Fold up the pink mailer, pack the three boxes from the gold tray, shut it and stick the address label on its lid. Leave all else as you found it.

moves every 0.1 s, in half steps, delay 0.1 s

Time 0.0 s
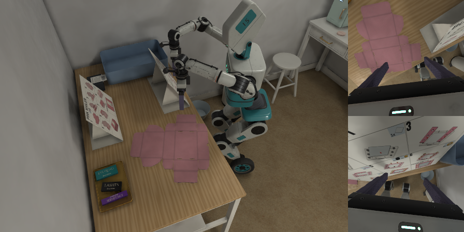C548 R489769606500600500505500600128e538714662 L500748504500600500505500600128e568696475

hold
R507498502 L502500506
R520496504500500500490 L507502515500500500490
R542492509 L517504532e502502499
R564486513500500500492 L526506552500500500492e499504496
R580482516 L532508565e500498503
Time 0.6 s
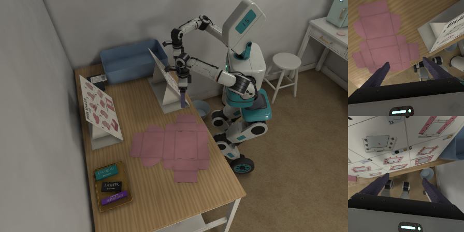C548 R496768608500600500505500600110e540713666 L503749509500600500505500600110e568696475

R589480518500500500490 L539510572500500500490e495498504
R589482518 L537510574e492500507
R584482518500498497500 L533510566e492496509
R567486513 L526508552e490500506
R546490508500500497500 L517504535e489504502
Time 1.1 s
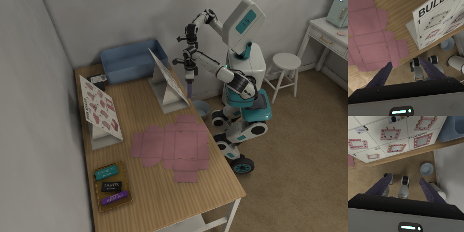C548 R519763613499600500504500600100e550708679 L512752528500600499505501600100e567695477

R524494503 L510502518e494504500
R510498502
hold
hold
hold
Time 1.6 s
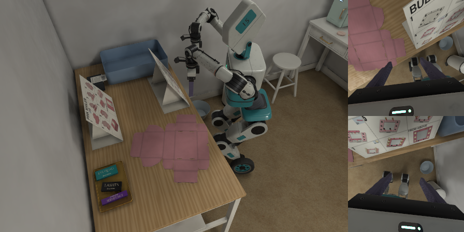C548 R524762613500600500504500600100e552708682 L514752531500600500505500600100e565695477

B500500502
B500500506
B500500512
B500500518
B500500524
R499500498 L500500500500498500500 B500500530
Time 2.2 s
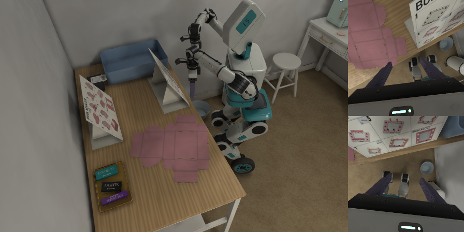C548 R523762610500600500501500600100e549708680 L516752528500600500501500600100e569695476

B500500536
B500500541
B500500546
L502500499 B500500551
B500500556
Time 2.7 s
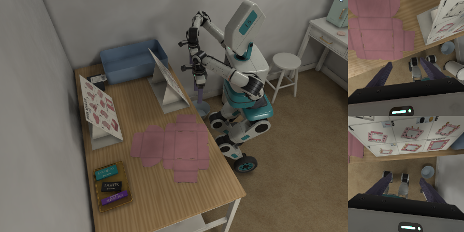C548 R520762596500600500486500599100e535708669 L525752514500600500486500599100e585695470

B500500560
B500500564
B500500568
B500500571
B500500574
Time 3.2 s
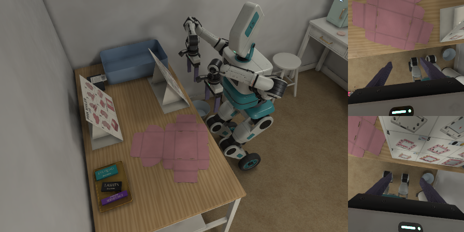C548 R519762573500600500463500593100e516708647 L544752495500600500462500593100e613695467

R502500499 B500500577
L502500499 B500500579
B500500580
B500500581
B500500582
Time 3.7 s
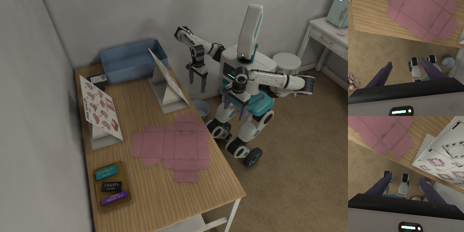C548 R526762545500600500437500577100e501707615 L573752477500600500436500577100e647696471

B500500583
B500500583
B500500582
B500500581
B500500579
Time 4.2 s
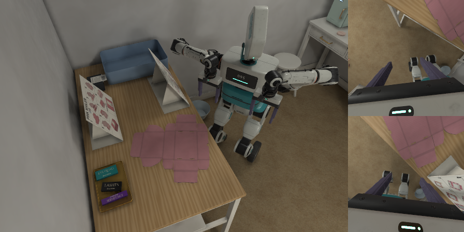C548 R542762519500600500415500553100e496707577 L609752470500600500415500553100e681696488

B500500577
B500500575
B500500573
B500500570
B500500566
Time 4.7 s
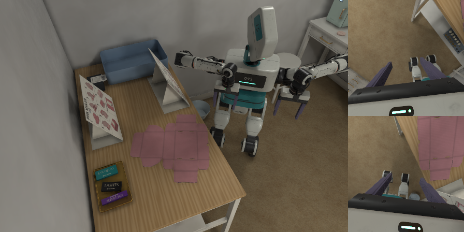C548 R564762501500600500403500526100e503707543 L642752474500600500403500525100e706696512

B500500562
R499500498 L499500498 B500500558
B500500554
B500500549
L498500501 B500500543
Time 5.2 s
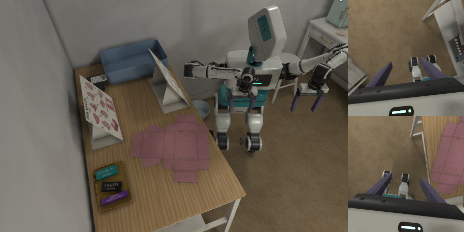C548 R584762491500600500400500502100e515708518 L667752483500600500400500502100e719695536

R498500501 B500500538
B500500533
B500500528
B500500522
L499500498 B500500515
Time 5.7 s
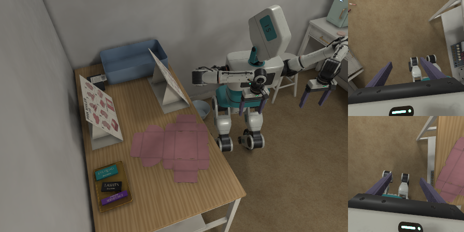C548 R597762488500600500401500488100e525708504 L680752492500600500401500488100e725695551

B500500509
hold
B504500501
B512500500
B521500500
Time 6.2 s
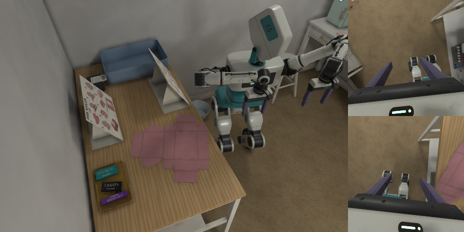C548 R600762487500600500401500485100e528708501 L683752494500600500401500484100e725695554

B530500500
B537500501
B544500501
B550500501
B556500500
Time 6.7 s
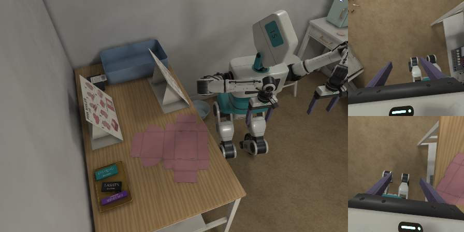C548 R603762469500600500401500484100e530708483 L685752476500600500401500484100e728695537

B560500500
B563500501
B566500501
B568500501
B568500501
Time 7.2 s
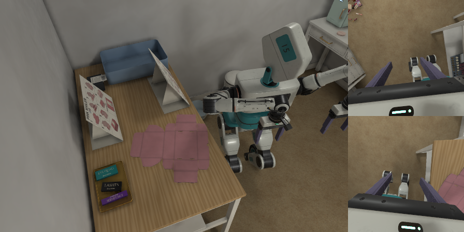C548 R608762436500600500401500484100e536708449 L691752442500600500401500484100e733695503

B567500501
R498500501 B565500500
B562500500
B559500501
B554500501
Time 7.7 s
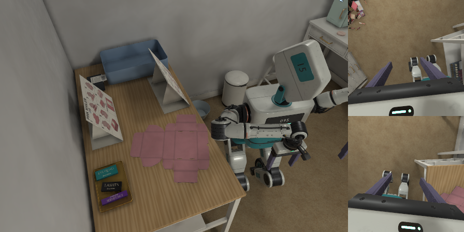C548 R614762399500600500401500484100e541708412 L697752405500600500401500484100e739695467

L500500500 B548500501
B541500500
B534500500
B527500500
B519500501
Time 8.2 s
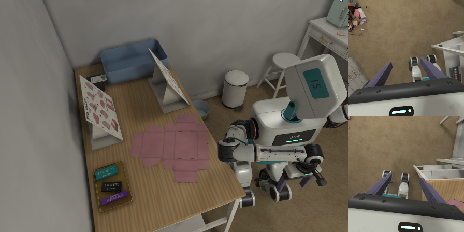C548 R618762373500600500401500484100e545708387 L701752380500600500401500484100e743695441

B510500500
hold
B499500495
B499500489
B500500483
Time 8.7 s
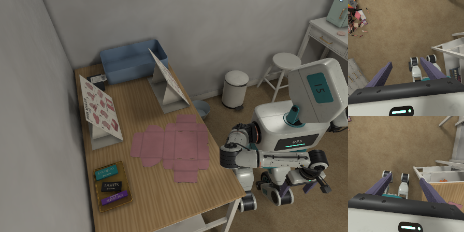C548 R619762368500600500401500484100e546708382 L701752375500600500401500484100e744695436

B501500477
B501500471
L499500498 B500500465
B500500460
B500500455
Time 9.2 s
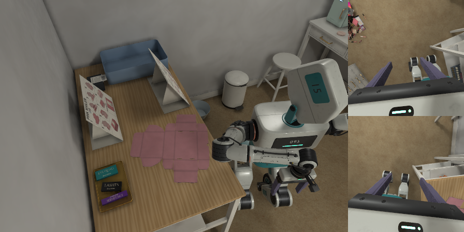C548 R609762370500600500400500494100e538708391 L692752368500600500400500494100e740695425

L500500500500502500500 B500500450
R498500501 B500500445
B500500441
L497500500 B500500437
B500500433
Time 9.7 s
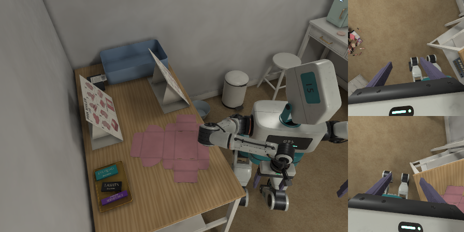C548 R591762377500600500401500514100e526708412 L672752358501600500401500515100e730695404

B500500430
B500500427
B500500424
B500500421
B500500420
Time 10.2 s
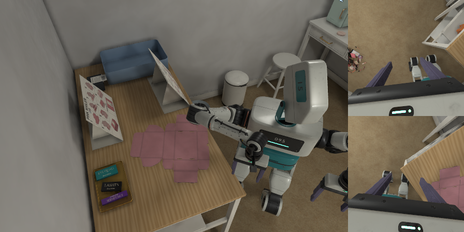C548 R569762391500600500409500541100e516708443 L641752351501600500409501542100e710695379

R498500501 B500500419
B500500418
B500500417
B500500417
B500500418
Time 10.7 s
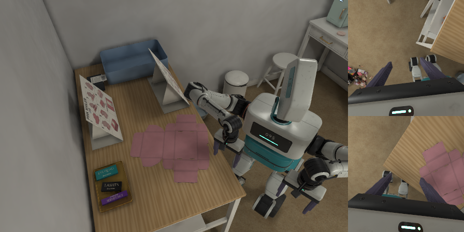C548 R549762415500600500426500568100e515708481 L606752354501600500427501568100e679695358

B500500419
B500500420
B500500422
B500500424
B500500427
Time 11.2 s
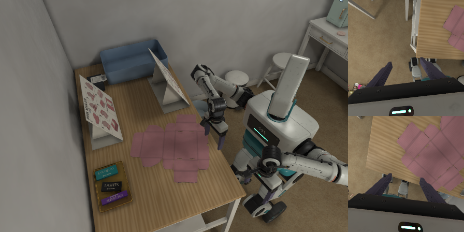C548 R539762443500600500451500587100e527708516 L573752368501600500452501588100e645695349

B500500430
B500500433
B500500436
R499500498 B500500440
B500500445
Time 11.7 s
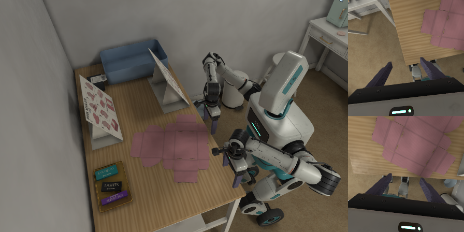C548 R537762469500600500476500597100e545708542 L550752387501600499477501597100e614695349

B500500450
L502500499 B500500455
B500500460
B500500466
B500500471
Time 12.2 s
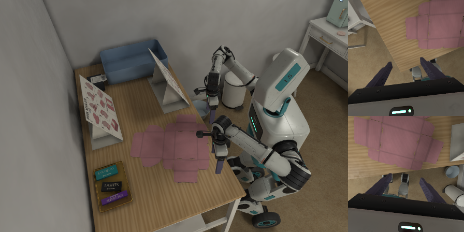C548 R540762487500600500495500600100e562708557 L537752404500600499496501600100e593695355

B500500477
R500500497 B500500483
L500500497 B500500489
B500500494
hold
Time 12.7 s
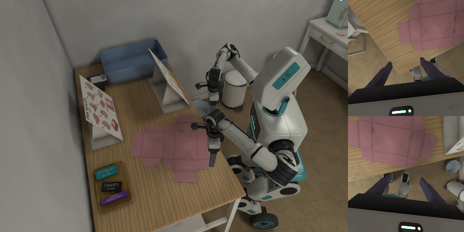C548 R542762494500600500503500600100e569708562 L533752411500600499504501600100e584695358

hold
hold
hold
L497496497501498502500
L496490493501496504500
L495484488501496507500
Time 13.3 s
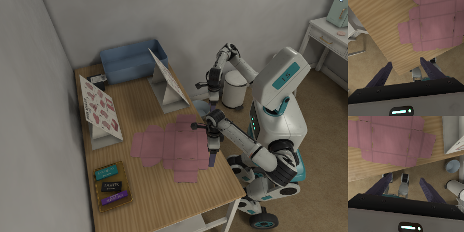C548 R542762494500600500504500600100e570708563 L532752411499600500503500600100e584695358

L494478484501494510500
L492472478502490511500
L491466474503488513500
L489460469504488517500
L491456465506486519500
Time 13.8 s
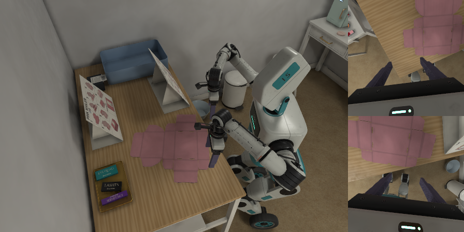C548 R542762494500600500504500600100e570708563 L530744405488599502495497600100e590695354

L492450460507482520500
L493444456508480522500
L498440452509480526500
L501438446511480528500
L503436442514478528500
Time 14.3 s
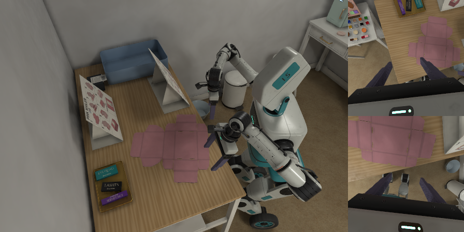C548 R542762494500600500504500600100e570708563 L528728393465594506479486597100e601699346

L506434439516476528500
L513432436518476530500
L518432432519476531500
L521434429522476531500
L525438428525476532500
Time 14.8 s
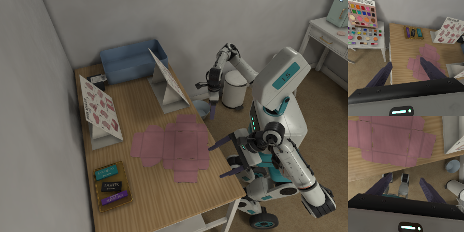C548 R542762494500600500504500600100e570708563 L532710375438578511466461586100e613710336

L529440427527476532500
L531444426530478532500
L532450424533478532500e513564478
L534454426535480531500
L535458430536484532500
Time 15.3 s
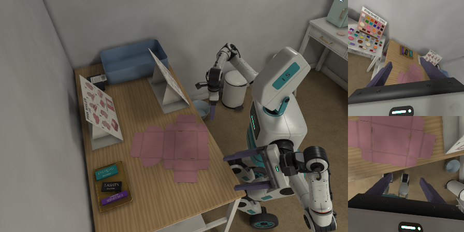C548 R542762494500600500504500600100e570708563 L541694354415550514467428561100e619728328

L532464433539486533500
L529466435542488530500
L526468441542490530500
Re499500498 L522470446542494530500e447552503
L519470452543498529500e430542508
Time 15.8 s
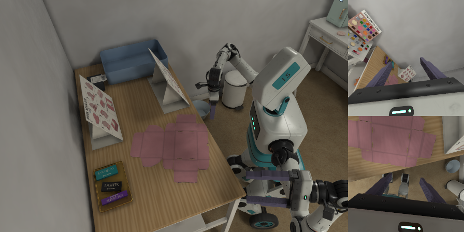C548 R542762494500600500504500600100e570708563 L549684336403515517489404524100e612747325

L515464456545502530500e422532514
L512464458543504532500e422526520
L512460455544506533500e413512528
L510454454547508536500e407500536
L506452452550510536500e403482544
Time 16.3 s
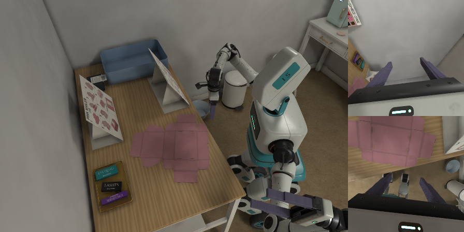C548 R542762494500600500504500600100e570708563 L553674324405476520520404481100e590755330

Re498504501 L504452449550514536500e405468553
Re497502500 L498452452548516535500e411456559
L488456455550520531500e415444570
Re503496500 L478456466548524528500e426432574
L470454478545526525500e439422579
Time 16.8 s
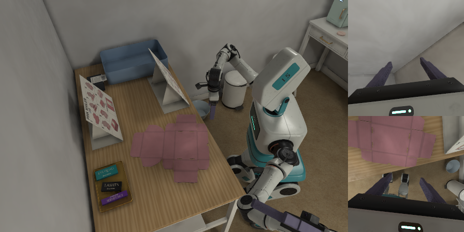C548 R542762494500600500504500600100e569709562 L552661311422439515539435435100e565745346

L464452492543528519500e451418582
L457448511536532514500e467416584
L455442528532534512500e479412586
L457436545526534509500e492412589
L460430558521534506500e505414585
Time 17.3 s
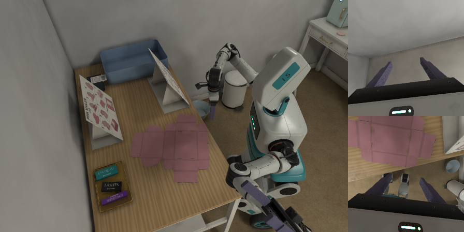C548 R542762494500600500504500600100e570708562 L541646314437423512521468408100e553722368

L467428568518534503500e517418583
L476428573517534501500e528422581
L488432571515534503500e537428574
L496442559517532501500e542436564
L500454545520532499500e547444555
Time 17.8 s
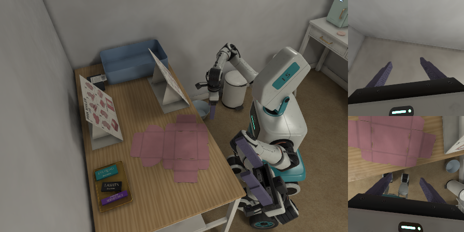C548 R542762494500600500504500600100e570708562 L534626333446418519489485402100e559699391

L502466530523532496500e548452543
L500478513527530495500e547458533
L499490498527530495500e545464525
L495500491527528495500e541470514
L492506488526526493500e536476511
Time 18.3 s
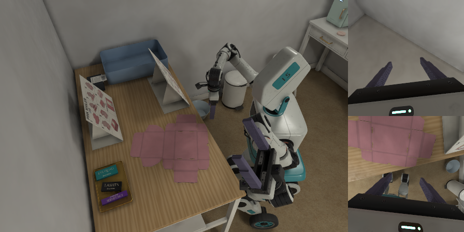C548 R542762494500600500504500600100e570708562 L534619338449415514460509409100e572686402

L491510489524524495500e531482508
L488512489522520495500e528484505
L488510492519518494500e524488503
L490508495516516497500e518490503
L492508497513512497500e514492501
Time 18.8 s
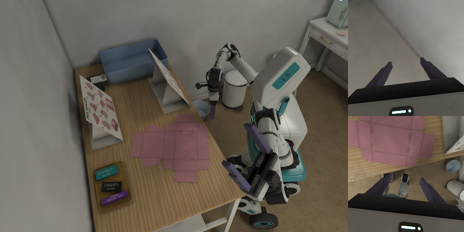C548 R542762494500600500504500600100e570708563 L531622335447415507443529423100e580681404

L493508498509510498500e511494501
L494506500506508498500e510496499
hold
hold
hold
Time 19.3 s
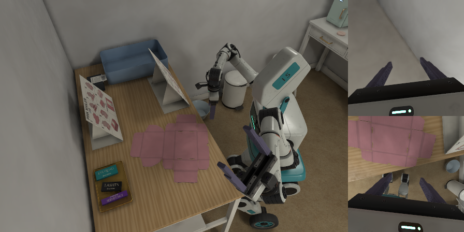C548 R542762494500600500504500600100e570708563 L530623335446416506438535429100e583680404

hold
L499500498
L499500498499496498500
L500500494496490495500
L501500492493488495500
L499500490490484495500
L498502489489480494500
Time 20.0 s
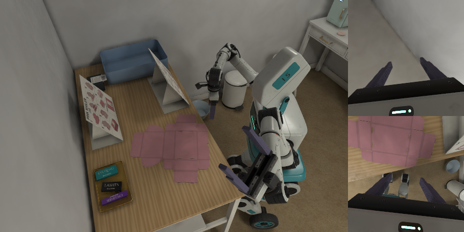C548 R542762494500600500504500600100e570708563 L530623334444417505444534425100e582680404

L500500487488478492500
L500498484485474492500
L500500482484470490500
L500500482481466490500e476514497
L500496482478462487500e473516497
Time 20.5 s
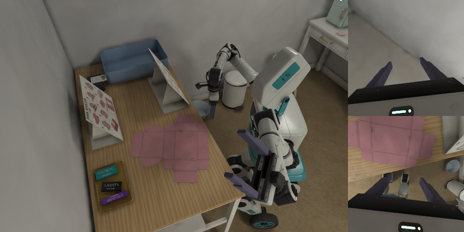C548 R542762494500600500504500600100e570708563 L530623330436423501466527410100e579682403

L500496476477458486500
L508494469474454485500
L511492461471448485500
L518490453470438484500
L530486445469430482500
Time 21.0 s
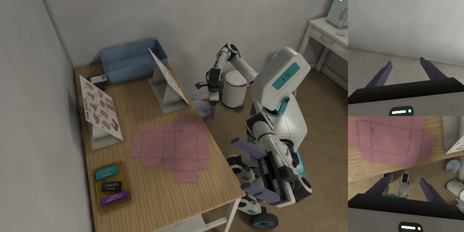C548 R542762494500600500504500600100e570708563 L531622322428432490510504401100e573686401

L541480443466426479500
L551474443463422479500e478518487
L559468449461416476500e477518488
L564462461458410473500e473524487
L566460469456406467500e470530484
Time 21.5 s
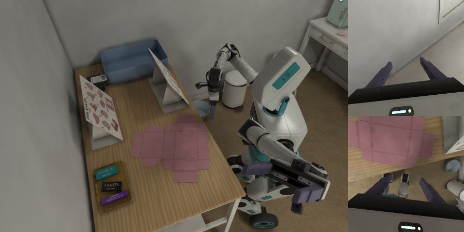C548 R542762494500600500504500600100e570708563 L543615306433438459570465438100e566691398

L565464471457402463500e470534478
L559470473458402460500e469538474
L552476481459402456500e467544471
L547478491461398452500e466548466
L542476503463398450500e470552465
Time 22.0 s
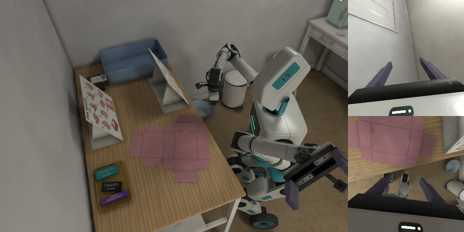C548 R542762494500600500504500600100e570708563 L560606299461436434562429533100e558701391

L534472521464396449500e473554463
L524466540463394448500e476556463
L510464563461392446500e479556463
L494464582461392449500e483560462
L473466600458392452500e487560461
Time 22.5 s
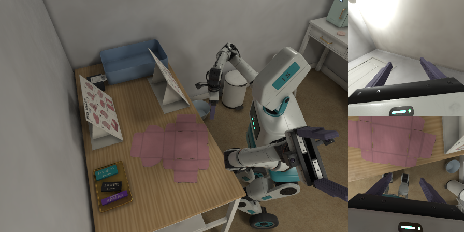C548 R542762494500600500504500600100e570708563 L568598308494422437462444573100e551715380

L452474618455390454500e490562464
L432486633453390458500e496562459
L410502644450390464500e500562457
L388522652444394469500e504560459
L371546656441398474500e509560461
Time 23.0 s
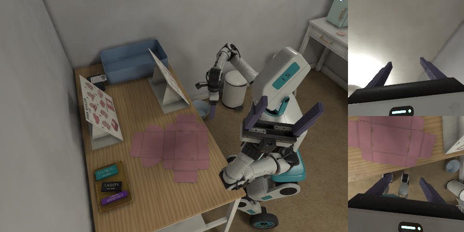C548 R542762494500600500504500600100e570708563 L553592342504403478400496502100e548732370

L357572655436402481500e514556459
L348600652430408486500
L345632645426416490500e520552462
L345662636422424496500e524548461
L355688625416434501500e527544464
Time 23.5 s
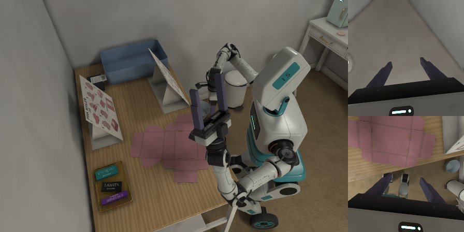C548 R542762494500600500504500600100e570708563 L512616385481408535437484424100e552748360

L368714614413446504500e530540464
L386736609410460506500e529530467
L409750612407474509500e523518475
L446734621414492511500e511506488
L481688625428506509500e496486501
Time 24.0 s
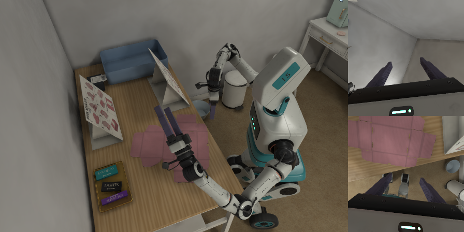C548 R542762494500600500504500600100e570708563 L478678418457457580476420444100e559759352

L504640621440514507500e485472513
L519616611446516505500e483470517
L523612597450516503500e480468520
L524610580453516504500e483464517
L526608564456516504500e486466515
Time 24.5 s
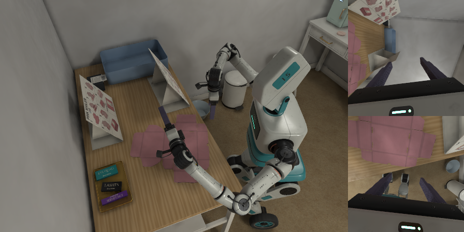C548 R542762494500600500504500600100e570708563 L478720450469506595480402500100e556754355

L528606550457516505500e487472516
Re500496500 L524602537460516506500e489474515
L524596524461514504500e492472512
Re500504500 L522592513463512503500e493474514
L520584504466512503500e492472515
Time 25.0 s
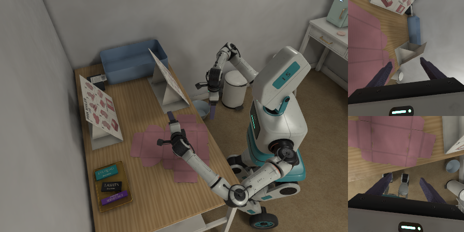C548 R542762494500600500504500600100e570707563 L485749463482542589488410541100e553747359

L516580497469512503500e492476515
L516568491470512502500e495478512
L515564487471510504500e495478512
L511558485474508504500e498484507
L510550484477508501500e498486507
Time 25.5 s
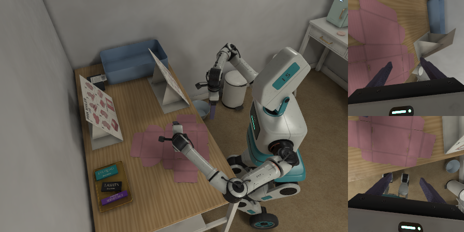C548 R542762494500600500504500600100e570708562 L490771462489567574497426567100e551740362

L510542484482506500500e498484507
L507536483483506502500e500486506
L507528483484506500500e500490506
L505522488489504499500e500494503
L502518490492502499500e500494503
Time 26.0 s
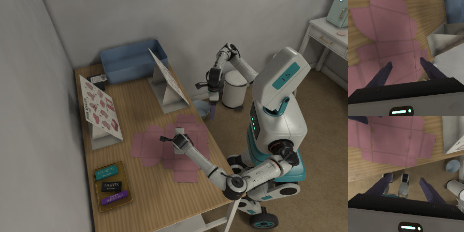C548 R542762494500600500504500600100e570708563 L492782457493579561502439579100e551737364

L502512493493502501500
hold
hold
L500500500
R496500498498498501500
R488502495498494507500
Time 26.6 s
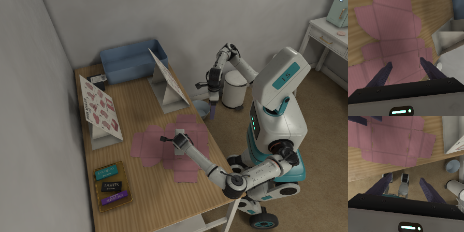C548 R542762494500600500504500600100e570708563 L493785456494582557503443582100e551736365

R471502488498488513500
R456502480497480521500
R438500471495470531500e499500498
R423492463494460539500e502498499
R411482455496452548500e497502497
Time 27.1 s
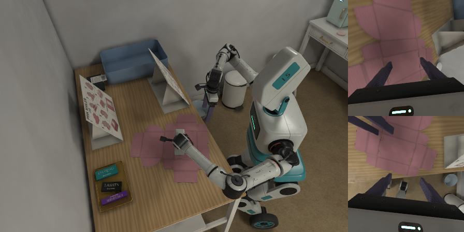C548 R532763489484599496487502599100e569708562 L493785456494582557503443582100e551736365

R403468446500444555500e495504497
R400452436504438563500e495504497
R405434426509434572500
R416414414513430579500
R431392401514428583500
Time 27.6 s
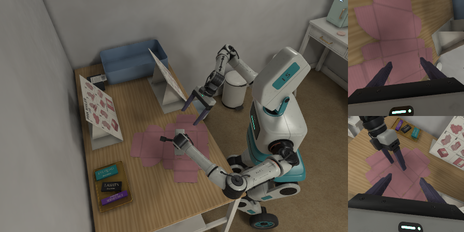C548 R506752473442578477441479578100e567709560 L493785456493582557503443582100e551736365

R451374397513430589500e497504500
R478366398510436589500e500500503
R504370407508442583500e498504504
R524382418507446576500e500508506
R541398431508452570500e500508506
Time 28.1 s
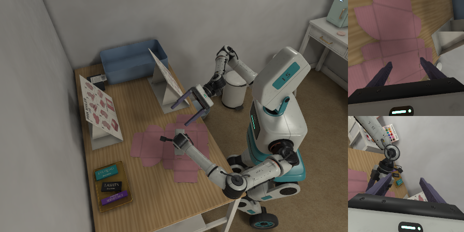C548 R496719446426526439446422531100e566710559 L493785456493582557503443582100e551736365

R553414441507456566500e498506504
R559434452508462559500
R556452464509468550500
R552466471507472542500
R543478479506478534500
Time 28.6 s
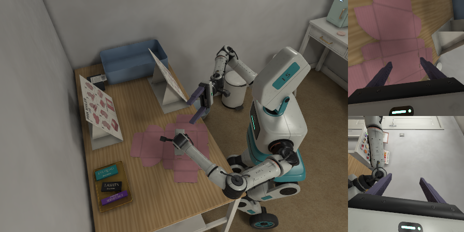C548 R510698431449495414493401510100e566711560 L493785456494582557503443582100e551736365

R534488487505484524500
R520494493503490513500
R509498498501496507500
R502500499
hold
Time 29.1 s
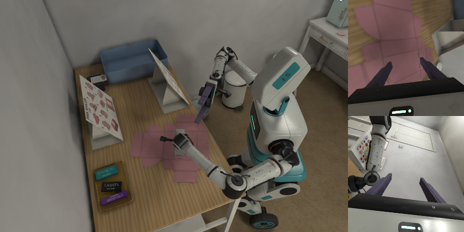C548 R517694427462490408512401506100e565712560 L493785456494582557503443582100e551736365

hold
hold
R502500499501498502500
R513500494504494507500
R528504486506490519500
R545510479512484532500
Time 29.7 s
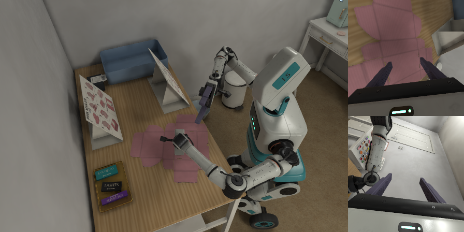C548 R519694427465490407515401505100e565712560 L493785456494582557503443582100e551736365

R563516475517476544500
R579528472520470557500
R591546474523464567500
R601568482526458576500e488512492
R605590494528452581500e485516492
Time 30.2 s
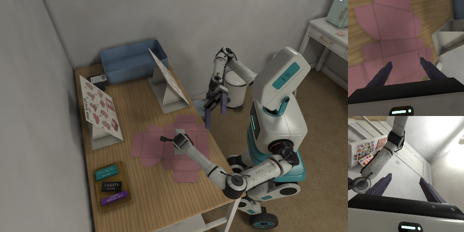C548 R538701420492496400558419499100e564712559 L493785456494582557503443582100e551736365

R603614509531446584500e487514491
R593634525533442588500e487512488
R575650547535438589500
R553660568538434586500
R526660586539432582500e487510485
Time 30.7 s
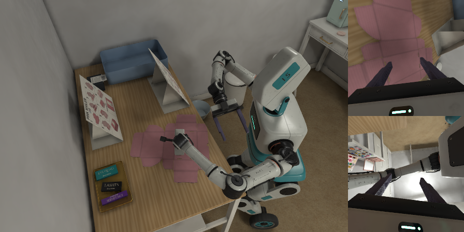C548 R564735425531536412595486528100e560716557 L493785456494582557503443582100e551736365

R500650598543434577500e487510485
R475634609543436568500e487510485
R459612612544440560500e490508485
R447590610543446553500e491506484
R440566602542452546500e492504488
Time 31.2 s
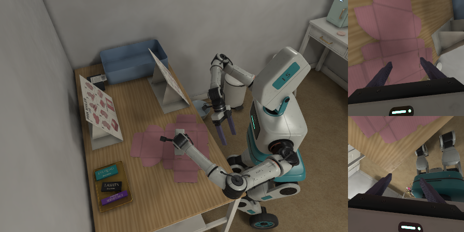C548 R562774452529586458554521581100e557720554 L493785456493582557503443582100e551736365

R442546589540460537500e491504487
R449530576535468528500e494502490
R459518559527476522500e495502491
R470508542519484516500e498500494
R483504523512490508500e499498496
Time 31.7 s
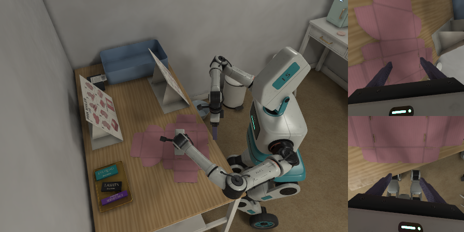C548 R547786476507600496516502599100e556722552 L493785456494582557503443582100e551736365

Re499498496
R498500501501500502500
hold
hold
R499504493500500500493 L501508510500500500480
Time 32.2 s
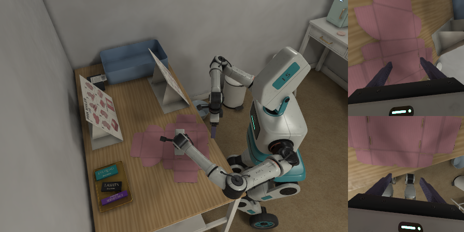C548 R545787479503600502512498599100e555722552 L493785456494582557503443582100e551736365

R500510484500500500473 L501516520500500500460
R499518474 L501520526500500500460
R498526464500500500460 L502522530500500500460
R499530459500500500460 L502526533
R499532462500502500460 L501526531500500500460
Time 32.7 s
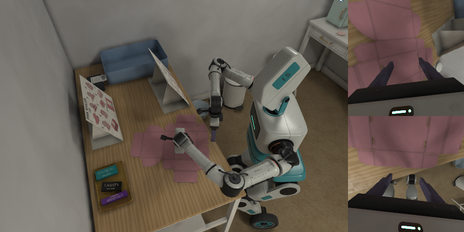C548 R545791473503600502511497599086e553723546 L493789461494582557503443582079e549737368

R498536470500502500480 L501528528500500500460
R499540480 L501532523500498500460
R499532490 L500534513500498500461
R500520497 L500528506
L501518502
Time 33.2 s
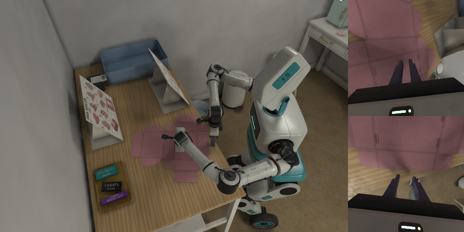C548 R544800466503600503512497599044e549727539 L493797468494582557503443582020e546741372

R500504500 L500508500
hold
R500500500
hold
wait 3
R496512501501498502500 L500510497
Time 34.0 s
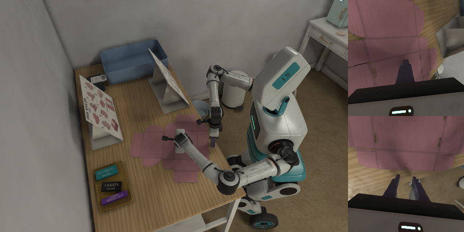C548 R545801466503600502512497599044e549728539 L493800468493582557503443582000e546742372

R494522500 L499522496503502500500
R496524498 L500528497e500508497
R499520498 L499524498e498506501
R500516500 L500522500
R500512500 L500524500
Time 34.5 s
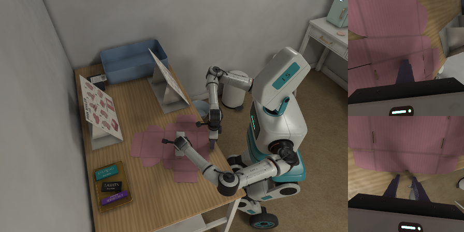C548 R544806466503600503511497599044e548730538 L493805468494581558504442581000e546744371

R500508500 L500522500
hold
hold
R494506500 L504534499
R489502499500498497500 L506546498
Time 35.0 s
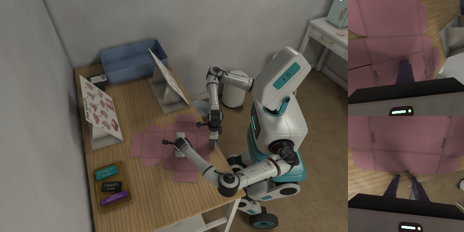C548 R544807466502600503512497599044e548731539 L493806468493580559504441581000e546745371

R482502500 L507548496
R480502501499500498500
R486500502491502502500
R487496500484502503500
R487490500480502504500 L507548496492500497500
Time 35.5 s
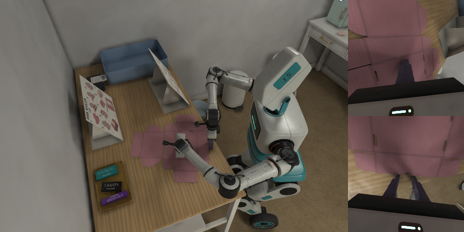C548 R542807466503600498510502599044e548732540 L493806468492579561504439579000e546746370

R486490502477500504500
R483494502484494503500
R481496503494490502500
R481496503500488503500e503492503
R484498503500488506500
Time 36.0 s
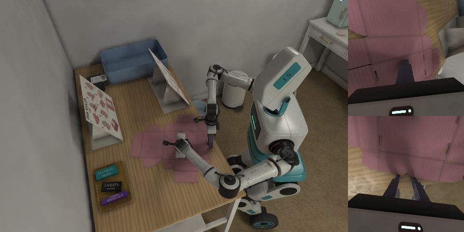C548 R541806466504599485504515599044e551735550 L493806468492579561504440580000e547746370

R484494503505494515500
R481488503509500526500
R479480500513502531500
R476476500515504532500
R469470501515504529500
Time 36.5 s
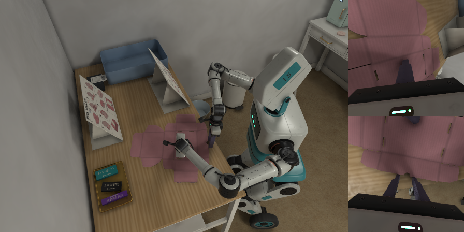C548 R540803467487599493500507600044e551729547 L493806468492579560504440580000e547746370

R460466500511504522500
R448466500505504506500
R438470501501504492500
R430482502499502490500
R426494503499500496500
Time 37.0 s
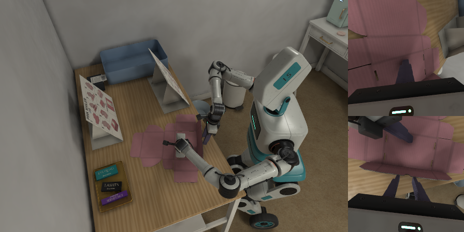C548 R530794467481598501503500600044e551723541 L493806468492579561504440580000e547746370

R429510503
R434522504500500500500
R444534503
R453542501
R464546502
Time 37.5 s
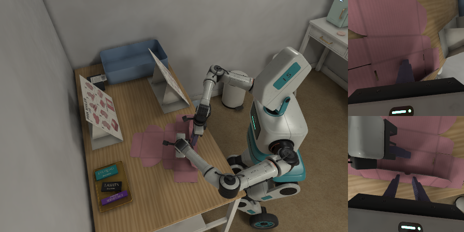C548 R514798467483599501503500600044e549728538 L493806468492579560504440580000e547746370

R467554502
R472552501
R474550501
R476548502
hold
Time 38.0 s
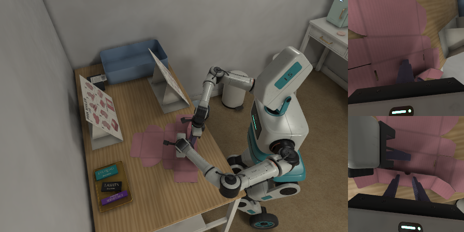C548 R512802467482598501503500600044e548730537 L493806468491579560504440580000e547746370

hold
R500494500e504484502
R520462499
R544450499 L507548496
R561456500
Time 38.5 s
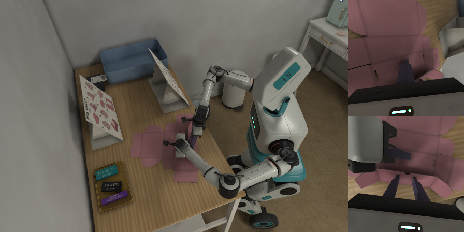C548 R515797467482598501503500600044e549728538 L493806468492579561504439580000e547746370

R568476505499500493500
R570494514500500487485
R554512535498500486500
R536524556495500485468
R523532567493500485500
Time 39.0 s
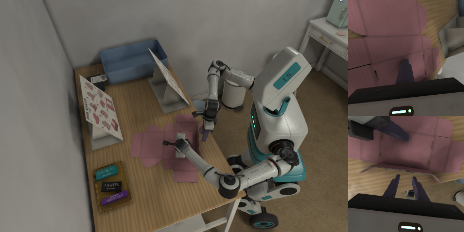C548 R531794473489599499503501600044e552724545 L493806468492579561504440580000e547746370

R515534569494500487460
R511534567495500488472e529526570
R508534564495500491500e531522560
R503530553
R500524537
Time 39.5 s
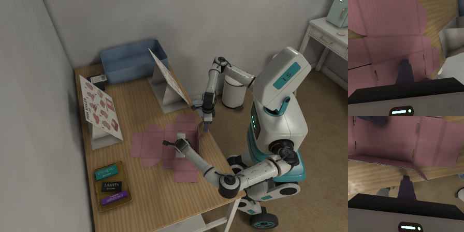C548 R536803491499600493503507600000e559732566 L493806468492579560504440580000e547746370

R499516520
R497508508
R497504503
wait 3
R496502501
R493504501
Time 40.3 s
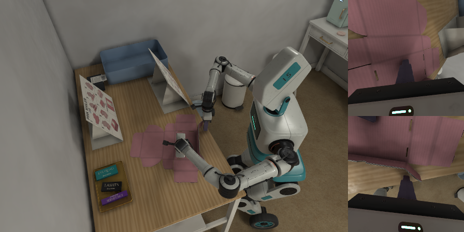C548 R536805495499600493503507600000e562734570 L493806468492579560504440580000e547746370

hold
hold
hold
R485500526499498498500 L503542497493500495500
R469498550499498496500 L499536498
R452498552 L497536497
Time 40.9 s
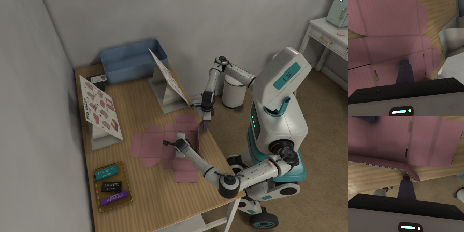C548 R534805497499600493503507600000e563735571 L493806468492579561504440580000e546746370

R439498539
R435498522
R434502504
R436504481e471498464
R439506463e465496451 L497536497494498500500
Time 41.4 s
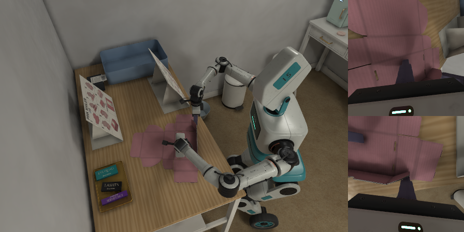C548 R519804506501600493503507600000e562737571 L493806468493580560503440580000e546746371

R452508444e463496442
R469512437 L507536502495502497500
R486506441
R498506446
R510506454
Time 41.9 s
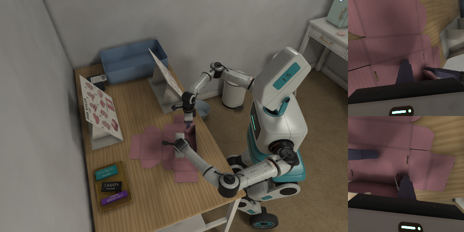C548 R509805492501600493503507600000e553736557 L492806467492580559503441580000e546746370

R521506460
R524504469
R521502479
R518502487
R510502494 L507534502
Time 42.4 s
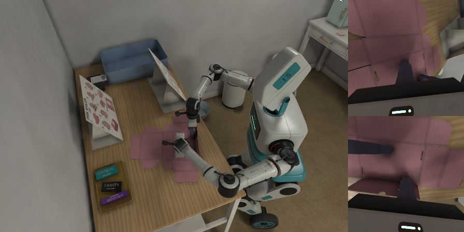C548 R515806482500600493503507600000e551736552 L492806467491580559503441580000e546746370

R494504505 L509522498492502497500
R473504518 L512504492486502496500
R458502531 L520472480480502496500
R455500534500500500500 L526440469478500496500
R451494532 L541432459475500498500e515430495
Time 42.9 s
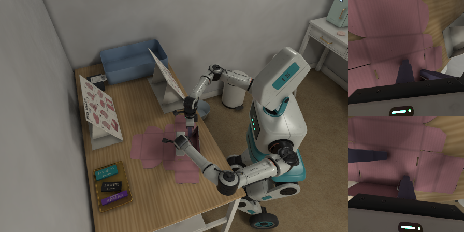C548 R510806486501600493503507600000e551737553 L494803465494585552503448585000e546741372

R449492523498500501500 L562446449473502497500e521432487
R464494494487500503500 L571454444472502495500
R477498467476502505500 L576460445472502495500
R482500458470502508500 L583474449472502495500
R484500453468502506500 L588492455474502494500
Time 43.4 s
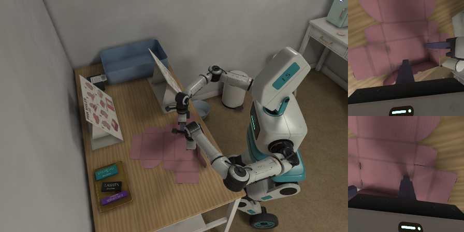C548 R499804487499599483503517599000e551739553 L511788452496595530502470595000e552725367

R484498453468502506500 L591512461475502495500e518470493
R484496453468502506500 L585532467475502495500e511478498
R485496455468502506500 L557556472483502496500e502502496
R485502458468502506500 L526574475e495524491
R487514466476502505500 L508572482497500497500
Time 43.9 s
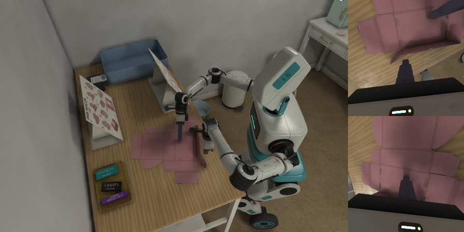C548 R495803474493589455503546589000e552747557 L532793441499600508503492600000e557719365

R492528478484502503500 L502558487
R496530490491502502500 L501534492
R499536496 L498512494
R500536497 L486500475
R500536497 L471496454
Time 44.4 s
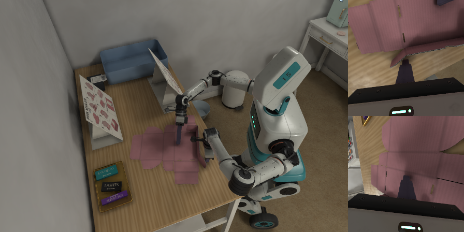C548 R492805469489581442502559581000e554754560 L534806438500600507503493600000e555724363

L451496452
L437496464
L435498482e492502509
L433500499e483498526
L436502521e473498542
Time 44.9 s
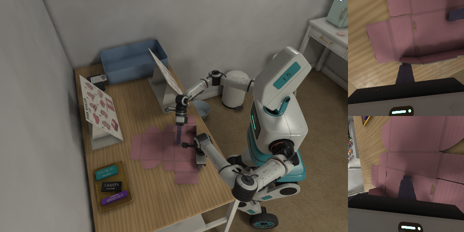C548 R492805469489581442502559581000e554754560 L521804428501600508503492600000e557727359

L443504541
L456506554
L473508560
L490506559
L503506553
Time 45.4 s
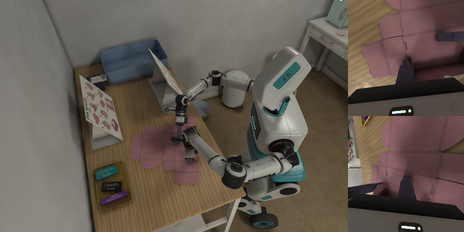C548 R492805469489581442502559581000e554754560 L508805439501600507503493600000e549727373

L514504544
L521504537
L525504529
L523504520
L516504513
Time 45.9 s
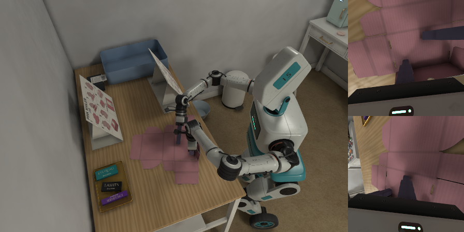C548 R492805469489581442502559581000e554754560 L513805451500600507503493600000e546727380

R500534497 L510502505
R500528500506498498500 L485502492
R498516504510498496510 L462502480
R496496514517496496500 L452502472e500504494
R491476529521496497520 L451500471e502500496
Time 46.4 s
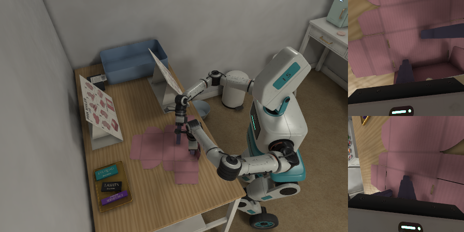C548 R492805469491582443502557582000e553753558 L512806451500600507503493600000e546727380

R486472549526496499500 L450494472e499506498
R485480566529494496530 L448490476500500500512e495508507
R481494572529494496500 L448486476501502502500
R480502575527494498510 L450484472501504502529
R480504578526494496500 L447484466500506500500
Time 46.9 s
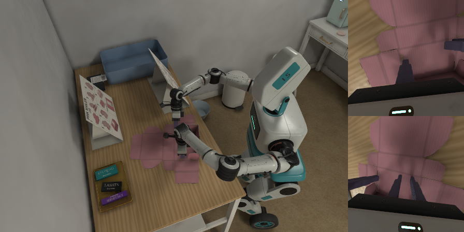C548 R489801483496593464499536593030e551744553 L498803443501600508504492600003e545729381

R482502577527494495510 L445488460500508500520
R482504571526494496500 L446496456501508502500
R486502560521496497500 L455502457501506502505
R490502543514498498500 L470504468
R494502526510498499500 L483504480498502501500
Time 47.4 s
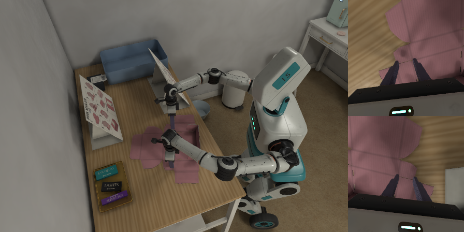C548 R484801503501599486495514599050e549740548 L483801432502600509510490599050e544732383

R498502513 L491502489
R498500504
hold
hold
hold
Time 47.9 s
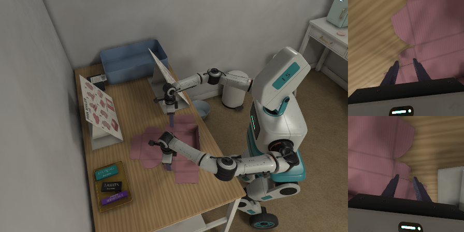C548 R483801507501600491494509599050e549739547 L481801430501600509511491599050e544733383

hold
hold
R503500500
hold
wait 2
R496512493501492502500 L505514496500502500500
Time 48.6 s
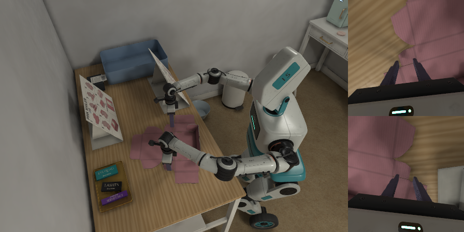C548 R483801507501600491494509599050e549739547 L481801430501600509511491599050e544733383

R494524487501486502500 L510528494
R495528488500490500500 L506530495
R498524494500496500500 L503524500
R499512493 L501514507
R501504489 L500506513
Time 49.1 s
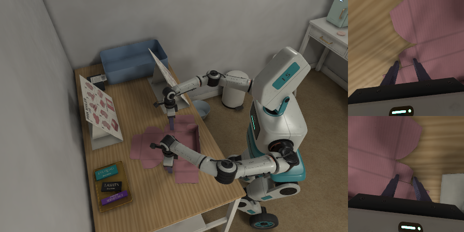C548 R482806505501600492487508599050e548742545 L482807429501600509512491599050e544735381

R501504486 L500506516
R500504484e498496491 L500506518503500503500
Re500492494 L500504516505500515500
L499502511506498529500e524478445
L499500511509498535500
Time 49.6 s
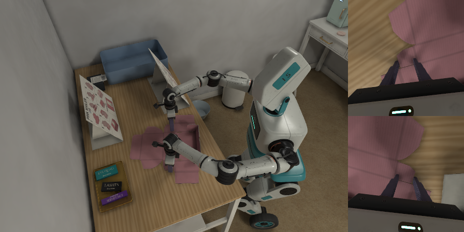C548 R482807503501600493487507599051e547741543 L482807430493599508511493599052e544734379

L499498511509496532500
L496500514506486519500
L494500518505476506500
L497492518503482500500
L500482518504494499500
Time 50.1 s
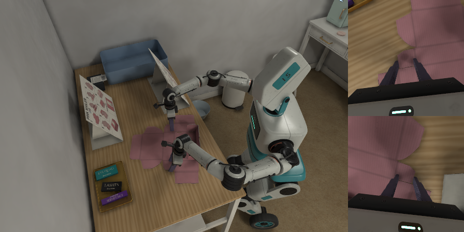C548 R482807503501600493488507599051e547740543 L481806431472596507499493600052e549729370

R501504492 L500474518509500498500
L500472521513502497500
L500470524518504493500
L501470528522508492500
R501504492 L500476534523506490500
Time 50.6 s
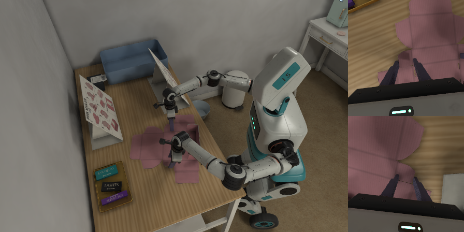C548 R482807503501600493488507599051e548740543 L481798433476596514498485599052e550728370

R502504493 L500480534524504488495
R502504496 L500482537525504486500
L500486540525506486487
R500504497 L500496540522506489500
L499506535519504489484
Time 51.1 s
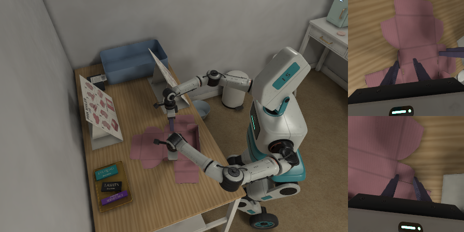C548 R482807503501600493487507599050e548740543 L482793443489592536500464593045e548733371

R500504497 L499516535511504488500
L500524540504506489500
L499530535501504492500
L498532525500502494500
L500530516
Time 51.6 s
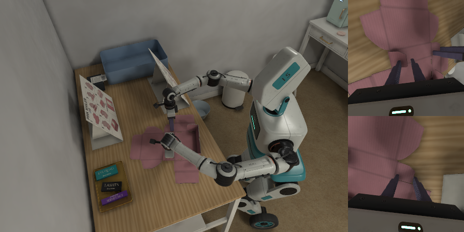C548 R482806503501600492487508599050e548740543 L482799453500590543500457590034e543739380

L499526508
R501504492 L500524506
R500504487498500501500 L500524506
R500502487496500514500 L501526507
R500500487494502529500
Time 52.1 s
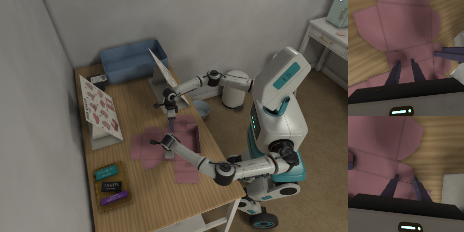C548 R482807503499600493488507599052e548740543 L482803455499590543500457590034e542741382

R500500487492502533500
R500498487491502532500
R497498484493514519500
R494498481495526504500
R496492483496518498500
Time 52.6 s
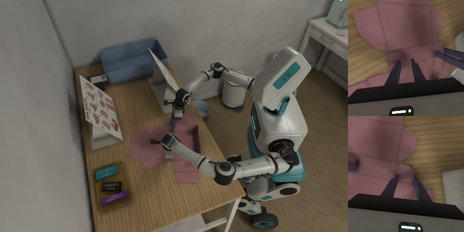C548 R482806502472596492496507600052e554738560 L482803455499591542500458591034e542741382

R497482484
R500476482490498498500
R500474479487498498500
R500474476483496493500
R499474472478494490500
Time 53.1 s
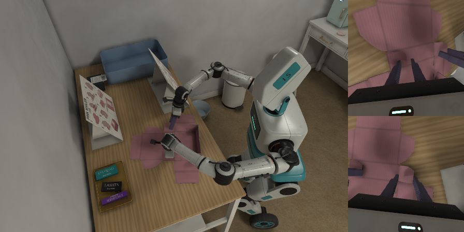C548 R481800501474596490501511599052e554736558 L482803455499591542500458591034e542741382

R500478466477494488500
R498482464475496487495
R498484464475496487500
R499488462475496487488
R499498462478496487500
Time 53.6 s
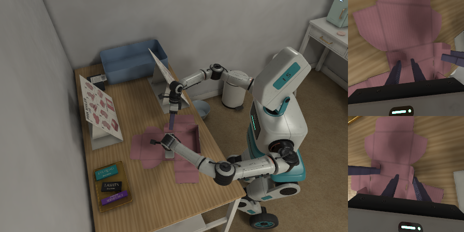C548 R482793492486594468499532595050e553738556 L482803455499591542500458591034e542741382

R498508464481494487494
R498520464490494488500
R497528463498496489500
R497532466501496492500
R496534474499498496500 L500522506
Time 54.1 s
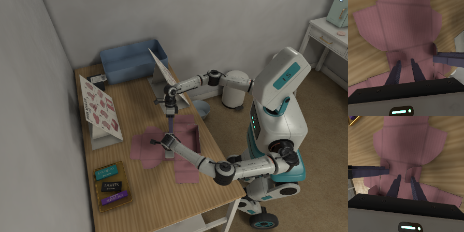C548 R482797482499591458499542591034e548743547 L482803455499591542500458591034e542741382

R497530484499500498500 L500516503
R498526491 L500512500e500498497
R497518497 L500508500
R498508501 L500502500
R498492507503500500500 L500488494499502498500
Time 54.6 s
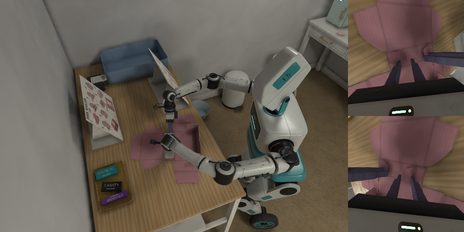C548 R482802479500591458499542591034e547746543 L482803455500591542500458591034e542740382

R497474515507500499494 L501474486494502500494
R499466530516500500500 L499466472483500502500
R501474544527500501486 L499474456472500501485
R499492551535500501500 L498492452467498502500
R498510547538500504500 L499512453464498504500
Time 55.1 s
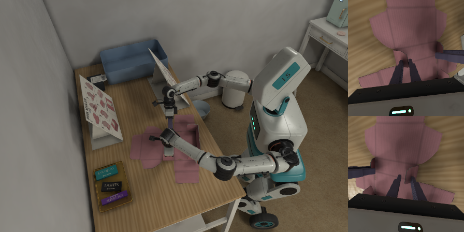C548 R481797487500596473499527596027e547740541 L482797447500596528500472596019e543734384

R498524534536500506500 L498526464461500504500
R496530520535500504500 L497530481464500504500
R497522508523500502500 L496522493479500503500
L497508497493500501500
hold
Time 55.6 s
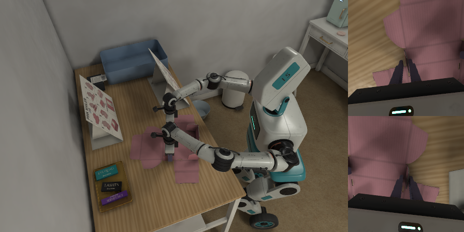C548 R481802493497600500499500600020e546737533 L481802440496600501500499600019e542731393

R502500499498500501480
hold
R500500500500500500500
hold
hold
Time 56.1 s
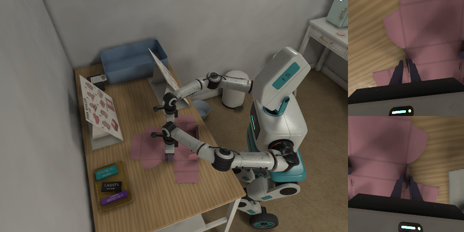C548 R481802493497600500499500600017e546737534 L481802440496600500500500600019e542731393

hold
hold
hold
R501500502500500513500 L506496500499500496500
R503500500501500528500 L510494499501500492500
R507500502500500540500 L510494502499500490500
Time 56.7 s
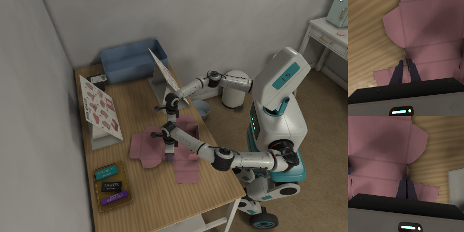C548 R481802493489599501499499600002e547736537 L482802440499600500500500600019e542731394

R510498502500500545500 L508494501499500490496
R510498502499500548500 L508494501499500490500
R511500501501500550500 L510492499499500490500
R514500501499498551500 L510492499499500490500
R514500501499498548500e517500532 L510494499501500492484
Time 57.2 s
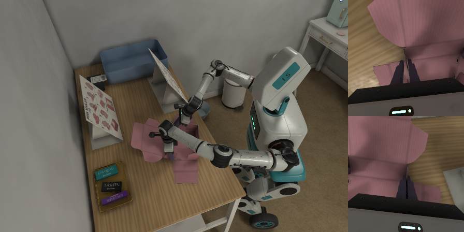C548 R484800493445584501500499600002e554732557 L485799440508600500500500600015e541732398

R509502498499498530500 L507496502500500494500
R503502497501498510522
hold
hold
hold
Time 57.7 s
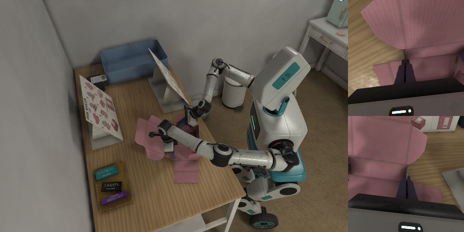C548 R486799493431573500500500600002e557732562 L486799441511599500500500600002e541732399

L500500500
hold
hold
R504492502 L502502499499500511500
R514482501 L504502499501500526500
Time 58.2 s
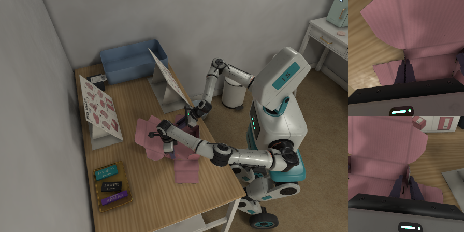C548 R486800493431572499499500600024e557732562 L486799441512599500500500600002e541733400

R528464499 L509502498500500537500
R540450500 L511502498500500543500e530456421
R548440506500502497500 L516502500501500547500
R554436511502502493492 L518504500501500550500
R543454534504502480500 L518508500499500551500
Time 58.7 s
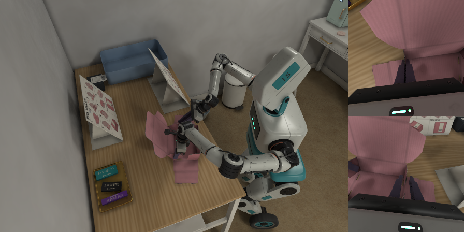C548 R496787494432573500499500600024e561726565 L489799440472596500499500600002e548722380

R524484564506502464485 L517510501498500552500
R511502580506502455500 L515510503499502548500
R508504583506502452485 L513508502500502543500
R508504583508504451500 L507506502501500528500
R508506583508504451495 L501502502500500513500
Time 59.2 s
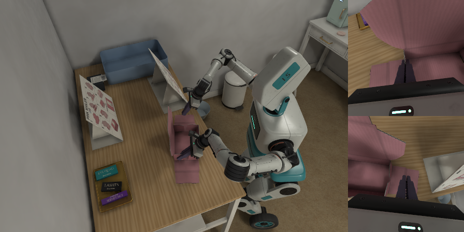C548 R502784513462593505500494600003e568723572 L493801440433574500500500600002e552718374

R509506574507502457500
R508504564505502466500e491500489
R505504549504502480500e496500495
R501504531e503500503
R500506516502500499500 L500500500
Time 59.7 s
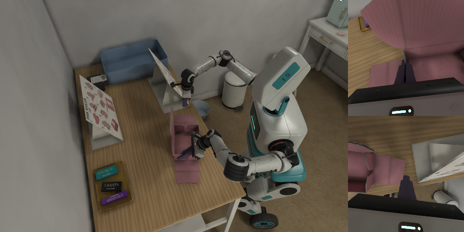C548 R504785530493599510499490599000e566724571 L493801440431573500500500600002e552718374

R500502506
hold
R498500501
hold
R500500500
hold
R500502500 L499502498508500501500
R500504500 L499504496518500500500
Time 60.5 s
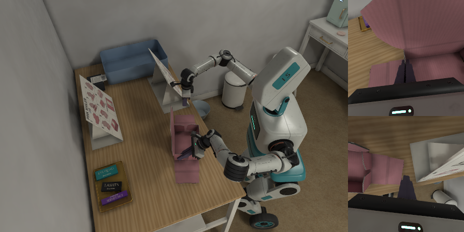C548 R504785531493599510499490599000e567724571 L493801440431573500500500600002e552718374

R499506498 L500504494524500500500
R499508498 L501504492527500501500
R499508496 L499504493526500499500e522522449
R501506489 L500504494523498499500
R501504486 L500504497516498500500
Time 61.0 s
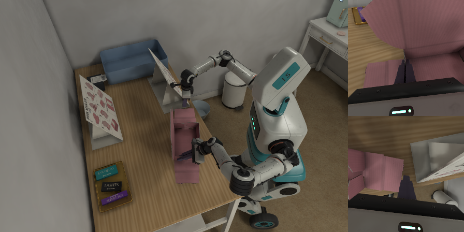C548 R503787531493599510499490599000e566724571 L493801439431570516501478598002e556724361

R500502482
R500494482494500500500 L500504500499500498500
R498482483484500500510 L500504503490500498500
R499476477477500501509 L501504507483500499500
R499478472474500501526 L501504507479502500500
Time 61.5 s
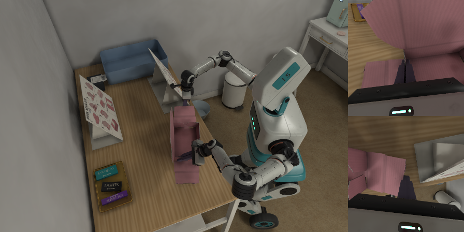C548 R504786527493600506499494600000e566725571 L493801438431570517499476597002e557725360

R498484464470500499500 L501504507476502500500
R500488457467500499540 L502506506475502498500
R499494450469500501534 L502508506480502499500
R500496445469500501521 L501510504489500499500
R500500442470500499500 L500510503493500498500
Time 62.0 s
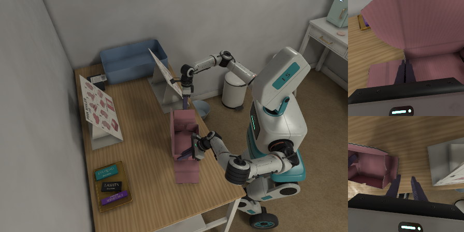C548 R504781516493597478499522598042e568728575 L493801440431572502500497600002e552719372

R499504438472500498500e498518504 L501510502
R499512435476500500500e494516500
R499520438482500500500e492516497
R500524445489500499500
R501528452 L501510502500502497500
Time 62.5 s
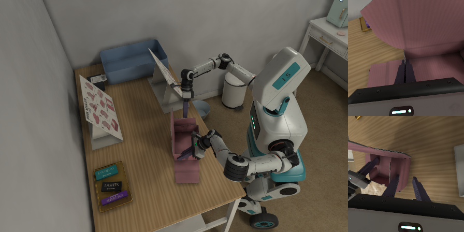C548 R504783499493589455499545589047e567733575 L493801440430572499499500600002e551719375

R500532460503500500500
R498534470506500500500
R497532479514500501500
R499528490528500499500
R499526496537500500500
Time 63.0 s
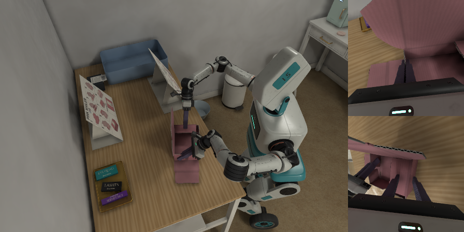C548 R504791490493591458499542591047e562735570 L493801440430572500499500600002e551719374

R498526501538500501493
R498528504538502504500
R498530507536502508489
R499528508531502518500
R498528513522502526500e505474490
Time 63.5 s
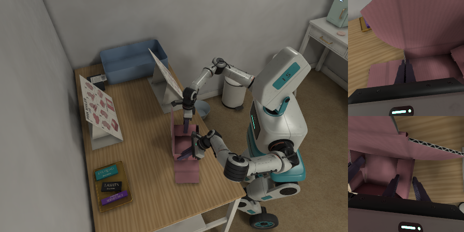C548 R504797489490599490499510599041e555727556 L493801440430572500500500600002e551719375

R498534513512500529500e509484508
R499540514508500530490
R499540517506502529490
R499538517504502526490
R500534521505500524490
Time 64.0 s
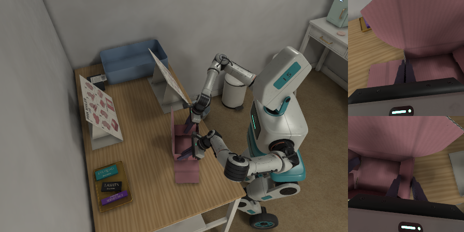C548 R504798489460592498499502600036e559722558 L493801440430571500500500600002e551719375

R499528527505500522490
R499526527506502513490
R498524523507504502490
R500524518507504496490
R500524518506502495490
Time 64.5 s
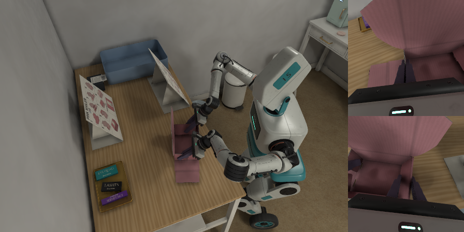C548 R504798491442581497498503600032e561722562 L493801441430572501501500600002e551719374

hold
hold
R501514510506504495510
R500506503506502495509
R500502497505502493500
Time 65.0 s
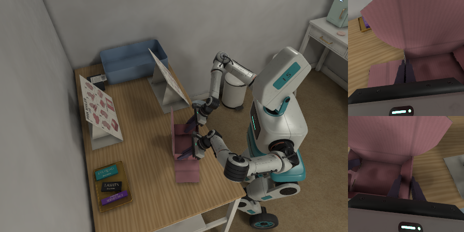C548 R504798491442582498499502600031e561722562 L493801441430572501500500600002e551719374

R504504499505502490504
R517506501504506486500
R528506502501512480510
R532504504502518477500
R528502502500524479505
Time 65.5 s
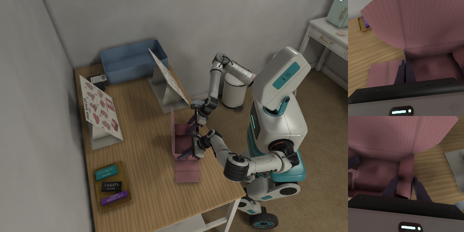C548 R507799490452587501504501600051e559720559 L493801441431572501500500600002e551719374

R525504502497526479500e495492478
R524504500496528480505
R520502501497530484500
R516502500497532487500
R513502500496534490500
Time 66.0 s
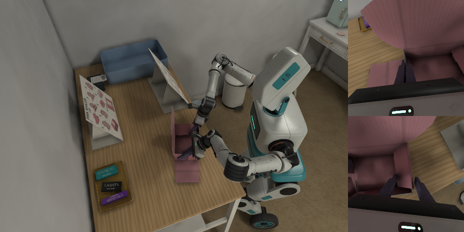C548 R515799490470595509529500596062e558719554 L493801441431572501500500600002e551719374

R508502501499532493500
R503502500500528497500
R498502501500524500500
R498502501500514500500
R498502501
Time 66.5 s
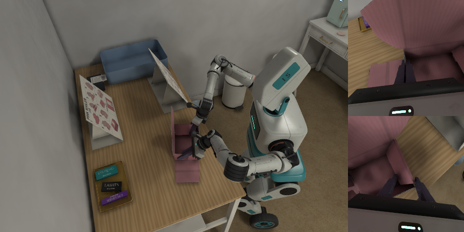C548 R517799490478597514555500584062e556719549 L493801441431572501500500600002e551719374

hold
hold
R499502498496500493500
R496502495491500487495
R495502494488500484500
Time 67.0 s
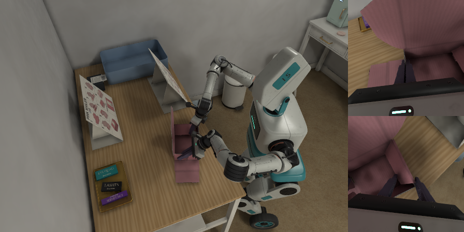C548 R517799490482598512556500583062e556719550 L493801441430572501500500600002e551719374

R495502494488500484490
R496502495488500484490
R499502498490500485490
R500504500492500491490
R501506502495500494490
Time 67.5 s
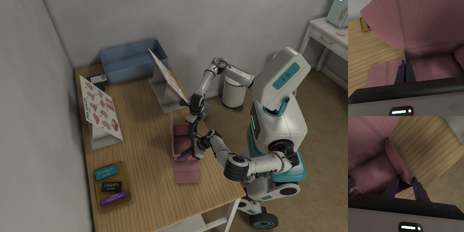C548 R517800490497600503557499582041e555724553 L492801440430571499499500600002e551719374

R501506502
R501508504500500500490
R502506506
R503504503498500501495
R504502505
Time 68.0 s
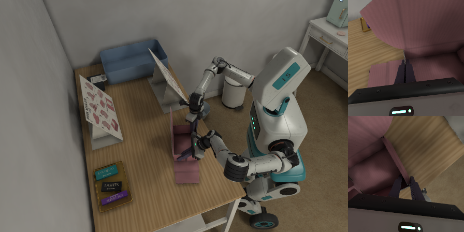C548 R518800491499600502557499582025e555725555 L492801439430571499499500600002e551719374

R504498505
R502496506
R501496504
hold
L502510499
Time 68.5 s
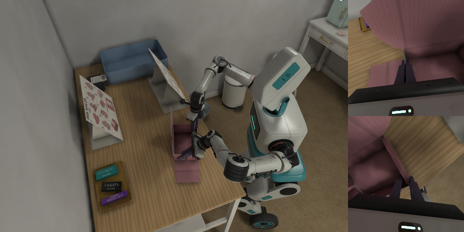C548 R518799492498600501556500583024e557725557 L493801440430572500500499600002e551719374

hold
hold
L500500500500500500500
hold
hold
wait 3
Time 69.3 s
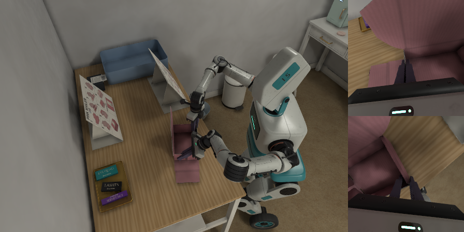C548 R518799493498600501557500583024e557725557 L493801440430572500500500600002e552719374

R500498500
hold
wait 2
R493500504501484502500 L499506498
R487502506503468503496 L499508498
R484502506505466509500 L500508500
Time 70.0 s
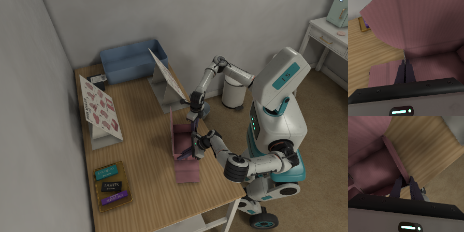C548 R518799493498600501552500585024e557725557 L493801440430572501500499600002e551719374

R483502502505466515500
R479504497504466517500
R475506495506466519492
R471508494505468522500
R468510493502472527500
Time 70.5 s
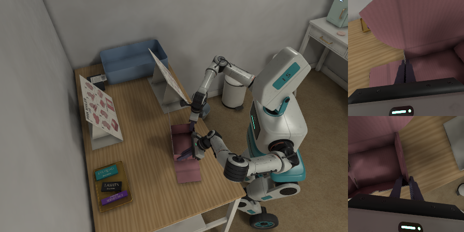C548 R513799494485599504523499597023e557725558 L492802439429571499499500600002e551719374

R468512491501474528504
R467516489501476531500
R467518489499480533500
R470520489498482531490e507506515
R477518488498488528500
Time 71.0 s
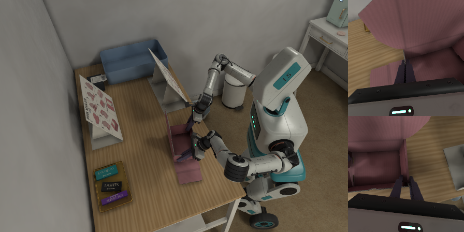C548 R506799494460592502502499600022e559725562 L492802438429571497496501600002e551719375

R482516492498496525490
R489514491497498515490
hold
R496514490498500501490
R496514490498500501491
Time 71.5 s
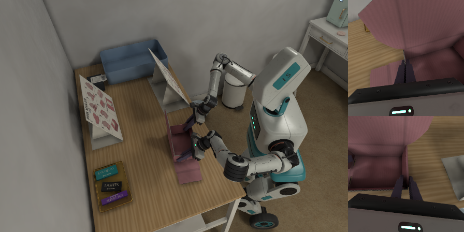C548 R503799494445583499496499600019e561726565 L492802438429570497496501600002e551719375

R496514490498500501491
hold
hold
hold
hold
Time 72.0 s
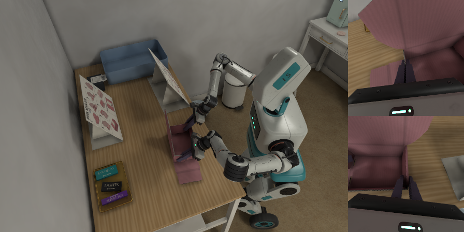C548 R503799494444583499496499600018e561726565 L492802438429570497496501600002e551719375

hold
R498508494499488496507 L502506511502494496500
R497504497500478487500 L500504506502482496500
R496506498501478483500 L498506504503482497500
R494508500504488480500 L500508503503486497500
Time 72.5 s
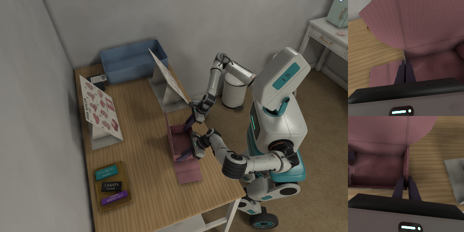C548 R502799494449586493487500599013e563726567 L492802438430571492489500599002e550719378

R494508500504494478500 L500508500502490499500
R494506500503498479500
R497504500502500487500
hold
hold
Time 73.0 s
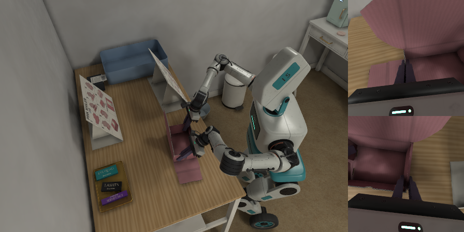C548 R501800494465593493481500598015e560726564 L492802439431571487482500598002e549720381

R500502500500502500492
hold
hold
hold
hold
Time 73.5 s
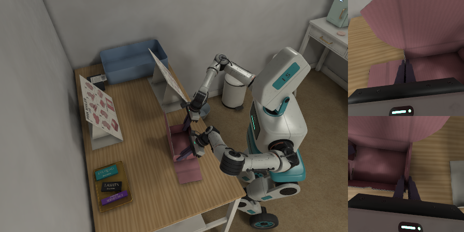C548 R502800494465593493482500598010e560726564 L491802439431571487481500598002e549720381

hold
hold
R497500497501500502497
hold
hold
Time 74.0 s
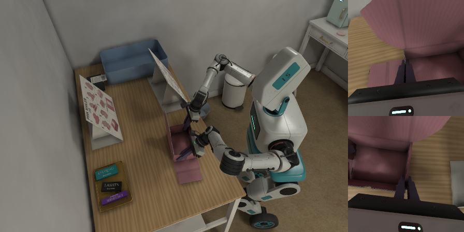C548 R502800494465593493481500598009e560726564 L491802439431571487481500598002e549720381

hold
L500502500500500497512
L500496500
hold
L501494502
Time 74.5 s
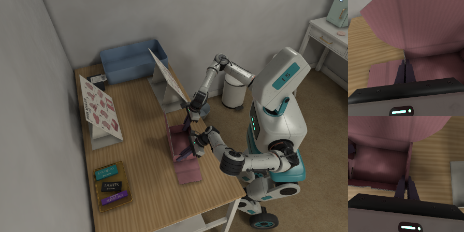C548 R501800494465594493481500598008e560726564 L491801438431571487481500598002e549719381

L504484505
L507472502
L514448501
L519430507502502499500
L515434532509502492500
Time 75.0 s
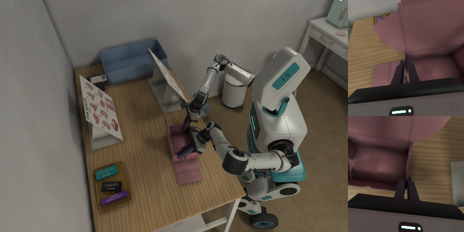C548 R501801494465593493481500598008e560726564 L494792439431572488482499598014e551716380

L503450558520504483495
L491474579527508479500e495502510
L483492591532508475500
L482496595533508474500
L482496595534508476491
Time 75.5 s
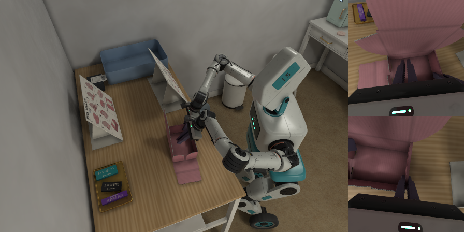C548 R501800494465593494481500598008e560726564 L492782459446584508485480597008e551714381

L479498595534510476500
L473502594533510474500
L466506590534508476500
L463512582533508477500
L473528555521506485500
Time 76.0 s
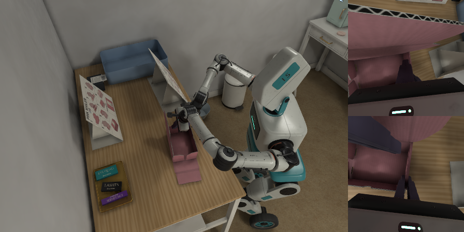C548 R501801494465593494481500598008e560726564 L485783485469586540484454587000e544726391

L488542526510502494500
L495538510
R500502500 L498532501
R500508500 L500536500
R500516500 L502544499
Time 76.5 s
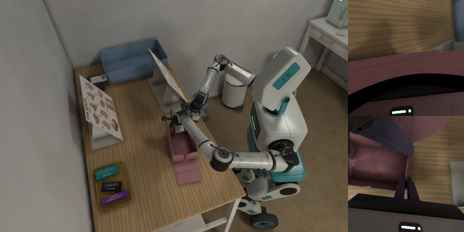C548 R501801494465593494481500598008e560726564 L482788490474584548483447583000e541735396

R500522500 L502550499
R500528500 L500556500
R500532500 L500560500
R502534499 L500562500
hold
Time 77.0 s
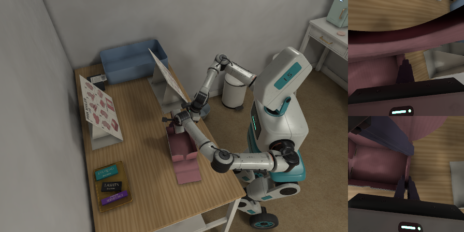C548 R501801494463593493481500598009e560727564 L482789490473582550484445582000e541736394

R502530499
hold
hold
R500530500 L500566500
R500534500 L500568500
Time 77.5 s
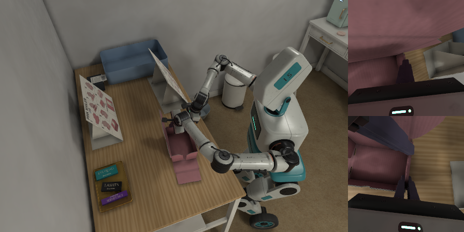C548 R501802494463592493481500598009e560728564 L482789490473582550484445582000e541736394

L500570500
hold
hold
R502534499 L500574500
R502536499 L500576500
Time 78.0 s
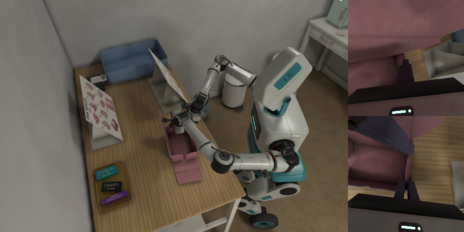C548 R501803494462592493482500598009e560728564 L482789490472582550484444582000e541737394

L501574502
L501574502
hold
hold
hold
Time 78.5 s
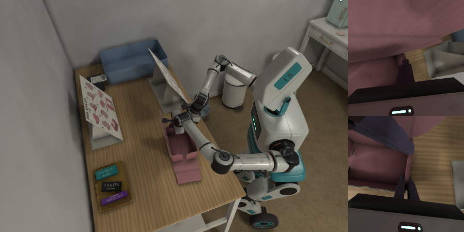C548 R501803494463592493482500598009e560728564 L482789490472582551485444582000e541737394

hold
hold
hold
hold
hold
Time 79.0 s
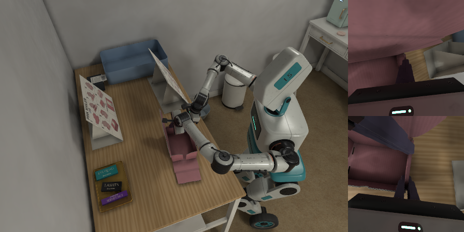C548 R501804494463592493482500598009e560729565 L482789490472582551485444582000e541737394

hold
hold
hold
R500516500500498497504 L501554502
R499504498502498499500 L502540499
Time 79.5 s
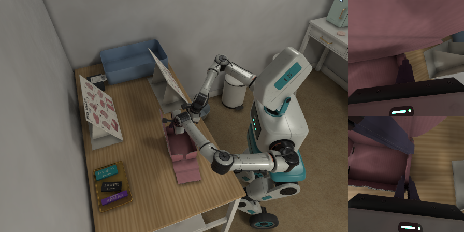C548 R501804494463593492482501598009e560729565 L482789490472582551485444582000e541737393

R496498498501498502500 L502528499
R495492497501498504500e503486497 L503520497
R486490499499498511500 L502516496e501492510
R479490497499500514500 Le501492507
R473494497497500515500
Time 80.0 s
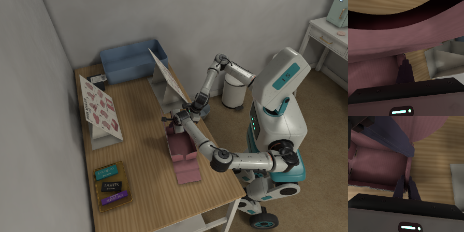C548 R499802493458590491480500598013e561727565 L482789490474584548484447583000e541736395

R469498495496500517500
R472502495496500517500 L502520499
R476502497498500513500
R486502499498500507500
R494502500
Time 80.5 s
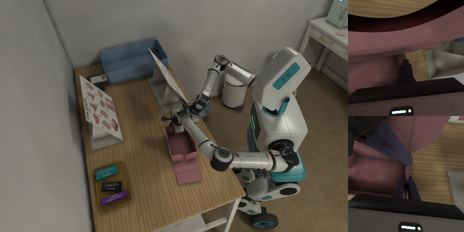C548 R492800492446583489480500598013e561728566 L482789490474584548483447583000e541735396

hold
R497502500500500500494
hold
hold
hold
R500504497 L502522499
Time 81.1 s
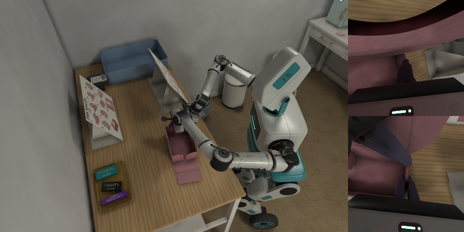C548 R492800492445583489481500598009e561728566 L482789490474584548483447583000e541735395

R500508497 L502528499
R500512497500500500497 L502536499
R500516497 L502544499
R502522499 L501552502
R502528499 L501558502
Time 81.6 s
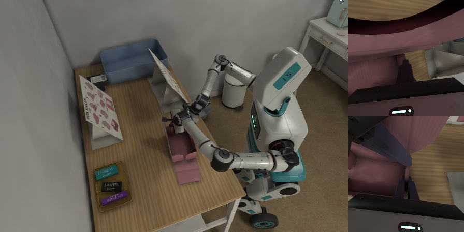C548 R492800492445583489481500598009e560728565 L482789490473583549484446583000e541735395

R502532499499498498504 L501562502
R502534499500498497500 L501564502
R502536499 L501566502
hold
R503534497
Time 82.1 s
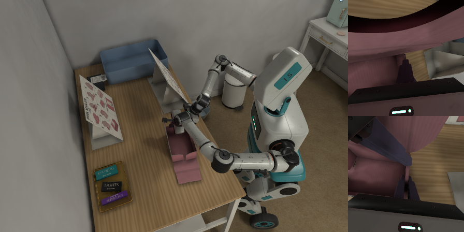C548 R492801492443582488481501598010e561730566 L482789490472582550484445582000e541736394

hold
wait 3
R500530497502500496490 L500568500
L500570500
R502532499 L501572502
R502536499 L501576502
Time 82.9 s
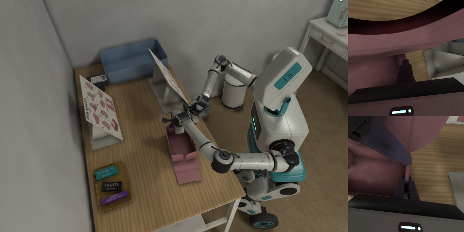C548 R492802492443582488481501598009e560730566 L482789491472582550484444582000e541736394

R502540499
R500542497 L500578500
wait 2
R502532499 L501562502
R502522499 L502544499
R502512499 L502526499
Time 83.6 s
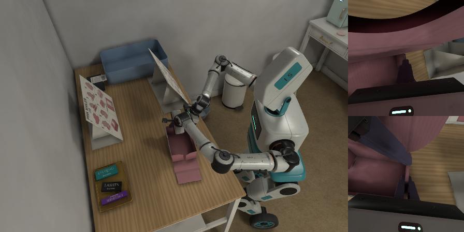C548 R492802492443581488481501598009e560730566 L482789490472582550484444582000e541736394

R502502499 L502510499
R500498500 L502502499
R500496500 L502496499
R500496500 L503496500
R500498500 L502498499
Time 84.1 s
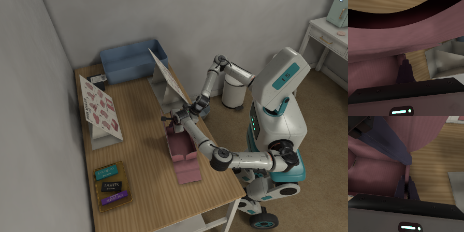C548 R492802492445583489481500598009e560729566 L482789490475585547483448584000e541735396

hold
hold
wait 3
L500504500
hold
hold
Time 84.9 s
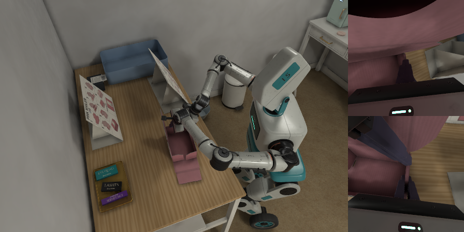C548 R492801492445583489481500598009e560729566 L482788490474585546483449584000e541734396

hold
R500504500 L498508501
R500508500 L498516501
R499508498 L498524501
R500512500 L498534501
R500516500 L498544501
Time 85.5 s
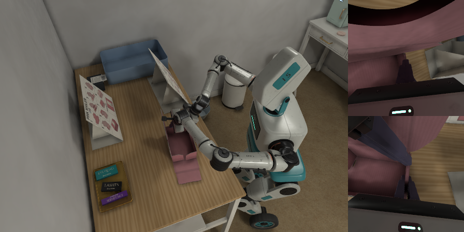C548 R492802492444582489481500598009e560730566 L483789490474584547483448584000e541735396

R500522497 L497552500
R500526497 L497560500
R500530497 L496566501
R499532498 L496572501
L496574501
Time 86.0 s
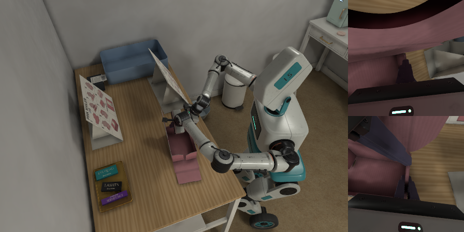C548 R492802492443582488481501598009e560730566 L483789490473582550484445582000e541736394

R500534497
hold
hold
R500524497 L499554498
R502514499 L499534496
R502506499 L499516496
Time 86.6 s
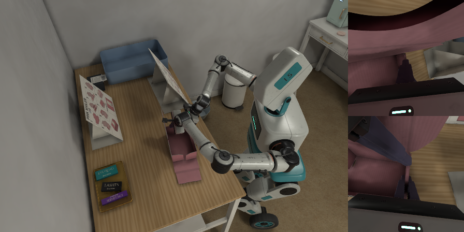C548 R492802492443582489481501598009e560730566 L483789490473582550484445582000e541737394

R502502499500498494510 L499502493
R502500499502498496508 L504492489
L505486488
L505488493
hold
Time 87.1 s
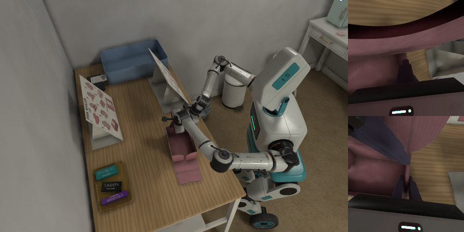C548 R492802492444582489480500598018e560730566 L483788488475585547483449584000e541734394

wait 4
R500502500500500500483
L500502500
R500502500
hold
R500502500
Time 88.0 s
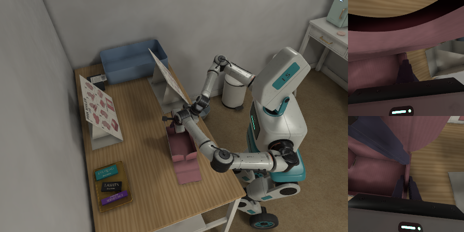C548 R492802492445583489480500598009e560729566 L484787488474585546483449584000e541734394

hold
L502494490
L509478477
L518468453497500500500e513474460
Re500494497 L525474431492500497500e518470450
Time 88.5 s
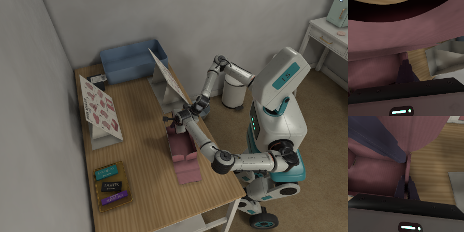C548 R492802492445583489480500598009e560730566 L485784484474585546483449584000e542733391

L527484416486502493500
L529496409479502491500
L529504409477500491500
L529506409477502491500
L530504406477502491500
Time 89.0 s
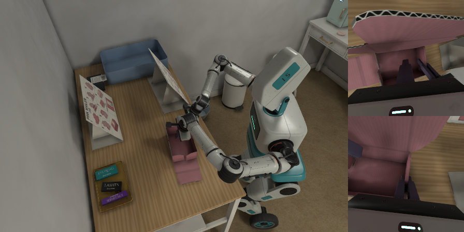C548 R492802492445583489480500598009e560729566 L493781460479592532481464591000e547726377

L528504407477500491500
L528506407477500491500
L528508407477502491500e521488469
L527510406477502491500e522488470
L525508407477500491500e521492472
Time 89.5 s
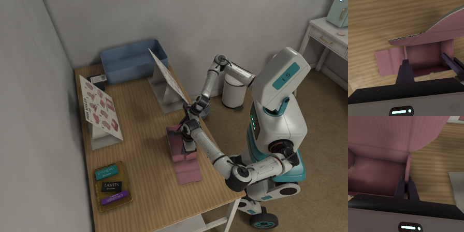C548 R492802492445583489480500598009e560729566 L501782434486598512481486597000e553724367

L524510408477500491500e519496473
L524510408477502491500e521498472
L522508415479502491500e519502473
L517508427483500493500e517502477
L512508447489500496500
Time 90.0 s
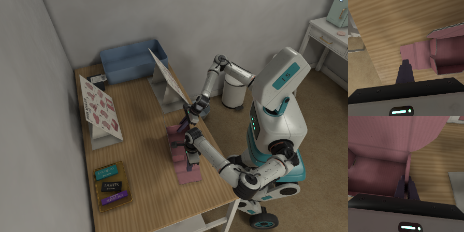C548 R492802492445583489480500598009e560729566 L507785410494600492481506598000e559723358

L508508467
L504504483
L502502493
hold
hold
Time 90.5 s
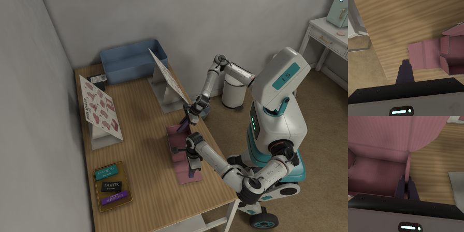C548 R492802492445583489480500598009e560729566 L509786403495599489481510598000e562724354

hold
hold
hold
L498500501
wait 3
R498504501489500496500 L502500499
R498506504478500496500 L504502499499498498500
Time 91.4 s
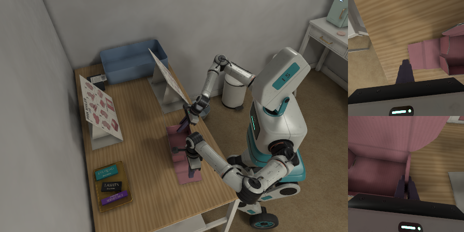C548 R492802492445583488480501598009e560729566 L509786403495599489481510598000e562724354

R500506506472500495500 L503504500
R500506506474500494500 L500506503
R500506506476500494500 L498506507
R500506506480502496500 L498506513
R500506503490502498500 L497504515
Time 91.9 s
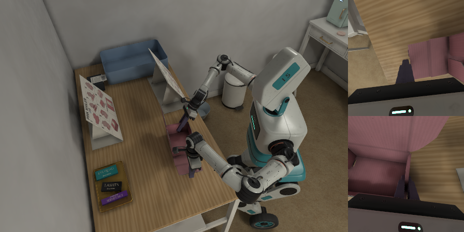C548 R492802493449580468480526595009e567735576 L509787404496599488480511597000e561724355

L497500518503500500500
R500506500508500501500 L496490517510500502500
R500506497515500503500 L496480520520500504510
R500506494518500503500 L494478524525500505509
R500506494521500503500 L494480529526500506526
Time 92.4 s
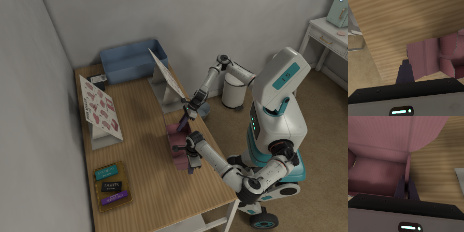C548 R492802493448581473481520596009e566735575 L509784409494600498480501598000e562724354

R502508496524500503500 L491484539528500505500
R502508496522500504500 L490488546531500505540
R500510497515500503500 L489494552532500507526e510514484
R500512497508498501500 L489498554529500506509
R502514499506500500500 L487502559529500506500
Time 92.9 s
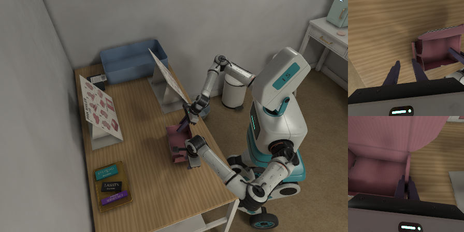C548 R492802492445583488481501598009e561730567 L506781421488596526481472594047e565728350

L485508563528500505500
L487514561521500503500
R500514500499500498500 L487520561515500503500
L488528553
L490532543e478500524
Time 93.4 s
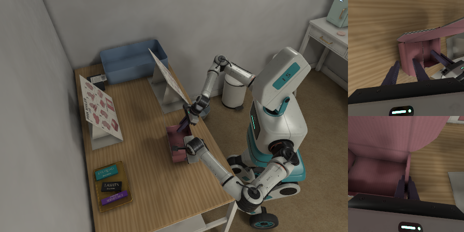C548 R492802492445583489481500598009e560729566 L503784437484588544482453587047e562733350

L492534533496500498500
L494532526490500498500
L496530517479500497500
L498526507469500495500
L498522501465500493500
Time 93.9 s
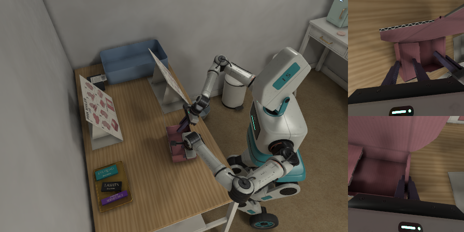C548 R492802492445583489481500598009e560730566 L501792445486593534482464591047e555732359

L499522498464500494493
L499524496465498499500
L499526496464498504489
L499528493471498515500
L499526496480498525500
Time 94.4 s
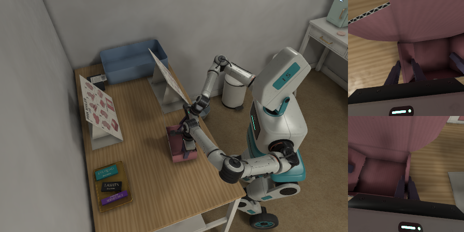C548 R492802492445583489481500598009e560730566 L501798444486599502480496598036e548725377

L500524494486500530500
L499518496492500531490e508478501
L499510493494500529500e508478501
L500506494494500529486
L501502489494500526500
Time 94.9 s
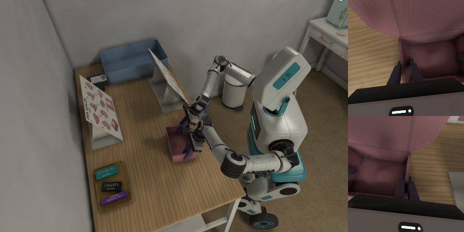C548 R492802492445583489481500598009e560730566 L502801443458590492480500598026e549720379

L501500486493500522500
L501502489495500512500
L499504493497500503491
L499504493496498498491
hold
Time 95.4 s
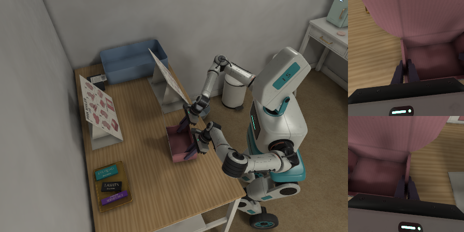C548 R492802492445583489481500598009e560730566 L502800441445583491481498598013e550718378

L497506497496500498500
L499506498
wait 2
R500508500499500498515 L499506498499500498490
R500504500
hold
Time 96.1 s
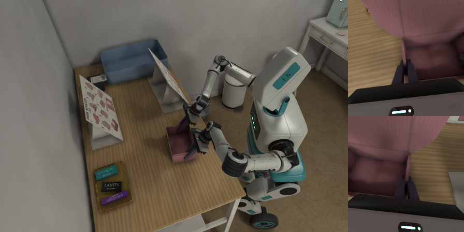C548 R492802492445582489481500598009e560730566 L502800441445583490480499598011e550718379

R500502500 L497506500499500498497
R503488500
R506468500e508478501
R513444502e517466504
R517426501
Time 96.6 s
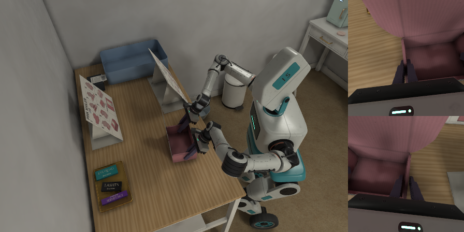C548 R493799492445583488480501598024e561728566 L502800441445583489481500598009e550718379

R513428478496498493500
R508442448491496484492 L500506500502500499504
R499468422485496476500
R493488406481496474487
R490498400479494473500
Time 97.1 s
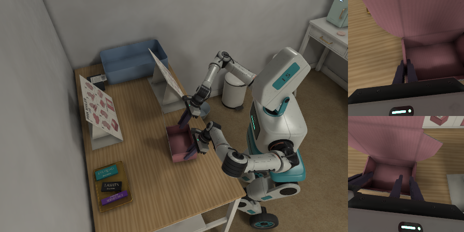C548 R496782482455587482479510597024e561721561 L502800441445583489481500598009e550718379

R492498399479494473494
R492498399479494473500
R490500400479494473494e467526422
R490506403478496474500
R491512407480496477500
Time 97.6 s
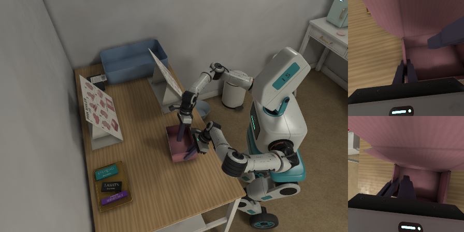C548 R494782454481591463480534592000e550727540 L502800441445583489480500598009e550718379

R493528437487496485500
R495540470493498492500
R495540491
R497532497498502501500
R499530498 L498512501
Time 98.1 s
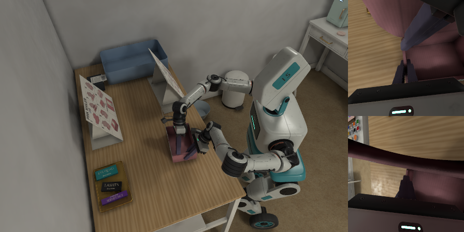C548 R493788439495588453482546587000e546736527 L502801441445583489480500598009e550718379

R497536500 L498520501
R499540498 L498524501
R499544498 L498528501
R499546498 L498532501
R499550498 L500534500499500496500
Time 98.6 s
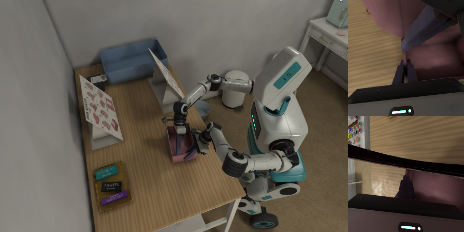C548 R493789439493587451483548586000e546737529 L502801441444582489480499598009e550718379

L500532500499500496504
hold
R499550498 L498524501
hold
L498522501
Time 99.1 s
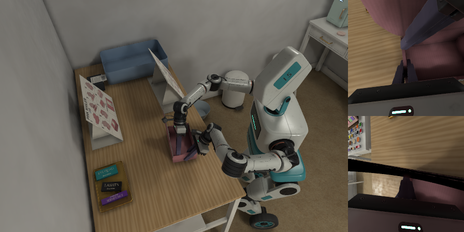C548 R493789439493586450483548586000e546738529 L502803441444582489481499598009e549719379

hold
hold
R500528500 L500512500
R498506504 L500504500499500496517
R499494514 L500502500
R501482528504502502500
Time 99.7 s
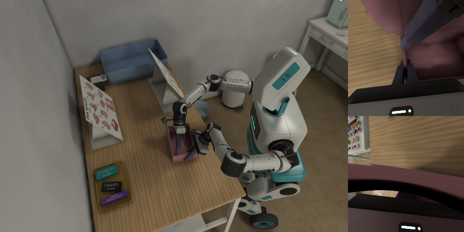C548 R493789440494588452483547587000e546737529 L502803441444582489481500598009e549719379

R511466549504508502500
R525462568507518499510 L500498500
R544472578510532496500e530448577 L507486502
R559486578515542495516 L513470502
R568492579518546493500 L522444504
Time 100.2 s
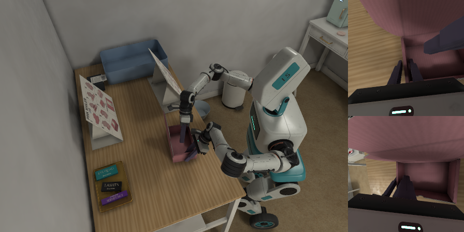C548 R500781456486591460500541591010e550729543 L503801441445583489481500598026e550718379

R568492582515548490506 L528426502502496499504
R568492582515548490500 L520430483502482493500
R566492580515548487507 L503446461504468486509e519474491
R566492580514548485500 L487466445507456483500
R568492582511548485506e543470537 L476482436508448482513
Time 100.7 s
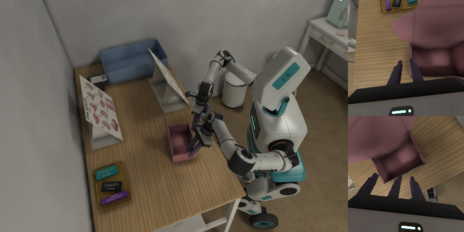C548 R519779479481596481545526585029e562716559 L507784436453587483464499593035e556710376

R568492582511548485500e545474537 L472488431510446481500
R568492579511548482507e544480536 L474490430513448481506
R568492579508548482500 L474490430515448484500
R566492580506548482508 L471490430515446487505
R565492579506546482500 L472492431516448488500
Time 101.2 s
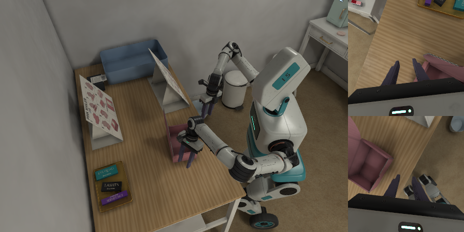C548 R538776501489599496581512557050e575710571 L500780416481595477422499563051e556713371

R560492572506542482500 L472494431518448490505
R546492553504532486500 L472494431518448493500
R530496535502522490500e527502519 L472492431519448494506
R513498518 L472492431520448496500
L472494431520448499505
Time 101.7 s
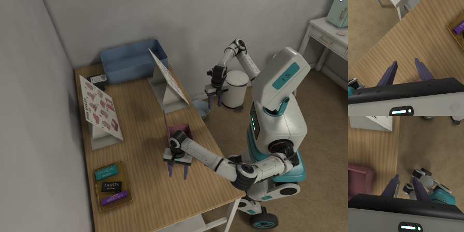C548 R550775516500600499596500530050e586713581 L492778397499600491401500516062e557718365

R500500500 L472494431520446501500
L472492431521446503505
L471492433521448506500e513508475
L472492434519448507508
L472490434519448510500
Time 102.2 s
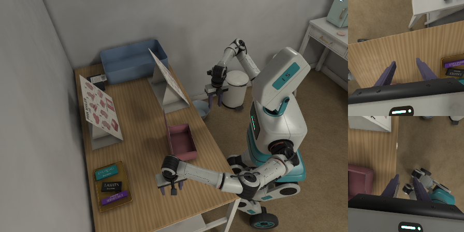C548 R550774516500600500595500530050e587712581 L484776378496599511406500465080e559722359

L475490437516452510500
L481492453512464508500
L488496471508476506500
L493498485504486505500
L498500494
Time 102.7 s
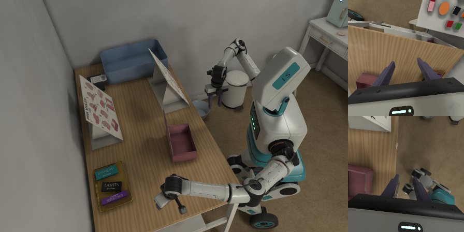C548 R550775516500600500595500530050e586712581 L479774365484597520424501434080e563725352

L499500498
hold
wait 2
R500492500e501494502 L500492500e501488502
R500480500e501480502 L500478500e501476502
R500466500e501466502 L500464500e500466500
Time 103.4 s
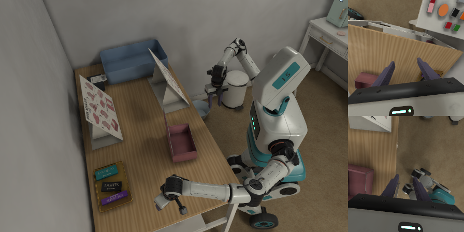C548 R550773516500600500595500530050e586712581 L479772364483597520425501434080e564724352

R500454500e500460500 L500456500e500458500
R500448500e502456499 L500450500e500454503
R500456500e502458499 L500454500e498458501
R500460500e500460500 L500458500e500460500
R500460500e500460500 L500462500e502460499
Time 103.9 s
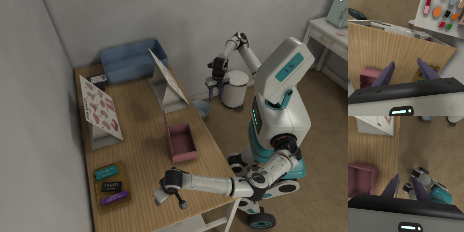C548 R550761516500600500595500530050e587701581 L479759365483597520425500434080e564713353

R500460500e500460500 L500460500e502460499
R500460500e500460500 L502460499e502460499
R500462500e500462500 L500462500e502460499
R500462500e500462500 L500462500e500460500
R500464500e501462502 L500464500e502462499
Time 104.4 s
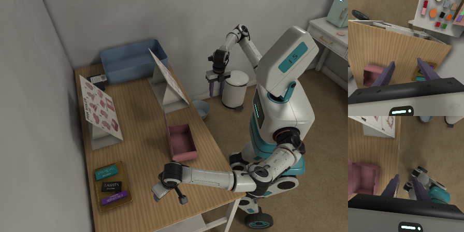C548 R550749516500600500595500530050e587689581 L479748365483597520425500434080e564701353

R500474500e500464503 L500474500e502466496
R500488500e500480503 L500490500
hold
hold
hold
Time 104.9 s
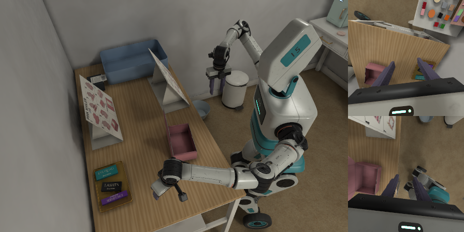C548 R550745516500600500595500530050e586683581 L479744364483597520425501434080e564694352

hold
hold
B501500495
B504500484
B507500470
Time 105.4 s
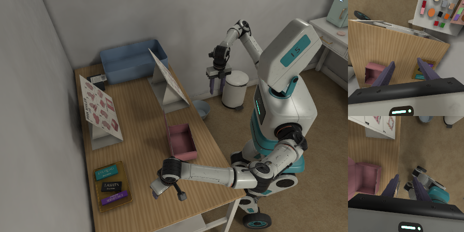C548 R551745517500600500596500529050e587683582 L478744366483597520424501435080e563694352

L498500504 B510500458
R500500503 L498500504 B513499448
R501500502500502500500 B515499439
L497500503 B516499433
B516499429
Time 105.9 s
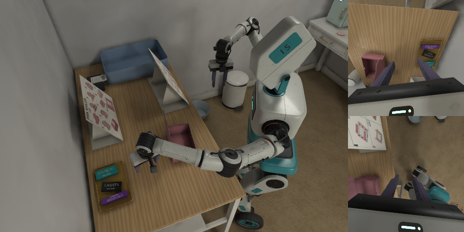C548 R556745533500600500600500509050e603683589 L455744399488597523413501451080e539694367

B517499428
L501498502 B517499429
B516499432
B514499438
L500498497 B513499447
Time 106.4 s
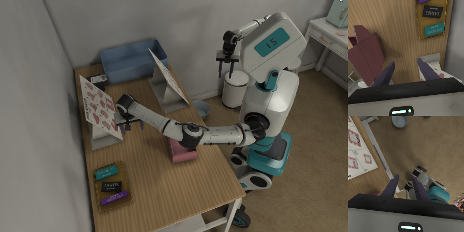C548 R569745552500600500598500482050e629683593 L435744452495597525403501476080e507694398

B510499457
B507500469
L500500497 B504500482
R499498498
R497500500500498500500 L499500496
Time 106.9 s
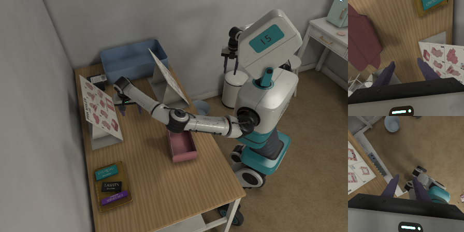C548 R576745560500600500595500469050e643683593 L431744477498597526401501489080e494694418

hold
hold
L501500502
hold
hold
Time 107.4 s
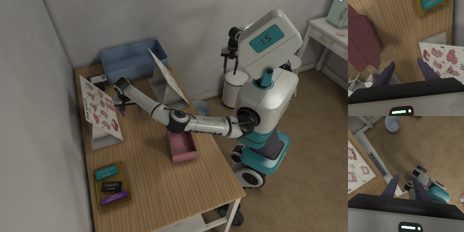C548 R576745560500600500596500470050e643683593 L431744476497597526401501488080e494694417

L495508491500492500500
L486516481503482500500
L476528466503468500500
L469538452504456502500
L467542449504452502500
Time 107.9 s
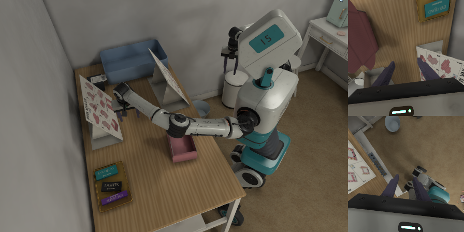C548 R576745560500600500595500470050e643683593 L427749470492596526405500470080e494696413

L466542448504452502500
L464544449503452503500
L464542449504450505500
L466542448504450505500
L466542448503452503500
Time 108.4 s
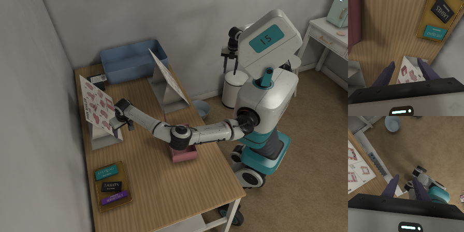C548 R576745560500600500595500470050e643683593 L418761456477595523429500429080e496702401

L466542448503452503500
L464542449502452506500
L466542448502452506500
L466542448501450504500
L464542449501450504500
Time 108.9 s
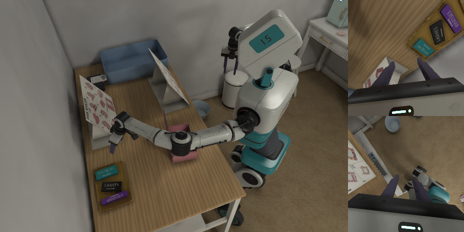C548 R576745560500600500595500470050e643683593 L408773441466593511469500405080e497706397

L464542449500452506500
L466542448500452506500
L466542448500452506500
L464542449498452504500e485530537
L467540452498454504500
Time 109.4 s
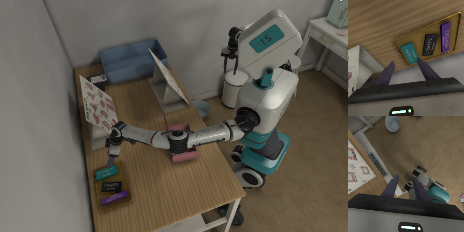C548 R576745560500600500595500470050e643683593 L398785426461592494516500401080e494710402

L477532464498464504500
L485518476498478504500
L492508488498490501500
L497502497500496500500
hold
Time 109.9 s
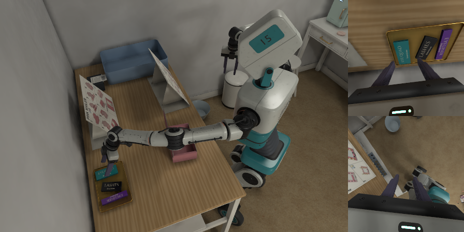C548 R576745560500600500595500470050e643683593 L393791419462591483540500408080e491716411

L499500498
hold
hold
L497508503498500501496
L494518502
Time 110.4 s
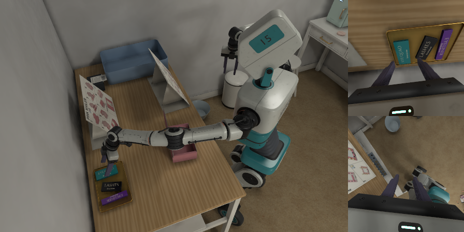C548 R576745560500600500595500470050e643683593 L393791419461591483540500408080e491716412

L488534505500502500496
L484544506500504500500
L490544504
L494536502498500501496
L497526500
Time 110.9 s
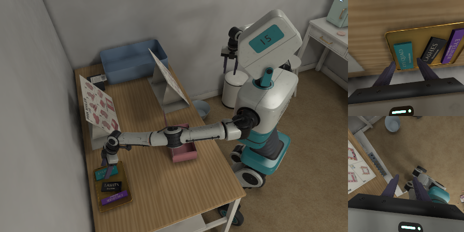C548 R576745560500600500595500470050e643683593 L391801420461591483539500408076e490724419

L498520501500502500496
L499510498
L502508499500500500500
L502508496499498498496
hold
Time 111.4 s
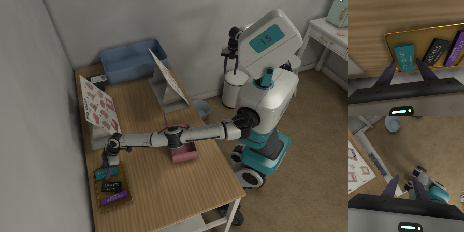C548 R576745560500600500595500470050e643683593 L390804420460590485538501408068e490727421

L502508496497500500496
hold
L503508495497500497496
hold
L502508496497500497496
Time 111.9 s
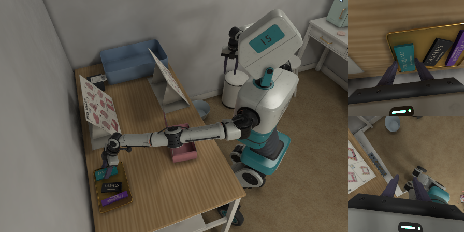C548 R576745560500600500595500470050e643683593 L390804420460590485538501408061e490727421

hold
L503508495497498500496
hold
L503508495496500498496
hold
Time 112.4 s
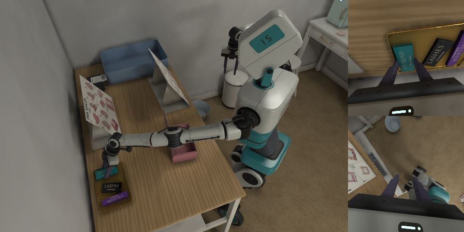C548 R576745560500600500595500470050e643683593 L390804421460590485538501408056e490727421

L503508495497500497496
L505506493497500497505
L505498493
L505486493
L502466496
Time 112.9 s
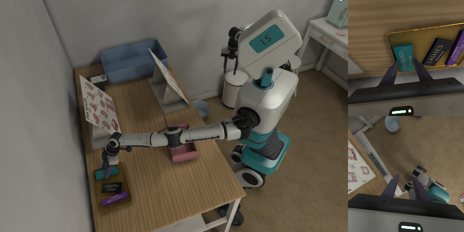C548 R576745560500600500596500470050e643683593 L390803420461590484538500408055e490726421

L500450503
L500456500
L502474499
L500488500
hold
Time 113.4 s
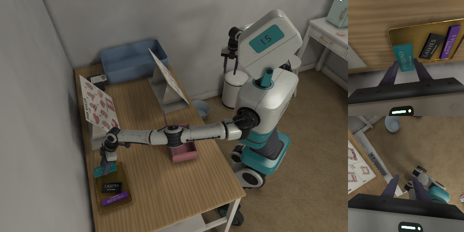C548 R576745560500600500595500470050e643683593 L390794420461591483538499408055e490720418

hold
hold
L513492497500502500500
L529484494500506500500
L549476489501512502500
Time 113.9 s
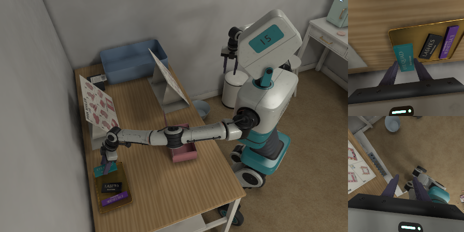C548 R576745560500600500595500470050e643683593 L392792420461590483537499407055e490719415

L565472489502516499500
L575468488500518497500
L583460486500522497500
L592456484502524499500
L593456483502524499500
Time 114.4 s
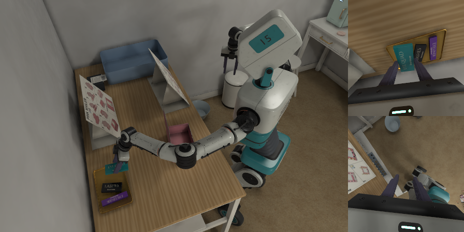C548 R576745560500600500595500470050e643683593 L412783416458590491520500402055e502712386

L592456484500526497500
L592456487499526496500
L595456487499526498500
L595456487499528498500
L593456488499530496500
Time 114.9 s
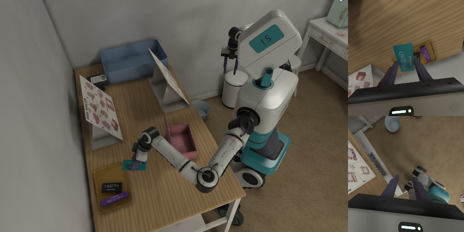C548 R576745560500600500595500470050e643683593 L438770413456590502495500400055e522724366

L593456491499530496500
L595456494500532497500
L598458497500534497500e545540488
L596460501499538498500
L596460507499540498500e541514489
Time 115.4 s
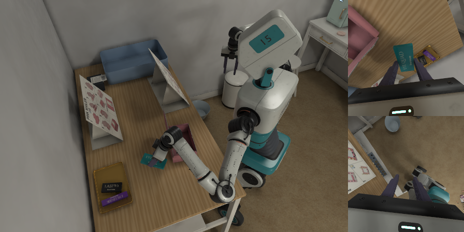C548 R576745560500600500595500470050e643683593 L464758411459590515465500406055e538737359

L595462513499544496500e539492484
L595466521499548496500e541480483
L590472531500552497500e538478486
L582480540500554497500e529476488
L570492551500556497500e518474490
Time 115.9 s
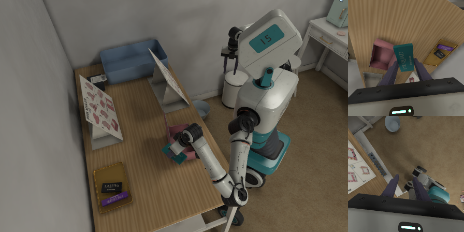C548 R576745560500600500595500470050e643682593 L490749417469590530428499430055e549736355

L558504561500556497500e503472495
L546516571500554497500
L534528579502550499500
L522542584502538499500
L509552584502522499500
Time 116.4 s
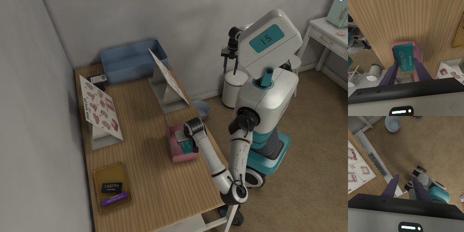C548 R576745560500600500595500470050e643682593 L503754436488591540404499473055e548730354

L500560582
L494566579501502502500
L489570576
L485572571
L482576565
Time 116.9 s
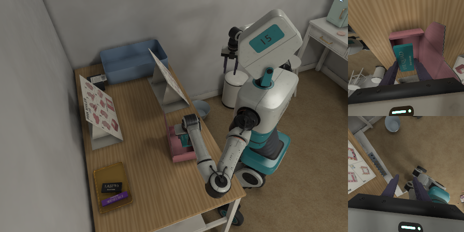C548 R576745560500600500595500470050e643682593 L502772458491591540402500480055e532723359

L483580554
L486582536
L490584516
L495578504
L497568500
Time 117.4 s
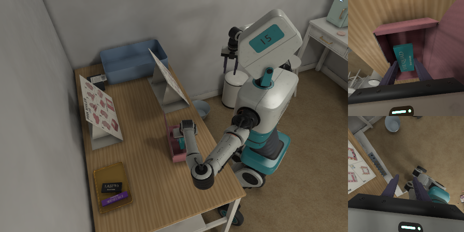C548 R576745560500600500596500470050e643682593 L500795469491591541402500480055e518721368

L499554498
L499536498
L499520498500500500514
hold
hold
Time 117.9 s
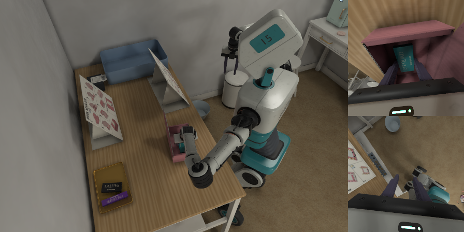C548 R576745560500600500596500470050e643682593 L499804469491590542402499479055e516722370

hold
hold
hold
L500494500
L500478500
L500452500
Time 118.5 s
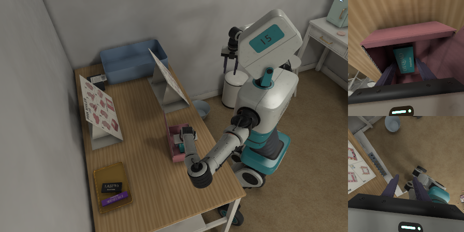C548 R576745560500600500595500470050e643683593 L499805469491591541402500480069e516722370

L499426498
L500410494
L505404488e523500483
L512406474e534506478
L514410459e545510472
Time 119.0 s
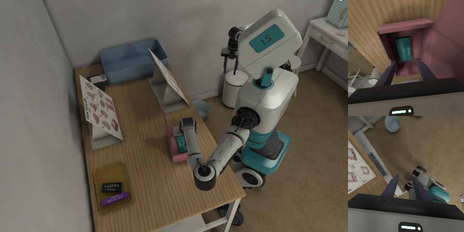C548 R576745560500600500595500470050e643683593 L500784467491591541402499479069e521720366

L515416444e555514466
L512426431e559524470
L507436423499498498500
L501444415
L493454409499492498500
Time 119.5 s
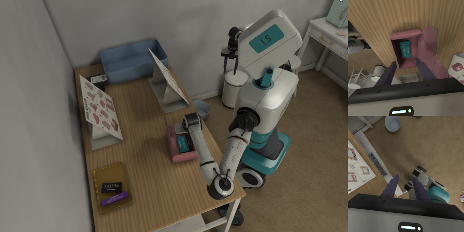C548 R576745560500600500595500470050e643683593 L503762451490591541402499479069e537726358

L486464404497480497500
L477476403496468498500e552522490
L466490405496456498500e549518492
L451504410495450497500e539504493
L438518419495448497500e523496496
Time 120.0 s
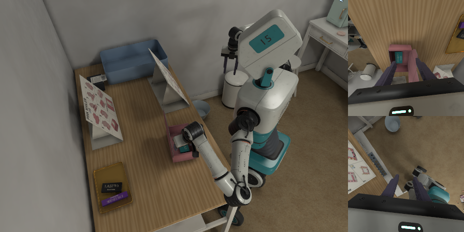C548 R576745560500600500595500470050e643683593 L498753425482591537410500457069e553732354

L427530434495450497500e507494496
L420538447496452498500e492486499
L414544461496456498500e473482502
L411546471496460498500
L408546479497464500500
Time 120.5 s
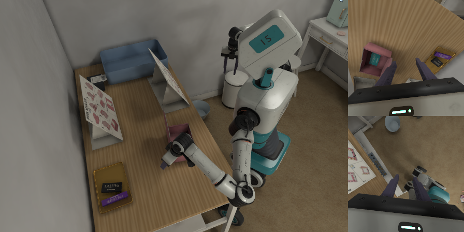C548 R576745560500600500595500470050e643683593 L478762408472593523439501421069e553730353

L406546483497468500500
L406546486497470500500
L404546490498470501500
L403544491498472501500
L403540491497474500500
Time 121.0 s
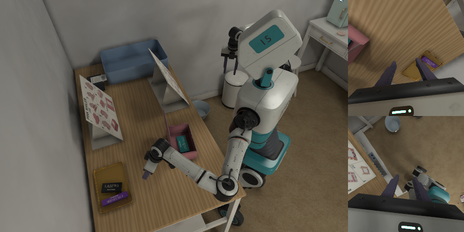C548 R576745560500600500595500470050e643683593 L453774404468594512466500406069e537724357

L403538491499476498500
L403538491500478500500
L401536493498478501500
L401534490498478501500
L401532490498480501500e428494573
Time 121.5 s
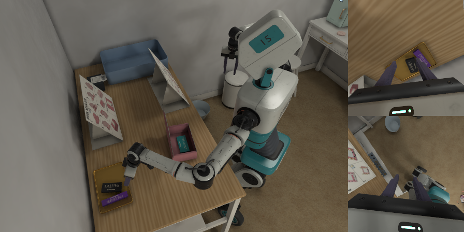C548 R576745560500600500596500470050e643683593 L426785401469595504488500401069e516720370

L404530490498482501500e427494584
L421524491498486501500
L447516493497490503500
L469508495497494503500
L485502497
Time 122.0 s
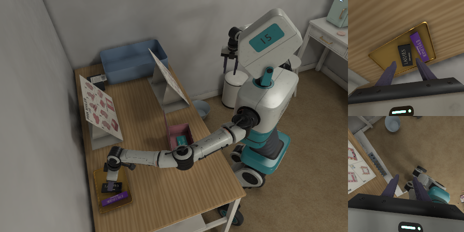C548 R576745560500600500595500470050e643682593 L404792399470595499503500400069e499720391

hold
hold
hold
L497514500
L496530501
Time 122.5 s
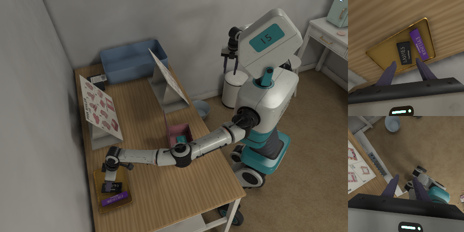C548 R576745560500600500595500470050e643682593 L402792398469595498504499400069e498721393

L496542501501500502500
L497548500
L497540500
L498528501500498500500
L502516499
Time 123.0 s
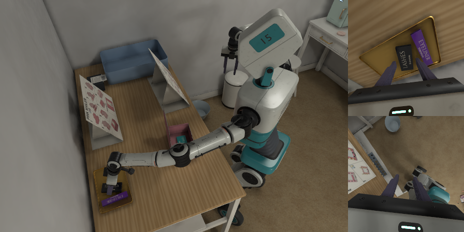C548 R576745560500600500595500470050e643682593 L401803398469595499504500400069e496725396

L500504500500500500500
L500500500
L500500500500500500496
hold
L500500500500500500496
hold
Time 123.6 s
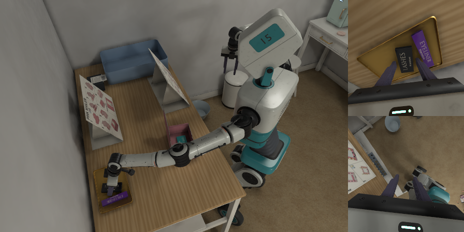C548 R576745560500600500595500470050e643682593 L401805398469595499505500400069e496726397

L500500500500500500496
hold
hold
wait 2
L500500500500500500496
hold
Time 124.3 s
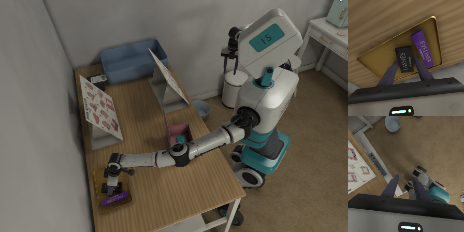C548 R576745560500600500595500470050e643682593 L401805398469595499505500400061e496726397

L500500500500500500496
hold
L500500500500500500496
hold
L500500500500500500496
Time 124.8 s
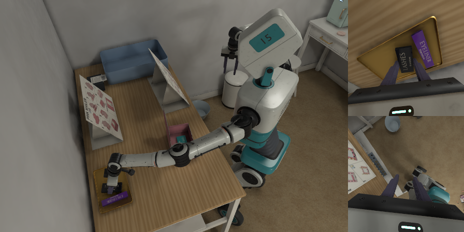C548 R576745560500600500595500470050e643682593 L401805398469595499505500400050e496726397

hold
L500500500500500500496
L500498500500500500505
L500490500
L500478500
L500462500
L500452500
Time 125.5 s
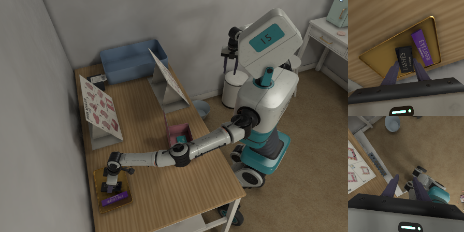C548 R576745560500600500595500470050e643682593 L401801398469595498505500400049e496725396

L500460500
L500476500
L500488500
hold
hold
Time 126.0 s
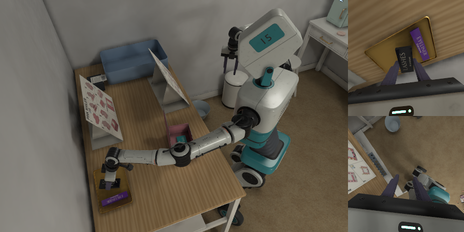C548 R576745560500600500595500470050e643682593 L401794398469595499505500400049e497722394

L500500500
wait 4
L502500499
hold
hold
hold
L513492502500504500500
L526480506500510500500
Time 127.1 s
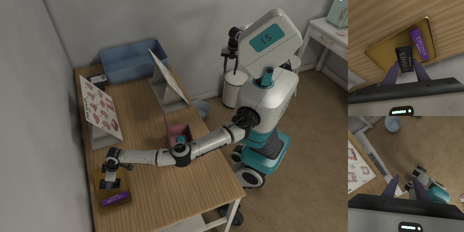C548 R576745560500600500595500470050e643682593 L402794398469595499505500400049e497721394

L550462512502516499500
L571450518502522499500
L581444517500524500500
L585444519502524499500
L587444518502526496500e555510447
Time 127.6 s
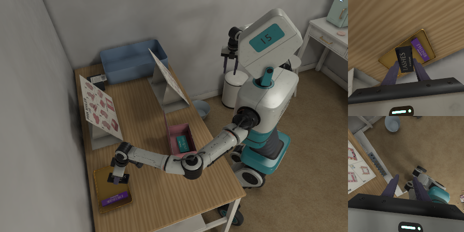C548 R576745560500600500595500470050e643682593 L417783402468595503489499401049e510719376

L590446515500528497500e551514456
L590446515500526497500e552514463
L590446515500526497500e549514468
L591450514500528497500e544518475
L592452515500528497500
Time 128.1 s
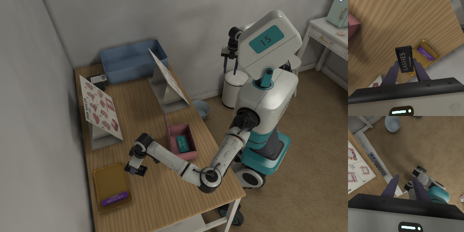C548 R576745560500600500596500470050e643683593 L441767406469595511464499407049e525722363

L592454518500530497500
L594456520500532497500
L595460521500532497500
L596464525500534497500
L597468530500538497500
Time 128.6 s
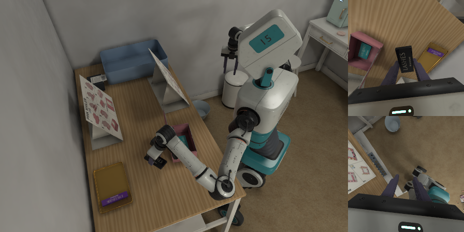C548 R576745560500600500595500470050e643683593 L467755411473595518440499420049e537727358

L595474537500540497500e522498492
L593486547502544496500e526478491
L588498556500548497500e519476494
L574512568500550497500e497490500
L561528577500548497500
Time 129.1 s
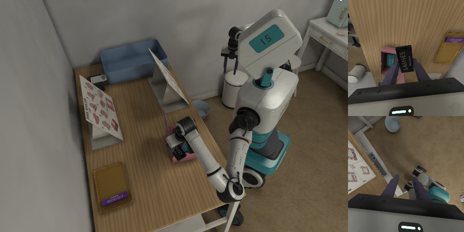C548 R576745560500600500596500470050e643682593 L493750422483595526414498450049e544725355

L543542584502540496500
L526552586503528497500
L512560585503514500500
L502566582
L493568580
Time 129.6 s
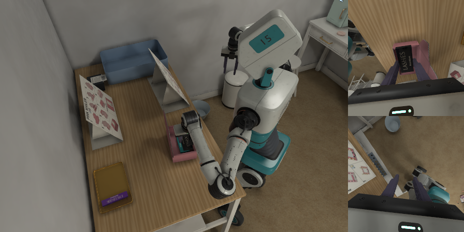C548 R576745560500600500595500470050e643683593 L503762445493595530402500479049e534722358

L486570578
L483572575
L482574568
L485578547
L491582523
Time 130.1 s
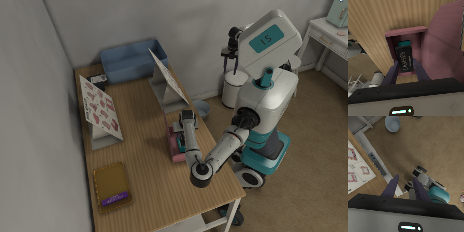C548 R576745560500600500595500470050e643683593 L500782465493595530402500479049e515720371

L495576510
L497564503
L497544500500500500500
L499528498500500500513
hold
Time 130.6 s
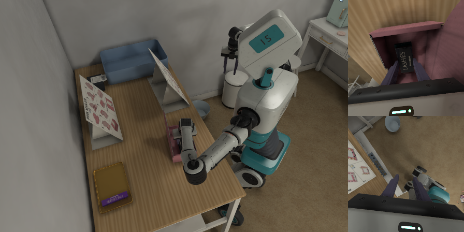C548 R576745560500600500596500470050e643683593 L499801469493595531402500479049e511723374

L499508498
hold
L500502500
hold
L500498500
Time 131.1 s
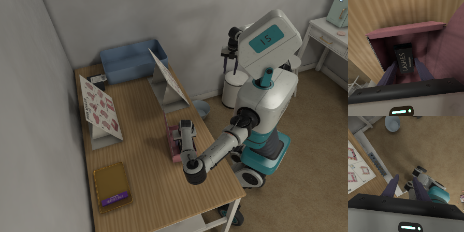C548 R576745560500600500595500470050e643683593 L499802468493595531402500479062e511723375

L500486500
L500468500
L500442500
L502420496
L507414481
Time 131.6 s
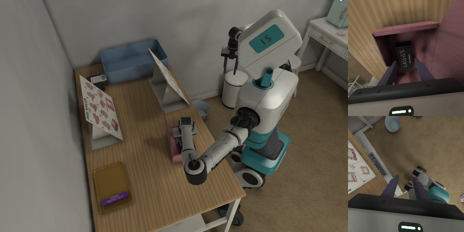C548 R576745560500600500595500470050e643683593 L499795468493595531402500479062e512722374

L515416463
L520424446
L521432432e566504451
Re500504500 L520438425e576516453
L517444419499500498500e580520455
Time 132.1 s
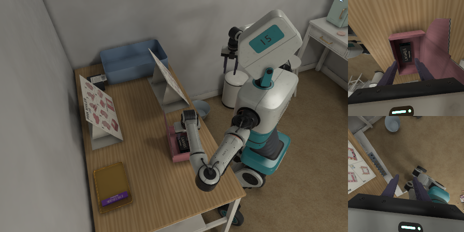C548 R576745560500600500595500470050e643683593 L503772457492595531402499479062e525720364

L511452414499496498500e582520461
L502460411499490498500e580520470
L491470410499476498500e574524478
L481480414499462498500
L469492421499454498500
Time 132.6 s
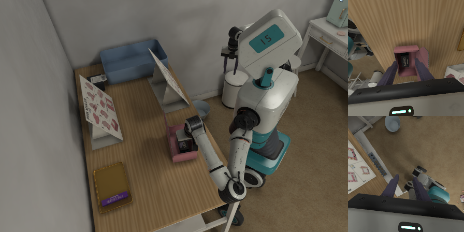C548 R576745560500600500595500470050e643683593 L505760433490595530405499469062e548726354

L458500430499450498500
L448510437499448498500
L438516443497448500496e510494496
L427524449498450501500e493492501
L418530454498450501500e480492501
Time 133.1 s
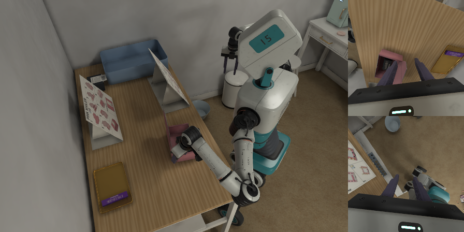C548 R576745560500600500595500470050e643683593 L492760414478595522429500429062e558726352

L414532458498452501500
L411534464498456501500
L412536468498460501500
L411536471500462503500
L410538472500464503500
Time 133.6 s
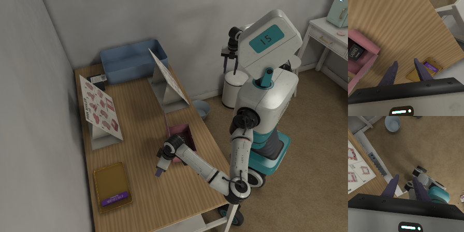C548 R576745560500600500595500470050e643683593 L469769403472595511466500406058e548722354

L408538473498464501500
L408536476498466501500
L410536475500468503496
L408536473500468503500
L408534473500468503496
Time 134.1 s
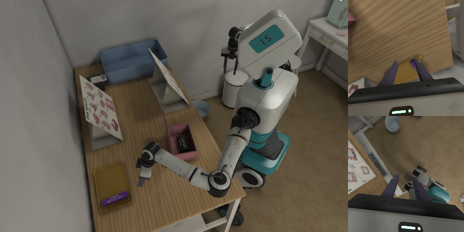C548 R576745560500600500595500470050e643683593 L444780395470595501499500400058e531720360

L410534472498468501500
L410534469498470501500
L412532468500472503500
L420528469498474504500
L442520479497480503500e452502552
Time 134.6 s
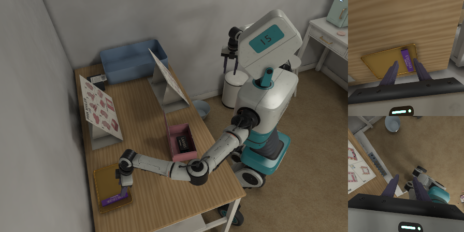C548 R576745560500600500595500470050e643683593 L419789386471595492529501404054e512721374

L464510489498488501500
L479502494
L492502497498498501500
hold
hold
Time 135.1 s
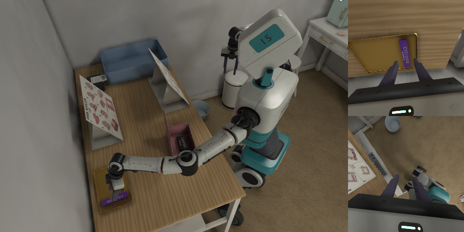C548 R576745560500600500595500470050e643683593 L410792383472595488539500408054e504721383

L497514500
L495530497
L495544497
L493548498
L496540498
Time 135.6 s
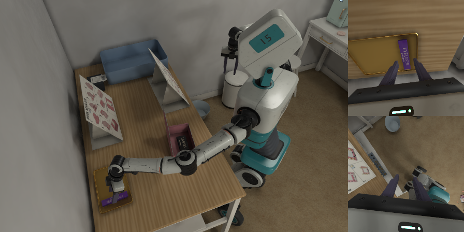C548 R576745560500600500595500470050e643683593 L409798382472595488539500408054e502723385

L499528498
L500514500
hold
hold
L500500500500500500496
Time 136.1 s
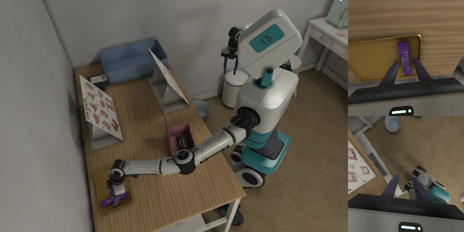C548 R576745560500600500595500470050e643683593 L409805382472595488539500408054e501726387

hold
L500500500500500500496
L500500500500500500496
hold
L500500500500500500496
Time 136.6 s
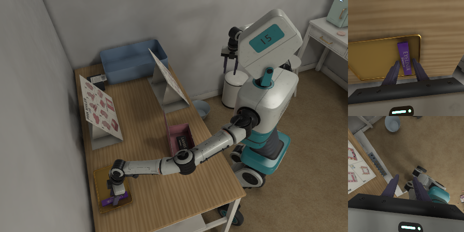C548 R576745560500600500595500470050e643683593 L409805382471595488539500408046e501726387

hold
L500500500500500500496
hold
L500500500500500500496
hold
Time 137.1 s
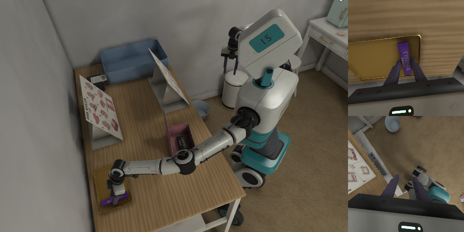C548 R576745560500600500595500470050e643683593 L409805382471595488539500408033e501726387

L500500500500500500496
hold
L500500500500500500496
hold
L500500500500500500496
L500498500500500500505
L500490500
L500480500
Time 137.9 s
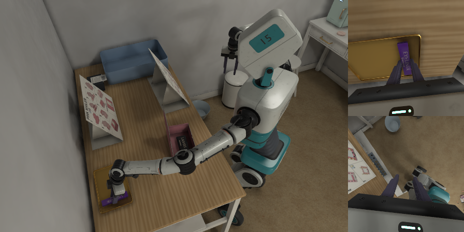C548 R576745560500600500595500470050e643683593 L409805382472595488539500408029e501725387

L500464500
L500452500
L502460499
L500474500
L498488501
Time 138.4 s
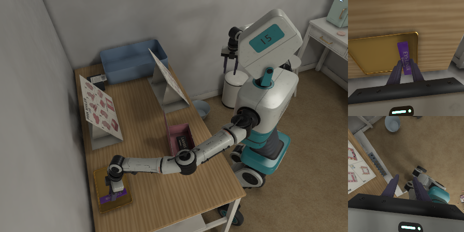C548 R576745560500600500595500470050e643683593 L409795382471595488539500408029e502723385

L500496500
hold
hold
hold
L511492506500506500500
L527482513500514500500
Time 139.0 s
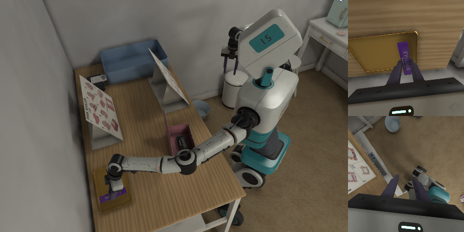C548 R576745560500600500595500470050e643683593 L409794382472595488539500408029e502722385

L548468525500526500500
L567456532500538500500
L578450533502540499500
L581448530503540497500
L584448527500540497500e562504452
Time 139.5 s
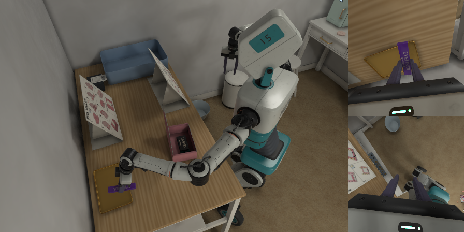C548 R576745560500600500595500470050e643683593 L423784389468595495513499401029e516720370

Re500506500 L586446526500538497500e560512462
L585446525500536497500e556512467
L586450523502536496500e553508473
L588452525502536496500e549510477
L589452526502536499500
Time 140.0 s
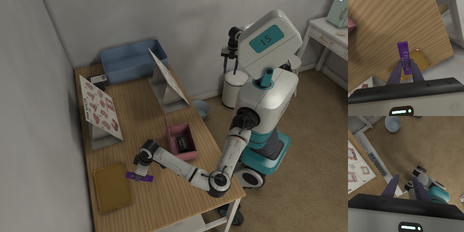C548 R576745560500600500595500470050e643683593 L447769396469595506478499403029e533722359

L587452528500538497500
L587454531500538497500
L588458535500540497500
L591462538500542497500e526514493
L588466543500544497500e517512496
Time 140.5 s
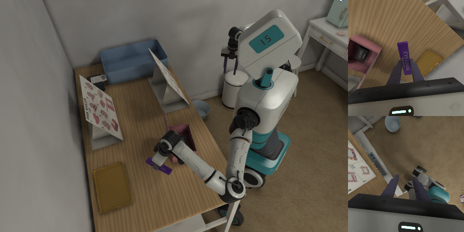C548 R576745560500600500595500470050e643683593 L471756404473595516445499417029e546724354

L586472550500546497500e513498497
L582482559502550496500e510492496
L577492568502554496500e493498501
L567508577502554499500e477504507
L553520583502550499500
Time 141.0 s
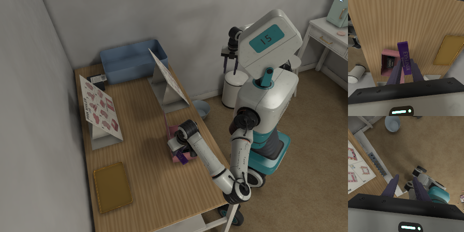C548 R576745560500600500595500470050e643683593 L494750419483595526414499449029e549725354

L540532587500540497500
L528544587502528499500
L515554588502514499500
L504560587502504499500
L494564582
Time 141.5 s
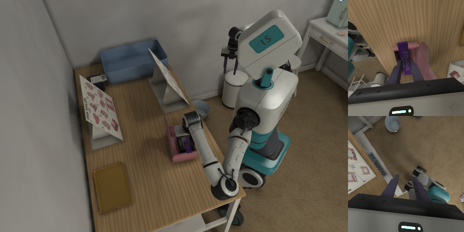C548 R576745560500600500595500470050e643683593 L504761442493595529402499479029e537722357

L489568579503500500500
L484570577
L482572571
L483576554
L486578536
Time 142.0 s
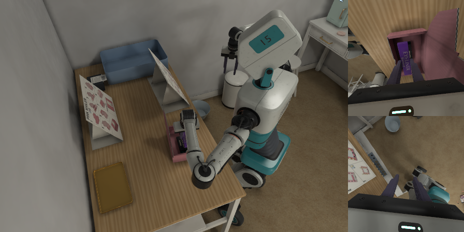C548 R576745560500600500595500470050e643683593 L502780463494595529402500480029e517720369

L490572519
L495562507
L497544500
L499528498500500500513
hold
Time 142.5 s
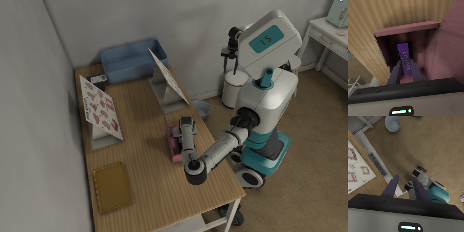C548 R576745560500600500596500470050e643683593 L500798468493595530402500480029e512723374

L500506500
hold
hold
hold
L500500500
L500490500
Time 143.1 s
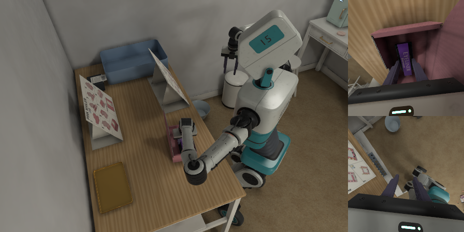C548 R576745560500600500595500470050e643683593 L500799468494595530402500480042e512723374

L500476500
L498454501
L500436500499500498500
L507432502489504491500e477486522
Re501494502 L517436507478510484500e452482552
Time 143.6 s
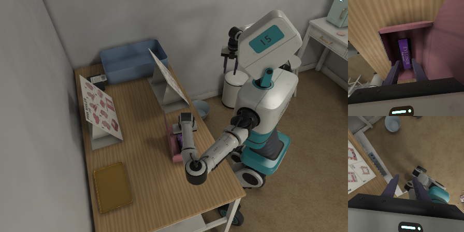C548 R576745560500600500596500470050e643683593 L500788468495596529402501480042e512722373

L519446510473514478500
L521456509471514475500
L518468506476512481500
L511480504485508489500
L507490502492504494500
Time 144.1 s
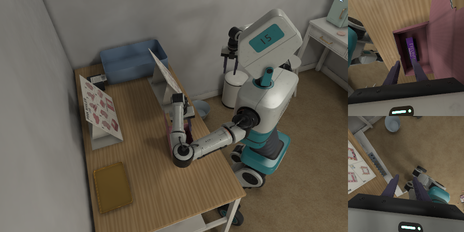C548 R576745560500600500595500470050e643683593 L505775470515599506402515490042e499718391

hold
hold
hold
B499500503
B498500511
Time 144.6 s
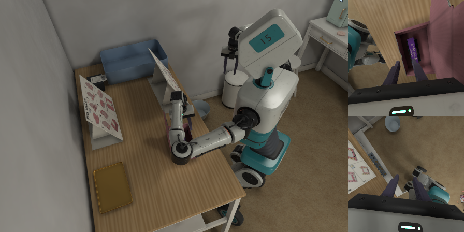C548 R576745560500600500596500470050e643683593 L506774470517599503402517490042e497717394

B496500523
R499500498 L500500497 B494500535
B492500545
B491499554
B490499562
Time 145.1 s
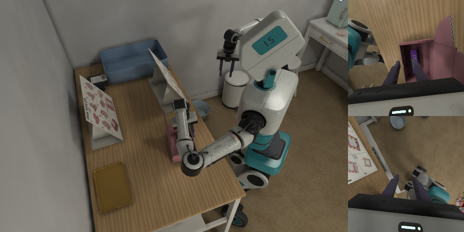C548 R567745553500600500598500483050e632683594 L509774455516599506404517478042e508717380

R500500500 L500500500 B488499568
R499500498 B487499572
L500500497500498500500 B487499574
B488499575
B488499573
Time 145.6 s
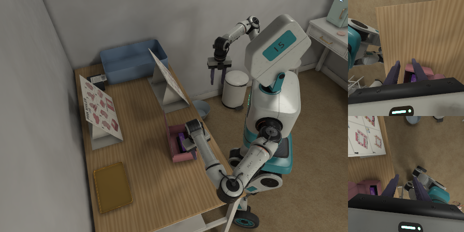C548 R552745534500600500599500510050e604682592 L523774423514599510414517452042e542717352

B489500569
B489500563
B490499556
L500500503 B492499547
B494500537
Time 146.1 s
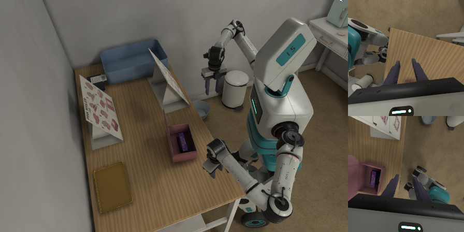C548 R544745514500600500594500534050e578682582 L542774400511599513428517432042e580717335

R498500501 B496500526
B498500514
R501500504 L498500501500502500500
hold
R500500500
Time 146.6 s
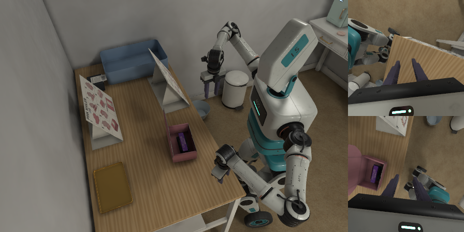C548 R542745509500600500591500540050e570683578 L548774394510599514433517428042e593717331

hold
hold
hold
R489502499 L490494506503502503500
R475504498499502498500 L478486514507506508500
R454506495496504498500 L460476527510510515500
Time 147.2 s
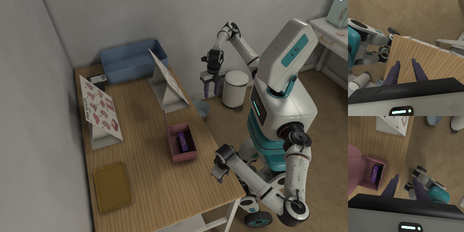C548 R541745508500600500591500540050e570683577 L547774395509599514432517429042e592717331

R433506492494506500500 L443468538514514519500
R421506491493508498500 L433462545520518523500
R414504492493506498496e470502471 L430460547521518524500
R413502494494506500500 L428458549521518524500
R411500492494508500500 L428456549522518523508
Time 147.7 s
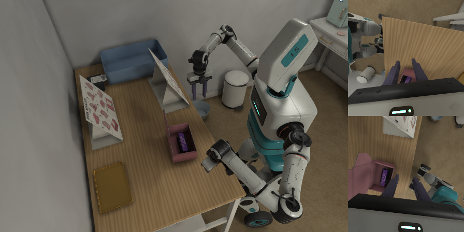C548 R522746506503600494593499535050e563685572 L531765405494596529420513442042e587717334

R410500493494508500500 L428458549524518522500
R410500493494506500500 L428458549527518522500
R411502492493506501500 L429458546528518521500e473504518
R413506491493508501494 L429458546527518519500
R413512491493508501500 L428458549527518519500
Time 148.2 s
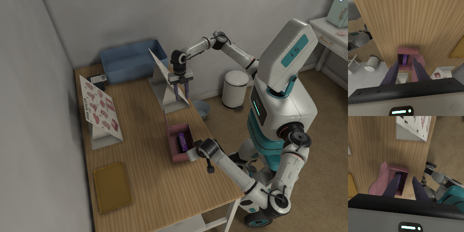C548 R498746504504599489596499529046e552688560 L511753419483584552409507460050e579718338

R414518489493508501500 L430460547527518516500
R422524486493508501500 L433462545527516513500
R433530487493508501500 L439464542525514513500
R454526490494506500500 L455474531519510510500
R475516492496504501500 L473484518511506506500
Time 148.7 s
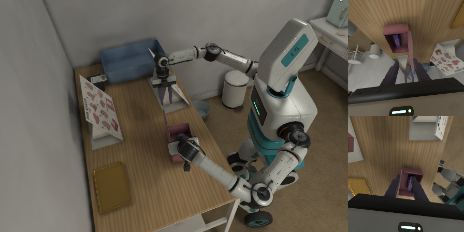C548 R476752501505598481598499522040e541696543 L492742432484565574403502477050e566722348

R488506495 L488492508505504503500
L497496503
R497500500
L500500500
hold
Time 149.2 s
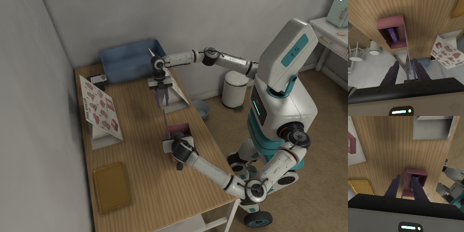C548 R472755500504598479598500520040e539698539 L488739434485560578402500481050e563723351

hold
R502506499 L494504508
R500512497500500500495 L487508519501500502491
R499524496 L479516534
R499534493500500500491 L473524542500498500483
R500538494 L477532547
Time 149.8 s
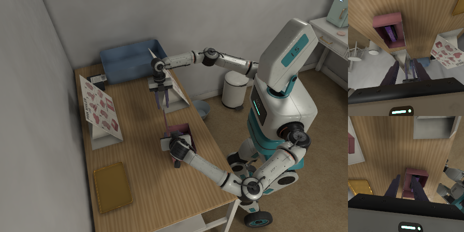C548 R472758499504598479598500520032e539699540 L485742440484560579402500481050e561723354

R500536494 L487532546
R500526494 L493526535
R500516497500500500469 L496516522501500502467
L498508510
R500502500
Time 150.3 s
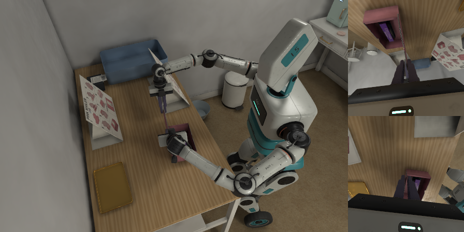C548 R472766498504598479598500520003e539703541 L482749449484560579402500480003e557726361

hold
L500500500498498501500
R499504498 L501506502496498511500
R500508497 L503510500494500524500
L507514499492500536500
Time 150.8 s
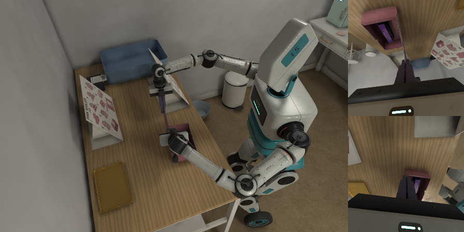C548 R472766498504598479598500520002e539703541 L482749449480560578402493480002e557727359

L510514502489498549500e537508455
L510516502489498554500e542508453
Re502496499 L510518502487498556500e541508459
L508520501487498556500
L508522501487498556500
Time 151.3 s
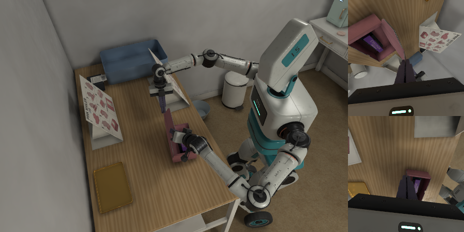C548 R472766498504598479598500520002e539702540 L486750450452550572418446483002e568729348

L506524500487500556500
L506524500487500556500
L506524500489500554500
L504524502489500552500
R500508500 L501524502489500549500
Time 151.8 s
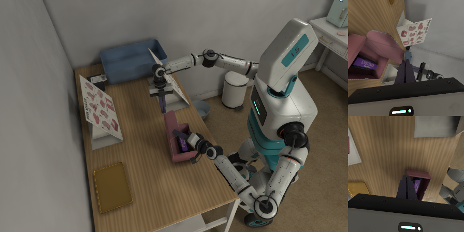C548 R472766498504598479598500520002e539702540 L489753450430524567461408491002e577741343

L501522504491502545500e547608530
L498522504491502545500e557622548
L497524503491502550500e561612558
L496524501489500554500
L494524502489498554500
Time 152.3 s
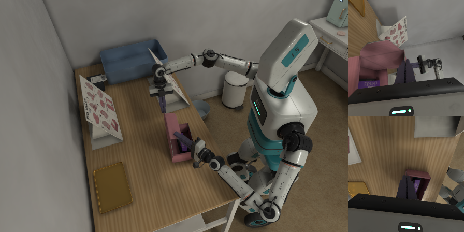C548 R472766498504598479598500520002e539702540 L489757450426493566510401501002e592771353

L493514501
L496498501503498482500
L500492503507498465528e495490491
L500496503503500482500e500502503
hold
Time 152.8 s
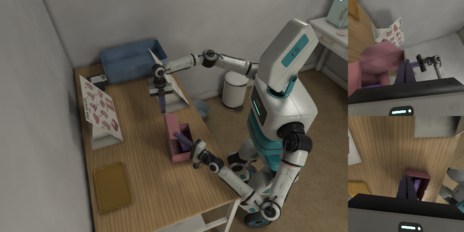C548 R472766499504598479598500520002e539702540 L489757450426492566514401503002e595775356

hold
hold
hold
L503500495502498496500
L514498485504500489500
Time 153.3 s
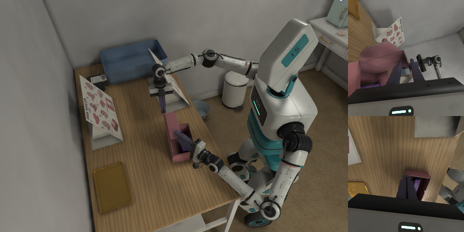C548 R472766498504598479598500520002e539702540 L489757450426492566514401503030e595776357

L526492472504500478510
L536488459504496462500
L530488455502492453500
L513488460498488449500
L496488464494486447500
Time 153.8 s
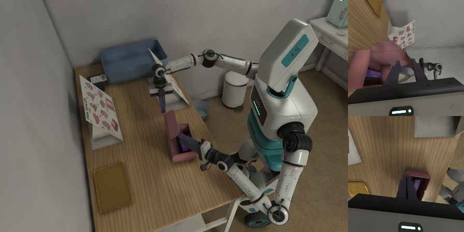C548 R472766498504598479598500520002e539702540 L497755441423514563481402500040e600773351

L488490468492484448500
L487492469490482448500
L487492469487482448500
L488494468488482447500
L489494469490482448500
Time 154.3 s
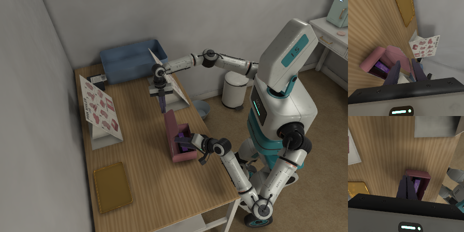C548 R472766498504598479598500520002e539702540 L494752432432556548436423500040e579761353

L489496472490482448500
L489498475490482448500
L489502481487482448500e436426542
L487506488487482448500e446412536
L483514496490482448500e455406536
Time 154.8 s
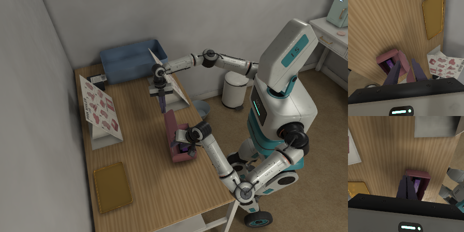C548 R472766498504598479598500520002e539702540 L491751426463588531407464492040e559742363

L479526503491482450500e458412549
L480538507492484460493e468432549
L485552510493490474500e483470536
L489554509498494489500e493500517
L494546508
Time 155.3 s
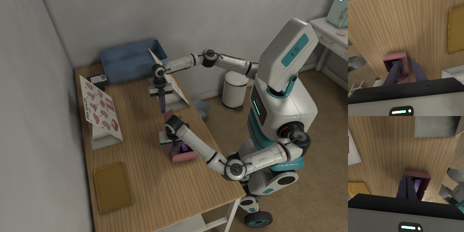C548 R472766498504598479598500520002e539702540 L487761427496598521402500481040e549722375

L497528505
L497512503500500500500
hold
hold
L500500500500500500467
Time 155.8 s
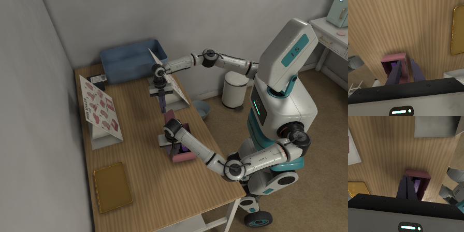C548 R472766498504598479598500520002e539702540 L486766428496598521402500480033e549725375

hold
hold
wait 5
L497502500
hold
hold
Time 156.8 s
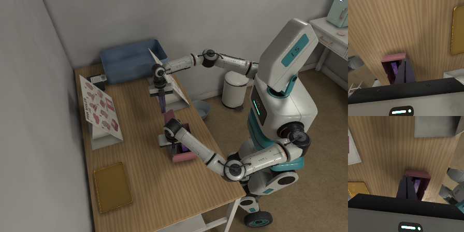C548 R472766498504598479598500520002e539702540 L486766428496598521402500480002e549725375

L498502501
hold
R502508499502502499500 L498502501500498500500
R506508500502514499500 L504504502500486500500
R511506501501526502500 L510508505500472500500
R516506500501540502500 L514508507500460500500
R520506499502550499500 L516508510500450500500
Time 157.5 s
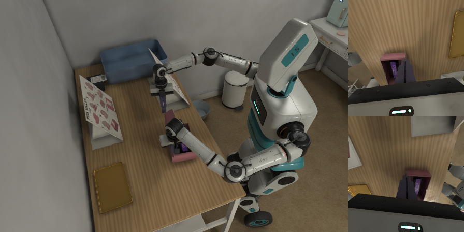C548 R473766499502598479600500509002e540701544 L487766428493598520405500469002e549725374

R521506497502554499500 L519508513500446497500
R522506495502556499500 L517508514500444497500
R522506492502556499500 L516508518500444497500
R521506490500556497500 L514508519502444499500
R518506487500554497500e513474502 L513508521502444499500
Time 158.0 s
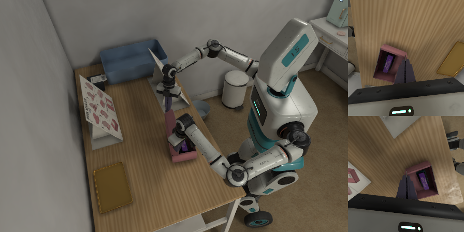C548 R479766498491598481591501460002e546695554 L492766431484598514432499427002e551728371

R517506486502554499500e510470494 L511508522500446497500
R515506484502556499500e508472488 L508508522500446497500e490490519
R514506483499556498500e506474482 L507508523502446499500e493484522
R513506481499556498500 L505508524503446497500e490480522
R510506481500556497500 L502508524503446497500e486474530
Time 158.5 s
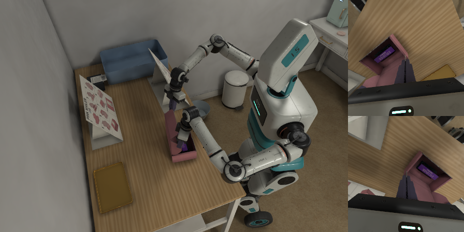C548 R484766494482598488558501419002e549687553 L495766437478597504478499402002e549726375

R506506479500554497500 L498508525502446496500e489474530
R507506481500550500500 L500508524500448500500e489476530
R513512491498532513500e508486503 L510512518499468511500e498490507
R520518501495512525500e520496541 L520518511498490525500
R528526508492502536500e525504560 L529526509494500536500
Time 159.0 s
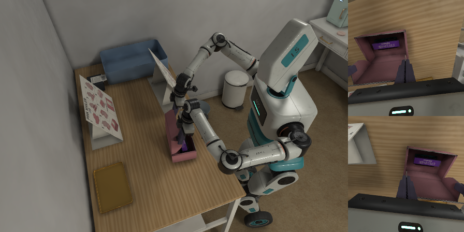C548 R487767489474597496517501401002e550681548 L496767442474596493524500403002e546719382

R532530509493500543500e524504556 L533532508493500543500
R532534509491500542500 L532536507491500545500
R529534506491500539500 L528536505493500541500
R527536503493500538500e484564530 L525536505491500539500e494502518
R523538502491500539500e473600533 L522538504491498539500e490486535
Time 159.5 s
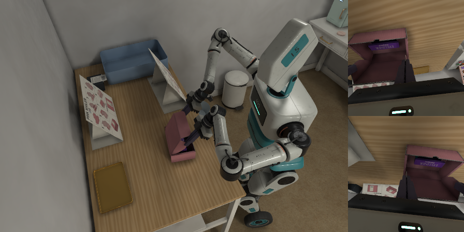C548 R495774491437577489517499401002e554684561 L504774444437577487523502403002e548725378

R517532501490500535512e475602527 L518534506493500535500e486490541
R507518499494500518500e488558513 L511520504497500518500e494496526
R500504497
hold
hold
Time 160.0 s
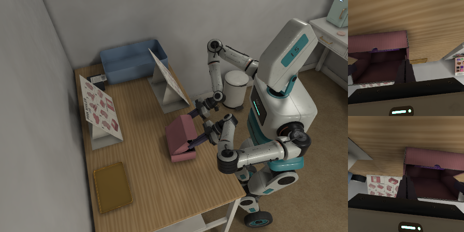C548 R499780492420558485517498401007e550702566 L508780445420558483523503403002e545723386

hold
R504498502
R515488503e509508519
R525480505e514514528
R528482508e513506521
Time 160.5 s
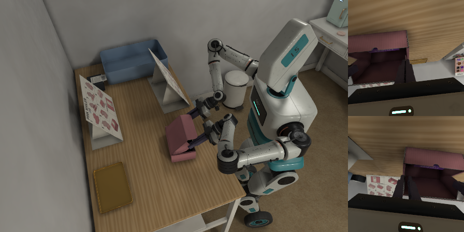C548 R500779492421559485517498401014e551703568 L508780445420558483523503403002e545723385

R519488516503498497500e518496521
R503494534509494487500e539494543
R490496553515490474509e561488561
R487486561519482467500e571482561
R492470552521472466522e565474544
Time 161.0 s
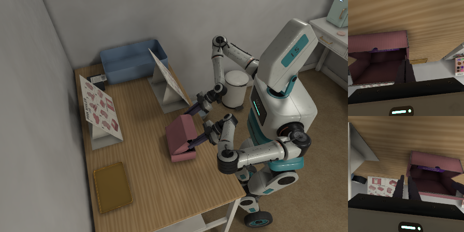C548 R503776499428568486521502402014e560702578 L508780445420558483523503403002e545723385

R498454525519460470500
R503442503517452474514
R505444490517450477500
R508452482519450479513
R508466469519450479500
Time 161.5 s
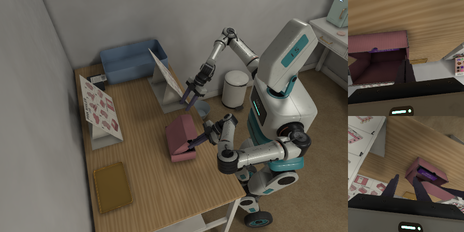C548 R503763506455587478557509419050e571694584 L508780445420558483523503403002e545723385

R509480458517450477513
R510496447517450477500
R510504438517450480513
R509508434517450480500
R508508435517450480513e440492406
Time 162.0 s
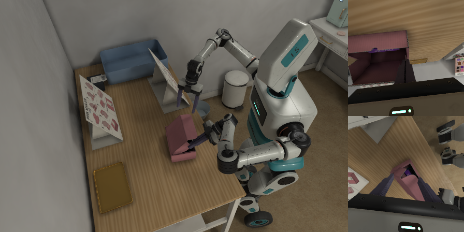C548 R505758493485597479590505456090e558688569 L508780445420558483523503403002e545723386

R507508438517450480500
R507506438517450480513
R507506438517452480500
R505506445514456483505
R503504461511468488500
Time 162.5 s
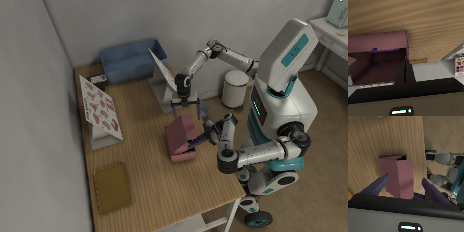C548 R507759475512599496599488503116e543689539 L508780445420558483523503403002e545723386

R500502476506482492500
R501502489503492497500
R500502497500496500500
hold
hold
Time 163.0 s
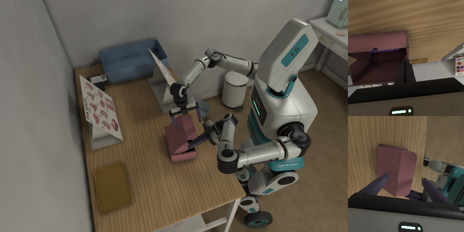C548 R508760469519598504596480520121e540692526 L508780445420558483523503403002e545723386

hold
R497508500 L503508500500500500500
R497518500 L503512500500502503500e498492507
R497534500e498510501 L504514502498502501500e496486511
R494544500501502502500 L504514502500500500500e498490513
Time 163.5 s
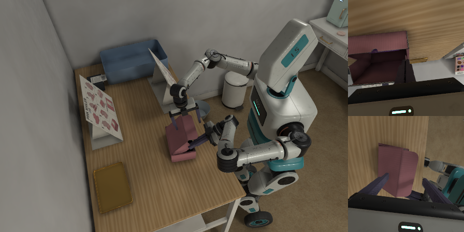C548 R508763469519598504596480520121e540693526 L508781445418555483522503403002e545722387

R494544500
R497538500
R497528500
R497518500 L503506500500500494512
R500510500
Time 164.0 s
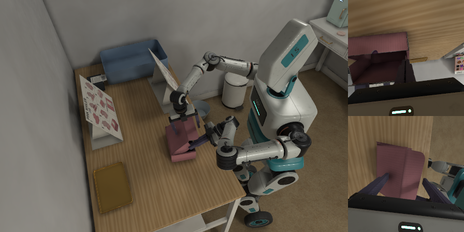C548 R507773469519598504596481519121e538697526 L508782445418554483523503403002e545721389

hold
L500504500
L500498500
Re500498500 L513488502e498480507
L525480505e497464518
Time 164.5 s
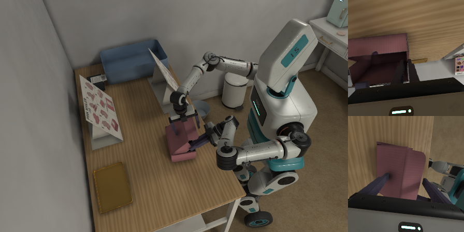C548 R507774469518598504596481519121e538698526 L509782445419556483523503403014e545721388

L528482505e497458521
R500502500499500498500 L524488498500500497500e500458513
R497506500501500492500 L514492477498504486500e511440482
R494510500503500485493 L505496454496508474504e523436435
R497520500504500489500 L499498435494512466500e538446401
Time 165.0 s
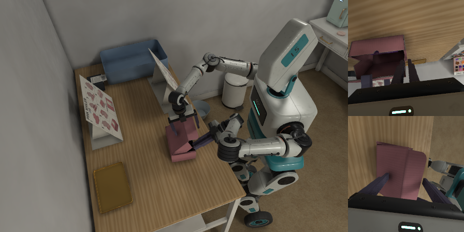C548 R506774469522597504596478519121e538699525 L515778443422561484520500402014e545708390

R500526500503500497490 L497498429490516464500e548460390
R498526501499500508500 L491496434481524474500
R497528500497500515477 L480498440471530488506
R504530502499500511500 L473502444469532495500
R510532505498500504487 L471500445469534498500
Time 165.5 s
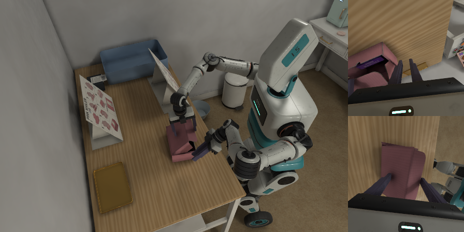C548 R504778468513599503597487519099e538699526 L512778424435574486497480402024e556698366

R497516503498500507500 L474498443467534499500
R493512501498500510490 L479494442467532499504e535480464
R489510499498500513500 L484488429469526498500
R490510501498500513488 L492480417472518498500e552500444
R490508498499500511500 L506472413477506498500e559520436
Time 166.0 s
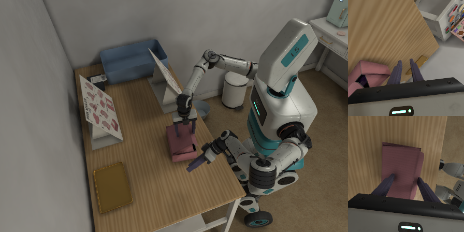C548 R503781468502600500598498519075e539698531 L506776407432571484470452417028e567693354

R490510498499500511488 L516464412485494497500e561520442
R487510498498500513500 L521462414487488498500e560512451
R489512499496500517500 L522462412487488498500e561520455
R487514500496500520500 L523462414486488496500e561522458
R490516501497500521504 L524462411487486498500e562516465
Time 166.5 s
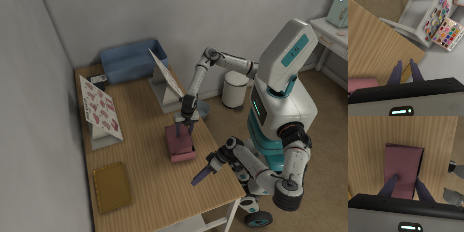C548 R500783467487599497597513519061e540695534 L512766382435570470473442423028e585698338

R494516500497500515500 L522462412487486498500e560512472
R500514500498500507509 L523462414489488496500e560514477
R501514502500500494500 L523462414489488496500
R505512503504500480510 L522462412487486498506
R510514502508500472500 L522460412487486498500
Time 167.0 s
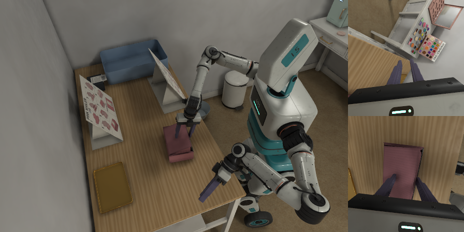C548 R500786468481598496596519519079e540694536 L519755358441568455480434427028e603704330

R513512502506500471518 L522460412487488498500
R515510503505500472500 L523460414487488498500
R514512504503500476500 L522460415487486498500
R517518504504500483500 L522462418489486496500
R517518504502500490500 L523466425489488496500
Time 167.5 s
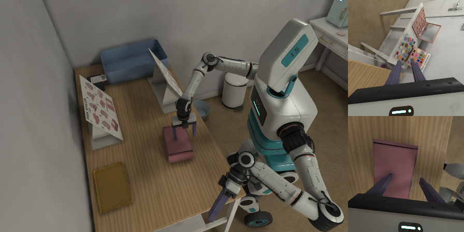C548 R503789468504600501598496519099e537701530 L525744334449563442486427433034e616713326

R514514504 L517474443490492498500
L508484467494496500500
R507500502 L503492485
R510482502 L500498494497498500500
R510452505 L500500500
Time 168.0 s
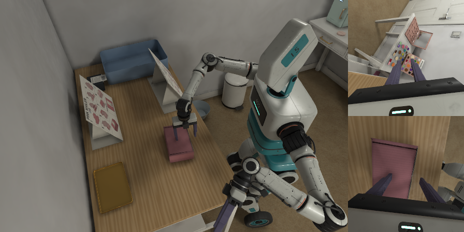C548 R505789469506600501598494519098e537702530 L528739322453561436488424436034e621717326

R512428514502500499490
R530432532
R547446552498498501481e528454566
R556456562500498503500
R559460565500498503486
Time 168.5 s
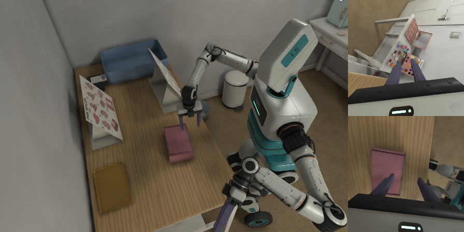C548 R513773477505600501598495520079e542692540 L528739323453560435489423437034e620717326

R559460565
R559460565498498501491
R561460564500498503500
R561460564501498502489
R556462562501498502500
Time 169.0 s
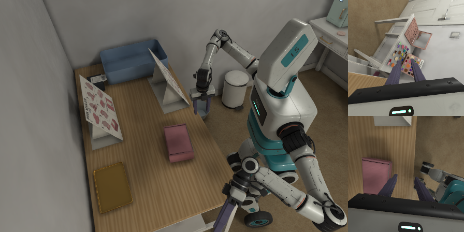C548 R529761495501600500598499522052e555685563 L528739323453560435489423437034e620717326

R551466556501498502500e555494558
R538476541
R522486526
R510492512500500500500
hold
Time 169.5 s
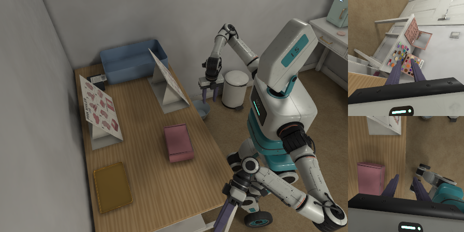C548 R540754507499600500597501523050e567685576 L528739323453560435489423437034e620717326

R501500502
hold
hold
R500496500 L500496500
R500484500e499482498 L500484500e500482500
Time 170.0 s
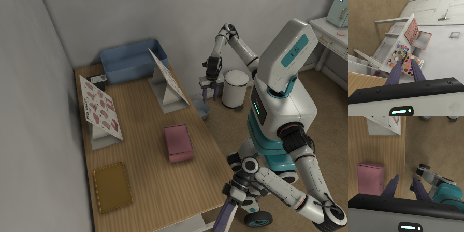C548 R540754507499600500597501523050e568685577 L528739323453560435489423437034e620717326

R500466500e499464498 L500466500e500464500
R500456500e499456498 L500454500e500456500
R500450500e502454499 L500450500e500454500
R500450500e502454499 L500450500e500454500
R500454500e499456498 L500454500e500456500
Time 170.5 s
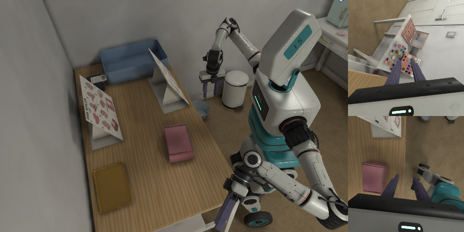C548 R540743507499600500597501523050e568676577 L528727323453560435489423437034e620707326

R500462500e499458498 L500464500e500460500
R500474500e497466500 L500476500e503466500
Re497484500 L500490500
hold
hold
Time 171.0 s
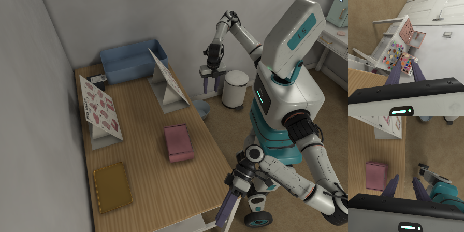C548 R540736507499600500597501523050e568666577 L528720323453560435489423437034e620698326

hold
hold
B500500499
B500500494
B500500485
B500500475
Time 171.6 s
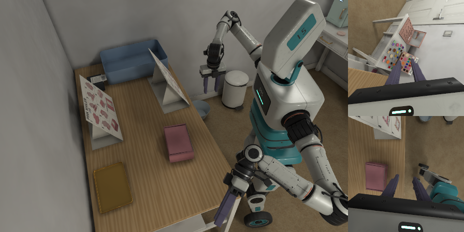C548 R541736508499600500598501522050e569666577 L526720324452560436488423437034e619698326

L498498501 B500500466
R500500503 L497500503 B500500458
B500500450
B500500442
B500500436
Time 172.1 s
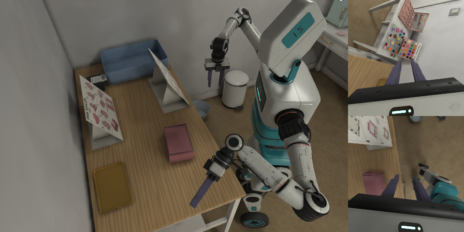C548 R549736522499600500600501506050e585667585 L505720342443560444478423440034e599698329

L500498503 B500500431
B500500427
B500500424
L500500500 B500500422
R503500500 B500500422
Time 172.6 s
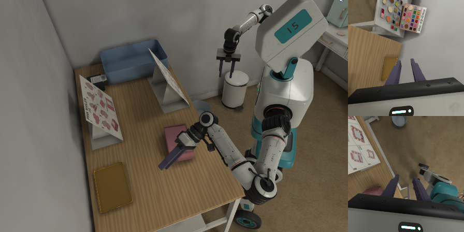C548 R568736542499600500597501478050e620667593 L476720382430560462462423448034e563697342

B500500423
R500500500 B500500425
B500500429
B500500433
B500500438
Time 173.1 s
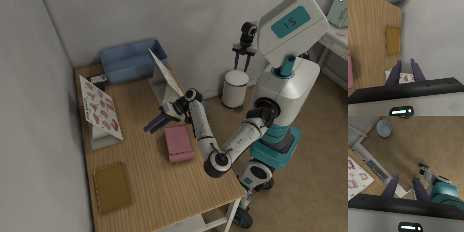C548 R593736557499600500587501451050e658667590 L458720430422560484449423461034e530697367

B500500445
L502500499 B500500453
L500500497 B500500461
R499500498 B500500469
B500500479
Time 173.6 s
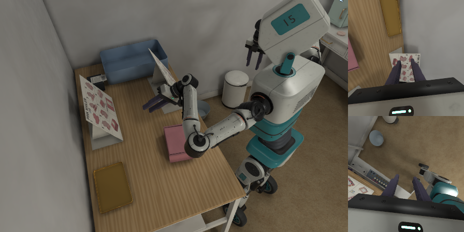C548 R611736562499600501576501435050e683667581 L455720463420560499442423472034e513697389

L499500498 B500500489
R497500500 L500500497 B502500496
L500500497 B508500496
R498500501 B517500491
B527500485
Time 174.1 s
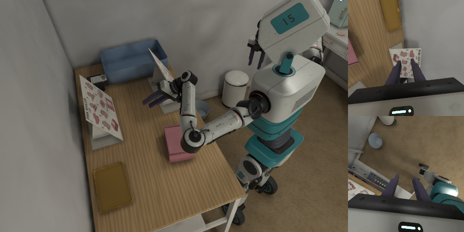C548 R613735564499600501574501432050e687666580 L454720470420560503441423474034e509698395

B536499481
B544499477
L498500504 B551499473
B557499470
L500502503 B561498468
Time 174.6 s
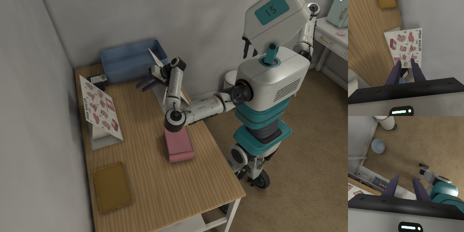C548 R608736584500600501567501426050e683666592 L441720505421560510439423479034e491698422

R501500502 B564498466
B566498465
B566498465
B565497466
B563498467
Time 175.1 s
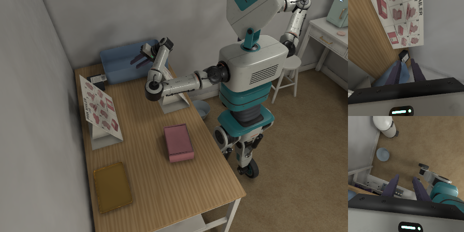C548 R603736616500600501557501418050e679667613 L427720560423560520437423488034e466698471

B559498468
B554498471
B547499475
B540500479
B532500483
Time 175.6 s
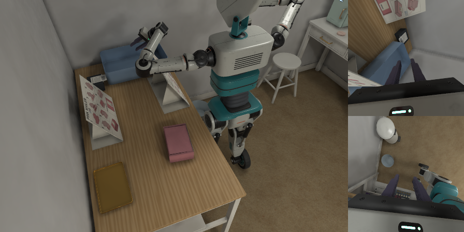C548 R603736643500600501547501412050e678667633 L422720608425560528436423495034e450698516

R499500498 L499500496 B523499487
B514500492
hold
L500498497
hold
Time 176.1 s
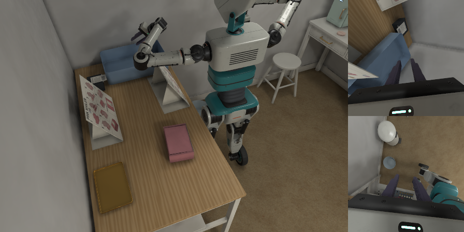C548 R603736651500600501544500410050e678667640 L421720621426560531436423497034e445698532

hold
hold
hold
hold
L492510497500498500500
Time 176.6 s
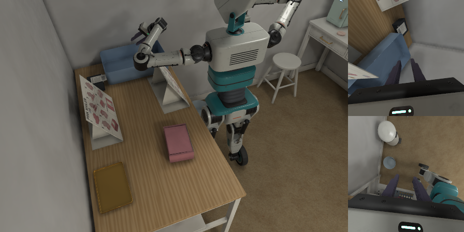C548 R603736651500600501544501410050e678666639 L421720621426560531436423497034e445698532

L483522493500496500500
L468540485500494500500
L455558478500492500500
L447566475500490500500
L442568473500490500500
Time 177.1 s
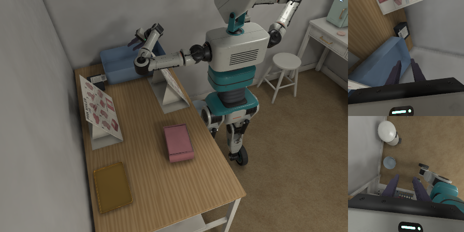C548 R603736651500600501544501410050e678667639 L413731617425560527436423493034e446702528

L441568472500490500500
L441566472500490500500
L441568474500490500500
L441568474500490500500e502496490
L442568476500490500500e499488498
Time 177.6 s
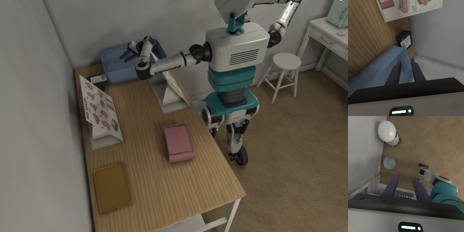C548 R603736651500600501544501410050e678667639 L396750610423561519437423487034e448707522

L444568477501490502500e495488510
L443570480501490502500e493488517
L445572482500492500500
L449570483500492500500
L456564485502492499500
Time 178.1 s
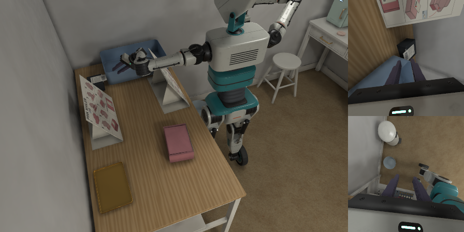C548 R603736651500600501544501410050e678666639 L380770603421560511439423481034e447704526

L469546492502494499500
L482528497500496500500
L494514500
L499504498
L500500500
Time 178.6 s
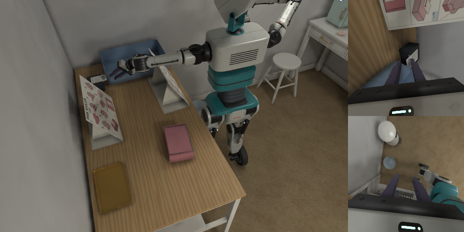C548 R603736651500600501544501410050e678666639 L374779601420560508440423478034e445703533

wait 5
L500498500
hold
hold
hold
L490506504
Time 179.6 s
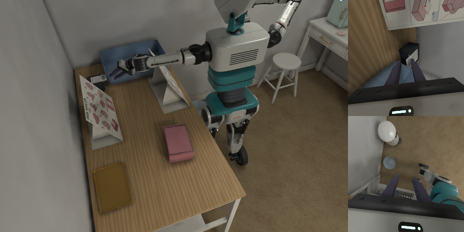C548 R603736651500600501544501410050e678666640 L374779601420560508440423478034e445703532

L480514507
L469522513
L459526517e497506542
L456526517e497512542
L458522515e498512541
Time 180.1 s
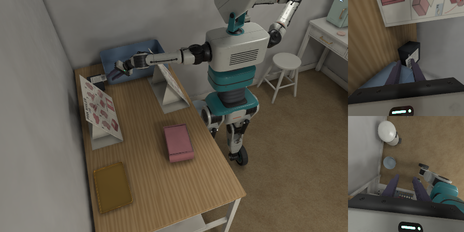C548 R604736651500600501544501410050e678667639 L367783604420560508440423478034e444703540

L458510513e499508533
L461502507
L471494504500498500500
L483490502
L487492503500500500465
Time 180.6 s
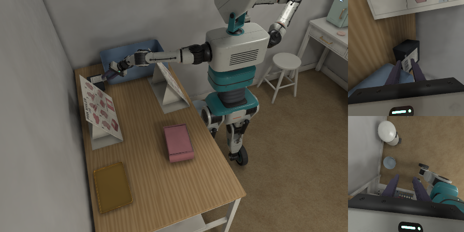C548 R604736651500600501544501410050e678667639 L356786607421560507440423478034e443705548

hold
hold
hold
hold
hold
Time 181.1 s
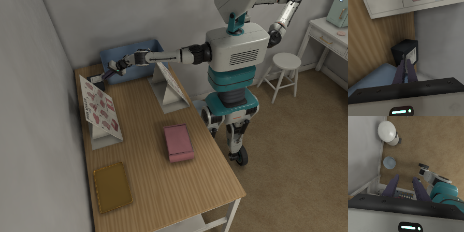C548 R603736651500600501544501410050e678667639 L355785607421561507439423478000e443705549

L500500500
L497490500
L495476497
L490458495
L488446495
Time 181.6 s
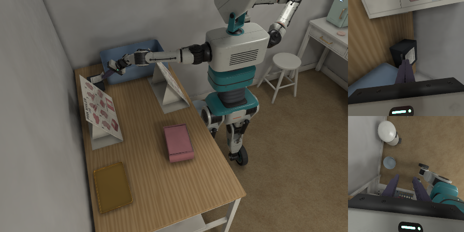C548 R604736651500600501544501410050e678667639 L354782607421561507440423478000e443704548

L497434500
L506430500
L508444503
L505466503
L504484502
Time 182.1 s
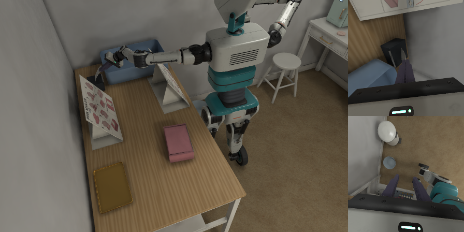C548 R604736651500600501544501410050e678667639 L354766607421561507440423478000e444701540

L501494502
hold
L500500500
hold
hold
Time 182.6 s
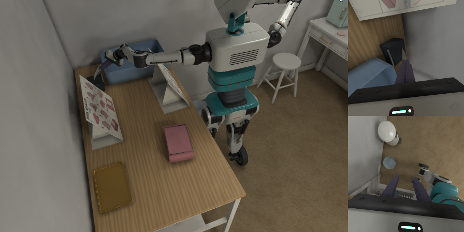C548 R603736651500600501544501410050e678667639 L355764607421560507440423478000e444701540

hold
hold
hold
L499502498
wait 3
L504490502501504502500
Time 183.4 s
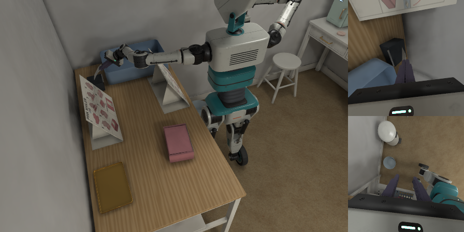C548 R603736651500600501544501410050e678667639 L354764607421560507440423478000e444701540

L512476505501510502500
L523458509501520502500
L535442512501526502500
L550436518501530502500
L565434523503532500500
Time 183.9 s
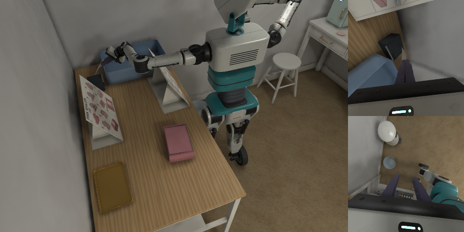C548 R603736651500600501544501410050e678667639 L361753609422559521438423487000e445702530

L575438525503530500500
L582444527501528502500
L583450529501526502500e515516468
L586456529501524502500
L588462532502522499500
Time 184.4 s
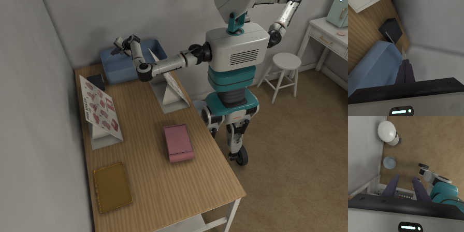C548 R603736651500600501544501410050e678667639 L383737616430557542438422503000e450705516

L590464531502522499500
L591466532503522500500
L591470532503522500500
L593472534500520500500e497504505
L593474534500520500500e493506514
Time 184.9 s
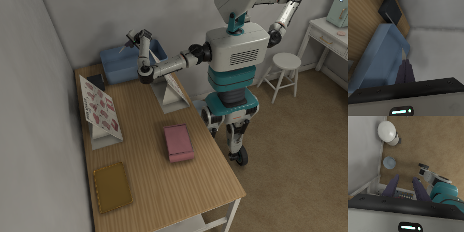C548 R603736651500600501544501410050e678667639 L408727625440556557440421515000e452706513

L593476534502520499500e493496514
L593478534502520499500e491490521
L593478534500520500500
L594482535500518500500
L594482535503518500500
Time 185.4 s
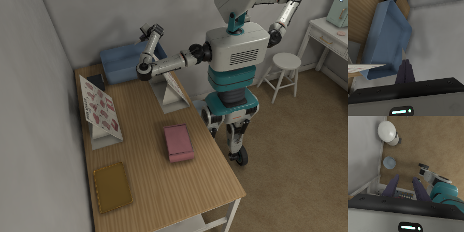C548 R603736651500600501544501410050e678666640 L434720634451555568444421525000e449705518

L594482535503520500500
L594484535502520499500
L594486535502518499500
L594486535502518499500
L595486534502518499500
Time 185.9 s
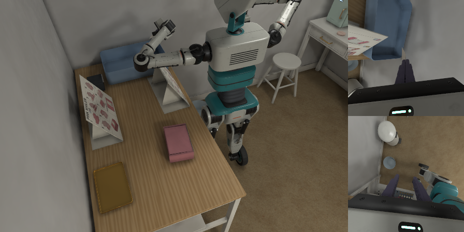C548 R603736651500600501544501410050e678666640 L461716644464554576449420533000e445699530

L595488534503518500500
L594488535503520500500e501462568
L595488534500520500500
L595488534502520499500
L595492534502520499500
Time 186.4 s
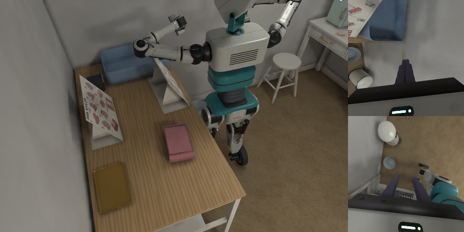C548 R603736651500600501544501410050e678666640 L488712654478553582456420540000e444689550

L594490532503520500500
L596490531503520500500e523466573
L597490530502520499500e527468571
L597488530502520499500e530472569
L596490528502522499500e534476563
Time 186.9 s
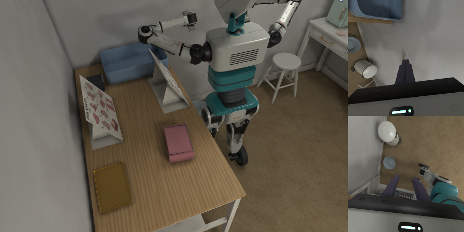C548 R603736651500600501544501410050e678666640 L515710663494552585464419547000e450680572

L586490523502520499500e531482555
L574490518502516499500e528484545
L551494514502512499500
L531496508502508499500
L514498504
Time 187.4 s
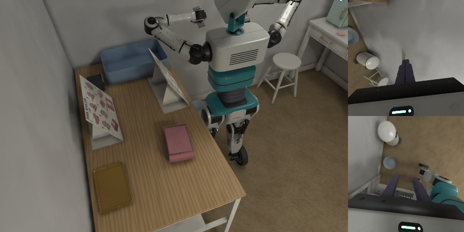C548 R604736651500600501544501410050e678666639 L534707668507551586471419551000e458674586

hold
L500500500500502500500
hold
L499500498
B499500501
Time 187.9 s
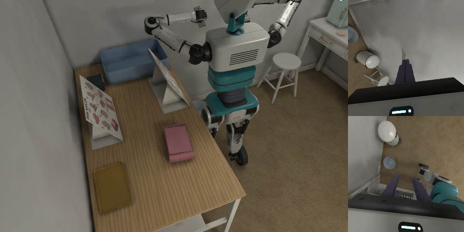C548 R603736651500600501544501410050e678667639 L535707669509551586471419551000e458675587

B494500506
B484500516
B472499527
B462499538
R499498496 L500498494 B453498547
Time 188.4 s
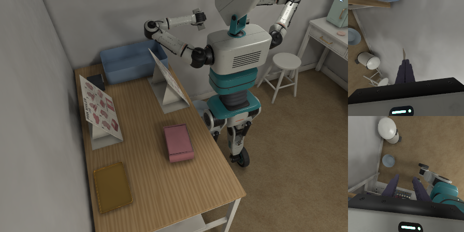C548 R600736644500600500550500413050e676667638 L531707657503551586468419549000e459675574

B446497554
L499498498501498502500 B441497559
B438497563
L502500499500500500500 B437496565
B438496564
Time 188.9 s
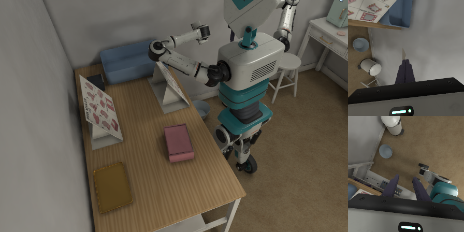C548 R592736616500600501568501427050e667666627 L522707613483550585458418540000e469674519

B440496560
B445497555
B452498549
B460498541
B470499531
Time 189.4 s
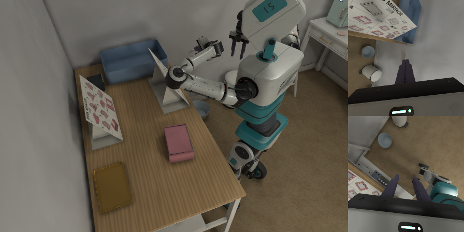C548 R591736588500600501582501443050e661666615 L523707570466550579450419530000e493675465

B481500520
R498502504 L498502504 B492500510
R498502504 L498502504 B498500506
B501500512
B500500523
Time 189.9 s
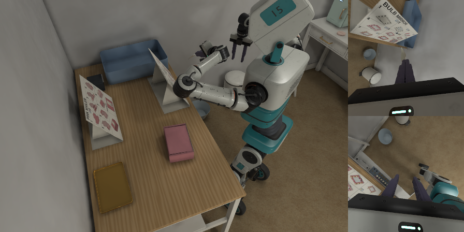C548 R590736582499600501585501448050e660666612 L524707560461550577449419527000e502675450

B500500534
B499500544
L497500500 B499500552
R499500498 L499500498 B500500559
B500500566
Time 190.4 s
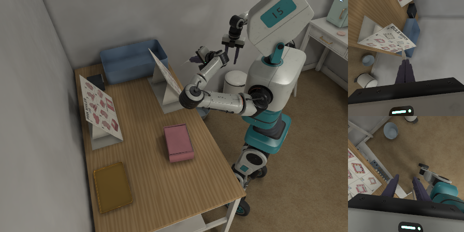C548 R576736575499600500593501462050e642667616 L513707543449550570445419518000e509675433

B500500571
B500500574
B500500576
B500500576
L499500498 B500500575
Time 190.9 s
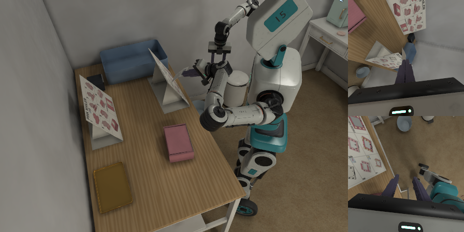C548 R553736558500600500600501490050e606666615 L503707509431550552442419502000e529675403

B500500573
B500500570
L501500502 B500500564
B500500557
B500500549
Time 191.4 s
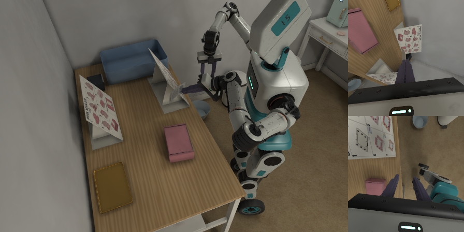C548 R538736536499600500599500517050e572666605 L501707476420550532443419486000e556675380

B500500541
B500500531
L498500501 B500500521
R500500503 L500500503 B500500510
L500500503
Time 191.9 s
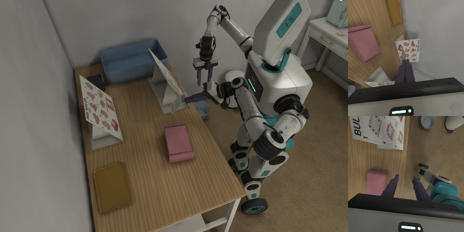C548 R532736525499600500596501529050e555666597 L504707460416550522446419479000e572675372

hold
hold
hold
hold
R500508500e500508500 L500508500e500508500
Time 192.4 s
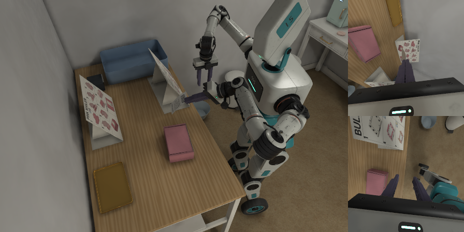C548 R532736525499600500596501529050e555667597 L504707461416550522446419479000e572675372

R500518500e500518500 L500518500e500518500
R500530500e500530500 L500530500e500530500
R500540500e500538500 L500540500e500538500
R500548500e498544501 L500548500e497546500
R500550500e497544500 L500550500e497546500
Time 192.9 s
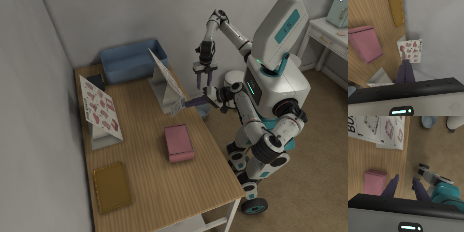C548 R532744525499600500596501529050e555673597 L504715461416550522446419480000e572681372

R500544500e500542500 L500544500e500542500
R500538500e500540500 L500540500e500540500
R500538500e500538500 L500538500e500538500
R500538500e500538500 L500536500e500538500
R500538500e500540500 L500538500e500538500
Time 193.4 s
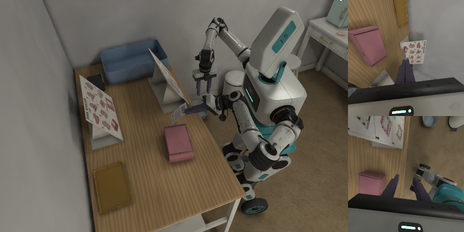C548 R532756525499600500596501529050e555685597 L504727461416550522446419479000e572693372

R500538500e500540500 L500540500e500540500
R500540500e500540500 L500540500e500540500
R500540500e500538500 L500540500e500540500
R500538500e500538500 L500538500e500538500
R500536500e500538500 L500536500e500536500
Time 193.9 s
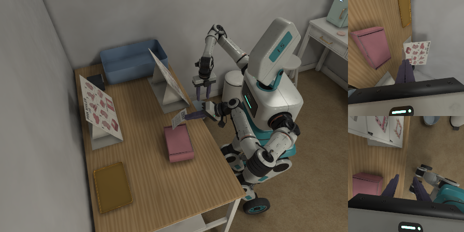C548 R532767525499600500596501529050e555696597 L504739461416550522446419480000e572704372

R500536500e500536500 L500534500e500536500
R500536500e500536500 L500536500e500536500
R500534500e500536500 L500536500e500536500
R500530500e503534500 L500532500e503534500
R500522500e504530499 L500522500e504528502
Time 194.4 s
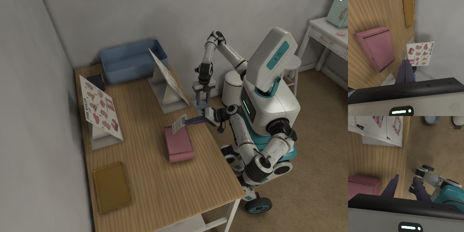C548 R532777525499600500596501529050e555706597 L504749461416550522446419479000e572714372

R500512500 L500510500
hold
hold
hold
hold
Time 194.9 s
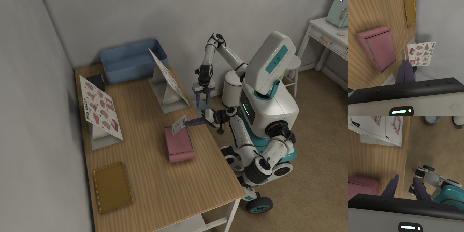C548 R532779525499600500596501529050e555710597 L504750461416550522446419479000e573718372

R489500494497500500500 L494514502
R474500485496502498495 L488528505503498500500
R451502474492504497500 L477548510503494500500
R432500464486504496491 L471564512503492500500
R421500457485504497500 L475568511503494500500
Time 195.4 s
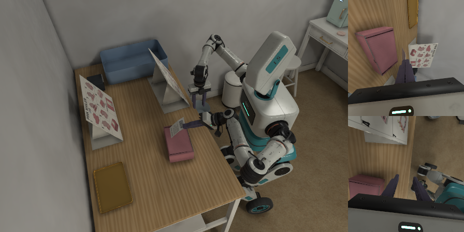C548 R524779521501600495596500527050e552711594 L500759462416550520446419477000e569721374

R417500453485504497492e467508465 L484562509501496502500
R416498451483504496500e467508462 L494552505501498502500
R414498453482506497496 L503544503
R415498454483506499500 L510538502497502500500
R418500451483504499500 L514536501494504500500e497508503
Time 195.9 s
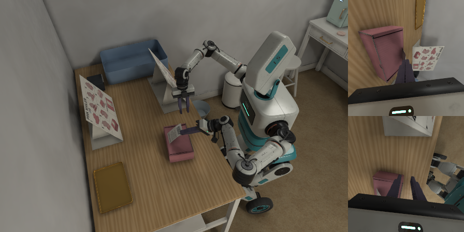C548 R501779508505598479597500523033e543714584 L498774464415550518447419474000e562730377

R422500446485504497500 L515532503493504498500
R432502440486504499495 L514530504493506498500
R453506430489504499500 L511530501492506497500
R476508423493504501500 L510526499490506498500
R493512421e486500444 L510522502490508498500
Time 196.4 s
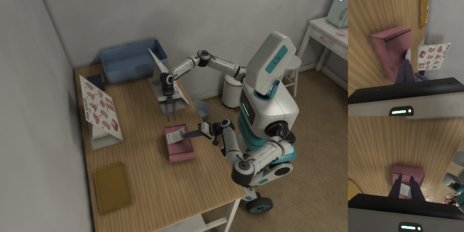C548 R484780491508594468598499520028e533720567 L501782464417552518445418483000e561733378

R504514422498500501500e490500445 L507518502493506498500
R508516427e491504447 L504512502496504498500
R509518434
R505524451
R504530470
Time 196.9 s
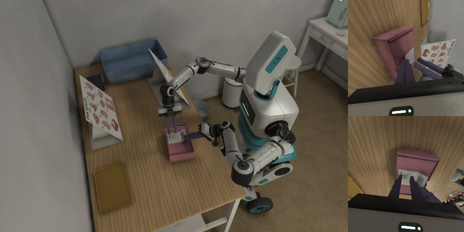C548 R485784471507594467598499519028e530722551 L503786465418554519444418489000e561733378

R503530485
R504524489 L500500500500500500513
R502516493
L500498500
hold
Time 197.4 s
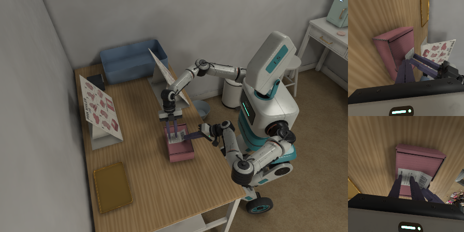C548 R485788468506594467598500519028e529724548 L503786465418554519444418489000e561733378

hold
hold
hold
L507500499
L515496503500498500500
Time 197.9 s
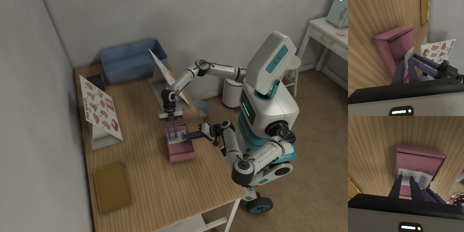C548 R485789468506594467598501519027e529724549 L503785465418554519444418489013e561733378

L518494508496492498500
L513494512490486498500
L495496515485480497500
L473500515482474497500
L463506516480470496500
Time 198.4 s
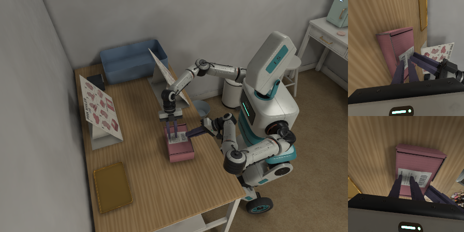C548 R485789468505594467598501519027e529724549 L505784468417556504444418489013e554730389

L468512515480472496500
L478520508489484496500
L489524502497494500500
L496518498
R503512497
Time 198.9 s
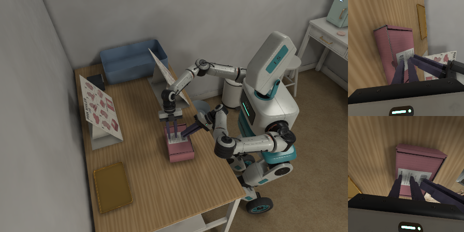C548 R485789468505594467598501519028e529724549 L499787470419557484444418489012e546730409

R504498499 L499502498
R504480505500498497506 L502488496500502497514
R501452526501494502500 L508464482498506491500e515470468
R498434552505488503517 L517446467498508486523e527458445
R499436572507482505500 L522450449496510477500e538460425
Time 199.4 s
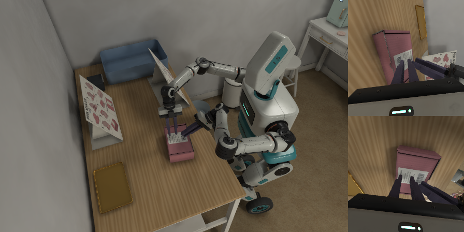C548 R485781472506594468598501522028e530721550 L500782468421560485441420491016e547727406

R498446586508480506521 L525458437494514471519
R497450592511478506500 L528460431494514471500
R499450591512476508510 L528462428494514471511
R499452588512478508500 L526462430492514470500
R498456584511480506503 L526462430492514470513
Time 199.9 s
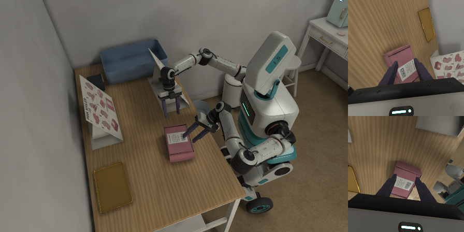C548 R485766496504597477591505542066e534714562 L508770449438578491421438504057e561720383

R498466562508484503500e517480520 L525462431494514471500
R499480538505490503500 L525466437493512474500
R499490517 L518474453494508481500
R500498506 L511484472495504488500
L504492486498502494500
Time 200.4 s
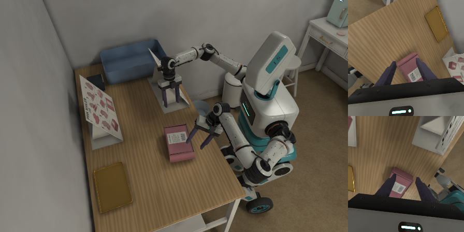C548 R484760508503598483586506551069e538710568 L514761434457590493411458517070e572718372

hold
hold
hold
hold
hold
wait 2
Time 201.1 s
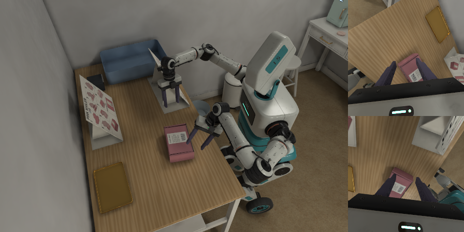C548 R484760508503598483586506551069e538710568 L514760433458590492410460517070e573718372

hold
hold
L499500498
hold
hold
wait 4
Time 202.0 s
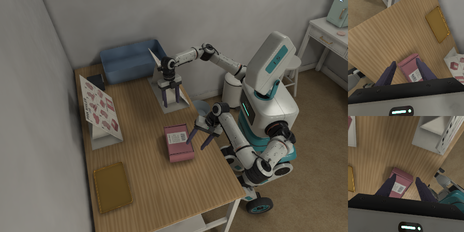C548 R484760508503598483586506551069e538710568 L514760432458590492410460517070e573718372

hold
hold
hold
hold
hold
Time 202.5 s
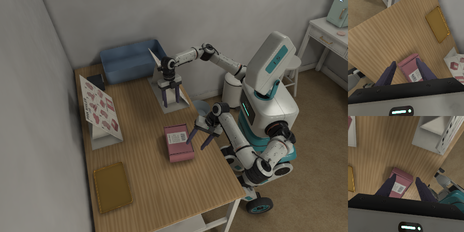C548 R484760508503598483586506551069e538710568 L514760432458591492410460517070e573718372

done
